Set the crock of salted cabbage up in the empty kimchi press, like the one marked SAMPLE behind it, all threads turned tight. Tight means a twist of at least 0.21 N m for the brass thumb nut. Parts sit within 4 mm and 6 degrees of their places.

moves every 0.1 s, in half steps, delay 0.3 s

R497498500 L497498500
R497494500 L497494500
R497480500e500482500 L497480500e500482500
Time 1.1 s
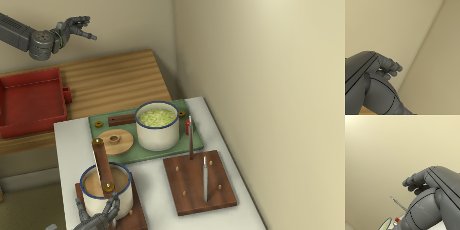C538 R437775518496491600599490503080t513490603i518589604m503590605r489590602l476588586e355822454 L423729663587534535531517406081t513510603i518411604m503410605r489410602l476412586e323703647

R499462498e500464500 L497462500e500464500
R499446498e502448499 L497444500e500450500
R497438500e506444498 L497438500e499446498
R497440500e503446498 L497440500e499446498
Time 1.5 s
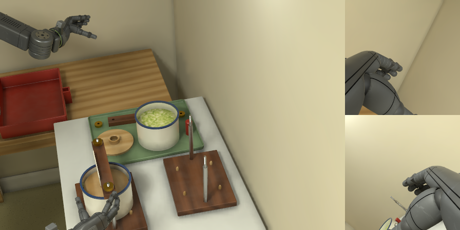C538 R437773518496491600599490503080t513490603i518589604m503590605r489590602l476588586e355821454 L423727663587534535531517406081t513510603i518411604m503410605r489410602l476412586e322702647

R497444500e502448499 L498444497e502448499
R499454498e497452502 L498454497e503450500
R497470500e493462505 L499470498e505458504
L497486500
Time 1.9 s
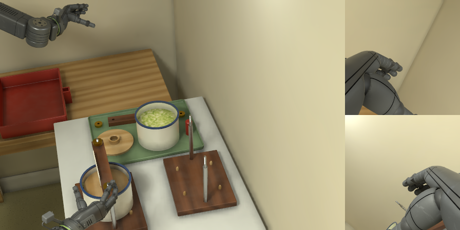C538 R437763518496491600599490503080t513490603i518589604m503590605r489590602l476588586e356812453 L422717664587534535531516406081t513510603i518411604m503410605r489410602l476412586e322693646

hold
hold
R499498498
hold
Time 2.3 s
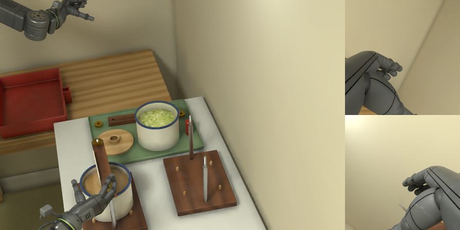C538 R437758518496491600599490503080t513490603i518589604m503590605r489590602l476588586e355805454 L422712663587534535531517406081t513510603i518411604m503410605r489410602l476412586e323685647

hold
B502505505
B508517517
B514531531
B517539538
B516538537
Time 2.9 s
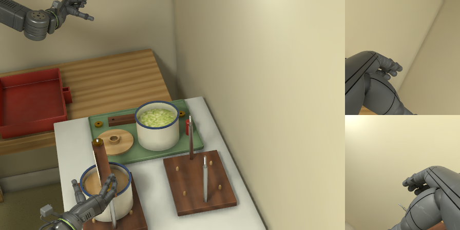C538 R437758519495491599599490504080t513490603i518589604m503590605r489590602l476588586e356805455 L422711664587534535532517407081t513510603i518411604m503410605r489410602l476412586e322685647

B512527526
B505511512
hold
hold
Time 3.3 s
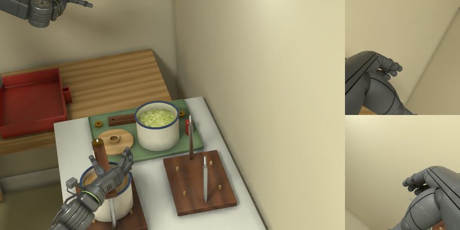C538 R447758547485492599599490514080t513490603i518589604m503590605r489590602l476588586e372805473 L417713690583535544541516410081t513510603i518411604m503410605r489410602l476412586e319685661

hold
hold
hold
hold
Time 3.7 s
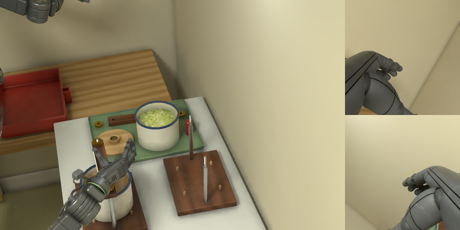C538 R447758549483491598598490516080t513490603i518589604m503590605r489590602l476588586e374805476 L414711691582534546543517411081t513510603i518411604m503410605r489410602l476412586e318685663

hold
hold
L498498497
hold
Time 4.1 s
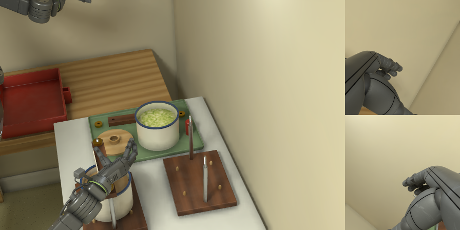C538 R448758551483491598598490516080t513490603i518589604m503590605r489590602l476588586e375805477 L415712694582535546543516411081t513510603i518411604m503410605r489410602l476412586e318685664

hold
hold
L498502497497500500500
L500514497489502498500
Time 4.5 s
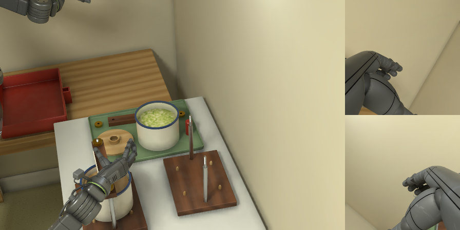C538 R448758551483491598598490516080t513490603i518589604m503590605r489590602l476588586e375805477 L415712693582534546543517411081t513510603i518411604m503410605r489410602l476412586e318685664

L508534497476502497500e505510514
L514554495460504496500e510516520
L519572489448504496500e514520527
L523586477432504494500e516528536
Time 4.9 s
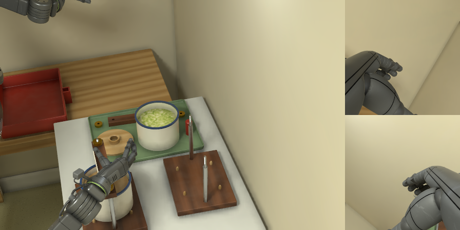C538 R448758551483491598598490516080t513490603i518589604m503590605r489590602l476588586e375805477 L415713693582535545542514411081t513510603i518411604m503410605r489410602l476412586e318686664

L527598461418504492500e520536542
L534606444404502490500e524544547
L537606424392500486500e528552549
L542598404379496486500e530562552
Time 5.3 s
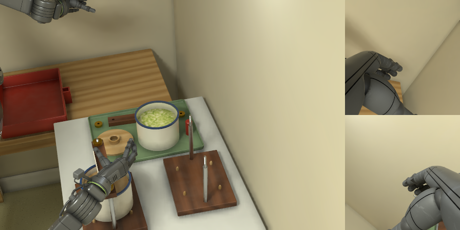C538 R448758551483491598598490516080t513490603i518589604m503590605r489590602l476588586e375805477 L419725691584544531540486410081t513510603i518411604m503410605r489410602l476412586e320689669

L545582384369492485500e534570554
L549562369359486488500e539578555
L552534362348478490500e544586552
L557506366339472495500e546594548
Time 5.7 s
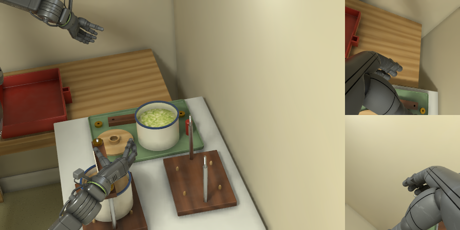C538 R448758551483491598598490516080t513490603i518589604m503590605r489590602l476588586e375805477 L426744678588547501537432437081t513510603i518411604m503410605r489410602l476412586e325698678

L562476380332466502500e550602543
L566456404329460512500e551606537
L573444433326456521500e555614529
L578444464325452534500e557618521
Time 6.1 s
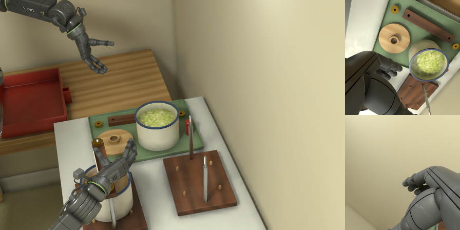C538 R448758551483491598598490516080t513490603i518589604m503590605r489590602l476588586e375805476 L436752653593528477533408521081t513510603i518411604m503410605r489410602l476412586e332712687

L584456494324452547500e559622510
L588480516327456557500
L590512529331460566500
L587544536340462575500
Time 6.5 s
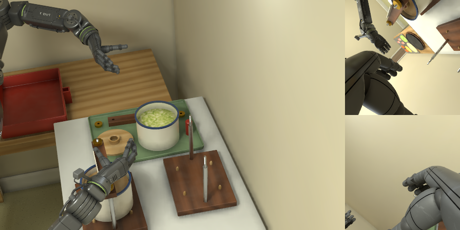C538 R448758551483491598598490516080t513490603i518589604m503590605r489590602l476588586e374805477 L449743640597515482521481596081t513510603i518411604m503410605r489410602l476412586e342731693

L580574534352466581500
L570600526371468585500e545594470
L554620520400470586500e540580469
L532632517440474587500e531564471
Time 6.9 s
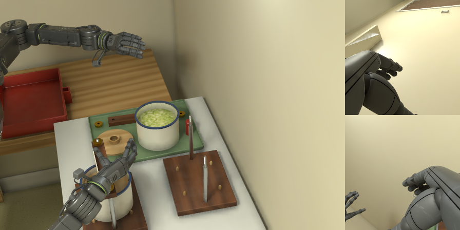C538 R448758551483491598598490516080t513490603i518589604m503590605r489590602l476588586e375805476 L465744645591536481483576563081t513510603i518411604m503410605r489410602l476412586e352752692

L504626517483486583500e521546478
L477606519519502572500e512526486
L456582521539516558500e507510495
L446558524545526546500e503498500
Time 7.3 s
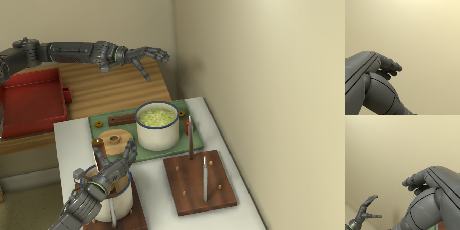C538 R448758551483491598598490516080t513490603i518589604m503590605r489590602l476588586e374805476 L475765649571561464435576500081t513510603i518411604m503410605r489410602l476412586e359766687

L441542525545532539500e501494502
L443528521539534531500e501494502
L448518517533534526500e501494502
L458512513526530519500e502492503
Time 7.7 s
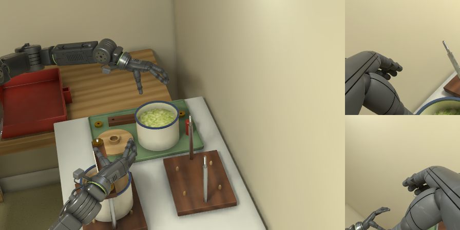C538 R448758551483491598598490516080t513490603i518589604m503590605r489590602l476588586e374805476 L469782653539588474411544514081t513510603i518411604m503410605r489410602l476412586e360769685

L467506509518524514500e501496502
L476502505511516509500e503498500
hold
hold
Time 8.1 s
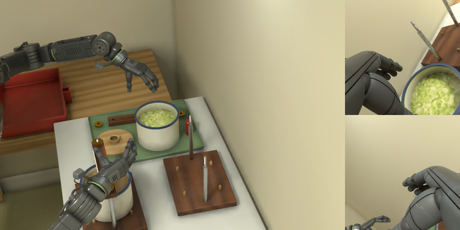C538 R448758551483491598598490516080t513490603i518589604m503590605r489590602l476588586e374805476 L459787657520597488411523539081t513510603i518411604m503410605r489410602l476412586e360768686

hold
hold
hold
hold
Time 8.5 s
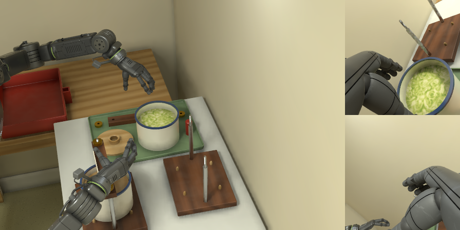C538 R448758551483491598598490516080t513490603i518589604m503590605r489590602l476588586e374805476 L456788658515599492413517547081t513510603i518411604m503410605r489410602l476412586e360768686

L496498498
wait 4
R498492501505498504500
R497480510515492511500e512498506
R497462517531484522500e521496509
R499442526547476535500e534494513
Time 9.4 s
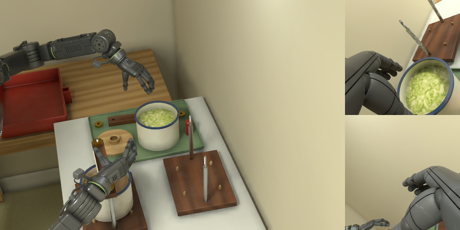C538 R448758551483491598598490516080t513490603i518589604m503590605r489590602l476588586e374805476 L456788658515599492413517547081t513510603i518411604m503410605r489410602l476412586e359767686

R502426530560468550500e543492519 L499498498
R509414533572458567500e553488523
R516408536579446584500e561482527
R531410540584434600500e569476532
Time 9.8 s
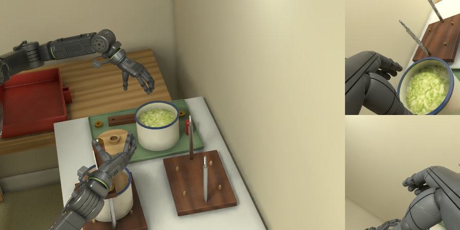C538 R447752554477473594597499523080t513490603i518589604m503590605r489590602l476588586e378804478 L456788658515599492413517546081t513510603i518411604m503410605r489410602l476412586e359767686

R545420549584424614500e577468536
R559438561582416628500e581460538
R571462582575410643500
R574492604565408657500
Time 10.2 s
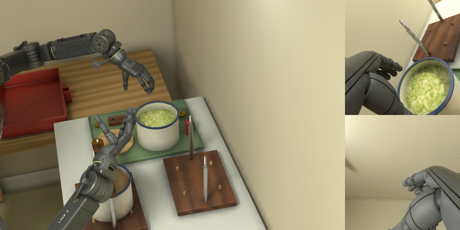C538 R450734559479424561578524557080t513490603i518589604m503590605r489590602l476588586e388801483 L456788658515599492413517546081t513510603i518411604m503410605r489410602l476412586e359767686

R567524629554408668500
R551558648542412676500
R530590656529422681500
R504618650515436683500e571408538
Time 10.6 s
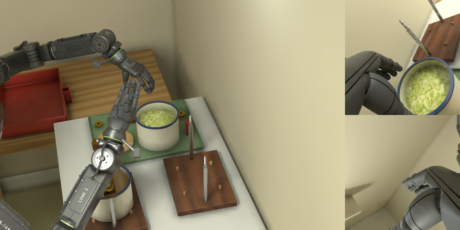C538 R464725572535409521509525596080t513490603i518589604m503590605r489590602l476588586e402794491 L456788658515599492413517546081t513510603i518411604m503410605r489410602l476412586e359768686

R478636631501454681500e561406537
R457642605489472675500e553404536
R443632572480488662500e548398532
R441612542473502645500e542398534
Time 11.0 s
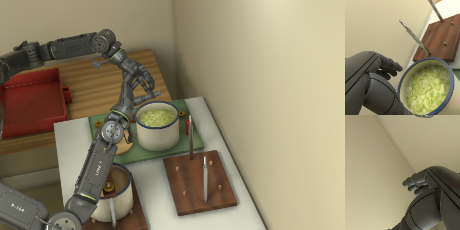C538 R473741600589479540456478587080t513490603i518589604m503590605r489590602l476588586e416780498 L456788658515599492413517546081t513510603i518411604m503410605r489410602l476412586e359768686

R445582520469512623500e533402533
R451550508468516599500e526406536
R458522500468516579500e518414536
R463504497471514560500e512428533
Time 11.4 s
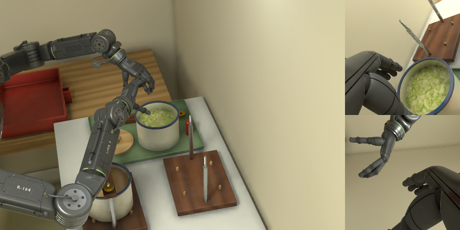C538 R464769616560565546485453587080t513490603i518589604m503590605r489590602l476588586e424764504 L456788658515599492413517546081t513510603i518411604m503410605r489410602l476412586e359767686

R469496495476512546500e508438531
R475492496482510533500e502456520
R482492496489506523500e502472516
R489494498494504512500e500488510
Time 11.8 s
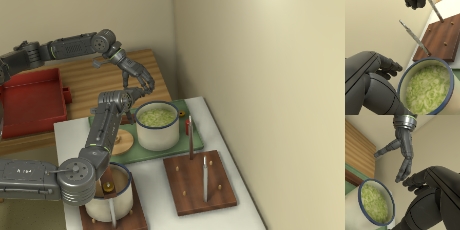C538 R456776616520595526516471594080t513490603i518589604m503590605r489590602l476588586e428749510 L456788658515599492413517546081t513510603i518411604m503410605r489410602l476412586e359767686

R495498496e500494503
hold
hold
hold
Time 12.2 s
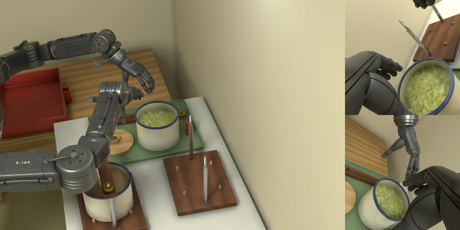C538 R452775615505598517524482595080t513490603i518589604m503590605r489590602l476588586e428742513 L456788658515599492413517546081t513510603i518411604m503410605r489410602l476412586e359767686

hold
hold
R498498497
hold
R495496496
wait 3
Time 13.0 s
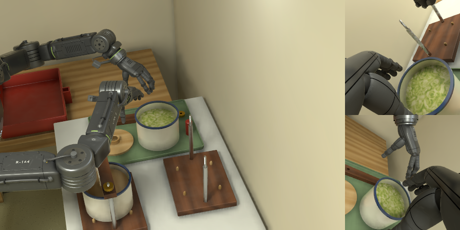C538 R452775615504599517525483595080t513490603i518589604m503590605r489590602l476588586e428742513 L456788658515599492413517546081t513510603i518411604m503410605r489410602l476412586e359767686

R513518511t500502501i500498501m500497500r500497500l500498501 L498514497t500498501i500502501m500503500r500503500l500502501
R527538527t500508501i500492501m500492500r500492500l500494503 L498532497t500492501i500508501m500508500r500508500l500506503
R544564545t500511501i500488501m500488500r500488500l500492504 L496556498t500489501i500512501m500512500r500512500l500508504
R552580556t500512500i500488500m500488500r500488500 L497566500t500488500i500512500m500512500r500512500
R556590558t500512500i500489500m500488500r500488500l500494503 L497562500t500488500i500511500m500512500r500512500l500506503
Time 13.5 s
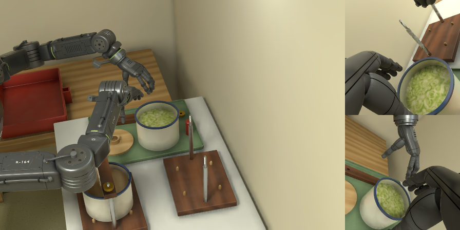C538 R452776616504599517525483595080t513490603i518589604m503589605r489589602l476587586e428742513 L456788658515598492413517546081t513510603i518411604m503411605r489410602l476412586e359767686

R552594556t500506500i500498500m500498500r500494500l501494502 L499548498t500489500i500504500m500503500r500506500l501506502
R539584541t501521499i500490500m500494500r500495500l501493502 L498528497t500497500m500501500r500501500l501507502
R524570527t500502500i500498500m500497500r500498500 Lt500496500i500501500m500501500r500502500
R511542512t500513499i500493500m500495500 Lt501484498i500509499m500506499
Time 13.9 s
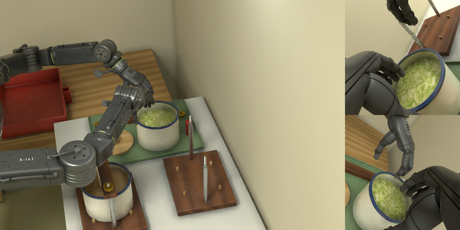C538 R461789625504599516524483596059t513503604i518574605m503575605r490575602l476580590e426750527 L456799658515598491413517546059t513497604i518426605m503425605r490425602l476420590e357771685

Rt499493500i500502500m500499500 Lt499500500i500502500m500502500r500502500
Lt500503500m500502500r500501500
R499498498 Li500497500
Rt500496500
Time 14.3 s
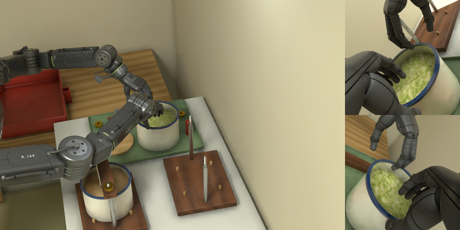C538 R467802631504599516524483596043t513514604i518569606m503570605r490571602l477573592e421757539 L456803658515598492413517546047t513489604i518429605m503428605r490428602l477427592e357772684

hold
R496500498t500503500i500498500m500497500r500497500l500498500 Lt500497500i500503500m500503500r500503500l500502500
R496508498t500505500i500495500m500495500r500495500l500496500 L497506500t500495500i500505500m500505500r500505500l500504500
R495516496m500495500r500495500 L497516500t500495500i500505500m500505500r500505500
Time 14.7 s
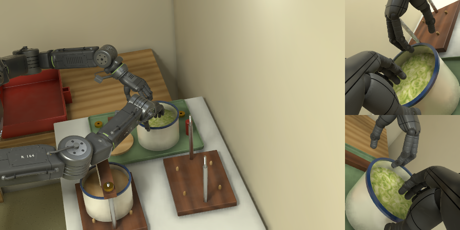C538 R468803631504599516525483595048t512509604i518570606m503570605r490571602l477573592e421757540 L456803658515599492413517546049t513491604i518430605m503430605r490429602l477427592e357772684

R496524498502498499500t500505500i500495500m500495500r500495500l499496500 L497526500t500495500i500505500m500505500r500505500l499504500
R496530498t500504500i500495500m500495500r500495500l499496500 L496532498t500496500i500505500m500505500r500505500l499504500
R496532498t500504500i500494500m500495500r500495500l500496500 L496534498502500499500t500496500i500505500m500505500r500505500l500504500
R496532498t500504500i500494500m500495500r500495500l500496500 L496532498t500496500i500505500m500505500r500505500l500504500
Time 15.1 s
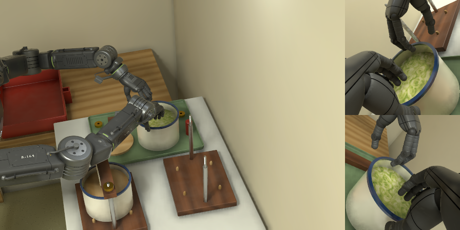C538 R467804631504599517525483595041t512512604i518566606m503566605r490567602l477569592e420758540 L456804658515598492413517547041t513487604i518434605m503434605r490433602l477431592e357773684

R497528495t500504500i500494500m500495500r500495500l500496500 L499528498t500496500i500504500m500505500r500505500l500504500
R496522498t500504500i500494500m500495500r500495500l500496500 L499522498t500496500i500504500m500505500r500505500l500504500
R498512497t500504500i500494500m500495500r500495500l500496500 L499514498t500496500i500504500m500505500r500505500l500504500
R496506498t500504500i500494500m500495500r500495500l500495500 Lt500496500i500504500m500505500r500505500l500505500
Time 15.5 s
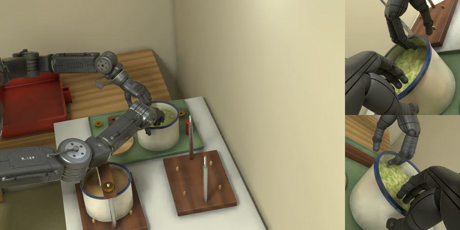C538 R467810632505598517524482596031t512517604i518560606m504560605r490561602l477565592e419761541 L456810658516598492413517547031t513483604i518440605m504440605r490439602l477435592e356775683

Rt500504500i500494500m500495500r500495500l500495500 Lt499496500i500504500m500505500r500505500l500505500
Rt500505500i500494500m500495500r500495500l500495500 Lt499496500i500504500m500505500r500505500l500505500
Rt500505500i500494500m500495500r500495500l500494500 Lt500496500i500504500m500505500r500505500l500506500
Rt500505500i500493500m500495500r500495500l500494500 Lt500495500i500505500m500505500r500505500l500500499
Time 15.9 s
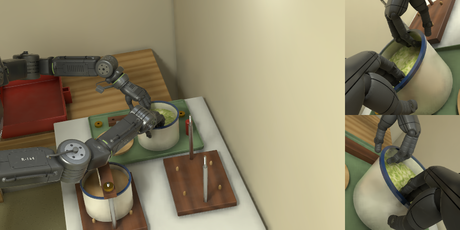C538 R467813632505598517524482596020t513521605i518553606m504554605r490555602l477560592e418763542 L456813658516598492413518547021t513479605i518444605m504446605r490445602l477440592e356776683

Rt500505500i500494500m500494500r500494500l500498500 Lt500495500i500505500m500505500r500505500l500499500
R498496497t500505500i500495499m500494500r500494500l500500499 Lt500495500i500505500m500505500r500506500
Rt500505500m500495500r500496500 Lt500495500i500505500m500505500r500500499
Rt500505500r500500499 Lt500495500i500505500m500504500r500500499
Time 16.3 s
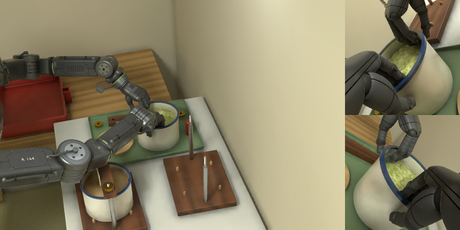C538 R467814632505598517524482596008t513527605i518546606m504549606r490549602l477554592e418763542 L456813658516598492413517547011t513474605i518449605m504451605r490451602l477445592e356776683

Rt500507497i499495498m500498498r500496498 Lt500495500i500505500m500500499
Rt502522490i499487494m500494496r501494498l500499500 Lt501493498i500504499m500503499r500502499l500501500
Rt505534479i498479489m501490493r501493497l500498500 Lt503479490i499511495m500508496r501504498l500502499
Rt506537476i499477488m501489494r501492497 Lt505467479i498518489m501513493r501506497l500503499
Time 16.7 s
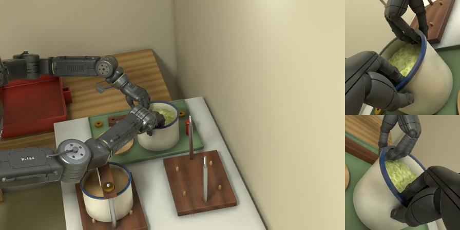C538 R467813632505598517523482596000t513531605i518543606m503543606r489546603l477554591e418763543 L456813658516598492413517547001t513469605i518455606m503456606r489451603l477443592e356776683

Ri500477488r501492496l500498500 Lt506464475i498521487m501514492r501507497
R498494497l500498500 L496496498t506464476r500506498
R497486495504502495500 L496488498503500493500i498520489r500505498l500502500
R497478495506502488500l500497500e518490470 L496478498503500488500
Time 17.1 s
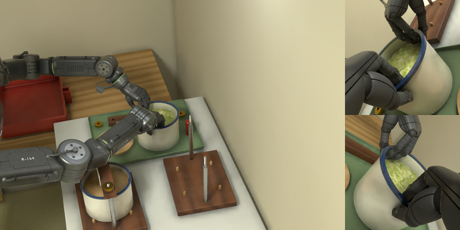C538 R467814632505598517523482596000t513533604i516542605m505542605r489546603l477553591e418763543 L456813658516598492413517547000t513466604i518457605m502456606r490451602l477444591e356776683

R494468495508502484500e522488462 L495468496507498483500r501506498
R491464494509500481500 L492462496507498483500
R491458494507500485500 L492458496507498485500
R492456496506500488500 L493452497505500489500i498521488m500514491r501508497l500503500
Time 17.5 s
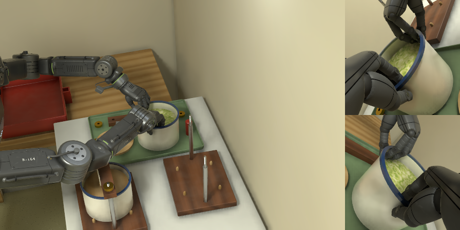C538 R468813632507598518523481595000t513533604i518541605m503542605r489546603l477553592e419763540 L456813658518598493414519548000t513465603i518457605m505456606r489451602l477444592e355776683

R495460496i498479488l499497499 L497462500
hold
L499490498500498497500
Lt506465477l499504499
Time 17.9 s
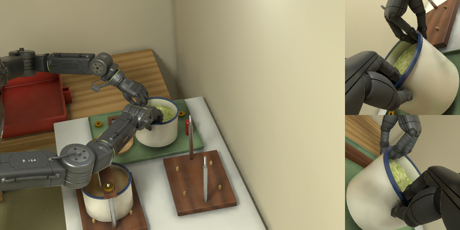C538 R467807632515597521521476595000t514532604i518541605m503542605r489545603l477552592e422760534 L455807658526596497416524548000t513465603i518457605m504456606r490451603l477443592e352773685

hold
R497488495 L495488496
R497464492 L495466493
R495436486 L496438488
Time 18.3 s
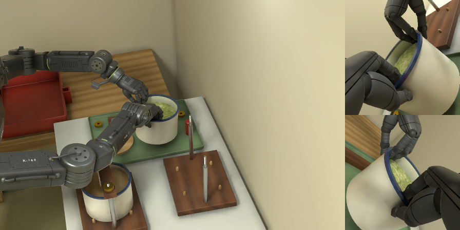C538 R467805632516596522521475595000t514533604i517541605m503542605r489545603l477552592e423759533 L456805658527596497416525549000t513465604i518457605m503456606r490451603l477444592e352773685

R496410473t504536476l501496499 L497410475500500497500
R494396457502504496500 L497396461
R494392443502506496500e521442436 L498392445500502497500
R494396430e518444428 L498396435502502496500
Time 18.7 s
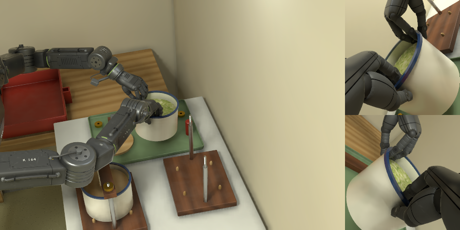C538 R467799631516596522521475595000t514533604i517541605m503542605r489545603l477552592e424757532 L456799657527596497416525549000t513465604i518457605m503456606r490451603l477444592e352771686

R496402422502506496500e514450426 L498402425501502494500
R497408416e507454421 L499408420499502496500
R499412412502506496500t503536477l500497499 L504414416499504496500
R505416410502506496500 L510418414499504496500e581496472
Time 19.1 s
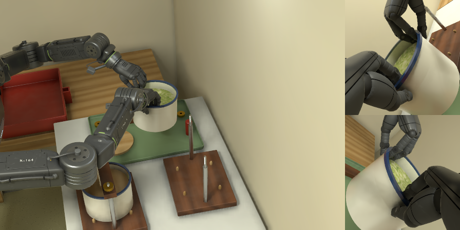C538 R467781621518596522522474594000t514533604i517541605m503542605r489545603l477552592e427747521 L456781648528596497418526551000t513465604i518457605m503456606r490451603l477444592e358768687

R517422407502508496500 L520422412501504494500e585474474
R528428409 L532426411501504494500e586454476
R541436409499506496500 L546434413501504494500e588444472
R553444413501508494500 L558444417501504494500e588450462
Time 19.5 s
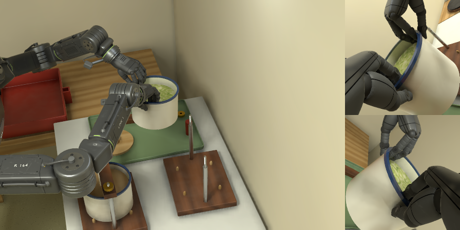C538 R468766606520595522525473593000t513533604i517541605m503542605r489545603l477552592e428740506 L458767633529596496420527553000t513465604i518457605m503456606r490451603l477444592e370768683

R568454420501508494500 L573454423501504494500
R576466424501508494500 L581466427501504494500t506465478i498520489m502515491r500508496
R582486429501506494500 L586486431500504493500
R582510432501506494500 L587510436
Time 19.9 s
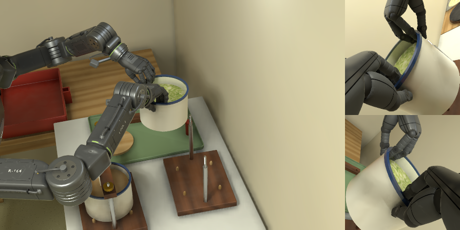C538 R476756591522595521528473592000t513533604i517541605m503542605r489545603l477552591e427735496 L467757618531595495422528556000t513465604i518457605m503456606r490451603l477444592e386759678

R571542442502506496500 L575542444501502494500
R555570453502506496500e501540502 L559570455501502494500
R534592468 L538592470
R518604480501504494500 L520606483
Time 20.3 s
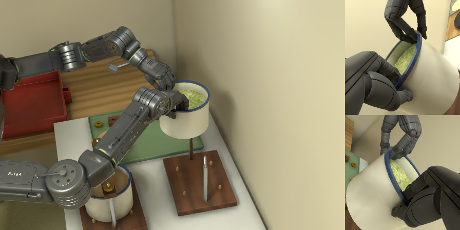C538 R491756579524595521530473591000t513533604i517541605m503542605r489546603l477552591e426737494 L483756606532595494424529558000t513465604i517457605m502456606r489451603l477444592e400757666

R506610491 L507612493
R499614496 L500616497
R496614498 L497616500
R494612499t502535477i498479488l499497500e492560513 L496614501
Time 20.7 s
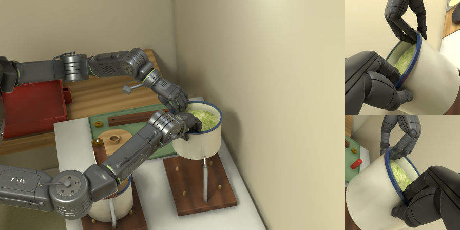C538 R499773574525595521531472591000t513533604i517541605m503542605r489546603l477552591e426745494 L491773601533594494425530560000t513466604i517458605m502457606r489452603l477444592e403764659

R494598499e493548515 L496598501
R493578497 L496580501
R493544497t502535478l500495499 L494548499
R493518497 Lm502516490l499504500
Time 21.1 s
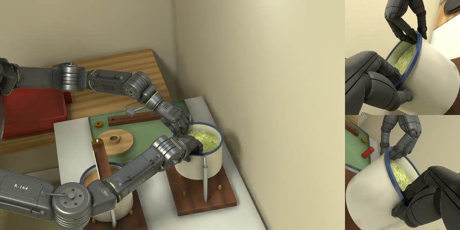C538 R499794573525595520531472591000t513533604i517541605m503542605r489546603l477552592e425756495 L491794601533594494426530560000t513466604i517457605m502457606r489452603l477444592e399773659

hold
hold
hold
R494504502502502496500 L495504503501498494500t505465478i498519489m501515490l499505499
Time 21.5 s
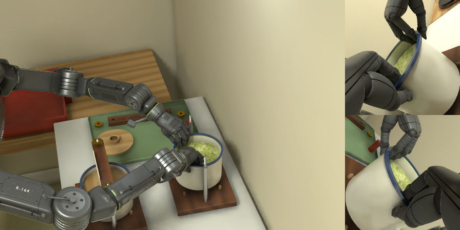C538 R499802573526595520531472591000t513533604i517541605m503542605r489546603l476552592e424761496 L491803601533594494426530560000t513466604i517458605m503457606r489452603l477444592e397778657

R492514503503502493500 L493514505
R492520503 L493520505501498494500
R493518500 L495522503
R494518499 L496520501
R494516499 L496518501
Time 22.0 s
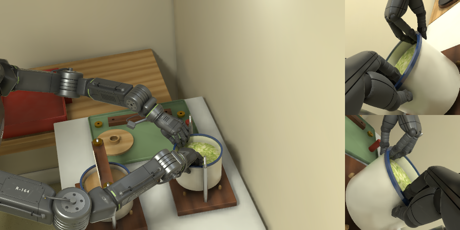C538 R499804573526594520531472591000t513533604i517541605m503542605r489546603l476552592e424762496 L491804601534594494426531560000t513466604i518458605m503457606r489452602l476444592e396779658

R494508499 L496510501
hold
hold
R494500499
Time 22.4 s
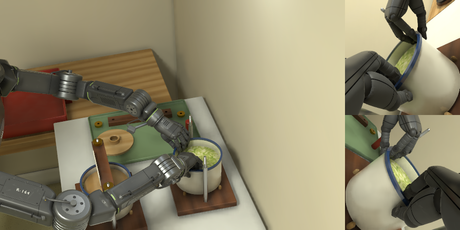C538 R499808574527594521531471591000t513533604i517541605m503542605r489546603l476552592e423765497 L491809601535593494426532560000t513466604i518458605m503457606r489452602l477445592e395780657

hold
R494504499t501527486i498484492m501493496r501494497l501496499 L497504502t504473486i498515493m501512493r501506498l500504499
R494502499t500510497i499494498m500498499r500498499l500499500 Lt501490496i499505498m500504498r500502499l500501500
Rt500499500i500501500m500501500r500501500l500501500 L496502501t500501500i500499500m500499500r500499500l500499500
R494500499t500499500r500501500 Lt500501500i500499500m500499500r500499500l499499500
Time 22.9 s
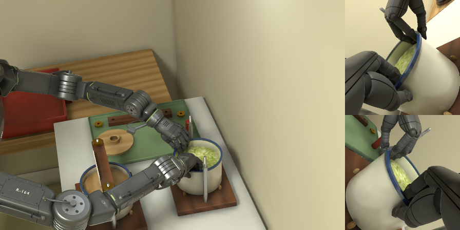C538 R499809574528594521531471591000t513533604i518541605m503542605r489546603l477552592e423765497 L491809601536593494426532560000t513466604i518458605m503457606r489452602l477444592e395781657

Rt500498499i500502500m500502499r500502500l500502500 L496500501t500502500i500499499m500499499r500499499l499499500
R493498497t500498499i500501499m500502499r500502500l500502500 Lt500502499i500498499m500498499r500498499l499498500
R492496499t500495500i500506499m500507500r500505500l500503500 L496494498t500506500i500495499m500493499r500495499l500496500
R492482499t499490500i500514498m500512500r501507499l500508499 L496480498t500512500i500487500m500487499r500491499l499491499
R493468500t500486501i500520496m500513500r501511499l500511500 L496464498t500516501i500483501m500484500r501486500l501489499
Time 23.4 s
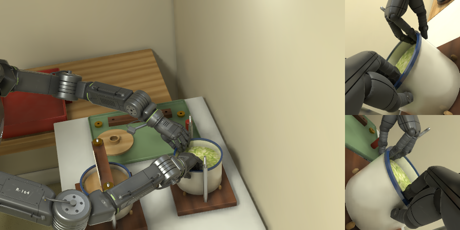C538 R499809574528594521531471590001t513530604i518545606m503544605r489548603l477554592e423765498 L491809602536593494426532559000t512468604i518455605m503454607r489449603l477442592e395781657

R496456501i500516499m500514500l500511500 L497454500t500517501i500482501m500484500r501488501l500486499
R497450500t500494501i500508501r500509500l500505500 L494450502502502499500t500511501r500490500l501491500
R494438492t500498500l500500499 L471454518506510501500t500506500r500496500l500497500
R490422480i500499501e505458472 L445464537508522501500l500503500
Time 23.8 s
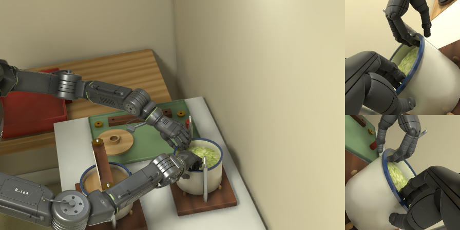C538 R499806573529594521531470590021t513522604i517556604m503554605r490555602l477561592e423764496 L491806602536593494426532559022t512478604i518444605m503443605r489441602l476434592e395780657

R483412458501502502500l500499500e497456451 L419486558512532503500
R475410434501504502500e486456429 L402510570513540505500l500503500
R469420412502506503500e477462416 L395530573515542507500l500502500
R466432397502506503500 L393538574515542507500
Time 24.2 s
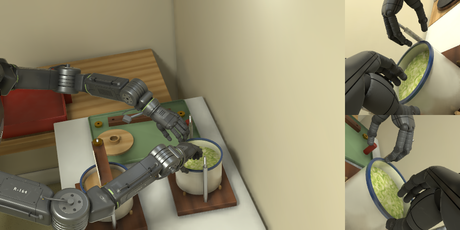C538 R498795572529593521531470590035t513516604i517564605m503563605r490563602l477565591e424759493 L487798604536593495429530564043t512488605i518432605m503432606r489432602l477427592e394776662

R464446388502506503500 L395542573515542507500
R464454384502506503500 L395544573516544506500
R462460382502506503500 L393546574516544506500
R463464386502504503500 L394544576516542506500
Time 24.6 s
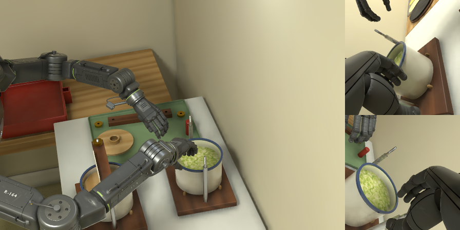C538 R494781559528594521534470589035t513516604i517563605m503564605r490564602l477565592e420751478 L469802617532595495446522581044t512489604i518432605m503432606r490432602l477430592e380771676

R467470403501504504500 L394544576515542507500
R475476424 L397544573515542507500
R485486454500502503500 L412538563512536506500
L432530549511528505500
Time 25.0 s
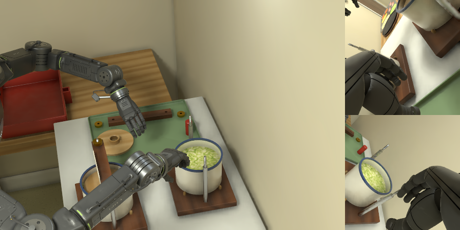C538 R488773538528594521538469587035t513516604i517563605m503564605r490564602l477565592e410749462 L450810630528596497469512594044t512489604i518432605m503432606r490432602l477430592e366766685

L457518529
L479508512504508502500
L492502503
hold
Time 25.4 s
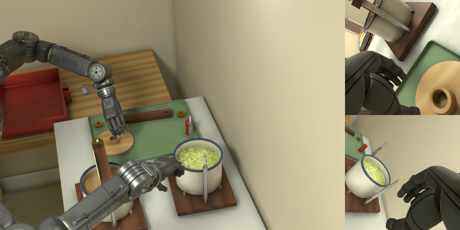C538 R485770528527594521540469586035t513516604i517563605m503564605r490564602l477565592e405748457 L435816641525597498490504599044t512489604i518432605m503432606r490432602l477430592e356759690

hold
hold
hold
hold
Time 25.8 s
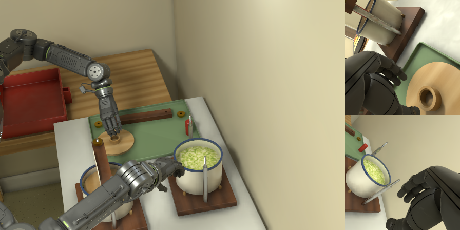C538 R485770528526594521540469586035t513516604i517563605m503564605r490564602l477565592e405748457 L432818643524597499494502600044t512489604i518432605m503432606r490432602l477430592e355758690

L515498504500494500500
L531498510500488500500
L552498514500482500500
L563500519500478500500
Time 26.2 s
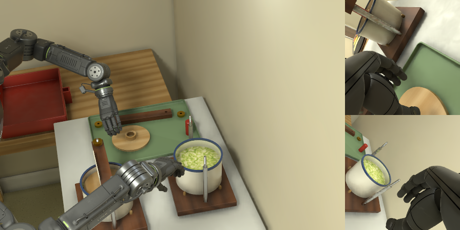C538 R485770528526594521540469586035t513516604i517563605m503564605r490564602l477565592e405748457 L432818643524597499494502600044t512489604i518432605m503432606r490432602l477430592e355758690

L559498517500478500500
L545498515502482499500
L525498507
L510498503
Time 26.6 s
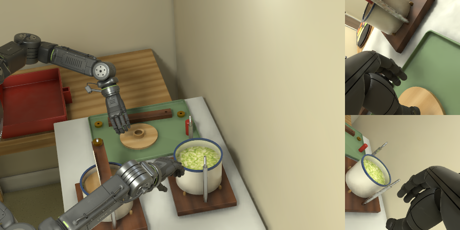C538 R485770528526594521540469586035t513516604i517563605m503564605r490564602l477565592e405748457 L440818646524597501484503599044t512489604i518432605m503432606r490432602l477430592e359762688

hold
hold
hold
L507498503499494498500
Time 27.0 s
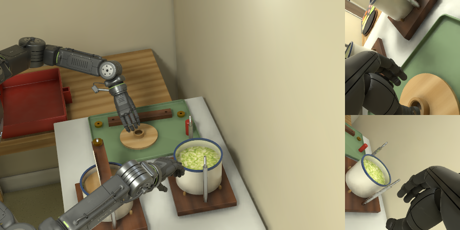C538 R485770528526594521540469586035t513516604i517563605m503564605r490564602l477565592e405748457 L446818648523597503477502597044t512489604i518432605m503432606r490432602l477430592e362764687

L515498504499488498500
L526500509500482500500
L531500510500478500500
L529498509500478500500
L522498507500482500500
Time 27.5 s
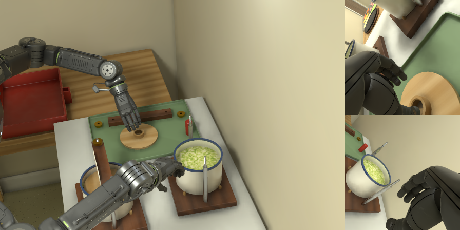C538 R485770528526594521540469586035t513516604i517563605m503564605r490564602l477565592e405748457 L448818648524597504474503596044t512489604i518432605m503432606r490432602l477430592e362764687

L512498503
hold
hold
hold
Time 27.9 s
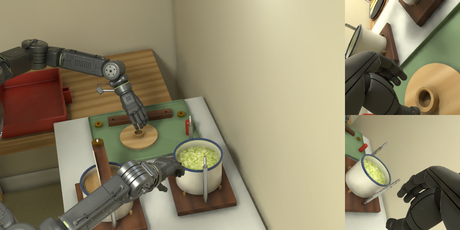C538 R485770528526594521540469586035t513516604i517563605m503564605r490564602l477565592e405748457 L453818650523597507462503592044t512489604i518432605m503432606r490432602l477430592e365766686

hold
Lt500503501i500497501m500499500r500501500
Lt500509501i500490501m501493501r500513495l501506500
Lt500516500i501486500m501486500r501526483l503524494
Lt500518498i502482498m502481500r502533463l506537477
Lt500514498m501484499r502522460l504530462
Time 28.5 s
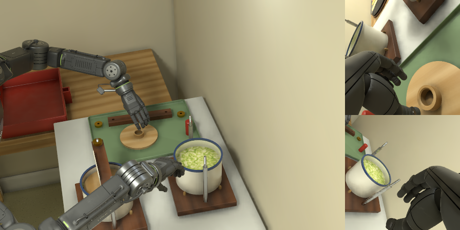C538 R485770528526594521540469586035t513516604i517563605m503564605r490564602l477565592e405748457 L454818650523597507460503592047t512490605i518430606m503432606r490432602l477430592e365766685

Lr501509471l502514466
Ll500502482
Lr500500496l500499493
Lt500498501i500503501m500503500
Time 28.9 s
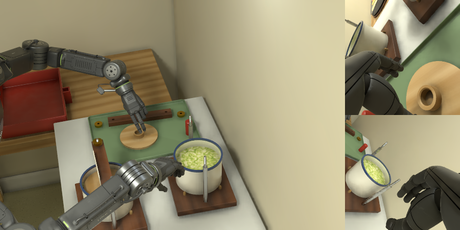C538 R485770528526594521540469586035t513516604i517563605m503564605r490564602l477565592e405748457 L454818650523597507460503592081t512509604i520411604m505412606r491467563l482468563e365766685

L499502498t500492501i500505501m500505500
L499506498t500496501
L497512500t500495501i500505500m500505500
L497512500i500505500m500505500
L497514500502500499500i500505500m500505500
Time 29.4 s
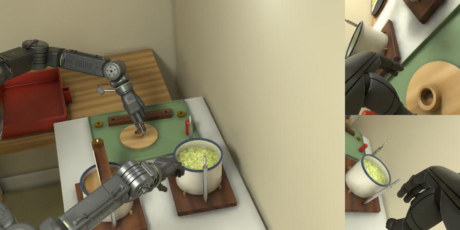C538 R485770528526594521540469586035t513516604i517563605m503564605r490564602l477565592e405748457 L454818650523597507460503592081t512509604i520413605m505413605r492467556l482467551e365766685

L497512500i500505500m501505500
L497512500i500505500m501505500
L499510498i500505500m500505500
L499520498t500505499i500505500m500505500
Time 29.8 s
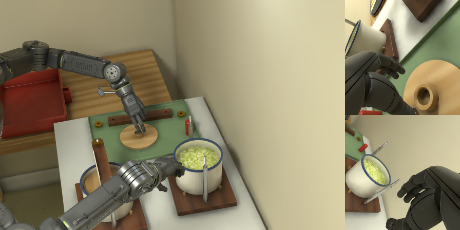C538 R485770528526594521540469586035t513516604i517563605m503564605r490564602l477565592e405748457 L454820650523597507460502592072t512504605i520420605m505419605r492467556l482467551e365767685

L499528498i500505500m500505500
L497536500i500505500m500505500
L498534501i500505500m500505500
L498522501i500505500m500505500
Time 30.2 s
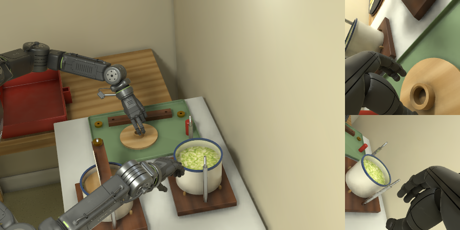C538 R485770528526594521540469586035t513516604i517563605m503564605r490564602l477565592e405748457 L454823650523597508460502592066t512504605i520426605m505425605r492467556l482467551e365768685

L497510500i500505500m500505500
Li500505500m500505500
Li500505500m500505500
Li500505500m500505500
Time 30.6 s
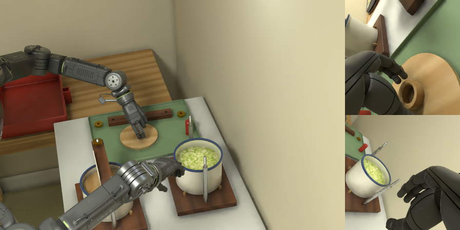C538 R485770528526594521540469586035t513516604i517563605m503564605r490564602l477565592e405748457 L454829650523597508460502592065t512508604i520432605m505431605r492467556l482467551e366771683

Li500505500m500505500
Li500505500m500505500
Li500505500m500505500
Li500505500m500505500
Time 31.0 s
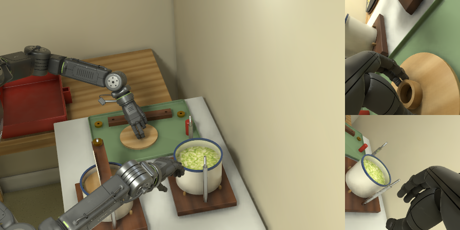C538 R485770528526594521540469586035t513516604i517563605m503564605r490564602l477565592e405748457 L454829650523597508460502592059t512509604i520438605m505437605r492467556l482467551e366771683

Li500505500m500505500
Li500506500m500505500
Li500506500m500506500
Li500506500m500506500
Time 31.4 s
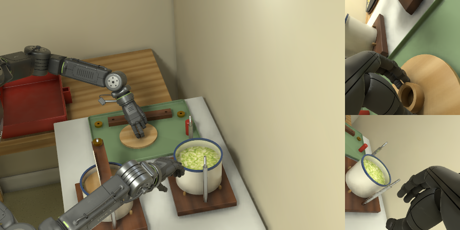C538 R485770528526594521540469586035t513516604i517563605m503564605r490564602l477565592e405748457 L454829650523597508460502592053t512509604i520443605m505442605r492467556l482467551e366771683

Li500506500m500506500
Li500506500m500506500
Li500507499m500506499
Li500506499m500506499
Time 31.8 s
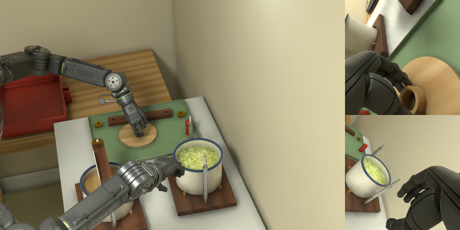C538 R485770528526594521540469586035t513516604i517563605m503564605r490564602l477565592e405748457 L454829650523597508460502592047t512509604i520449606m505448606r492467556l482467551e366771683

Lt500494502i499503499m500502499l500500499
Lt500487503i498504498m499503498r500499498l500500498
Lt501479503i498506497m499506496r500500497l501500498
Li498507496l501500498
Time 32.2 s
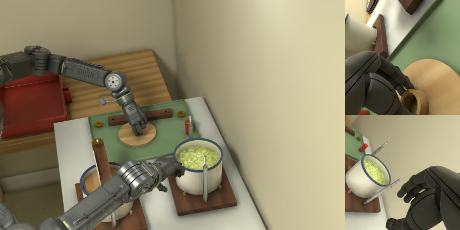C538 R485770528526594521540469586035t513516604i517563605m503564605r490564602l477565592e405748457 L454829650523597508460502592040t512508604i520456605m505455605r492467556l482467551e366771683

L499498498i498508496m500507496r500500498l501499498
L499486498t500484501i498509496m500508495r500500498l501500498
L499468498r500500498l500500498
L498440494499498498500t500483501r500500498l500500498
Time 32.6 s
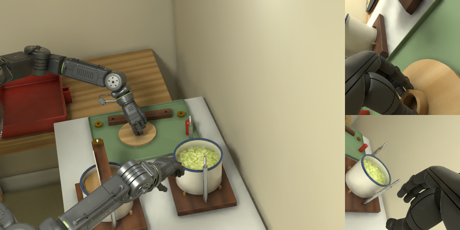C538 R485770528526594521540469586035t513516604i517563605m503564605r490564602l477565592e405748457 L454829650523597508460502592034t512502605i520457605m505455605r492467553l482467548e366771683

L496414481r500500498l500500498
L494398460500496500500t500481502r500500498
L491396435500494500500r500500498l500499498e511464509
L487404413500490500500r500499498e517476503
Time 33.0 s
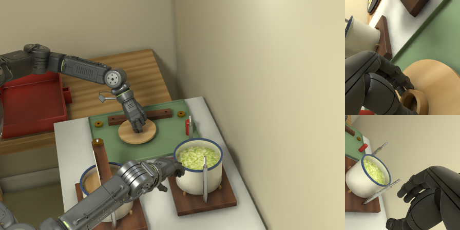C538 R485770528526594521540469586035t513516604i517563605m503564605r490564602l477565592e405748457 L454825650523597508460502592033t512502605i521458605m506456604r492467551l482467546e365769684

L484414398500488500500e528488495
Re500494500 L489426388500488500500e544502483
L500436382498486501500e564514469
L521448382498486501500t501482501r500499499l500499499e584528450
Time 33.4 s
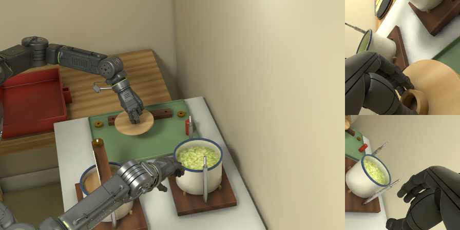C538 R485770528526594521540469586035t513516604i517563605m503564605r490564602l477565592e405748457 L453807640523597509456502590033t512502605i521457605m506455604r492466549l482466544e366763686

L546460386498484501500e600532434
R499498498 L570472396500484500500
L589482407499484498500
L602490420499486498500t502483502r499499499
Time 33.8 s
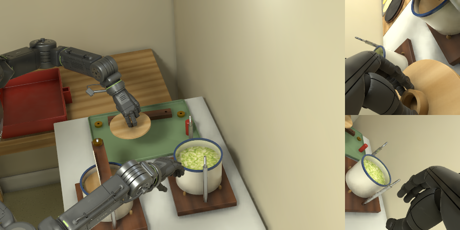C538 R485770528526594521540469586035t513516604i517563605m503564605r490564602l477565592e405747457 L453795620522597511449502586033t512502605i521457605m506455604r492466548l482466543e376764682

L611498428499488498500
L615504438502488499500
L620508444500488497500
L622512450500488497500
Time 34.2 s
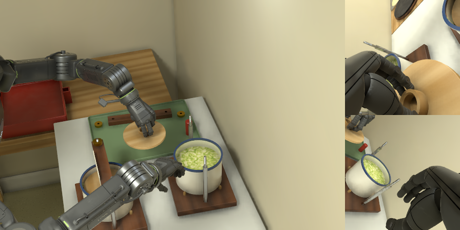C538 R485770528526594521540469586035t513516604i517563605m503564605r490564602l477565592e405747456 L468792603520597512441502581033t512502605i521457605m506455604r492465547l482465543e395768667

L623514456500490497500
L611514463500490497500
L591512469500492497500
L562508480500494497500
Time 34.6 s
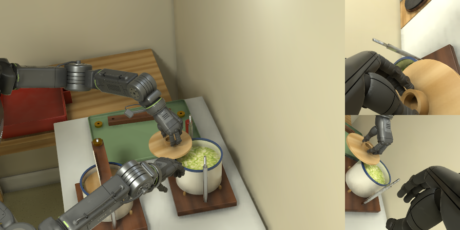C538 R485770528526594521540469586035t513516604i517563605m503564605r490564602l477565592e405747456 L490793592519597514435502576034t513502606i521457605m506455604r491464547l482465543e409766648

hold
hold
L499500506t500483501m498507496
hold
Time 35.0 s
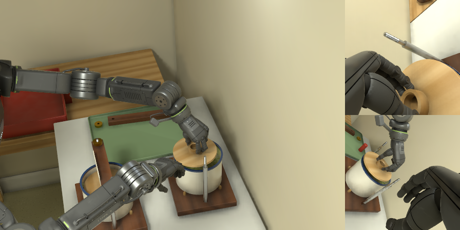C538 R485770528526594521540469586035t513516604i517563605m503564605r490564602l477565592e405747456 L507795586518597515432501573034t513502606i521457605m506455604r491464547l482465543e417760628

L498500504
hold
L496500505497500500500
L495500511494500502500
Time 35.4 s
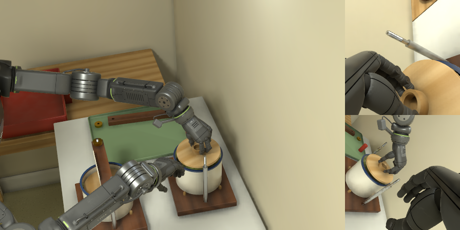C538 R485770528526594521540469586035t513516604i517563605m503564605r490564602l477565592e405747456 L509795586519597516431502573033t513502605i521457605m504455604r491464547l482465543e418759626

L494508512492500503500
L494518509
L495528503
L496532501t499484501m501507497
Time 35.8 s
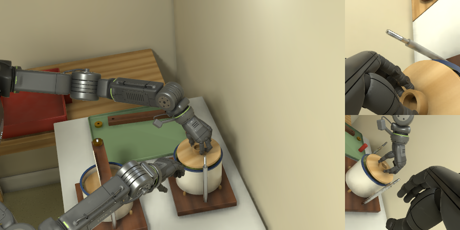C538 R485770528526594521540469586035t513516604i517563605m503564605r490564602l477565592e405747456 L509795586519597514431503573033t513502605i521457605m504455604r491464547l482465543e418760627

L496534501
L497534502
L497526502
hold
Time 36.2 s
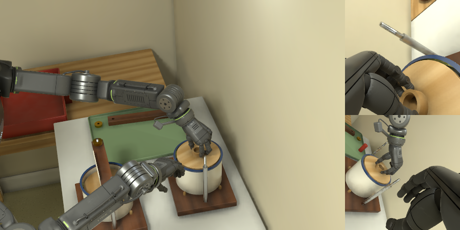C538 R485770528526594521540469586035t513516604i517563605m503564605r490564602l477565592e405747456 L509800587518598512431504572033t513502605i521457605m504455604r491464547l482465543e417762627

hold
hold
hold
L497500502
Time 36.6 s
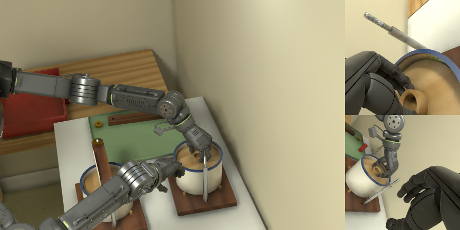C538 R485770528526594521540469586035t513516604i517563605m503564605r490564602l477565592e405747456 L509805587518598512431504573033t512501605i521457605m506455605r491464547l482465543e417764626

Lt500492501i498504498m499504498
L497498502t500499500i500500501m500501500
L497496502t500501500i500499500m500499500
Lt500501500i500498500m500498500
L497486502t500502500i500498499m500497500
L496470501t500502500i500497500m500497500
L496450501t500503500i501496500m500496500
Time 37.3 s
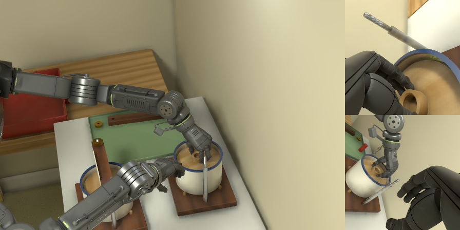C538 R485770528526594521540469586035t513516604i517563605m503564605r490564602l477565592e405747456 L509805587518598512431504573036t512504605i521456605m506454605r491464547l482465543e417764626

L495430503i500491500m500492500r500500501l500501501
L495408513500498500500t501501500i500487500m500488500r500502505l500502505e509456516
L493390525500496497500i500483500m500484500r500501504l500501503e507452527
L491388546502492496500t501498500i499483500m500485500r500501506l501502503e500452542
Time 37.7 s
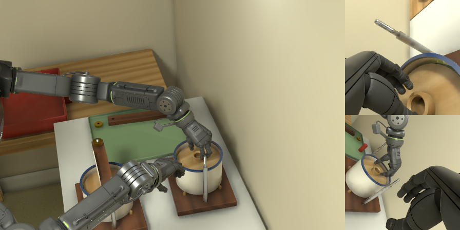C538 R485770528526594521540469586035t513516604i517563605m503564605r490564602l477565592e405747456 L509799587518598512431504572043t512507604i521452605m505450605r491464547l482465543e417762627

L487400571503488493500t500497500l501501503
L484428598503486493500t500496500i499494500r500501504
L480460617501482492500t500497500r500500502
L480488627504482492500t500496500l500500501
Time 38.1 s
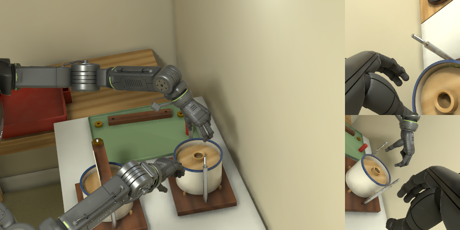C538 R485770528526594521540469586035t513516604i517563605m503564605r490564602l477565592e405747456 L508781592519597514429504570060t513506605i521434605m506433605r491466552l482467547e418755632

L480510630505480494500t500496500r500500501l500500501
L480526627505480497500t500495500
L481538624504480499500t500496500
L482550619503482500500t500496500
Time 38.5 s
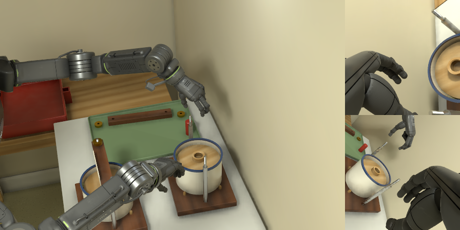C538 R485770528526594521540469586035t513516604i517563605m503564605r490564602l477565592e405747456 L505774613522596518422507562058t513501605i520430605m506430605r491466555l482468549e413754647

L484564612504482502500t500495500
L486578601504484502500t500495500
L487594585502486503500
L489608564502490503500e478532511
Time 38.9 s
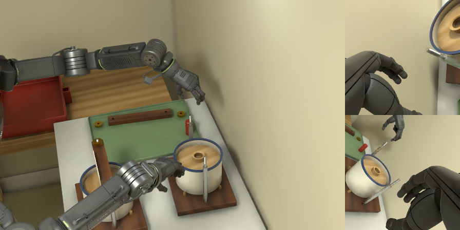C538 R485770528526594521540469586035t513516604i517563605m503564605r490564602l477565592e405747456 L502782635521595522415506553054t513496605i520430605m506430605r491466556l482468550e406758658

L491618546
L494612529503496500500
L494596516
L496566505
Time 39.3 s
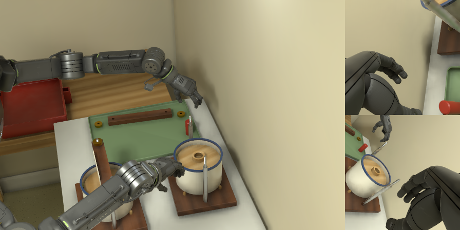C538 R485770528526594521540469586035t513516604i517563605m503564605r490564602l477565592e405747456 L500799650517595525411504546050t513492605i520430605m506430605r491466556l482468550e400764663

hold
hold
L497500500
hold
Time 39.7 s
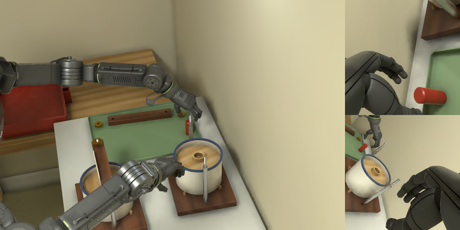C538 R485770528526594521540469586035t513516604i517563605m503564605r490564602l477565592e405747456 L499815653516595526411503545049t513492605i520430605m506430605r491466556l482468550e398770662

L497498500
L497506500t499495500i500505500m500505500
L496520501498498501500
L496534501i500505500m500505500
L496540501t500496500i500505500m500505500
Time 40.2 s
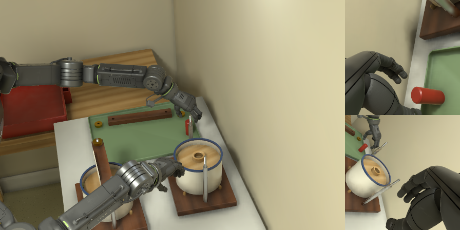C538 R485770528526594521540469586035t513516604i517563605m503564605r490564602l477565592e405747456 L499816653517595526411503545049t513492605i520430605m506430605r491466556l482468550e398770661

L497532500t500496500i500505500m500505500
Lt500496500m500505500
Lt500496500i500504500m500505500
Lt500496500i500504500m500505500
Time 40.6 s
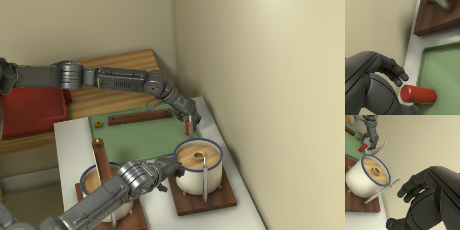C538 R485770528526594521540469586035t513516604i517563605m503564605r490564602l477565592e405747456 L499822653516595526410503544037t512487605i520437605m505437605r491466556l482468550e398772660

Lt500495500i500504500m500505500
Lt500495500i500504500m500505500
Lt500495500i500504500m500505500
Lt500495500i500504500m500505500
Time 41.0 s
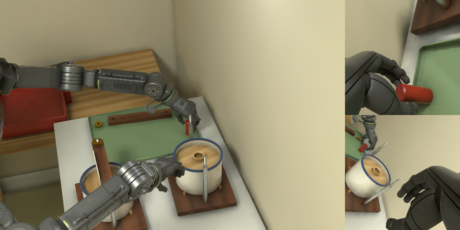C538 R485770528526594521540469586035t513516604i517563605m503564605r490564602l477565592e405747456 L499823653516595526410503544027t513482605i520442605m505443605r491466556l482468550e398773659

Lt500500499i500504500m500500499
Lt500497499i499500500m500502499
Lt501489497i499503499m500505498r500500499
Lt502481495i499506498m499509497r500500497l501499498
Lt501483496
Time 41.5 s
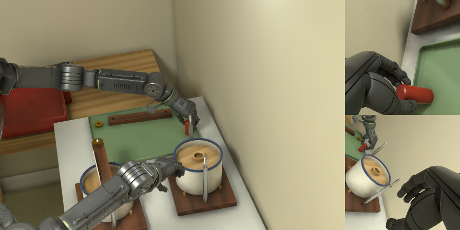C538 R485770528526594521540469586035t513516604i517563605m503564605r490564602l477565592e405747456 L499823653516595526410503544021t513479605i520446605m506446606r491466556l482468550e398773659

hold
L497488500i499507498r500500498l501500498
L497470500r500500498
L497442500r500500498l500500498
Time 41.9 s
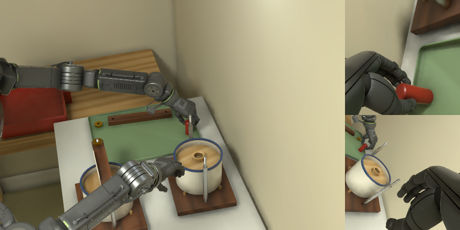C538 R485770528526594521540469586035t513516604i517563605m503564605r490564602l477565592e405747456 L499823653516595526410503544018t513477604i520446605m505447605r491466553l482467548e398773659

L497416495
L494396485500504500500r500500498l500500498
L489386474500506500500
L481386457500510500500i499508498r500499498l500499498
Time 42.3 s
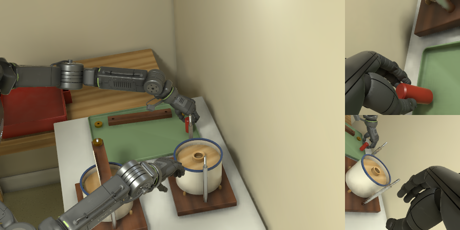C538 R485770528526594521540469586035t513516604i517563605m503564605r490564602l477565592e405747456 L499819653516595526410503544018t513477605i520446605m505447605r492466551l483467546e398772661

L474392440500512500500t501482494i499509497m500509496r500499498e505462514
L469406422500516500500t501480494i498510497m500510496
L464420408500518500500t501479493m500511495l500499499
L463436396500522500500r500499499
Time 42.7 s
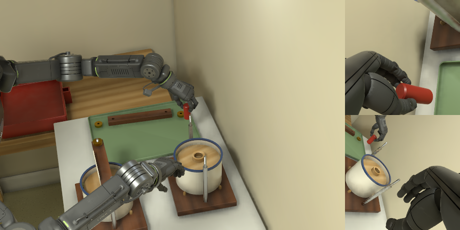C538 R485770528526594521540469586035t513516604i517563605m503564605r490564602l477565592e405747456 L498800649517595525412503547018t513477605i520446605m505447605r492466549l482467544e398766664

L469448387498524501500
L481462381498528501500
L498474376498530501500
L517490380498530501500
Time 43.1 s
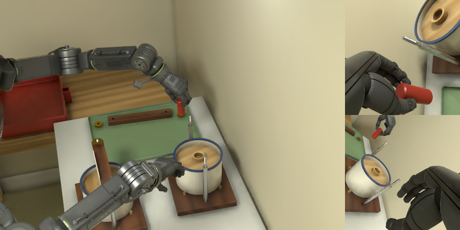C538 R485770528526594521540469586035t513516604i517563605m503564605r490564602l477565592e405747456 L492785633520595524417503556018t513477604i519446605m505447605r492465548l482465543e399761666

L539504386500530500500
L554520393500530500500
L562534401500528500500
L555544419500524500500
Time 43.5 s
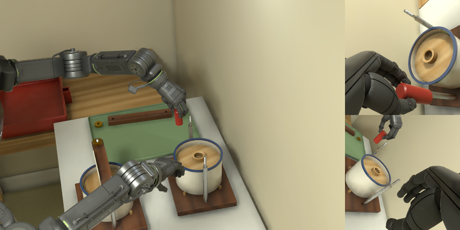C538 R485770528526594521540469586035t513516604i517563605m503564605r490564602l477565592e405747456 L492780612523595520428503570018t513477604i519446605m505447605r492465547l482465543e406760657

L538550443499516498500
L521542468500510497500
L506526488
L500510500
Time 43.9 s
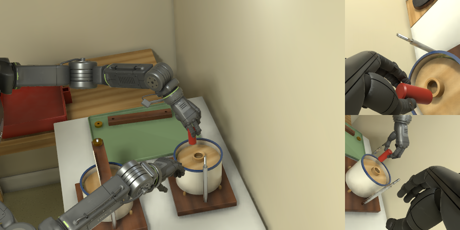C538 R485770528526594521540469586035t513516604i517563605m503564605r490564602l477565592e405747456 L503785594525596516441502581018t513477604i519446605m505447605r492465547l482465543e415759640

hold
hold
hold
hold
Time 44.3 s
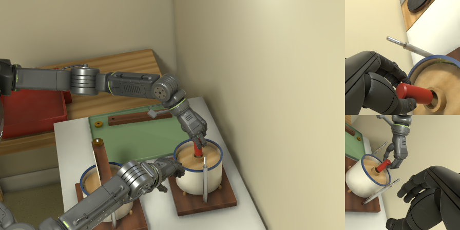C538 R485770528526594521540469586035t513516604i517563605m503564605r490564602l477565592e405747456 L506791589526595515445502584018t513477604i519446605m505447605r492465547l482465543e416760634

hold
L498498504t500480493i499511496m500510496r500499499
hold
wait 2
L497498502498500501500
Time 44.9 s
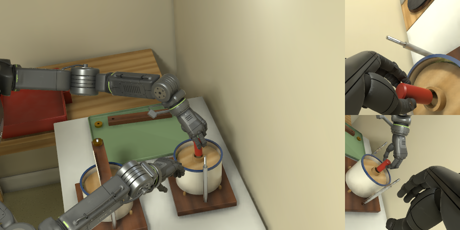C538 R485770528526594521540469586035t513516604i517563605m503564605r490564602l477565592e405747456 L506791590527595515445502583018t512477604i520446605m505447605r492464547l482465543e416760634

L496498505494500502500
L496500508491500504500
L496504508t503480493i498509497
L496508505
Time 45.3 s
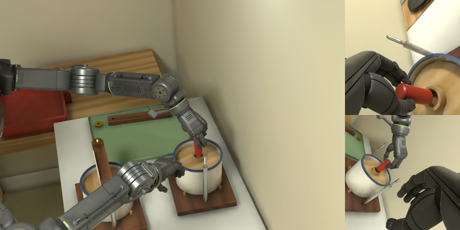C538 R485770528526594521540469586035t513516604i517563605m503564605r490564602l477565592e405747456 L506791590526595515445503583018t511477604i520447605m505447605r492464547l482465543e416760634

L497510502
L498510501
L497510500
L496510501
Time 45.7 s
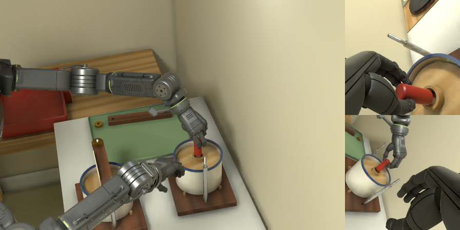C538 R485770528526594521540469586035t513516604i517563605m503564605r490564602l477565592e405747456 L506792591525596511445505583018t511477604i520447605m505447605r492464547l482465543e416761634

L497510502
L497510502
L497510502
L496510501
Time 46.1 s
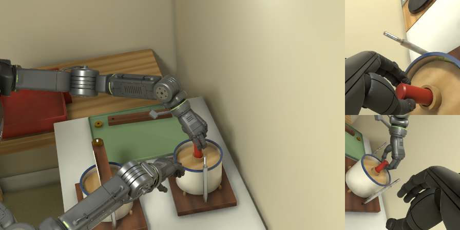C538 R485770528526594521540469586035t513516604i517563605m503564605r490564602l477565592e405747456 L506794591524596511445505583018t511477604i520447605m505447605r492464547l482465543e416761634

hold
hold
hold
Lt503485496i499508498m500508497
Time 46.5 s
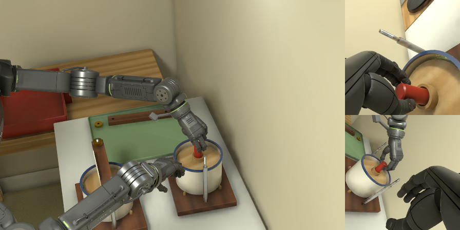C538 R485770528526594521540469586035t513516604i517563605m503564605r490564602l477565592e405747456 L506796591525596511445505583018t511477604i520447605m505447605r492464547l482465543e415762634

L498496501t501495499i500503499m500503499
L498494501t500501500i500499500m500499500
L497492502t499501500i500499500
L497478502t499501500i500498500m500498500
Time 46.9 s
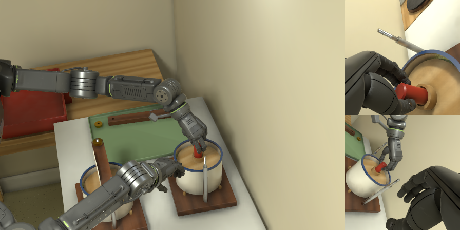C538 R485770528526594521540469586035t513516604i517563605m503564605r490564602l477565592e405747456 L506797591525596511445505583018t512477604i520446605m505447605r492464547l482465543e415763634

L495464503t500502500i500498500m500498500
L489450508t500505500i500494500m500492500r500501501l500500501
L477448516500502500500t501510500i500489500m500488500e496482530
L450458540500506497500t501514500i500484500m500484500r500502505l501502504e480498568
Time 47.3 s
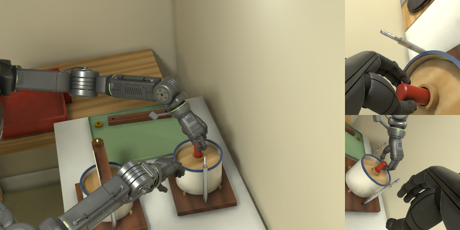C538 R485770528526594521540469586035t513516604i517563605m503564605r490564602l477565592e405747456 L506794591525596511445505583022t512480605i520444605m505445606r492464547l482465543e415762634

L424474566500510497500t501514500i500485500m500486500r500501504l500501503
L406492582500514497500t500509500l501501505
L398506588502514499500r500500504
L401516588502514499500r500501504l501501503
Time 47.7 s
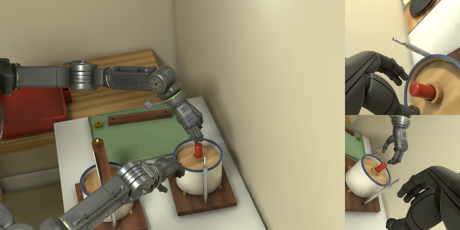C538 R485770527526594521540469586035t513516604i517563605m503564605r490564602l477565592e405747456 L501786595526596511447505584047t512490605i520431605m505431606r492465550l482466545e414760640

L405524590502514499500l500500501
L413532594503516500500l500500501
L418540598501516502500
L428546603502514503500
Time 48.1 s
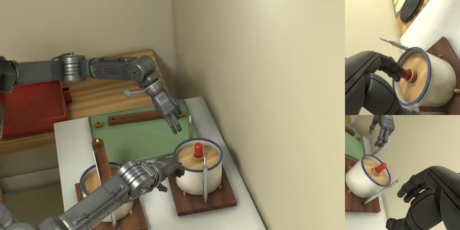C538 R485770528526594521540469586035t513516604i517563605m503564605r490564602l477565592e405747456 L484787610529595509454505589060t512497605i520425605m505425606r492466554l482467549e402765660

L437552604502514503500
L445556608501514504500
L451560606501514504500
L456562607502514506500
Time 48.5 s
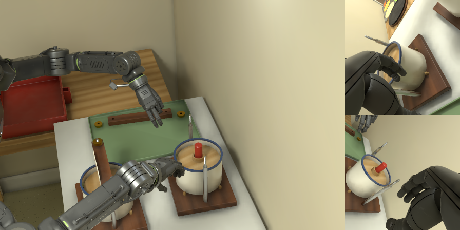C538 R485770528526594521540469586035t513516604i517563605m503564605r490564602l477565592e405747456 L470794627530595508462504592060t512497605i520425605m505425606r492467555l482467550e386767675

L461564607502514506500
L466566608502512506500
L469566608502512506500e485500506
L472568606502512506500
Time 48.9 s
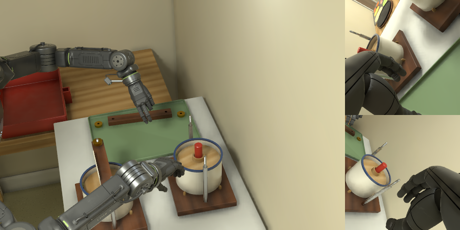C538 R485770528526594521540469586035t513516604i517563605m503564605r490564602l477565592e405747456 L461805646528596506470503595060t512497605i520425605m505425606r492467555l482467550e374767682

L476566603502512506500
L478558587502510506500
L484544568503508505500
L491524539
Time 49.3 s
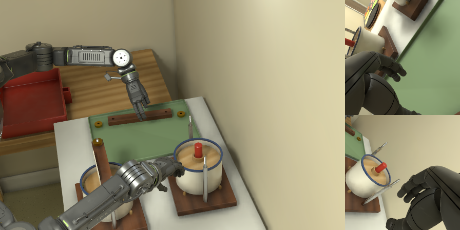C538 R485770528527594521540469586035t513516604i517563605m503564605r490564602l477565592e405747456 L456818666525597504478502598060t512497605i520425605m505425606r492467555l482467550e369767683

hold
hold
hold
hold
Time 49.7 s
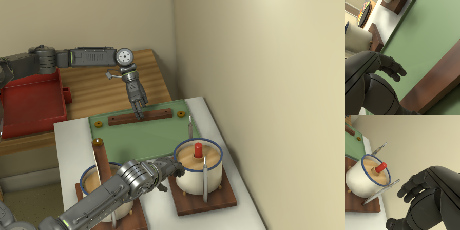C538 R485770528526594521540469586035t513516604i517563605m503564605r490564602l477565592e405747456 L453825677522597504482501598060t512497605i520425605m505425606r492467555l482467550e372769682

hold
hold
L499498496
hold
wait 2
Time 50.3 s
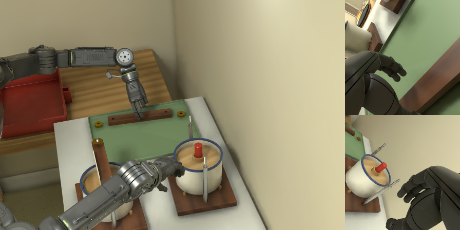C538 R485770528526594521540469586035t513516604i517563605m503564605r490564602l477565592e405747456 L453825677522597504482500598060t512497605i520425605m505425606r492467555l482467550e372769681

L497512500500502500500t500498500i500503500m500503500
L497526502498504501500t500496500i500505500m500505500
L495534503i500505500
L497532502500502500500t500496500i500505500m500505500
L497522500t500496500i500505500m500505500
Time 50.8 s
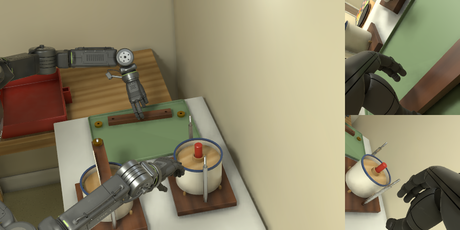C538 R485770528526594521540469586035t513516604i517563605m503564605r490564602l477565592e405747456 L454826677522597504482500598059t512497605i520425605m505425606r492467555l482467550e372770681

Lt500496500i500505500m500505500
Lt500496500i500505500m500506500
Lt500496500i500505500m500506499
Lt500496500i500505500m500506499
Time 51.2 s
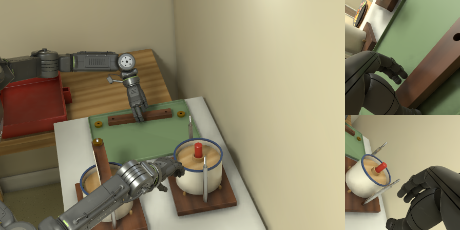C538 R485770528526594521540469586035t513516604i517563605m503564605r490564602l477565592e405747456 L453831677522598503484500599048t512492605i520431605m505431606r492467555l482467550e374772679

Lt500496500i500505500m500506500
Lt500496500i500505500m500505500
Lt500495500i500505500m500499500
Lt500500499i500503500
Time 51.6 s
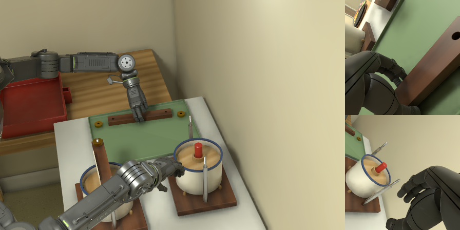C538 R485770528526594521540469586035t513516604i517563605m503564605r490564602l477565592e405747456 L453832677522597503484500599038t512488605i520437605m505438605r492467555l482467550e374772679

Lt501489498i499504499m500506498
Lt502479495i498509497m500512496r500500498l500500498
Lt503471492i498513496m499515495
Lr500500497l501500498
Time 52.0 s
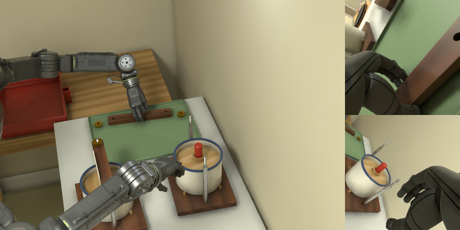C538 R485770528526594521540469586035t513516604i517563605m503564605r490564602l477565592e405747456 L453832677522597503484500599034t512487605i520441606m505439605r492467555l482467550e374772679

L497494500i499513496l501500498
L497478500r500500498
L499458498t502473492r500500498l500500498
L501428494e493462522
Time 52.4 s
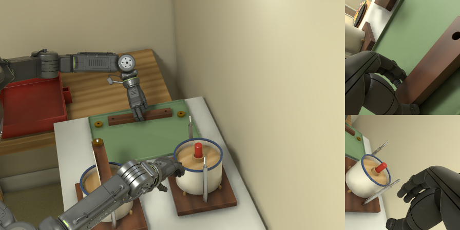C538 R485770528526594521540469586035t513516604i517563605m503564605r490564602l477565592e405747456 L453832677522597503484500599031t513485604i520442605m505442605r492467553l482467548e374772679

L503406490500496500500r500500498l500500498e491450526
L509390481500490500500
L515384470500484500500r500500498l500500498
L525386453500476500500
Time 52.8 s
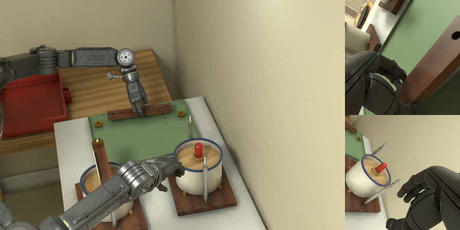C538 R485770528526594521540469586035t513516604i517563605m503564605r490564602l477565592e405747456 L454824677522597504484500599030t513485604i520442605m505442605r492467551l482467546e373769681

L532394438499470498500
L541410427499462498500
L545424419499458498500t501473492r499499499l500499499
L547438415497456500500
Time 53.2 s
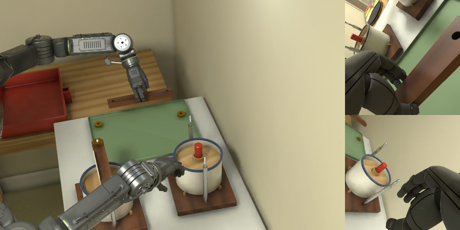C538 R485770528526594521540469586035t513516604i517563605m503564605r490564602l477565592e405747456 L457804671521597507473499596030t513485604i520442605m505442605r492467549l482467544e371761685

L547446415497456500500
L547450415499456498500
L547454415500456500500r500499500l500499500
L547456415499456498500e563490465
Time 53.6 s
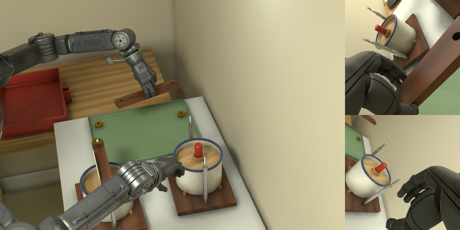C538 R485770528526594521540469586035t513516604i517563605m503564605r490564602l477565592e405747456 L466791657519597512449500586030t512485604i520442605m505442605r491466548l482466543e374759684

L547460415499456498500
L548464416499456498500
L547468415500456500500r500499499e573486443
L547470415500456500500e573470441
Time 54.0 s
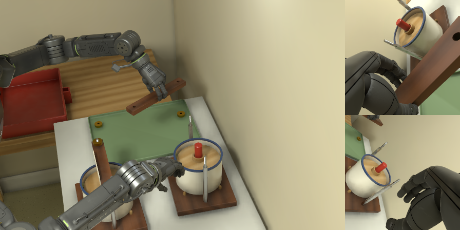C538 R485770528526594521540469586035t513516604i517563605m503564605r490564602l477565592e405747456 L475783642515598516428500570030t512485604i520442605m505442605r491465548l482465543e384758679

L547472415499456498500e572452439
L548478416500456497500e570450430
L548480416500456497500e567446422
L547484417500456500500e567444411
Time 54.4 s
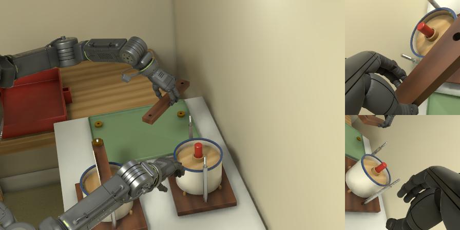C538 R485770528526594521540469586035t513516604i517563605m503564605r490564602l477565592e405747456 L484778627510598520412499547030t512485604i520442605m505442605r492465547l482465543e397755670

L547486417500456500500e560440405
L547490417500456500500e554442390
L548492419502456499500e548446377
L548498419500456500500e542454359
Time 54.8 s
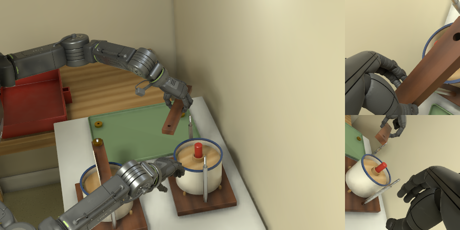C538 R485770528526594521540469586035t513516604i517563605m503564605r490564602l477565592e405747456 L493775612504598522402499522030t512485604i520442605m505442605r492464547l482465543e409745657

L545504421499458498500e532470352
L535516436500466497500e521488364
L525526455500476497500
L513522476499486498500
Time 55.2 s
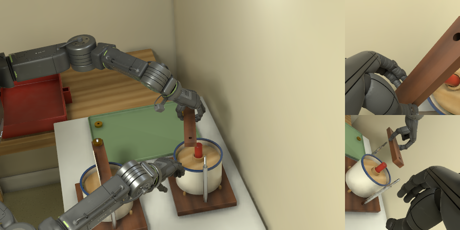C538 R485770528526594521540469586035t513516604i517563605m503564605r490564602l477565592e405747456 L502774598498597523400499495030t512485604i520442605m505442605r492464547l482465543e418735637

L503514493
hold
hold
hold
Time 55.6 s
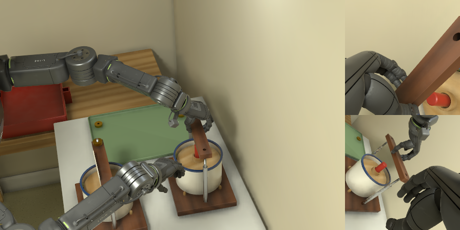C538 R485770527526594521540469586035t513516604i517563605m503564605r490564602l477565592e405747456 L507778590496597522402500480030t512485604i520442605m505442605r492464547l482465543e421734617

hold
hold
L495498503
L495498506
hold
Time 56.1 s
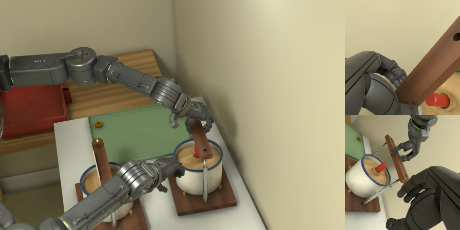C538 R485770528526594521540469586035t513516604i517563605m503564605r490564602l477565592e405747456 L507778590496598522402500480030t512485604i520442605m505442605r492464547l482465543e421735617

L493498505
hold
hold
L497498502
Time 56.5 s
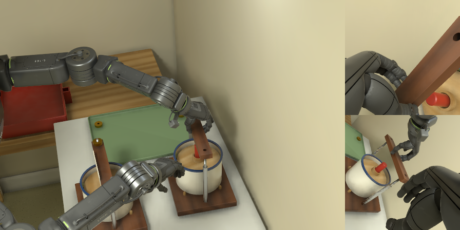C538 R485770528526594521540469586035t513516604i517563605m503564605r490564602l477565592e405747456 L507778590496598522402500480030t512485604i520442605m505442605r492464547l482465543e421735617

L497500502
L497500502502498499500
L497502502
L496506501
L496510501
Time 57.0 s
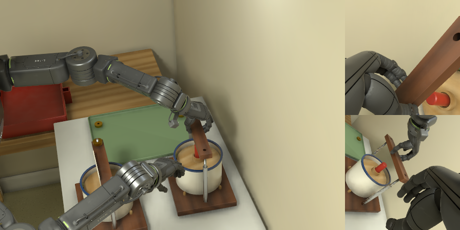C538 R485770528526594521540469586035t513516604i517563605m503564605r490564602l477565592e405747456 L506778590496598522402500480030t512485604i520442605m505442605r492464547l482465543e421735617

L494512502
L495508503
L495504503
L497500502
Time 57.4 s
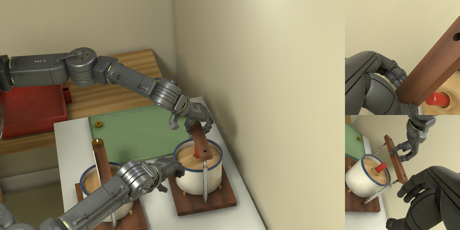C538 R485770528526594521540469586035t513516604i517563605m503564605r490564602l477565592e405747456 L507780590496597523402501479030t512485604i520442605m505442605r492464547l482465543e421735617

hold
hold
L497510502t503473492m500514495r500499500
L497522502
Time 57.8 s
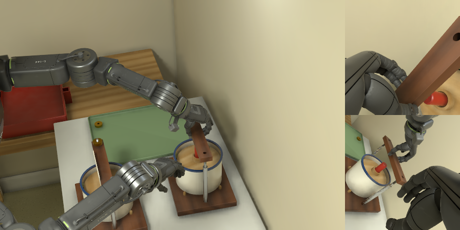C538 R485770528526594521540469586035t513516604i517563605m503564605r490564602l477565592e405747456 L506781590496597523402501479030t512485604i520442605m505442605r492464547l482465543e421736617

L497532502
L497532502
L494532502
L494528502
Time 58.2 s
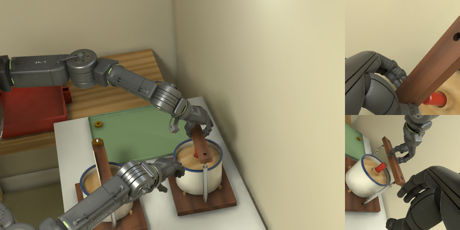C538 R485770528526594521540469586035t513516604i517563605m503564605r490564602l477565592e405747456 L507783590496597523402501479030t512485604i520442605m505442605r492464547l482465543e421737617

L494520502
hold
L497500502
hold
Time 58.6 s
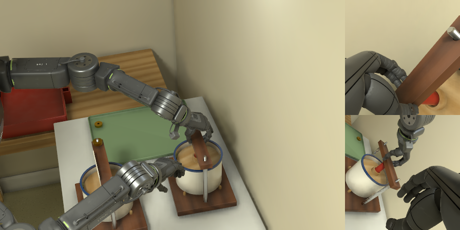C538 R485770528526594521540469586035t513516604i517563605m503564605r490564602l477565592e405747456 L506789590496597523402501479030t512485604i520442605m505442605r492464547l482465543e421740617

hold
Lt502479495i499510498m500511496
Lt501493499i500503499m500504499
L497496502t500501500i500499500m500499500
L497492502t500501500i500499500
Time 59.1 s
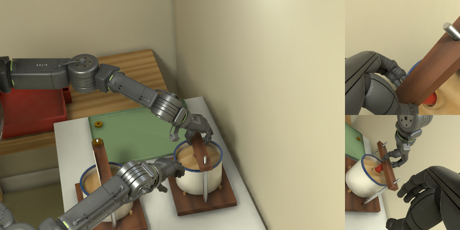C538 R485770528526594521540469586035t513516604i517563605m503564605r490564602l477565592e405747456 L506790590496597523402501479031t512485604i520442605m506442605r492464547l482465543e421741617

L497478502t500501500i500498500m500498500
L495462506t500502500i500498500m500498500
L491446526497494492500t500504500i500494500m500493500r500501501l500500501
L487438554492490486500t500509500i500489500m500488500r500500503l500500502
L482442589487482478500i500489500m500489500r500501504l500502504e486456608
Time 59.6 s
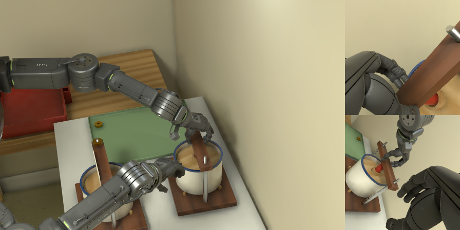C538 R485770528526594521540469586035t513516604i517563605m503564605r490564602l477565592e405747456 L507788590496597523402501480035t512487604i520440605m506440605r492464547l482465543e421740617

L477458612483478473500t501505500r500503504l501503504e471460629
L473474627481474470500r500502505l501502504e461472631
L472488633479474471500i500498500l501501503
L475502633477472472500t500499500
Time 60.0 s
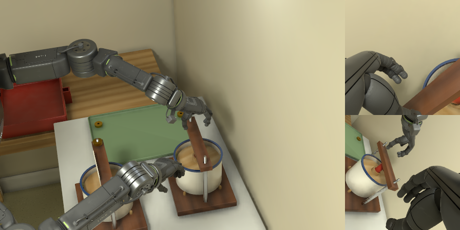C538 R485770528526594521540469586035t513516604i517563605m503564605r490564602l477565592e405747456 L505778600504598518404509472054t512495605i520429605m506428605r492465550l481466546e420735629

L475518633480472475500t500499500r500500502
L475534631479472481500e450530585
L477548627480474485500e447534574
L478560621480476492500l500500501e454540560
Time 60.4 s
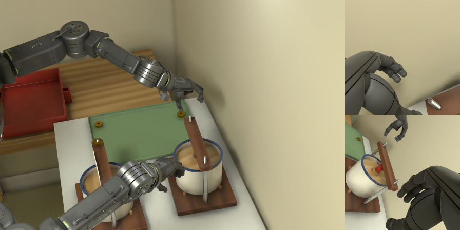C538 R485770528526594521540469586035t513516604i517563605m503564605r490564602l477565592e405748456 L501776623521598507413522455056t513495605i520426605m506427605r492466554l482468549e411732653

L479570616482476496500
L480578610482476498500
L481584604481478501500
L483588600481480504500
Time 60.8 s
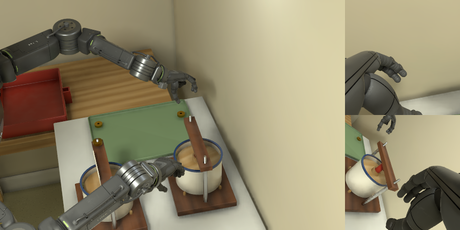C538 R485770528526594521540469586035t513516604i517563605m503564605r490564602l477565592e405747456 L497786645528596499424522439056t513495605i520426605m506427605r492466555l482468550e401738667

L484590598482480506500
L483594593483480504500e496534501
L484594588485482503500
L486586566488486504500
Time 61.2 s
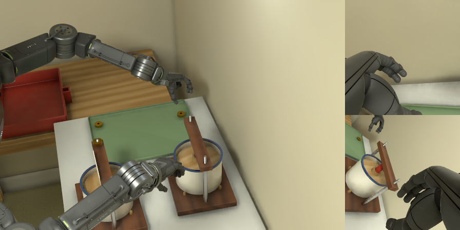C538 R485770528526594521540469586035t513516604i517563605m503564605r490564602l477565592e405747456 L495801664528596491432513427056t513495605i520426605m506427605r492466556l482468550e395746673

L490570544491490501500
L493544522
hold
hold
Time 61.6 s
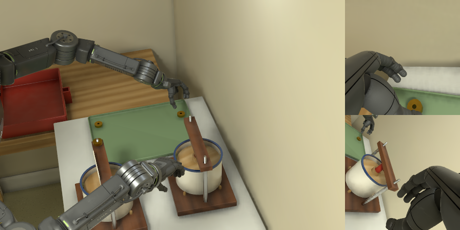C538 R485770528526594521540469586035t513516604i517563605m503564605r490564602l477565592e405747456 L492818678526595485440504420056t513495605i520426605m506427605r492466556l482468550e394752673

hold
hold
hold
L500496497
hold
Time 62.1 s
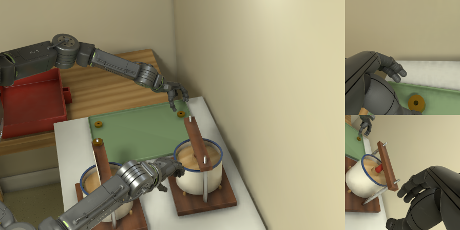C538 R485770528526594521540469586035t513516604i517563605m503564605r490564602l477565592e405747456 L492822680527595484441503419056t513495605i520426605m506427605r492466556l482468550e394755672

L500496497
hold
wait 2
Li499499500
Lt500504501i498495501m499510497
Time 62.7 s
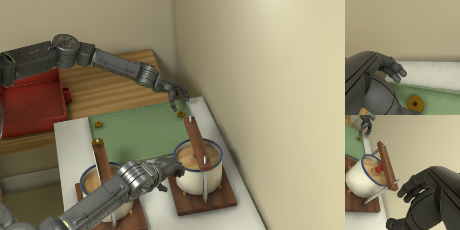C538 R485770528526594521540469586035t513516604i517563605m503564605r490564602l477565592e405747456 L492821679527595484441503419056t513495605i520426605m506427605r492466556l482468550e395755672

Lt500509500i496490500m498526485
Lt500513499i494487499m499532469
Lt500512498i494490498m501526466
Lm501513474
Lm501504488
Lm500502494
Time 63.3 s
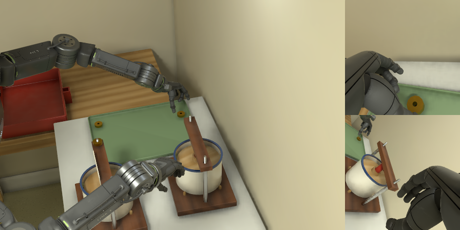C538 R485770528526594521540469586035t513516604i517563605m503564605r490564602l477565592e405747456 L492821679527595484441503419057t513505605i515414605m504456584r492466556l482468550e395755672

Lm500500496
L496500498t500491501i500504501
L496502498t500495501
L497504500t500494501
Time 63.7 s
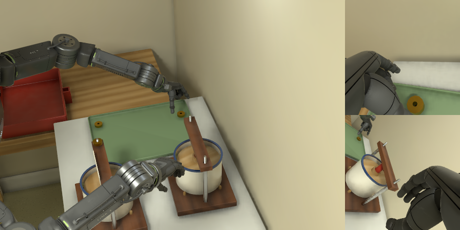C538 R485770528526594521540469586035t513516604i517563605m503564605r490564602l477565592e405747456 L492821679527595484441503419061t513511603i513411604m505464565r492466556l482468550e395755672

L497506500t500494500i500507500
L497508500
L497508500t500495500i500506500
L499508498t500495500i500506500
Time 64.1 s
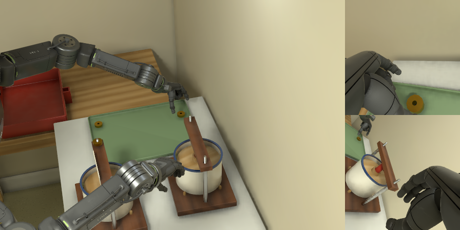C538 R485770528526594521540469586035t513516604i517563605m503564605r490564602l477565592e405747456 L492822679527595484441503419053t513505604i513415605m505463563r492466556l482468550e395755672

L498508497t500494500i500507500
L496508498t500494500i500507500
L497508500i500506500
L497506500t500496500i500506500
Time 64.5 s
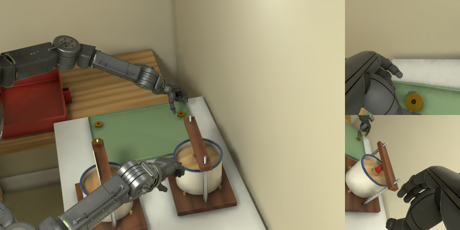C538 R485770528526594521540469586035t513516604i517563605m503564605r490564602l477565592e405747456 L492824679527595484441503419041t513497604i513424605m505463563r492466556l482468550e395756671

L499506498t500497500i500506500
L497510500t500497500i500505500
L497520500t500496500i500505500
L497528500t500496500i500505500
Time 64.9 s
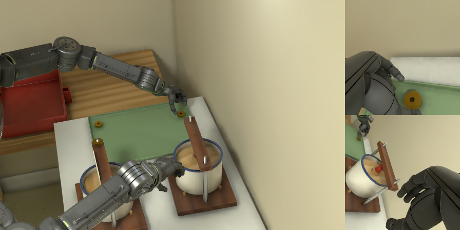C538 R485770528526594521540469586035t513516604i517563605m503564605r490564602l477565592e405747456 L492826679527595484441503419032t513492604i513432605m505463563r492466556l482468550e395757671

L497532500t500496500
L496526498t500496500i500504500
Lt500496500i500504500
Lt500496500i500504500
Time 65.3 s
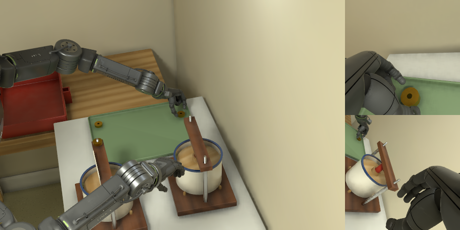C538 R485770528526594521540469586035t513516604i517563605m503564605r490564602l477565592e405747456 L492830679527595484441503419025t513488604i513438605m505464563r492466556l482468550e396759670

L497498500t500496500i500499500
Lt500496500
Lt500496500
Lt500495500
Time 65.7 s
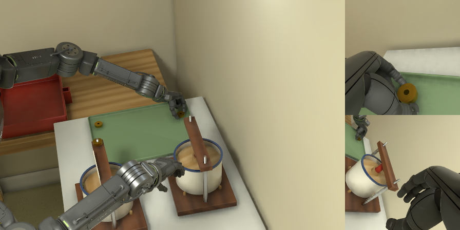C538 R485770528526594521540469586035t513516604i517563605m503564605r490564602l477565592e405747456 L492832679527595484441503419018t513483604i513441605m505464563r492466556l482468550e396761668

Lt500495500
Lt500495500
Lt500498499i500503500
Lt500493498i501509499m500500498r500500498l500499498
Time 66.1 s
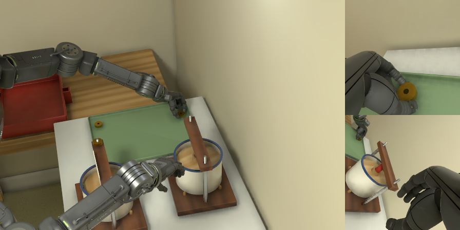C538 R485770528526594521540469586035t513516604i517563605m503564605r490564602l477565592e405747456 L492832679527595484441503419015t513479605i513439605m505464563r492466556l482468550e396761668

Lt501488496i502515497m500500497l501500498
Lt501486496r500500497
Lt501485496i501514496m500500497l501500498
L497488500i501514496m500500497r500500498
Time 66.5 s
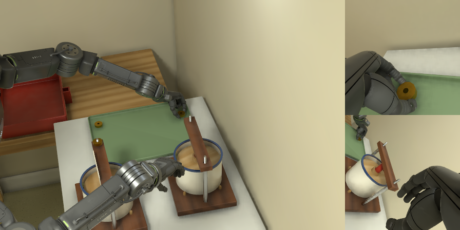C538 R485770528526594521540469586035t513516604i517563605m503564605r490564602l477565592e405747456 L492832679527595484441503419013t513477604i513440605m505464562r492466555l482467549e396761668

L497470500r500500498l500500498
L498444494m500500497r500500498l500500498e496468515
L500418486500502500500e497456520
L504400470500504500500m500500497r500500498l500500498
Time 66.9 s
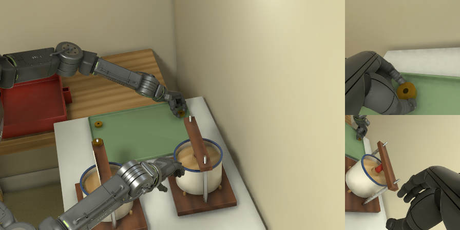C538 R485770528526594521540469586035t513516604i517563605m503564605r490564602l477565592e405747456 L492831679527595484441503419012t513477604i513441605m505463558r492467552l483467547e396761668

L505394452500508500500
L507396434500510500500
L509402420500510500500m500499498r500499498l500499499
L511408411500512500500
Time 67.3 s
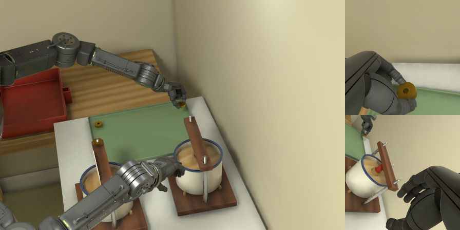C538 R485770528526594521540469586035t513516604i517563605m503564605r490564602l477565592e405747456 L493817676527595484440503420012t513477604i513441605m505463555r492467550l482467545e395754672

L513414405500512500500e528464480
L514420402500514500500e533464474
L514422399498514501500e534466468
L514424396498514501500r499499499l500499499e536470464
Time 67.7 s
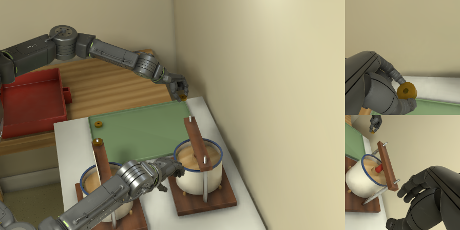C538 R485770528526594521540469586035t513516604i517563605m503564605r490564602l477565592e405747456 L495800662526595483435504424012t513477604i513441605m505463553r492466548l482466544e395747673

L513430395500514500500e539474458
L514436392500516500500e538472453
L514440389500516500500
L516446385500516500500
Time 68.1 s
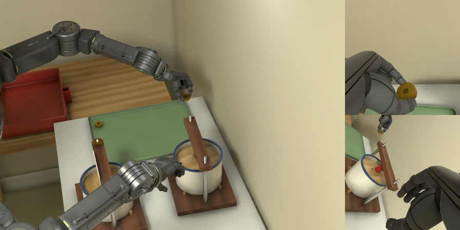C538 R485770528526594521540469586035t513516604i517563605m503564605r490564602l477565592e405747456 L498786644524595480429503430012t513477604i513441605m505462553r492465548l482466543e400741669

L515454384500516500500
L516462381499516498500
L514470379499516498500e541488424
L516480378497516500500e538490419
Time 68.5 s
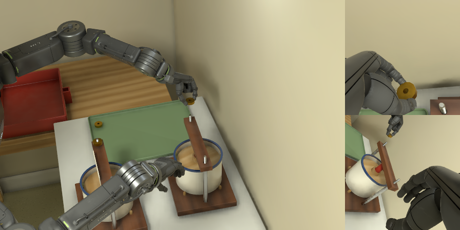C538 R485770528527594521540469586035t513516604i517563605m503564605r490564602l477565592e405748456 L501777624522595479423503437012t513477604i513441605m505462553r491465547l482465543e407736660

L517488375500516500500e535496411
L517496375500516500500e534502402
L517502375500516500500e529506396
L516510378499516498500e523510395
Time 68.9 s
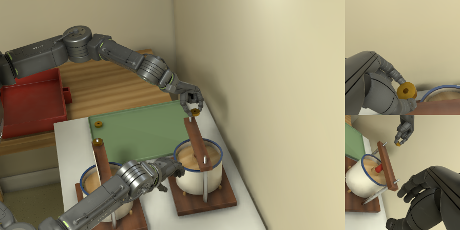C538 R485770528526594521540469586035t513516604i517563605m503564605r490564602l477565592e405747456 L504772602519595476417503445012t513477604i513441605m505462553r491465547l482465543e414733647

L516516381499516498500e519516388
L512526396499514498500e510522400
L507536424499512498500e508524418
L505532455
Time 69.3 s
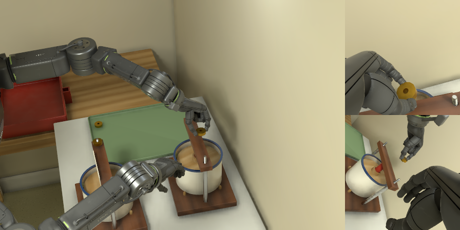C538 R485770528526594521540469586035t513516604i517563605m503564605r490564602l477565592e405747456 L508773579516595474412503453012t513477604i513441605m505462553r491465547l482465543e419734630

L502518482
hold
hold
L495498503
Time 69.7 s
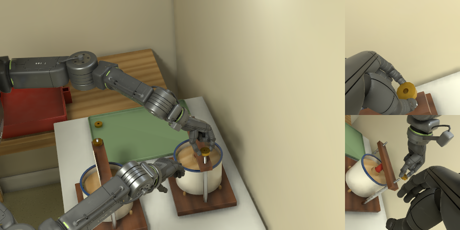C538 R485770527526594521540469586035t513516604i517563605m503564605r490564602l477565592e405747456 L510778566515595473409503459012t513477604i513441605m505462553r491465547l482465543e421737615

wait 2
L495500503
L493500505502500499500
L493504505
L495506506
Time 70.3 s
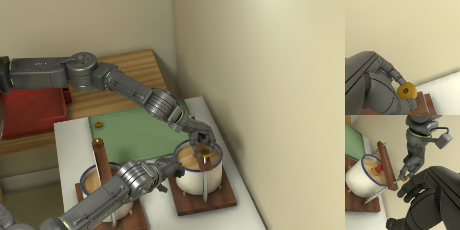C538 R485770528526594521540469586035t513516604i517563605m503564605r490564602l477565592e405747456 L510779566515595473409503459012t513477604i513441605m505462553r491465547l482465543e421738615

L496510505
L497510502
L497510502
L497510502
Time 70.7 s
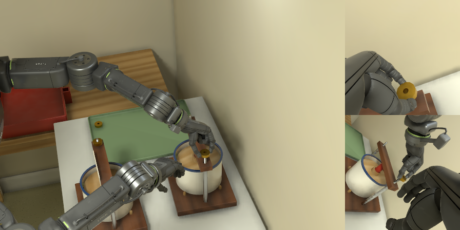C538 R485770528526594521540469586035t513516604i517563605m503564605r490564602l477565592e405747456 L510780566516595474409504459012t513477604i513441605m505462553r491465547l482465543e421738615

L497510502
L497510502
L495510503
L495510503
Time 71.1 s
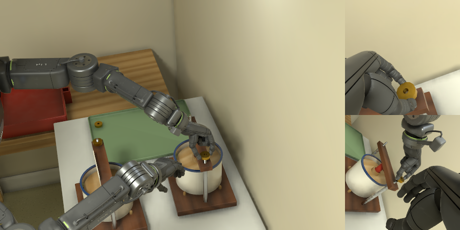C538 R485770528526594521540469586035t513516604i517563605m503564605r490564602l477565592e405747456 L510782566516595474409504459012t513477604i513441605m505462553r491465547l482465543e421739615

L497508502
L497504502
hold
hold
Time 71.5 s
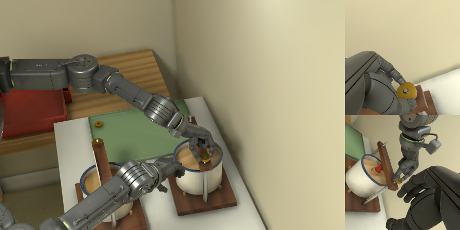C538 R485770528526594521540469586035t513516604i517563605m503564605r490564602l477565592e405747456 L510784566516595474409504459012t513477604i513441605m505462553r491465547l482465543e421740615

hold
hold
L495498506
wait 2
Lt499486496i502514496r500499500
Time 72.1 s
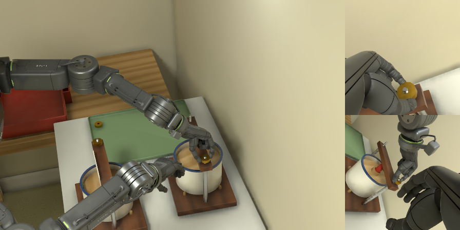C538 R485770528526594521540469586035t513516604i517563605m503564605r490564602l477565592e405747456 L510785566516595474409504459012t513477604i513441605m505462553r491465547l482465543e421741615

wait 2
Lt499492498i500508498
Lt500499500i500501500
L495496503t500501500i500499500r500501500
L495492503t500502500i500499500
L495480503t500502500i500498500
L493466505502502499500t500503500i500498500
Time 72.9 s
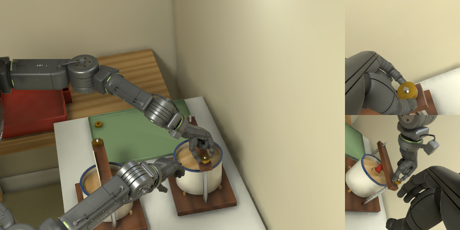C538 R485770528526594521540469586035t513516604i517563605m503564605r490564602l477565592e405747456 L510785566516595474409504459014t514478604i513440605m505462553r491464547l482465543e421741616

L481458518503506498500t500510500i500492500m500501503r500500502l500501502
L463458538507514495500t499514500i499488500m500501506r500501505l500501505
L442478563509522491500i499491500m500502506l500500504
L424502583512530489500m500500505l500500502e474488639
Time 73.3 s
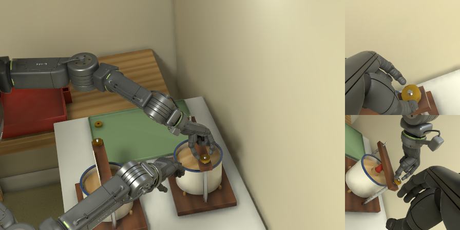C538 R485770528526594521540469586035t513516604i517563605m503564605r490564602l477565592e405747456 L509781567516595474409504460018t514480605i513438605m505462553r491465547l482465543e421739617

L415522590513532488500m500500504r500500502l500500501e460500644
L411532593516534488500m500499503r500500502l500500501e452508633
L412538590516534488500e442516625
L412542590516534491500m500500501r500500502l500500501e433512616
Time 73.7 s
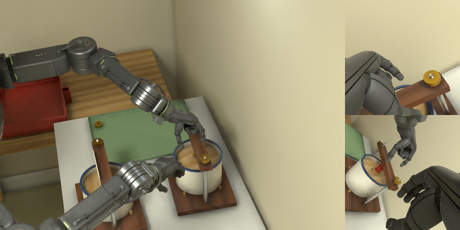C538 R485770528526594521540469586035t513516604i517563605m503564605r490564602l477565592e405747456 L500778578518596478404512473035t513493605i512428605m505464559r492466552l481466547e418736635

L415542590516534491500m500500501r500500502
L415542590514534492500
L415542590514534492500l501501502
L412542590515534494500
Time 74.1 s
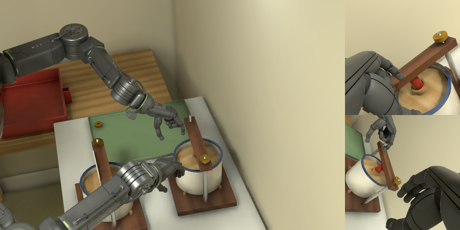C538 R485770528526594521540469586035t513516604i517563605m503564605r490564602l477565592e405747456 L484785594522596483402521495036t513494604i512428605m505464562r492466554l481466548e408738658

L413542589515534494500l501500501
L415542590515534497500l501500500e400500569
L416542589514534500500
L416542589514534500500
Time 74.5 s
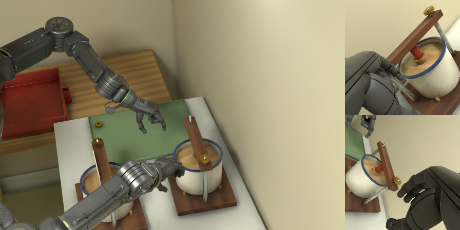C538 R485770528526594521540469586035t513516604i517563605m503564605r490564602l477565592e405747456 L470792610524596488405526517036t513494604i512428605m505463562r492466556l482467550e393741676

L416542589514534500500
L415542590514534502500
L416542589515534504500
L416542589515534504500
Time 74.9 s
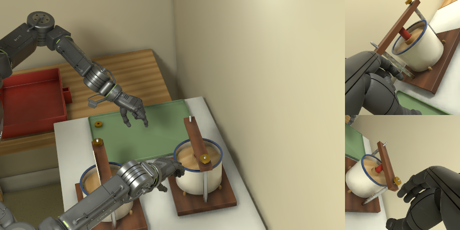C538 R485770528526594521540469586035t513516604i517563605m503564605r490564602l477565592e405747456 L455800626523597492411525538036t513494604i512428605m505463562r492466556l483467550e374741687

L418542588515534504500
L418540588515532507500
L417542586515532507500
L417544586515534507500
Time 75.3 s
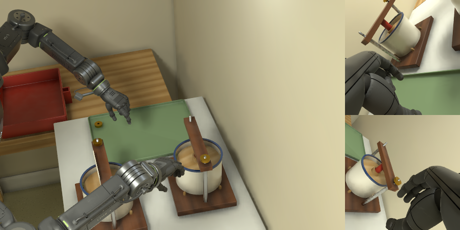C538 R485770528526594521540469586035t513516604i517563605m503564605r490564602l477565592e405747457 L440807642520598496421519558036t513494604i512428605m505463562r492466556l483467550e355741692

L420550584515534507500
L426554579513530505500
L441556562511524505500
L459552542508516504500e501496502
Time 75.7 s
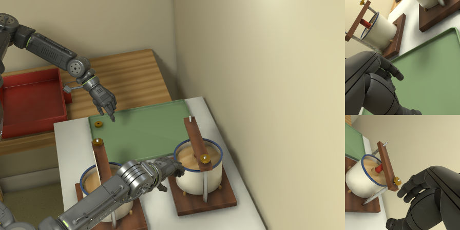C538 R485770528526594521540469586035t513516604i517563605m503564605r490564602l477565592e405747457 L425815657517599501433510574036t513494604i512428605m505463562r492466556l483467550e340744693

L476534522e511492502
L490516510
L497504502
hold
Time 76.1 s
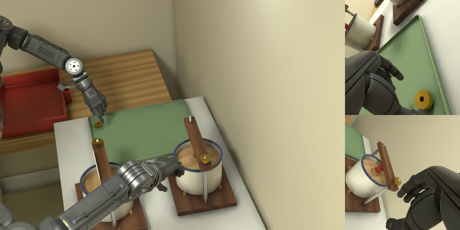C538 R485770528527594521540469586035t513516604i517563605m503564605r490564602l477565592e405747457 L416825668515599505444504583036t513494604i512428605m505463562r492466556l483467550e335745692

hold
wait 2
L499498496
L501498494
hold
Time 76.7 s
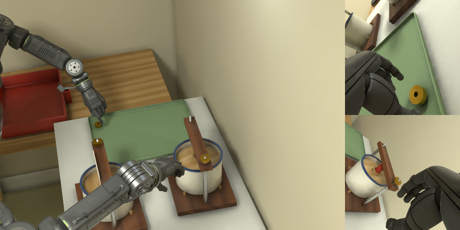C538 R485770528526594521540469586035t513516604i517563605m503564605r490564602l477565592e405747457 L415826669514599506445503583036t513494604i512428605m505463562r492466556l483467550e336744692

hold
hold
L496510498t500499500i500502500
L496524498502502499500t500495500i500505500
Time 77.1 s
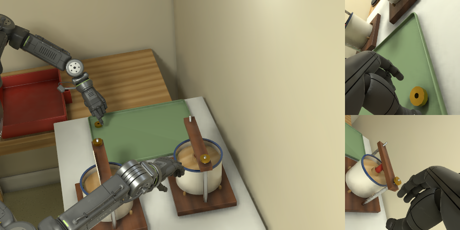C538 R485770528526594521540469586035t513516604i517563605m503564605r490564602l477565592e405747457 L415826668514599506444503583036t513494604i512428605m505463562r492466556l483467550e336744693

L498532497
L499530498i500505500
L500520500t500496500i500505500
Lt500496500i500505500
Lt500496500i500505500
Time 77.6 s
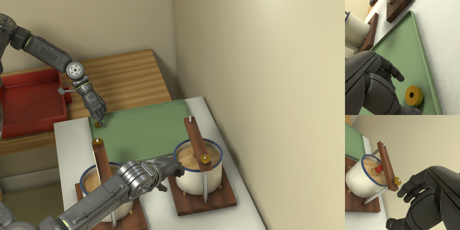C538 R485770528527594521540469586035t513516604i517563605m503564605r490564602l477565592e405747457 L415829668514599506445503584031t513490605i512431605m505463562r492466556l483467550e338744693

Lt500496500i500505500
Lt500496500i500505500
Lt500496500i500505500
Lt500496500i500505500
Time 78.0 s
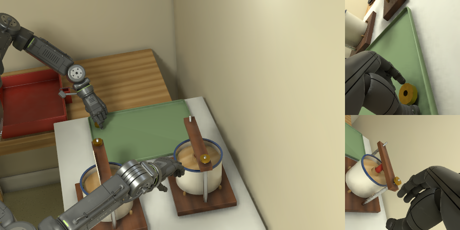C538 R485770528526594521540469586035t513516604i517563605m503564605r490564602l477565592e405747457 L415832668515599506445503584024t513486605i512437605m505463562r492466556l483467550e340744693

Lt500496500i500505500
Lt500495500i500501500
Lt500497499i501504499
Lt500491498i501510497m500500498r500500498l500500499
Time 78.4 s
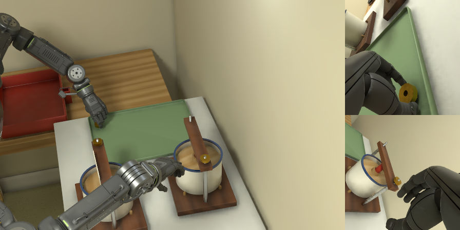C538 R485770528526594521540469586035t513516604i517563605m503564605r490564602l477565592e405747457 L415832668515599506445503584017t513482605i512442605m505464562r492466556l483467550e340744693

Lt501487496i502516495m500500497l500500498
Lt501485496r500500497
L497494500i502515496m500500497l500500498
L497480500m500500497r500500498l501500498
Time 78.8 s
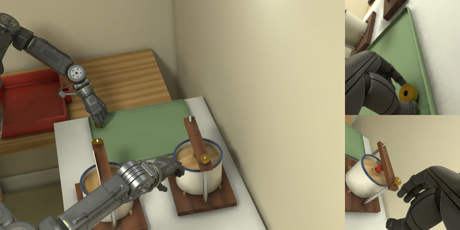C538 R485770528526594521540469586035t513516604i517563605m503564605r490564602l477565592e405747457 L415832668515599506445503584015t513481604i513443605m505463562r492466555l483467550e340744693

L500460497r500500498
L515438487500498500500m500500497r500500498l500500498
L534424476
L557422459500496500500t502485496m500500498r500500498l500500498
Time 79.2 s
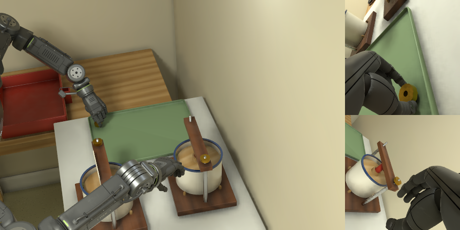C538 R485770528526594521540469586035t513516604i517563605m503564605r490564602l477565592e405747457 L415831668515599506445503584014t513480604i512445605m505463558r492466553l482467547e339744693

L576426448500496500500m500500498r500500498
L589432442500494500500
L592436439499494498500
L592440439499494498500m500499499r500499498l500499499
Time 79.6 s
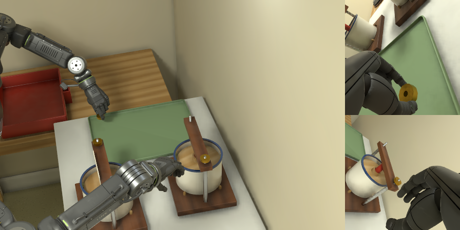C538 R485770528527594521540469586035t513516604i517563605m503564605r490564602l477565592e405747457 L420819664514599506444503583014t513480604i512445605m505463555r492467551l482467545e338743693

L593442438499494498500
L593444438500494500500
L592446437502494499500
L594444435500494497500
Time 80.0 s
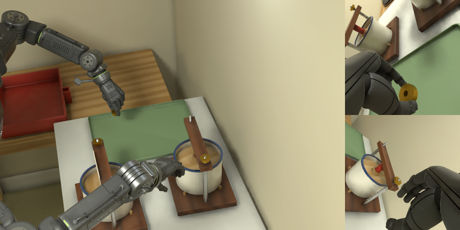C538 R485770528526594521540469586035t513516604i517563605m503564605r490564602l477565592e405747457 L437808654514599507441503581014t513480604i512444605m505463554r492466549l482467544e352742693

L592446437500494497500r500499499l500499500
L593444438499494498500
L593444438500494500500
L593444438500494500500e595476440
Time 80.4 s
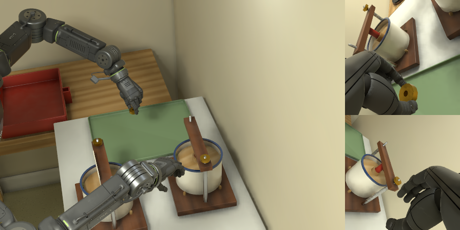C538 R485770528526594521540469586035t513516604i517563605m503564605r490564602l477565592e405747457 L454799644513599507438502579014t513480604i512444605m505462553r492466548l482466543e369739689

L593444438500494497500e590472433
L593446438500494497500
L593446438500494497500
L595452437500494497500
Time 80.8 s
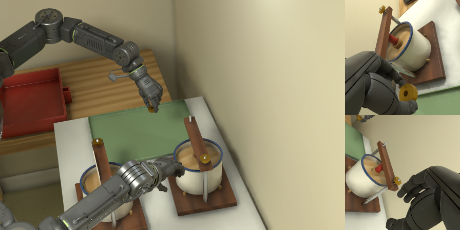C538 R485770528527594521540469586035t513516604i517563605m503564605r490564602l477565592e405747456 L472789633513599508436502576014t513480604i512444605m505462553r492465547l482465543e386735680

L592462439500494497500
L577482450
L555502463
L529510482500498497500
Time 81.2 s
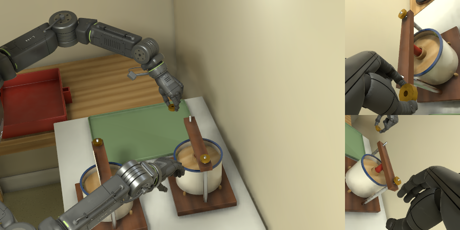C538 R485770528527594521540469586035t513516604i517563605m503564605r490564602l477565592e405747456 L489780622513599508433503574014t513480604i512444605m505462553r492465547l482465543e401731666

hold
hold
L497498502
hold
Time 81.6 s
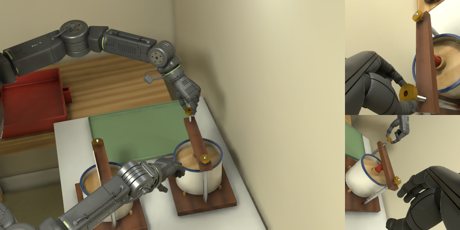C538 R485770528526594521540469586035t513516604i517563605m503564605r490564602l477565592e405747456 L501778614513599509431503573014t513480604i512444605m505462553r492465547l482465543e411733654

hold
L497500502
L495502503499500498500
L493506505
L495508503
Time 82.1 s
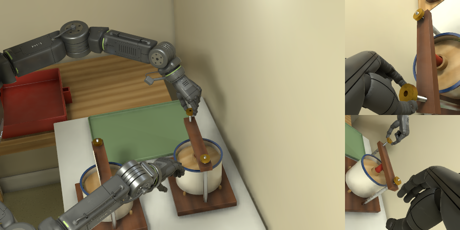C538 R485770528526594521540469586035t513516604i517563605m503564605r490564602l477565592e405747456 L501779614513599509431503572014t513480604i512444605m505462553r492465547l482465543e411733654

L497510502
L498510501e503500493
L497510500
L497510500
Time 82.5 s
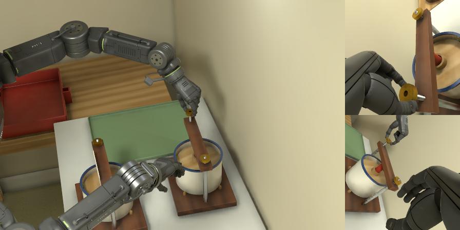C538 R485770528526594521540469586035t513516604i517563605m503564605r490564602l477565592e405747456 L501780614514599508431504572014t513480604i512444605m505462553r492465547l482465543e410733655

L496510501
L496512501
L497512502
L497510500
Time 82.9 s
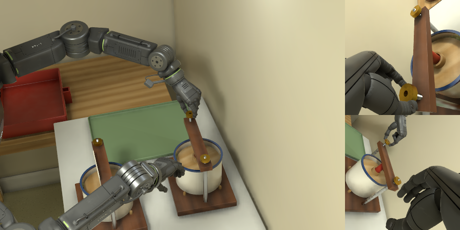C538 R485770528526594521540469586035t513516604i517563605m503564605r490564602l477565592e405747456 L501782614514599508431504572014t513480604i512444605m505462553r492465547l482465543e410733654

L497506500
Lt500485496r499499500
hold
hold
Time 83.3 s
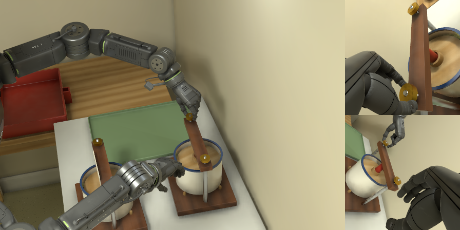C538 R485770528526594521540469586035t513516604i517563605m503564605r490564602l477565592e405747456 L501784615514599508431504572014t513480604i512444605m505462553r492465547l482465543e410735654

hold
hold
L497500502
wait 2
Rt500499500i500501500m500499500
Rt500494501i499507501m500492497r500495498l500499500
Rt500485501i498517501m501479483r500483489l502487497
Rt500478500i496522499m502474466r502470470l505471485
Rt500479498i496518497m502482466r502475462l505468466
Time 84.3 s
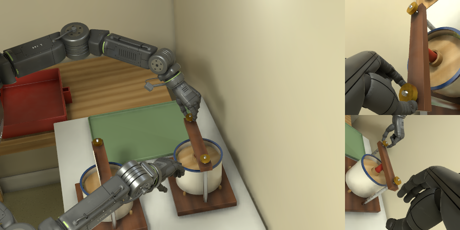C538 R485770528526594521540469586035t513515604i517564605m503563605r490564602l477565592e405747456 L501785615514599508431504572014t513480604i512444605m505462553r491464547l482465543e410735654

Ri497510497r502487468l503481463
Rm500498491l501495474
Rm500499495l500501491
Rm500500496r500500496l500500496
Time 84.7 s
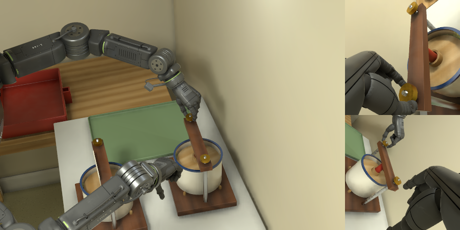C538 R485770528526594521540469586056t513493604i513586605m505537571r491534569l482533569e405747456 L501785615514599508431504572014t513480604i512444605m505462553r491464547l482465543e410735654

Rr500501496l500500498
Rm500501498
Rm500500499r500500499
hold
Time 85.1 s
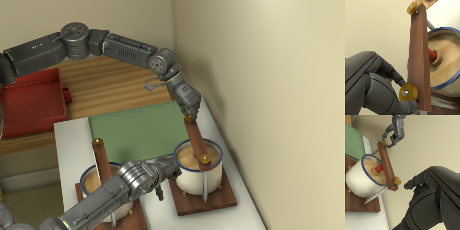C538 R485770528526594521540469586059t513489603i513586605m505536564r492533558l482532551e405747456 L501785615514599508431504572014t513480604i512444605m505462553r491464547l482465543e410735654

R502500506500502500500t500503501i500496501 Lt500490498i502511497
R512502523501506502500t500509502i500491501 L497498502t500497499i501503499
R527504545502512503500t500511501i500488500 Lt500501500i500499500
R543506567503518508500t500512500 L497496502t500501500i500499500
R556508585503524510500t500510499 L497496502498500501500t500502500i500499500
R561510596503528510500t500503500i500503499 L497496502493504507500t500503500i500498500
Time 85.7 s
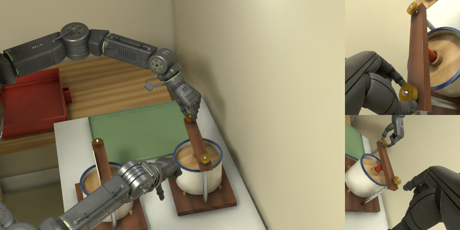C538 R486771529526594521541469586054t513492604i513581606m505536562r492533556l482533550e406748457 L501785615514599508431504572015t513480604i513444605m505462553r491464547l482465543e410735654

R562512598503528510500t501514500i501488500m500500499r500501498l500500499e562486598 L498498504484506512500t500506500i500492500m500500502r500500501l500500501
R562516598504528509500t500503500i500496500m500501500r500500499 L498502504477508512500t500511500i500486499m500501505r500501504l500502502
R562522593504528509500t500512500i500488500m500500499 L496506505475506506500t500508500i500489499m500501506r500501503l501503503
R556532585503526508500t499497500i499503500m500500501 L493512505475504496500i500495500m500501506r500502505l501502504
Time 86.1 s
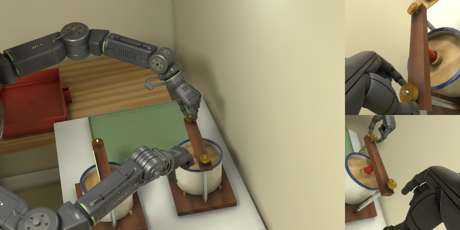C538 R495772542523595519554471579037t513505604i513574605m505536562r492533556l482533550e415747469 L501784615513599507431504573018t513482604i512441606m505462553r491464547l482465543e411735654

R546540571502522506500 L492514506476502487500m500500504r500500503
R527544545l500500501 L491514504480502485500m500500503r500499503
R511544522500508500500 L492510503482500486500r500500502l500500501
R501542504 L494504502r500500502l500500502
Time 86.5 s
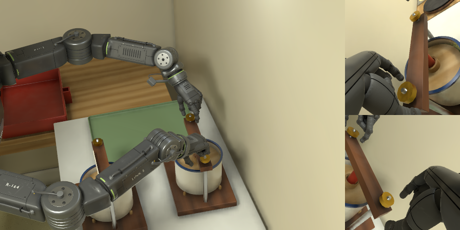C538 R506777559519596518568474568025t513513605i513565605m505537562r492533555l482533550e424746488 L501786615509599492434512574033t513491604i512429605m505464559r491465551l482468546e411740654

R497538500
R498524497 Lr500500501
Lr500501501
hold
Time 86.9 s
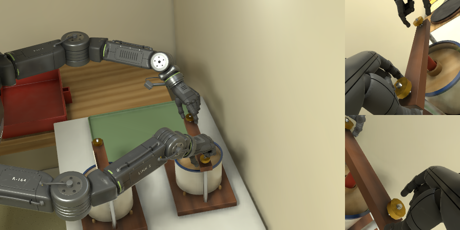C538 R510785565519597517572475564032t512508605i512570606m505537563r492533555l482532550e426749496 L500788616517597481436525572033t513492604i512430606m505464562r491465554l482467549e407745659

hold
hold
hold
hold
L497498495
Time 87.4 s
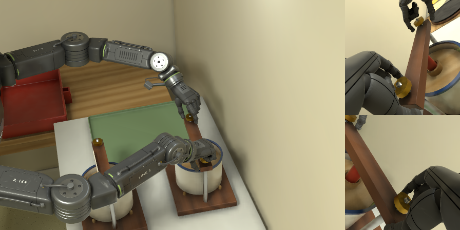C538 R510788565519597517573474564032t512508605i512570606m505537563r492533555l482533550e426750496 L500788616517597481436526572033t513492604i512430606m505464562r491466555l482467550e407746660

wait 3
R495498496 L493496500
R493496476 L474496501
R490496455502500499500 L452496505499500498500
R488496449e492498461 L446496507
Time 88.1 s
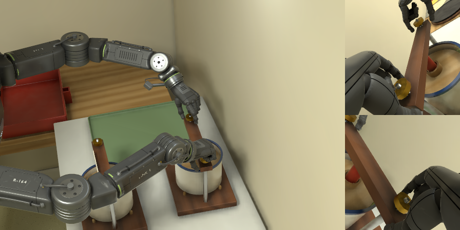C538 R510788565519597517573474564032t512508605i512570606m505537563r492533555l482533550e426750496 L500788615517597481436526572033t513492604i512430606m505464562r491466555l482467550e407746659

R484496457 L453496509
R477496472i501497500 L470498516
R471498487 L486498525
R463500504 L502498533
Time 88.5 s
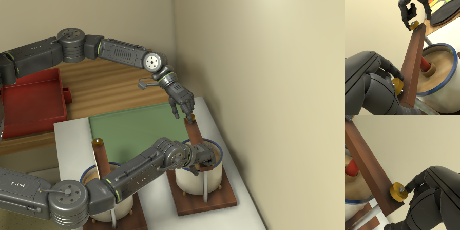C538 R509788559520597517573474564034t512508605i512573605m505537563r492533555l482533550e425751490 L494788616518596481436526572034t513492604i512428606m505464562r491466555l482467550e402745666

R461500518 L517498537e509502489
R463500531 L529500533
R470500544 L539500531i498498499
R486500546 L543502516i498494499
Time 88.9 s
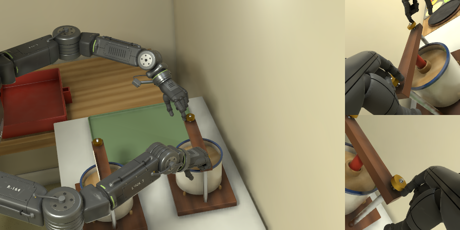C538 R505787556520596517573473563032t512508605i512570605m505537563r492533555l482533550e423750484 L491787620518596480436526572033t513492604i513430606m505464562r491466555l482467550e399745669

R501500539i501502500 L539502499i498493499
R513498522i500501500 L523498481i499496500
R520496508 L508496470502500499500i500500501
R527496493 L489496464
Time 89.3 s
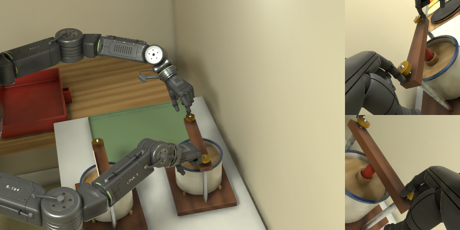C538 R500787562520596517572474564032t512508605i513569605m505537563r492533555l482533550e423750485 L496787626517596480436527572032t513492604i513432605m505464562r491466555l482467550e403746665

R533498481 L478496462
R531500468 L464498464i501501500
R525500455 L455498468i503505500
R510498451i498497500 L453496482i503508500
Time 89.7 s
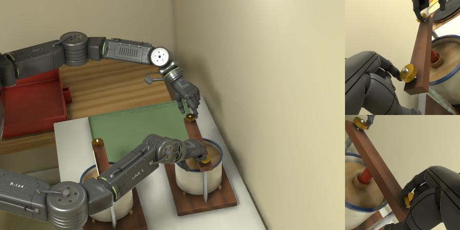C538 R504787565519597518572474564033t512508605i513570605m505537563r492533555l482533550e425750490 L500787622517597480436526572033t513492604i512429605m505464562r491466555l482467550e406746661

R494496457i498494500 L456494497i503510500e477492526
R479496473i499493500 L470496514e486492518
R472498488e491496474 L486498525i500501500e491498511
R465502506i501500500 L504502534i499498500
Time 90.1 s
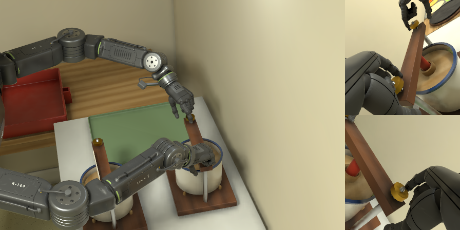C538 R509788559519597518572474564035t512508605i513575605m505537563r492533555l482533550e425751490 L494788617518597481436526572034t513492604i513427605m505464562r491466555l482467550e402745666

R463498517 L517500537
R462498530i501502500 L528500532i499498500
R470500541 L538500529i498496500
R485502545i501504501 L542502517i498493500
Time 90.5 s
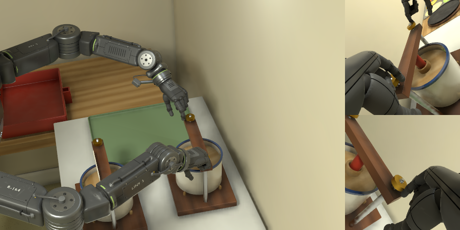C538 R505787556520596517572474564032t512508605i511568605m505537563r492533555l482533550e423750485 L491787620518596480436526572032t513492604i514432605m505464562r491466555l482467550e399744669

R500502537 L537502500i497492500
R513500522 L525500480
R521496509i500499500 L508496470i499500500
R528496495 L490496463i501501500
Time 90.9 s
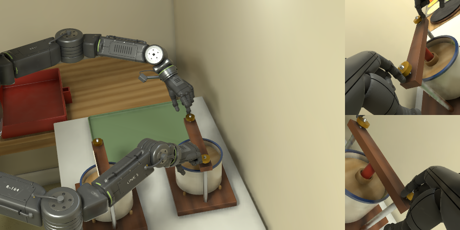C538 R500787562520596517572474564032t512508605i512570605m505537563r492533555l482533550e423750485 L496787626517596480437527573031t513492604i514433605m505464562r491466555l482467550e403746665

R532496482 L478496462i501502500
R530498469 L464498464
R525498455i499499499 L455496468i503504501e480488527
R510498451i498497499 L453494482i504508501e477490529
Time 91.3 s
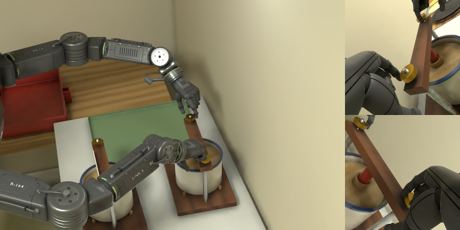C538 R504787565519597518572474564033t512508605i513571606m505537563r492533555l482533550e425750490 L500788622517597480436526573033t513492604i511429605m505464562r491466555l482467550e406746661

R494496457i498494499 L456494497i503509501e481492526
R480496472i499494500e494496475 L470496514i501506500
R472498485i500496500e494496475 L487500526i499500500
R465500503i501499501 L503500535i499498500
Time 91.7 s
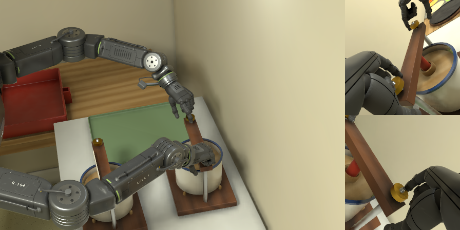C538 R509788559519597518572474564035t512508605i513575605m505537563r492533555l482533550e425750490 L494788617517597481436526572034t513492604i513427605m505464562r491466555l482467550e402744666

R460502516i501501501 L517502537
R462500530 L528498532
R470500541i502502500 L540500528i497497500
R486500546i501503500 L543502516i498493500
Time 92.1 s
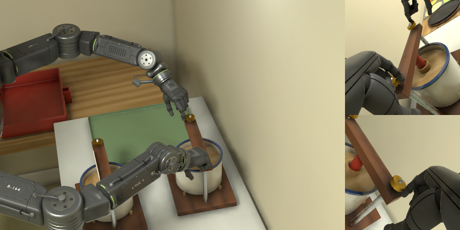C538 R505787556520596517572473564032t512508605i511568605m505537563r492533555l482533550e423750484 L491787620517596480436526573032t513492604i514431605m505464562r491466555l482467550e399744669

R501500539i501503500 L537502500i497492500
R513498522i500502500 L523498481
R520496508i500500499 L508494470i499500500
R527496493i499499500 L490494463i501502500
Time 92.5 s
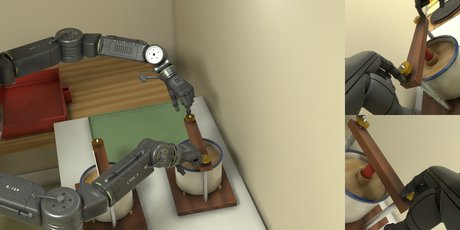C538 R500787562520596517572474564032t512508605i513569606m505537563r492533555l482533550e423750485 L497787626517596480437527573031t513492604i513432606m505464562r491466555l482467550e403746665

R530498484 L479498463i501502500
R523500484 L480500472
L484498482i503504500
Li503507500
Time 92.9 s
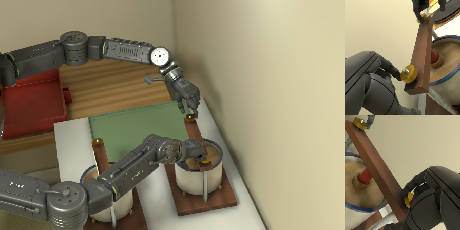C538 R504787565519597518572474564032t512508605i513570605m505537563r492533555l482533550e425750490 L500787622517596480436526573033t513492604i511429605m505464562r491466555l482467550e406746661

Li503508500
Ri499495500 Li502508500
Li502508500
Ri498493499 Li502509500
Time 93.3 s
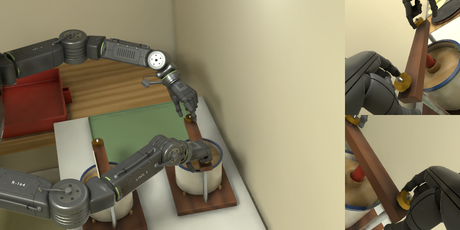C538 R507788563519597518572474564034t512508605i513574606m505537563r492533555l482533550e425750491 L498788618517597480436526572035t513492604i512425605m505464562r491466555l482467550e405745663

R499498491 L492498499i501510500
R505498479i499492499 L479498491
R509496464 L464498487i501511500
R503496456i500491500 L457496491
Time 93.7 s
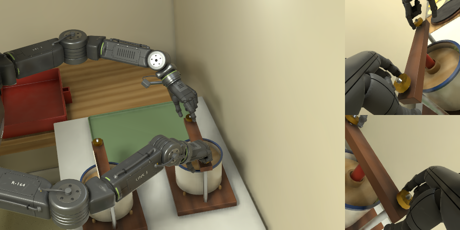C538 R507788563519597518572474564034t512508605i513574605m505537563r492533555l482533550e425750491 L498788618517597480436526572035t513492604i513426605m505464562r491466555l482467550e405745663

R493496459i500490500 L460496502i501511500
R480498472500500500500e491496474 L472496515i500507500
R471498487i501497500 L486498525i499496500
R466500504i500504501 L502500533i499493500
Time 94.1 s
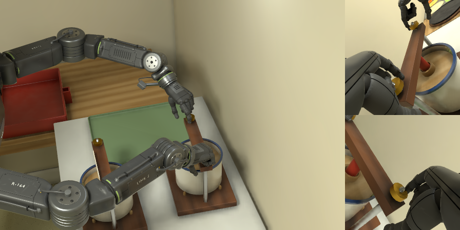C538 R509788559520597517572474564033t512508605i511572605m505537563r492533555l482533550e425751490 L494788616517597481436526572032t513492604i514432605m505464562r491466555l482467550e402745666

R461500518i500505501 L516500536i499493500
R464500528i500505500 L528500532i499496500e524504475
R469498539i501505500 L537500528i498496500
R485500545i501505500 L540500515i498494500
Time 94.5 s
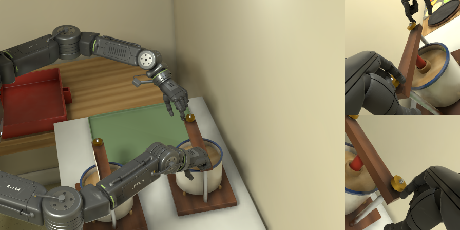C538 R505787556520596517572474564030t512508605i512565605m505537563r492533555l482533550e423750485 L491787620518596480436526572031t513492604i514434605m505464562r491466555l482467550e399745669

R501500539i501503500 L539500499i498492500
R513500522 L523500481i499496500
R521496509i500499500 L508498470i499500500
R529496492 L489496464i500502500
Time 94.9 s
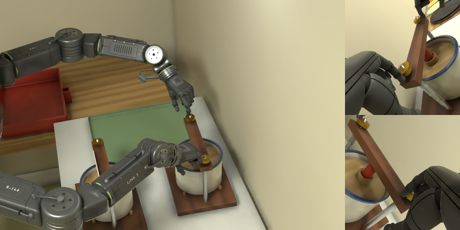C538 R500787562520597517572474564032t512508605i512570605m505537563r492533555l482533550e423750485 L496787626517596480437526573031t513492604i513432605m505464562r491466555l482467550e403746665

R532496480 L478496462
R530500469 L464498464
R523498457e501498502 L457496467i503504500
R508498453 L453494482i504508501
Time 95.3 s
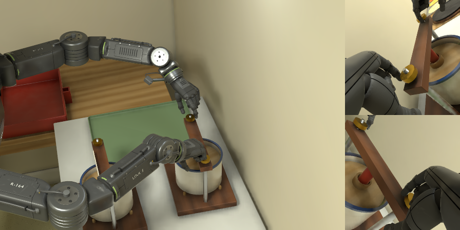C538 R504787565519597517572474564033t512508605i513571605m505537563r492533555l482533550e425750490 L500787622517596480436526572033t513492604i511429605m505464562r491466555l482467550e406746661

R494496457i498494500 L456494497i503509501
R480498472i499493500 L469496515i501507501
R471498487i500495500 L484500526i499500500
R465500503i501500500 L504500534i499498500
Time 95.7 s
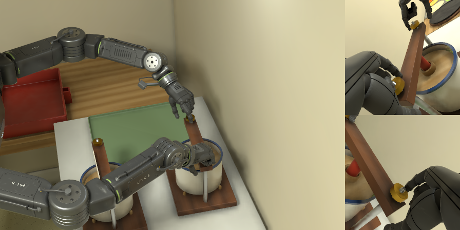C538 R509788559519597517572474564035t512508605i513575605m505537563r492533555l482533550e425750490 L494788617518597481436526572034t513492604i513427605m505464562r491466555l482467550e402744666

R463500517 L518500536
R465500530i501502500 L529498531
R470500541 L538500529i498496500e527504466
R484500546i501504500 L542500517i498492500
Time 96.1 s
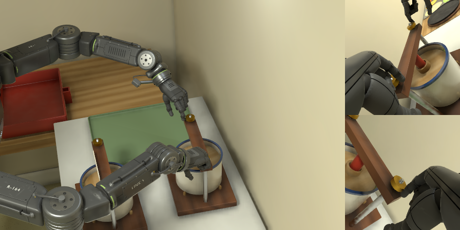C538 R505787556520596517572474564031t512508605i512568605m505537563r492533555l482533550e423750484 L491787620518596480436526572032t513492604i513431606m505464562r491466555l482467550e399745669

R498500538i501504500 L537500500i497491499
R513498522i500502500 L523498481i498495499
R521496509i500499500 L508496470i499500500
R530496494 L490496463i501502500
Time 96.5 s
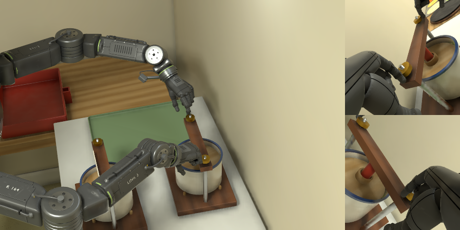C538 R500787562520597517572474564032t512508605i513569605m505537563r492533555l482533550e423750485 L496787626517596480437526573031t513492604i514433606m505464562r491466555l482467550e403746665

R533498481i500499500 L478498462
R531500468 L464498464
R523500457 L456498470i502505501
R510498451i498497500 L453496482i503508501
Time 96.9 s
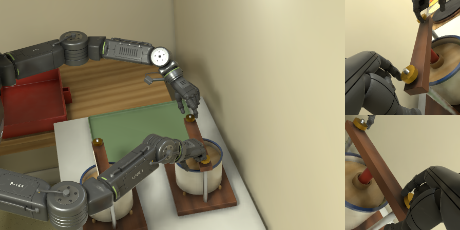C538 R504787565519597517572474564032t512508605i513570605m505537563r492533555l482533550e425750490 L500787622517596480436526572034t513492604i511428605m505464562r491466555l482467550e406746661

R494496457i498494500 L457496499i502510501
R480496472i499493501e494492475 L470496514i501507500
R471498487i500496500e492492471 L486498525i499500500e491498509
R465500503i501500500 L504500534i499498500
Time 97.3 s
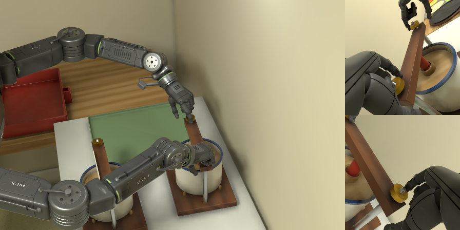C538 R509788559519597518572474564035t512508605i513575605m505537563r492533555l482533550e425750490 L494788617517597481436526572034t513492604i513427605m505464562r491466555l482467550e402744666

R461500518 L517498537i499497500
R463498531i501502500 L528500532
R471498543 L538500529i498496500
R485500545i501504500 L542502517i498493500
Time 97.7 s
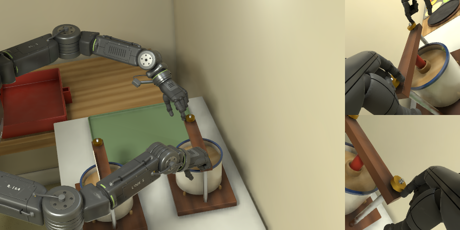C538 R505787556520596517572474564032t512508605i512568605m505537563r492533555l482533550e423749484 L491787620517596480436526573032t513492604i513432605m505464562r491466555l482467550e399744669

R500502537i501504500 L537502500i498492500
R512500521i500502500 L523500481
R521496509 L508496470i499500500
R529496492i499499500 L490494463i501502500
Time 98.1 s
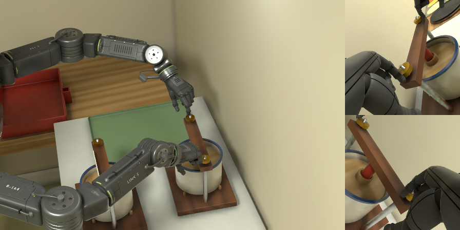C538 R500787562520597517572474564032t512508605i513569605m505537563r492533555l482533550e423749485 L497787626517596480437527573031t513492604i513432606m505464562r491466555l482467550e403746665

R530498484i500499500 L480496462i501502500
R523498484 L480498472
L484498482
Ri498497500 Li503506500
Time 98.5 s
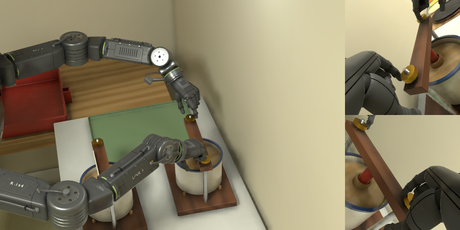C538 R504787565519597517572474564033t512508605i513571605m505537563r492533555l482533550e425749490 L500787622517596480436526572033t513492604i511429605m505464562r491466555l482467550e406746661

Li503507500
Ri498495500 Li503508500
Ri498494500 Li502508500
Ri499493500 Li501509500
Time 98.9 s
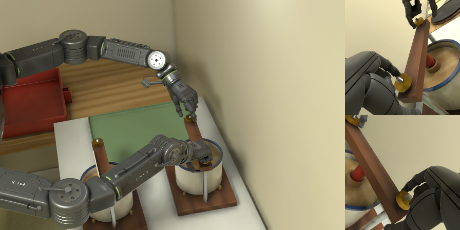C538 R507788563519597517572474564034t512508605i514574605m505537563r492533555l482533550e425750491 L498788618517597481436526572035t513492604i512425605m505464562r491466555l482467550e405745663

Ri499493500 Li501510500
R495498493i499492500
R500498483i500492500 L483496493i501511500
R507498468i500491500 L468496486e487490517
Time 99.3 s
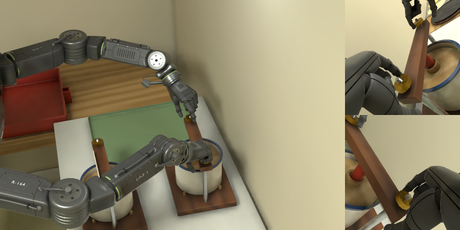C538 R507788563519597517572474564034t512508605i512574605m505537563r492533555l482533550e425750491 L498788618517597480436526572035t513492604i513426605m505464562r491466555l482467550e405745663

R507498458i500490500 L457496489i500512500
R497496458 L456496497
R482496468i501490500 L465498513
R473498483e490498473 L480498524i499498500
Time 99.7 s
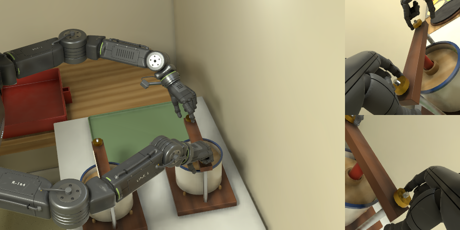C538 R508788562519597517572474564034t512508605i512574605m505537563r492533555l482533550e425750491 L497788617517596480436526572034t513492604i514427605m505464562r491466555l482467550e404745664

R466502500i500503500e494492477 L499500533i499493500
R462500512i500506500 L514500537i500492500
R463500527i500506500 L526500533i500495500
R467498536i501505500 L534498527i499496500
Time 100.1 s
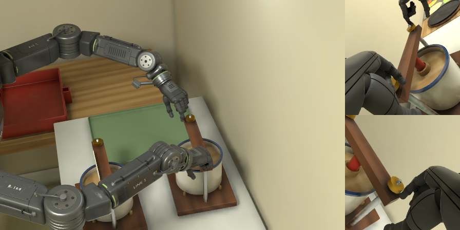C538 R507787556520596517572474564029t512508605i512564605m505537563r492533555l482533550e423750486 L490787618518596481436526572029t513492604i513438605m505464562r491466555l482467550e400743669

R480498544i501506500 L540500518i498494500
R495500541 L538502505i498492500
R510500527i500502500 L528500487
R519498513i500499500 L513496474i500499500
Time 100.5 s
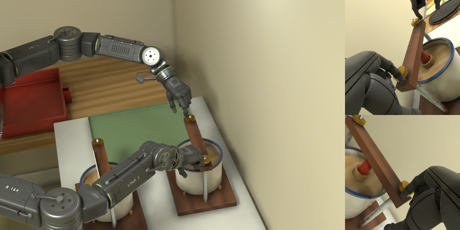C538 R501787559520596517573474564031t512508605i512567605m505537563r492533555l482533550e423749484 L494787624517596480437526573030t513492604i514435605m505464562r491466555l482467550e401745667

R528496497 L494494465
R533496484 L481496460i501502500
R531498471 L469498463e489488515
R527498459 L458498466
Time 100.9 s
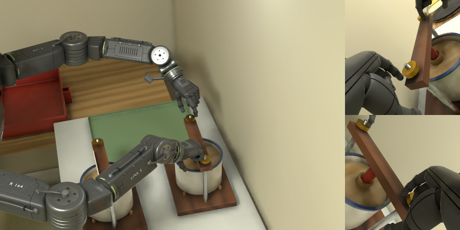C538 R502788565519597517572474564033t512508605i513571605m505537563r492533555l482533550e424749488 L500788624517597480436526573034t513492604i512428605m505464562r491466555l482467550e406746661

R514498454 L452496478i503507501
R499498454i498495500 L454496491i502509501
R484498467i499493500 L465496510i501508500
R474498481i500495500 L480498524i500501500
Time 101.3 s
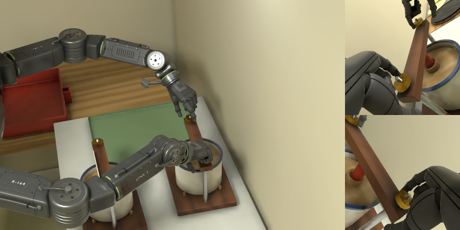C538 R508788562519597517572474564035t512508605i514575605m505537563r492533555l482533550e425749491 L497788618517596480436526572036t513492604i511423605m505464562r491466555l482467550e404744664

R466500500i500499500 L499500533
R460500513 L514500537i499497500
R463500527i500502500 L526500533
R466498539i502502501e502496506 L536500530i498497500
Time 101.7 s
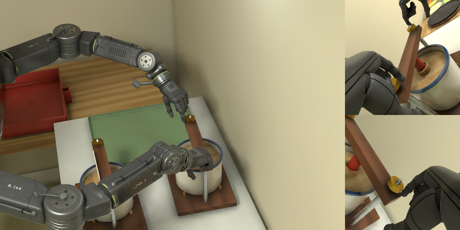C538 R507787556520596517572474564032t512508605i512569605m505537563r492533555l482533550e423750486 L490787618518596481436526572031t513492604i514433605m505464562r491466555l482467550e400743669

R481500546e511492522 L541502520i498494500
R496500542i502503500 L541500505i498493500
R510500527 L530498486i497492500
R519496513i500500499 L515496472i499498500
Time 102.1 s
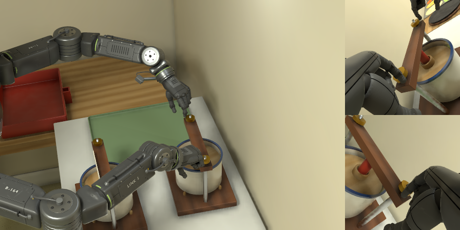C538 R500787559520596517573474564031t512508605i512568605m505537563r492533555l482533550e423750484 L494787624517596480437526573030t513492604i514435605m505464562r491466555l482467550e401745667

R527496496 L494496465i500501500
R533496484 L479496461e496492505
R532498472 L479498471e497488507
R528498460 L483498480e500492503
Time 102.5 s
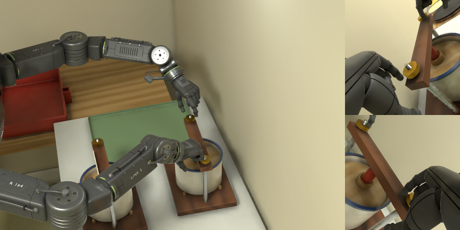C538 R502788565519597517572474564033t512508605i514571605m505537563r492533555l482533550e424749488 L500788624517597480436526573034t513492604i512428605m505464562r491466555l482467550e406746661

R515498452i498498501 Li503506500
R501498453i498495501 Li504507500
R483498466i498493501 L492496496i503508500
R472498481i500497500 Li503508500
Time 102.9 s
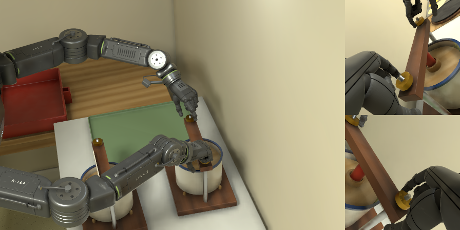C538 R508788562519597517572474564034t512508605i514574605m505537563r492533555l482533550e425749491 L498788619518596480436526572035t513492604i510425605m505464562r491466555l482467550e405744663

R463498500
R459498515i501501500 Li501508500
R461498528 Li500509500
R466496542i502502500
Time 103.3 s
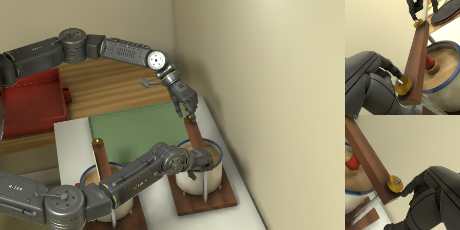C538 R507788555520596518572474564032t512508605i512569606m505537563r492533555l482533550e423750486 L498787618517597481436526572034t513492604i513427605m505464562r491466555l482467550e405744663

R478498548 Li500508500
R491498546i501505500e513492532
R508498531i500503500e513494535 Li500509500
R519498516i500501500
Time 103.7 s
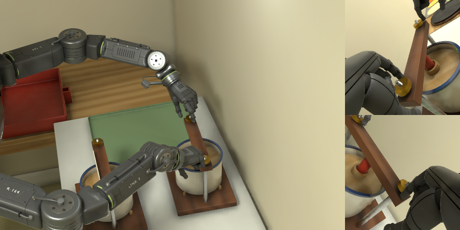C538 R501788558520596518573474563031t512508605i512567606m505537563r492533555l482533550e423749483 L498787617517597481436526573033t513492604i513429605m505464562r491466555l482467550e405744663

R529498499i500499500 Li500510500
R532498487 Li500511500
R526498484
R513498488
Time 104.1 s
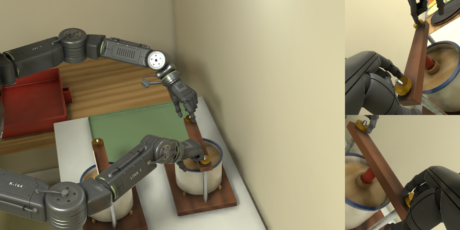C538 R502788565519597517572474564033t512508605i513571606m505537563r492533555l482533550e424748488 L498787618517596480436526573034t513492604i513428605m505464562r491466555l482467550e405744663

Ri498497500 Li500512500
Ri497496500 Li500513499
Ri497494500
Ri498493499 Li500513499
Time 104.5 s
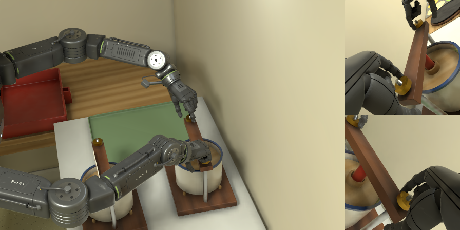C538 R507788564519597518572474564034t512508605i514573606m505537563r492533555l482533550e425749491 L498787618517596480436526573034t513492604i513427606m505464562r491466555l482467550e405744663

hold
Ri499492499 Li500513499
Ri499492500
R501496484i499491500 L483500500
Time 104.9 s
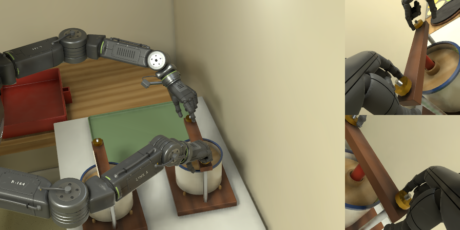C538 R507788563519597518572474564034t512508605i512574605m505537563r492533555l482533550e425749492 L498787617517596480437526573033t513492604i513429605m505464562r491466555l482467550e405744663

R508496470i500490500 L470500492
R507496458 L459498495i501514499
R497496458i501489500 L456498500
R482498468 L466498514
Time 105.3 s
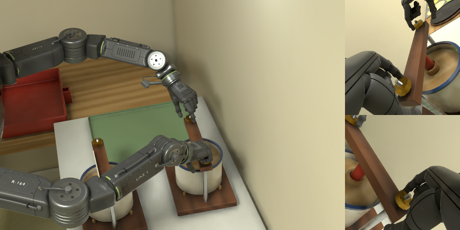C538 R508788563519597517572474564034t512508605i512574605m505537563r492533555l482533550e425749491 L498787617517596480437526573033t513492604i512428605m505464562r491466555l482467550e405744663

R473498483i501498500 L479498525i499500500
R466500500i500505501 L499500533i500491501
R462500512i500506501 L514500537i500489501
R463500527i500505500 L526500533i500492500
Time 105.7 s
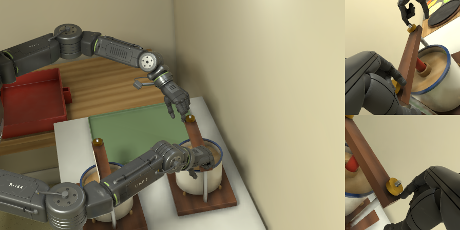C538 R508787556520597517572474564029t512508605i512564605m505537563r492533555l482533550e424750488 L491787617518596481436526573027t513492604i513441605m505464562r491466555l482467550e400743668

R466498539i501504500e502494506 L533498526
R478498545i502505500e511490522 L537498518i499494500
R495500541i501505500e510496527 L538500505i498492500
R511500526 L530500486i498492500
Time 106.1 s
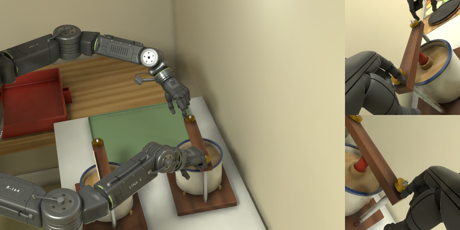C538 R502788557520597517573474563031t512508605i511567606m505537563r492533555l482533550e422750483 L493787623517597480437526573030t513492604i514435605m505464562r491466555l482467550e400744668

R519498513i500499500 L515498472i499497500
R528496497 L494496465i500501500
R531496485 L480496462
R531498471 L468498466
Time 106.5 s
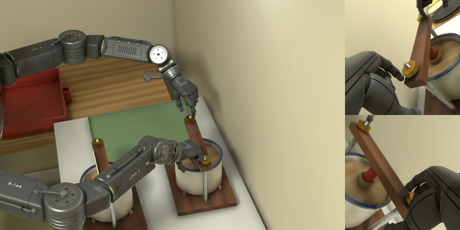C538 R501788565519597517572474564033t512508605i513572605m505537563r492533555l482533550e424749487 L499788625517596480436526573033t513492604i512428605m505464562r491466555l482467550e405746662

R528498460 L458498469i502504500
R515498452i498498500 L454498476i504507501
R499498454i497495500 L455496488i504512501e477490526
R483498466i498494500 L479496491i502510500
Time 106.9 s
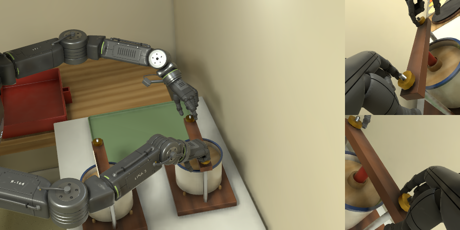C538 R506788564519597517572474564033t512508605i514572606m505537563r492533555l482533550e425749491 L498788619518596480436526572036t513492604i510424605m505464562r491466555l482467550e405745663

R473498483i499496500 L509498481i500502500
R466500500i501499500 L528500477505494507500i499498500
R465500513i501501500 L530496484511486512500
R463500527 L525492494517478517500i499498500
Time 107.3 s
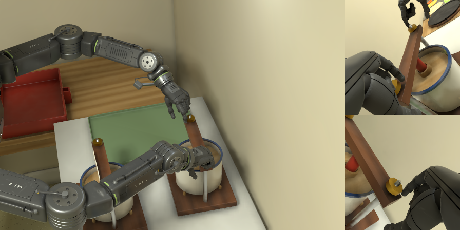C538 R508787556520596518572474564033t512508605i512570605m505537563r492533555l482533550e424749488 L492787616518596481436526572032t513492604i514432605m505464562r491466555l482467550e401743668

R465498540i502502500 L520488500520472520500
R475498547i502504500 L519488506520472520500
R491498546i502505500 L522490507518472519500
R508500531i501503500 L517494503513450515500e520454456
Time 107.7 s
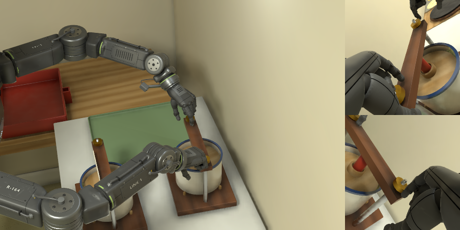C538 R503787556520596517573474563031t512508605i511567605m505537563r492533555l482533550e422749483 L497787613512598487430518569032t513492604i513431605m505464562r491466555l482467550e406740661

R519500516i499500500e513496532 L506496498507418510500e510430466
R528498497i499499500 L499496498502392503500
R531494485 L494494499500378500500e510446456
R532496472 L496496498500374497500
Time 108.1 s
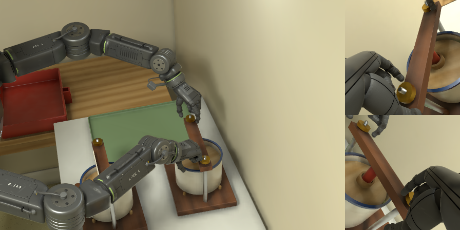C538 R501788565519597517572474564033t512508605i513571605m505537563r492533555l482533550e424749487 L501786615501600498416502554032t513492604i513430605m505464562r491466555l482467550e411733653

R529500462 L499498498500372497500e531504426
R521500453i498497500 L499498496500398497500
R505500452i498494500 L498498494502440499500
R486498463i499492500
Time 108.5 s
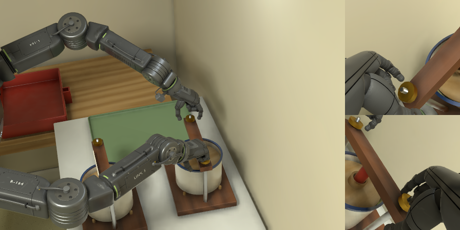C538 R506787564519597518572474564034t512508605i514573605m505537563r492533555l482533550e425749491 L500786615499600499401499487032t513492604i513430605m505464562r491466555l482467550e412722646

R472496481
R464498501i501500500
R460500516
R463500527
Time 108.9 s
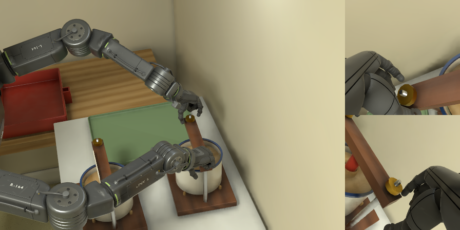C538 R509788556519597518572474564032t512508605i512570605m505537563r492533555l482533550e424750488 L501786614501600500416501445032t513492604i513430605m505464562r491466555l482467550e416722638

R466498539i501502500e502494506
R476498546i502504501e510494520 Le503510500
R488498545
R506498533i501506501
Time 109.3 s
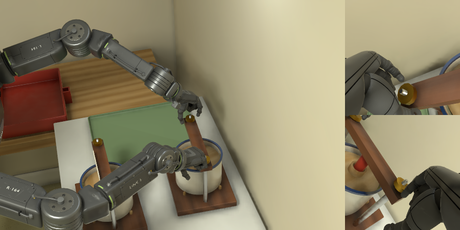C538 R503788557520596517573474563031t512508605i511567605m505537563r492533555l482533550e422749483 L501786614500600500417500445032t513492604i513430605m505464562r491466555l482467550e416723638

R520498518i500501500
R530498501i499499500
R532498487i499498499
R533498488
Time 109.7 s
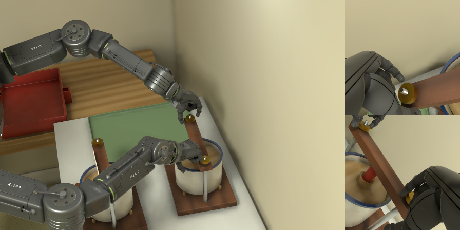C538 R500788564519597517572474564033t512508605i513571606m505537563r492533555l482533550e424748487 L501786615500600500417500445032t513492604i513430605m505464562r491466555l482467550e416723638

R533498498
R530498504495502503500i498501500
R516496508490498510500i499500500
R506492508484496516500
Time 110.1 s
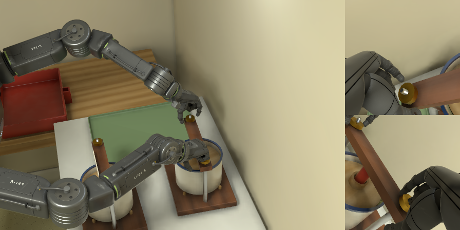C538 R506787565519597518572474565032t512508605i515569606m505537563r492533555l482533550e425749492 L500786615500600500417500445032t513492604i513430605m505464562r491466555l482467550e416723638

R502490506481496521500
R502490506481496521500
R502492506482496520500
R501494504486498515500
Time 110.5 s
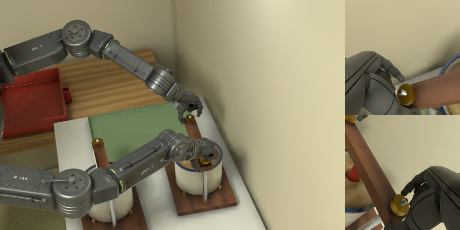C538 R510787565514598513573481566033t512508605i512570605m505537563r492533555l482533550e427748500 L501786614500600500417500445032t513492604i513430605m505464562r491466555l482467550e416723638

hold
R494496499
R493498497
hold
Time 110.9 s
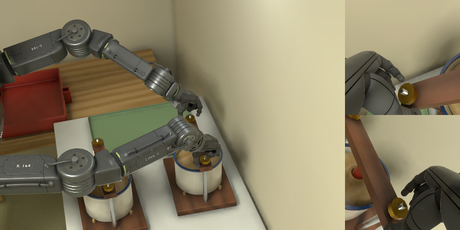C538 R511786566501600502572498569033t512508605i512571605m505537563r492533555l482533550e428744513 L501786615500600500417500445032t513492604i513430605m505464562r491466555l482467550e416723638

hold
hold
hold
R492498499
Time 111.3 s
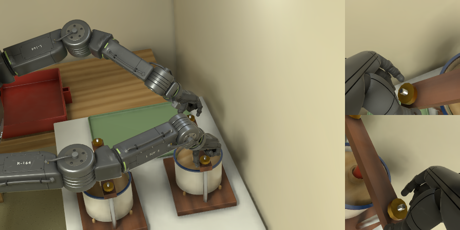C538 R511786566500600501572500569033t512508605i512571605m505537563r492533555l482533550e428743515 L501786615500600500417500445032t513492604i513430605m505464562r491466555l482467550e416723638

L496500501
hold
hold
hold
R496498501498498501500t500503500i500496500 L499498498t500496500i500503500
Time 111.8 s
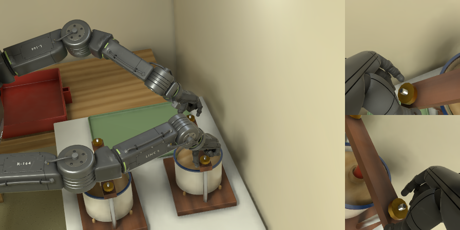C538 R511786566500600501573499569033t512508605i512571605m505537563r492533555l482533550e428743514 L501786615500600500417500445032t513492604i513430605m505464562r491466555l482467550e416723638

Rt500504500i500495500 Lt500494500i500505500
Rt500504500i500495500 Li500505500
Rt500504500i500495500 Lt500495500i500505500
Rt500504500i500495500 Lt500496500i500505500
Rt500504500i500495500 Lt500496500i500505500
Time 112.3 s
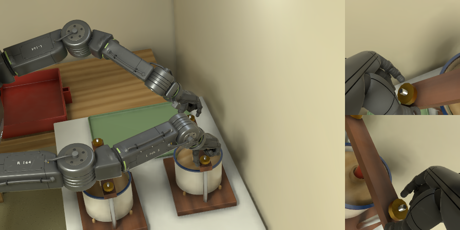C538 R511786566499600500572500569028t512511605i512567605m505537563r492533555l482533550e428743516 L501786615500600500417500445027t513488604i513433605m505464562r491466555l482467550e416723638

Rt500504500i500495500 Li500505500
Rt500504500i500495500 Lt500497500i500505500
Rt500505500i500495500 Lt500497500i500505500
Rt500505500i500495500 Lt499496500i500505500
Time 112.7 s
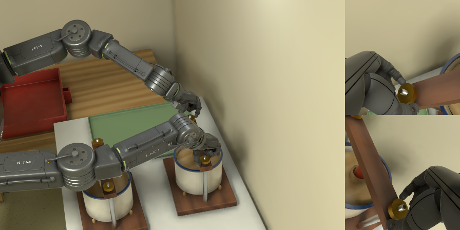C538 R511786566499600500572500569021t513515605i512562605m505537563r492533555l482533550e428743516 L501786615500600500417500445020t513483604i513439605m505464562r491466555l482467550e416723638

Rt500505500i500499500 Li500500499
Rt500507498i501492498m500500499l500500499 Lt500493499i501509498
Rt502521494i504479493m500500497r500501498l501500498 L497498500t502478493i504524491m500500498r500500498l500499498
R494500499500504500500t503532486i506468485r500500497 L497498500500504500500t505465484i507536481m500500497l501500498
R494498499499524498500t504536483i506465481m500500497l501500498 L497498500498532501500t505462481i507538478r500500497
R493498497499542498500t504537482i506465480m500500497r500500498l501500498 L497498500500562500500t506462481i507538478m500500497l501499498
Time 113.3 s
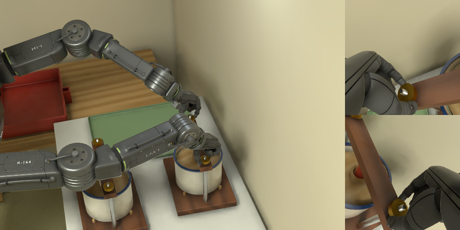C538 R511786566499600500572500569015t513519605i512558606m505537563r492533555l482533550e428743516 L501786615500600500417500445015t512480604i513442605m505464562r491466555l482467550e416723638

R497498495500538497500t503537481i506465479r500500498l501500498 L497496500500584500500t504468486i506532484m500500497r500500498l501500498
R498498494502522499500m500500497r500500498l500500498 L497496500500586500500t502470487r500500498
Rt504535482r500500498l500500498 L499496498499562498500t499467484i507535481m500500497r500500498l500500498
Rt505536481i505467480m500500497r500500498l500500498 Lt498464482i508538478r500500498
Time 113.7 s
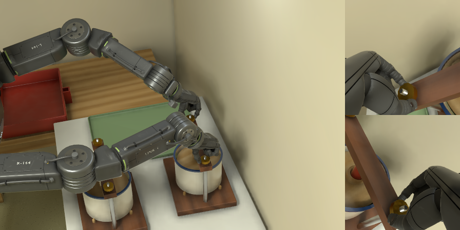C538 R510786567500600499579501561010t514523604i514554605m505537559r492533552l483533548e428743513 L501786615500600500409500459012t515478604i513444605m506463559r491466553l482467548e414724642

Lt496464481m500500498r500500498l500500498
Rm500500498r500501498l500501498 Lm500500498r500499498l500499498
Lm500499498r500499498
hold
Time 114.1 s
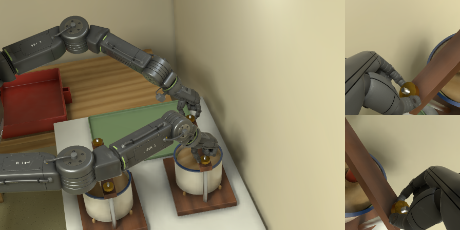C538 R510786567500600500585500553009t512523604i515553604m505537556r492533550l483533545e428742512 L501786616500600500400500498011t520477604i512445605m506463555r492466551l482467545e412727650

Rt506535481m500501499r499501499l500501499
L497498495500514500500t494464482i508538477r500499499l500499499e502500499
L497498495500538500500
L497498495500560500500
L498498497500572500500
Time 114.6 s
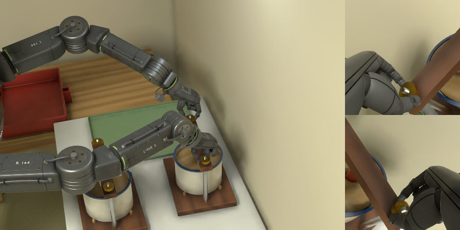C538 R510786567500600500585500553009t513524604i515553604m505537553r492535548l482534543e428742512 L501786615500600499400500499011t520477604i512444605m506462553r492466548l482466543e412727650

Rr500501499l500501500 L498498497500562500500
Lt494465482i508540476r500499499
L498498497502516499500
hold
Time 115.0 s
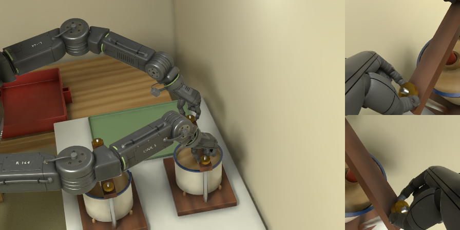C538 R510786567500600500585500553009t513524604i515553604m505538553r491535547l482534543e428742512 L501786615500600499405500533011t519477604i512444605m506462553r492465547l482465542e411730653

Lt492465482
hold
hold
Lt491465482
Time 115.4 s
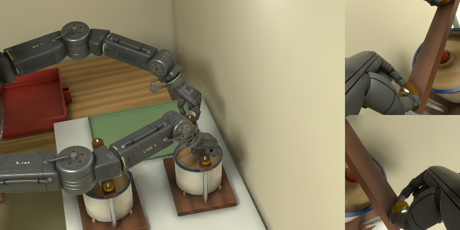C538 R510786567500600500585500553009t513524603i515553604m505538553r491536547l482535543e428742512 L501786615500600500409500542011t519477604i512444605m506462553r492464547l482465542e411733653

L497496495
hold
Rt506535482i505467481 Lt490465481i507540475
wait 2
R499498491500526500500 L497496495500482500500
R499498491498552501500e501480509 L497496495500466500500
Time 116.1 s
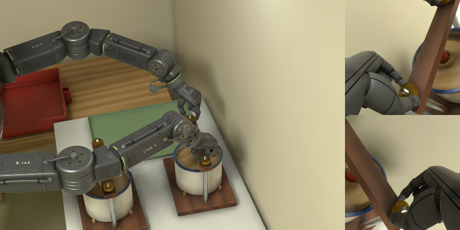C538 R510786567500600500585500553009t513524604i515553604m505538553r491536547l482535543e428742512 L501786615500600500409500542011t519477604i512444605m506462553r492464547l482465542e411733653

R499498491500570500500e501478519 L498496497500470500500
R499496491499570498500e498478528 L498496497500484500500t493465482
R497498490499550498500
R497496485499528498500t499522487i506470481 Lt498467484
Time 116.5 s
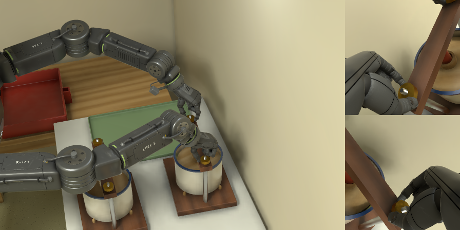C538 R510786567500600500591500542009t514524604i514553604m505538553r491536547l482535543e428741512 L501786615500600500406500533012t515477604i513444605m506462553r492464547l482465542e411731653

Rt498519489i505474483
Rt492487507i498512504m500499509r500498509l501498507 Lt501468485
R495496489t492491507
hold
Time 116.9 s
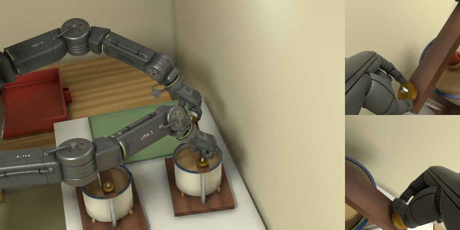C538 R511786567500600500599500512000t520542598i515543601m505538553r491536547l482535543e428738515 L501786614500600499403500526011t508475603i514442605m506462553r492464547l482465542e411730652

Rt491482504m500500502r500500502l500500501 Lt501475490i504535484
Rt488472503i499507501m500500501l500500501 Lt500491498i501513497
R494500492t487462501i500512500 L494496502t500501500i500499500
R491496491t485453499i500515500 L494494502t499501500
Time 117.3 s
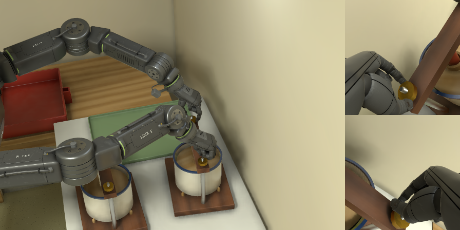C538 R511786567501600500599499510000t521541601i513553605m505536561r491534555l482533549e428737515 L501786614500600499403500526011t509475603i514441605m506462553r492464547l482465542e411730653

R491494491t486458497 L494492502t498501500i500498500
R495486493t489473495 L494484499t499503500i500499500
R498478497t502504501 L496478498t500507500i500496500m500500501r500501501l500501501
R497472500t506513504 L497472500t502514500i499489499m500501505l501502502
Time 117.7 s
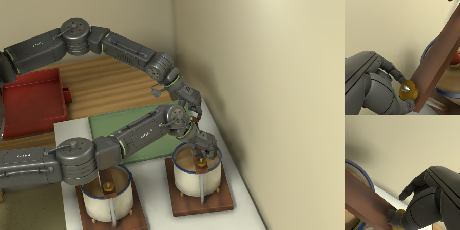C538 R511786567500600500600500510022t516516604i513564605m505536562r492534555l482533550e428737515 L501786615500600499403500526014t509477604i514438606m506462553r492464547l482465542e411730653

R497468500t506515504 L497470500t503512501i499490500m500500505r500502505l500501503
R496468498t504510502 L496468498t503509501i499495500m500500505r500501504l501502504e503488493
R496470498 L496470498i499501500m500500505l500501505e501484492
R496480498 L498478497r500499503
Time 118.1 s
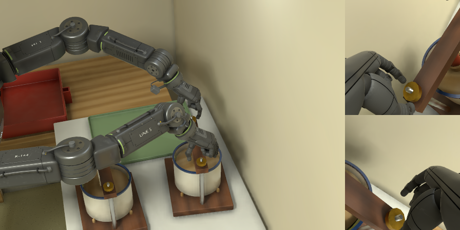C538 R510783566500600500600500510042t509499603i513570605m505536562r492534555l482533550e428736515 L501782615500600500404500526022t509483604i514434606m506463554r492465547l482466543e411729653

Rt500501500 Lt501500500r500500503
Lm500500501
Ll500500501
Lr500500501
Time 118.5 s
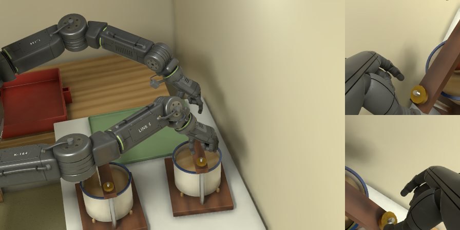C538 R510778566500600500600500510032t513508605i513570605m505536562r492534555l482533550e428734515 L501778615500600500404500526033t512492605i513429605m506463561r492466552l482467548e410726653

R496498498500498500500 Lr500500501
R495498496500490500500 L496498498500490500500
R494498495500480500500 L498498497500480500500
R492500496500468500500 L499500496500468500500
R493498493500460500500 L498500494500460500500
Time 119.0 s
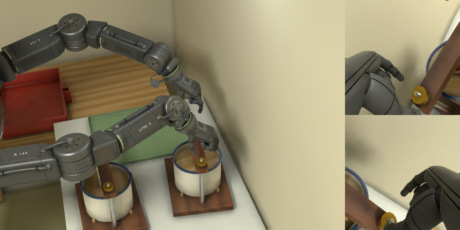C538 R510777566500600500599500510032t513508605i513570605m505536562r492534555l482533550e428734515 L501777615500600500404500526033t512492605i513430605m506463562r492466555l482467550e410726652

R493498493501454502500 L499498496502456499500
R491498494501454502500 L498498497502454499500
R491500494500454500500 L499498496502454499500
R493500493502454499500 L499498496500454500500
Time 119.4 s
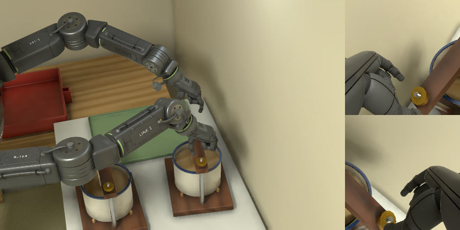C538 R510778566500600499596500527032t513508605i513570605m505536562r492534555l482533550e428735511 L501777614500600499400500510033t512492605i513430605m506463562r492466555l482467550e411724651

R493500493502452499500 L499498496500454500500e516490457
R491500494500454500500 L499500496500454500500
R491498494500454500500 L498500497500454500500
R489502495500458500500 L498502497500458500500
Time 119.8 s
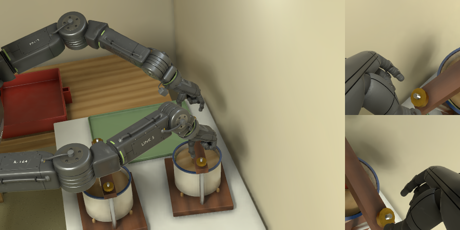C538 R509778565500600500585500553032t513508605i513570605m505536562r492534555l482533550e428738509 L501777614500600500402500481033t512492605i513430605m506463562r492466555l482467550e412721646

R492514496500468500500 L498514497501468502500
R493528497500480500500 L498528497503480500500
R494540499500490500500 L496540498
R494542499 L497542500
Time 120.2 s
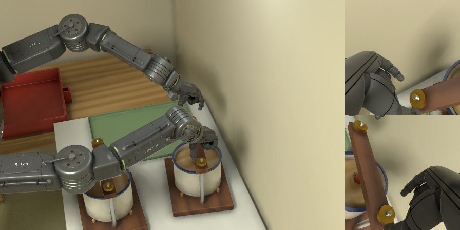C538 R508778564500600500566500575032t513508605i513570605m505536562r492534555l482533550e428740511 L502778613500600499411500455033t512492605i513430605m506463562r492466555l482467550e414719639

R494530499 L497530500
hold
hold
L496498501
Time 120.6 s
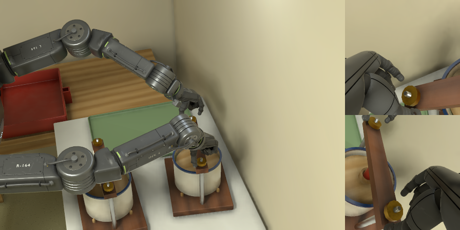C538 R508784564500600500559500581032t513508605i513570605m505536562r492534555l482533550e428743513 L502784613500600500415500447033t512492605i513430605m506463562r492466555l482467550e416723637

hold
R496498498t500502500i500497500 Lt500497500i500503500
R496496498t500504500i500495500 L497498502499500498500t500495500i500505500
R496496498502500499500t500504500 L498500504i500505500
Rt500504500i500495500 Lt500496500i500505500
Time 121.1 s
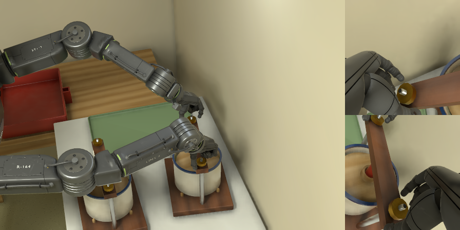C538 R508786564500600500559500581032t513508605i513570605m505536562r492534555l482533550e428744512 L502786613500600500415500447033t512492605i513430605m506463562r492466555l482467550e416724637

Rt500504500i500495500 Lt500496500i500505500
Rt500504500i500495500 Lt500496500i500505500
Rt500504500i500495500 Lt500496500i500505500
Rt500504500i500495500 Lt500496500i500505500
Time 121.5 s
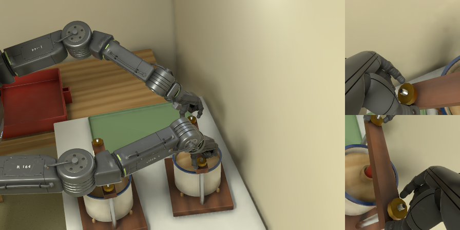C538 R508786564500600500559500581026t513512605i513565605m505536562r492534555l482533550e428744512 L502786613500600500415500447026t513487605i513435605m506463562r492466555l482467550e416724637

Rt500505500i500495500 Lt500496500i500505500
Rt500505500i500495500 Lt500496500i500505500
Rt500505500i500501500 Lt500495500i500501500
Rt500508498i501491498l500500499 Lt500499500i500503500
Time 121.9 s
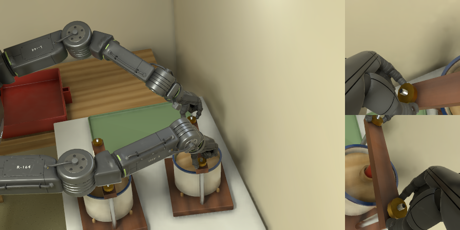C538 R508786564500600500559500581018t513517605i513559605m505536562r492534555l482533550e428744512 L502786613500600500415500447018t513483605i513441605m506463562r492466555l482467550e416724637

Rt502524492i504476491m500500498r500500498l500500498 Lt501484495i502517494m500500499r500500499l501500499
Rt504536483i506463480m500500497 Lt503470488i506532486m500500497r500500498l501500498
R494498499500506500500t505538481i506462478r500500497l501500498 Lt505461480i508539477
R494496499500532500500t505536483i504465480m500500497l501500498e501490477 Lm500500497r500500498l501500498
R493496497500562500500t505528489i503472487m500500497r500500498 Lt505461479i508538477m500500497r500500498l501500498
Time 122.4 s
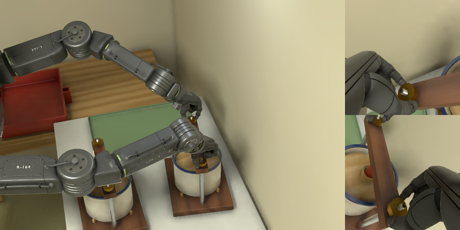C538 R508786564500600500559500581013t512521604i514557606m505536562r492534555l482533549e428744512 L502786613500600500415500447014t513479605i512443606m506463562r492466555l482467550e416724637

R495498496500584500500t506521493i502479492r500500498l500500498 Lt505461480r500500498
R495498496500586500500t507522492i503477491m500500497r500500498l500500498 Lm500500497r500500498l500500498
R496498498502562499500t508526490i504473488r500500498
Rt508530488i505469486m500500497r500500498l500500498 Lm500500498r499500498l500500498
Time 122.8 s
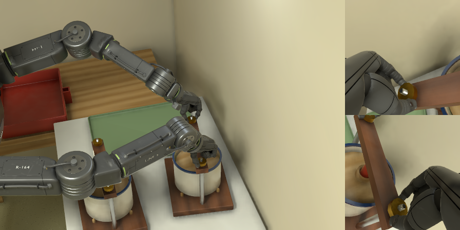C538 R508786564500600500572500570012t510521604i514556605m505537558r492534552l483533547e428743508 L502786613500600500415500447011t513478604i513444605m506463558r492466552l483467547e416724637

Rt508533485i505466482r500501498 Lm500500498r499500498
Rt505534483i506463479l500501498
Rt505536482i507462478m500501499
R499498491498506501500t504535482m500501499r500501499 Lm500499499r500499498l500499499
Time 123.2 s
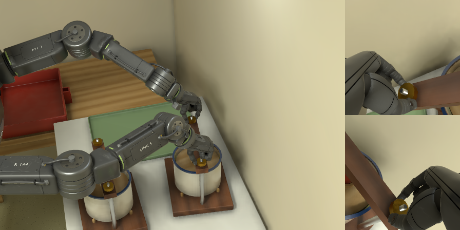C538 R508786564500600501593499537010t514523604i514556605m505537555r492533550l482533545e428740506 L502786614500600500415500447012t513478604i513444605m506463555r492466550l483467545e416724637

R499498491498526501500l500501499
R499498491498550501500
R499498491500566500500e503486539
R499498488499568498500i507462477r500501499e500482544
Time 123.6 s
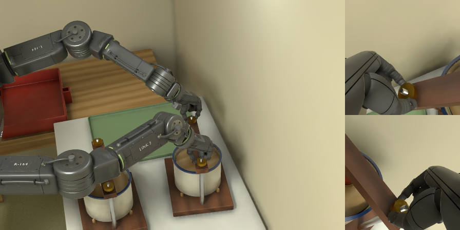C538 R507786565500600501593499536009t515524604i514556605m505537553r492534548l482534543e428739506 L502786614500600500415500447012t513478604i513444605m506463553r491466549l482467544e416724637

R499498488499550498500e500490537 Le503502493
Rt508534482i506463478
L496496498
Rt511535482 L496496498500500500500
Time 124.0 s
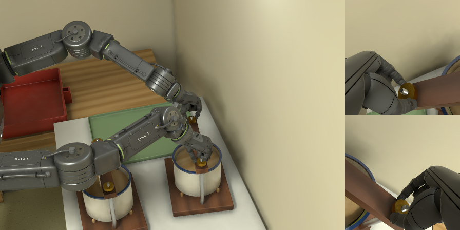C538 R508786565500600501600500504009t511525603i514556605m505538553r492535547l482535543e428737511 L502786614500600500415500447012t514478604i513445605m506462553r492465547l482466543e416724637

hold
hold
R497496485t509527489i503470486 Lt502469487i505531485r500499500l500499500
Rt503510497i500489497 L496494498t500489497i501511497
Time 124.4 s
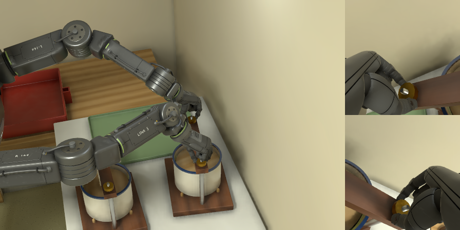C538 R508786565501600501600499493009t509524603i515555605m505538553r492536547l482535542e428736513 L502786614500600500415500447012t514478604i513445605m506462553r492465547l482466543e416723637

R498494487t499500500i500501500 Lt500501500i500499500r500501500l500501500
R498492487t499499500i500501500 L496490498t500501500i500498500r500501500l500501500
R496480488t499499500i499501500 L496482498t500501500i500498500
R493466490t500499499i500500499 L493468497t500501500i500498500
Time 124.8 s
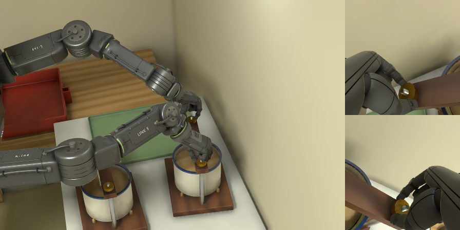C538 R508786565501600501600499493011t510523604i516556605m505538553r492536547l482535542e428736513 L502786614500600499415500447013t514479605i513444605m506462553r492465548l482466543e416723637

R485442489499496498500t500494499i499504499m500500501r500499501l500500501 L486448500500502497500t500506500i500495500m500500501r500500501l501500501
R474422481500490493500t502488500i499512500m500499505r500498503 L477432506502508496500t500510500i500489500m500501505l500500503
R461422466501480487500t502484501i498517501m500500505r500498505l500499503 L463426517503518490500t499514500i500485500m500502506r500501505e464448550
R449436453502470479500t502485501i498516501m500500505l501498505 L450434523504528485500t499513500i500486500m500501506l500501505
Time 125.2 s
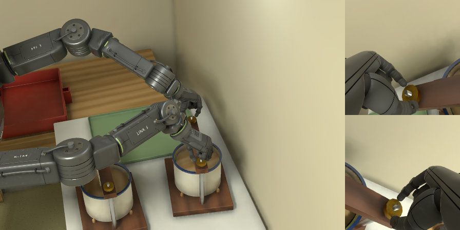C538 R507782563501600500600499492014t509521604i515558605m505538553r492536547l482535542e428735512 L502782613500600500415500447017t514481605i513441605m506462553r492466548l482467543e416722637

R445456443503464476500i499508500m500500505 L444452528504534482500m499500505r500500503
R447472442503462476500t501495500r500500502l500500503e463490379 L443470531505536479500r500500502l501500503
R449480443503462476500t501499500l500500501 L447482533506536481500r500500502e442500588
R450484447503462476500t501500500m500500501r500500502l500500501 L447486533506538481500m500500501e441516589
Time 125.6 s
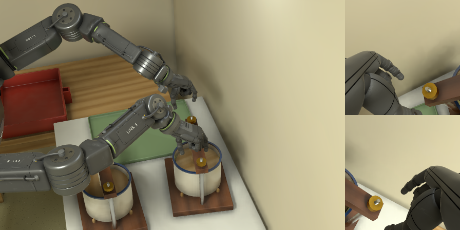C538 R501770557510599501599490505039t511505604i513576606m505537558r492534551l482533546e426728498 L495771617508600501410507458038t513495605i513426606m506464559r492467552l482467547e410713646

R455484454502466479500i499500500m500500501l500499502 L447486533506538481500r500500502l500500501e438524586
R464488464501474484500r500500502l500500501 L449484532503536480500
R478492476500484490500l500500501 L455486527503530483500
L466492522503522488500
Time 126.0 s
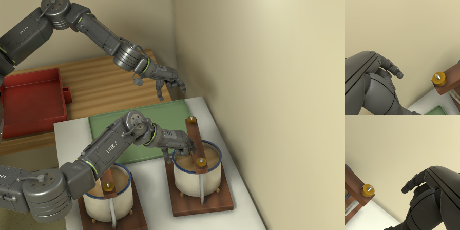C538 R493766548524597507593475527041t513502604i513576606m505537562r492534553l482533548e419727477 L486767622520598502404520480042t513498605i513424605m505463562r492467554l482467549e399711662

L481496511503514493500
L491498504
hold
hold
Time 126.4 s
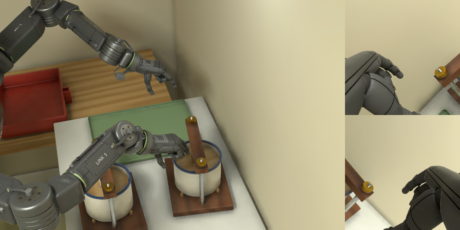C538 R490764544530595510588469536042t513502604i512576606m505537562r492534555l482533550e414729468 L479765627530595500405530498042t513498605i513424605m505463562r492467555l482467550e388715674

hold
hold
hold
R500500500 L498500501
hold
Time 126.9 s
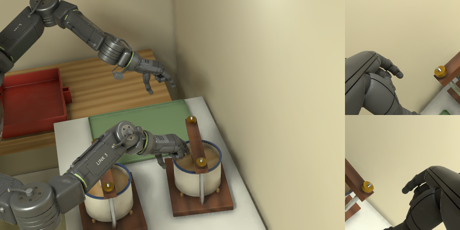C538 R490765544529595510588469536042t513502604i512576606m505537562r492534555l482533550e414729468 L479765627531595500405531499042t513498605i513424605m505463562r492467555l482467550e386716676

R500498500 L498498501
L498498501
hold
hold
hold
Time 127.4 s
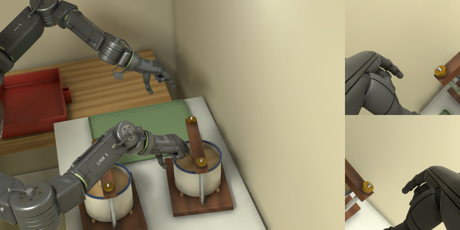C538 R490765544529595510588469536042t513502604i512576606m505537562r492534555l482533550e414729468 L479765627531595500405531499042t513498605i513424605m505463562r492467555l482467550e386716676

hold
hold
hold
hold
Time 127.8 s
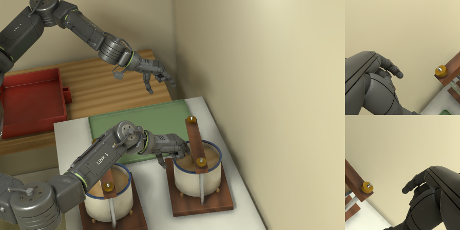C538 R490764544529595510588469536042t513502604i512576606m505537562r492534555l482533550e414729468 L479765627531595500405531499042t513498605i513424605m505463562r492467555l482467550e386716676

hold
hold
hold
hold
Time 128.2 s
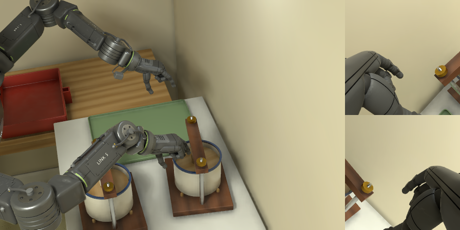C538 R490764544529595510588469536042t513502604i512576606m505537562r492534555l482533550e414729468 L479765627531595500405531499042t513498605i513424605m505463562r492467555l482467550e386716676

done
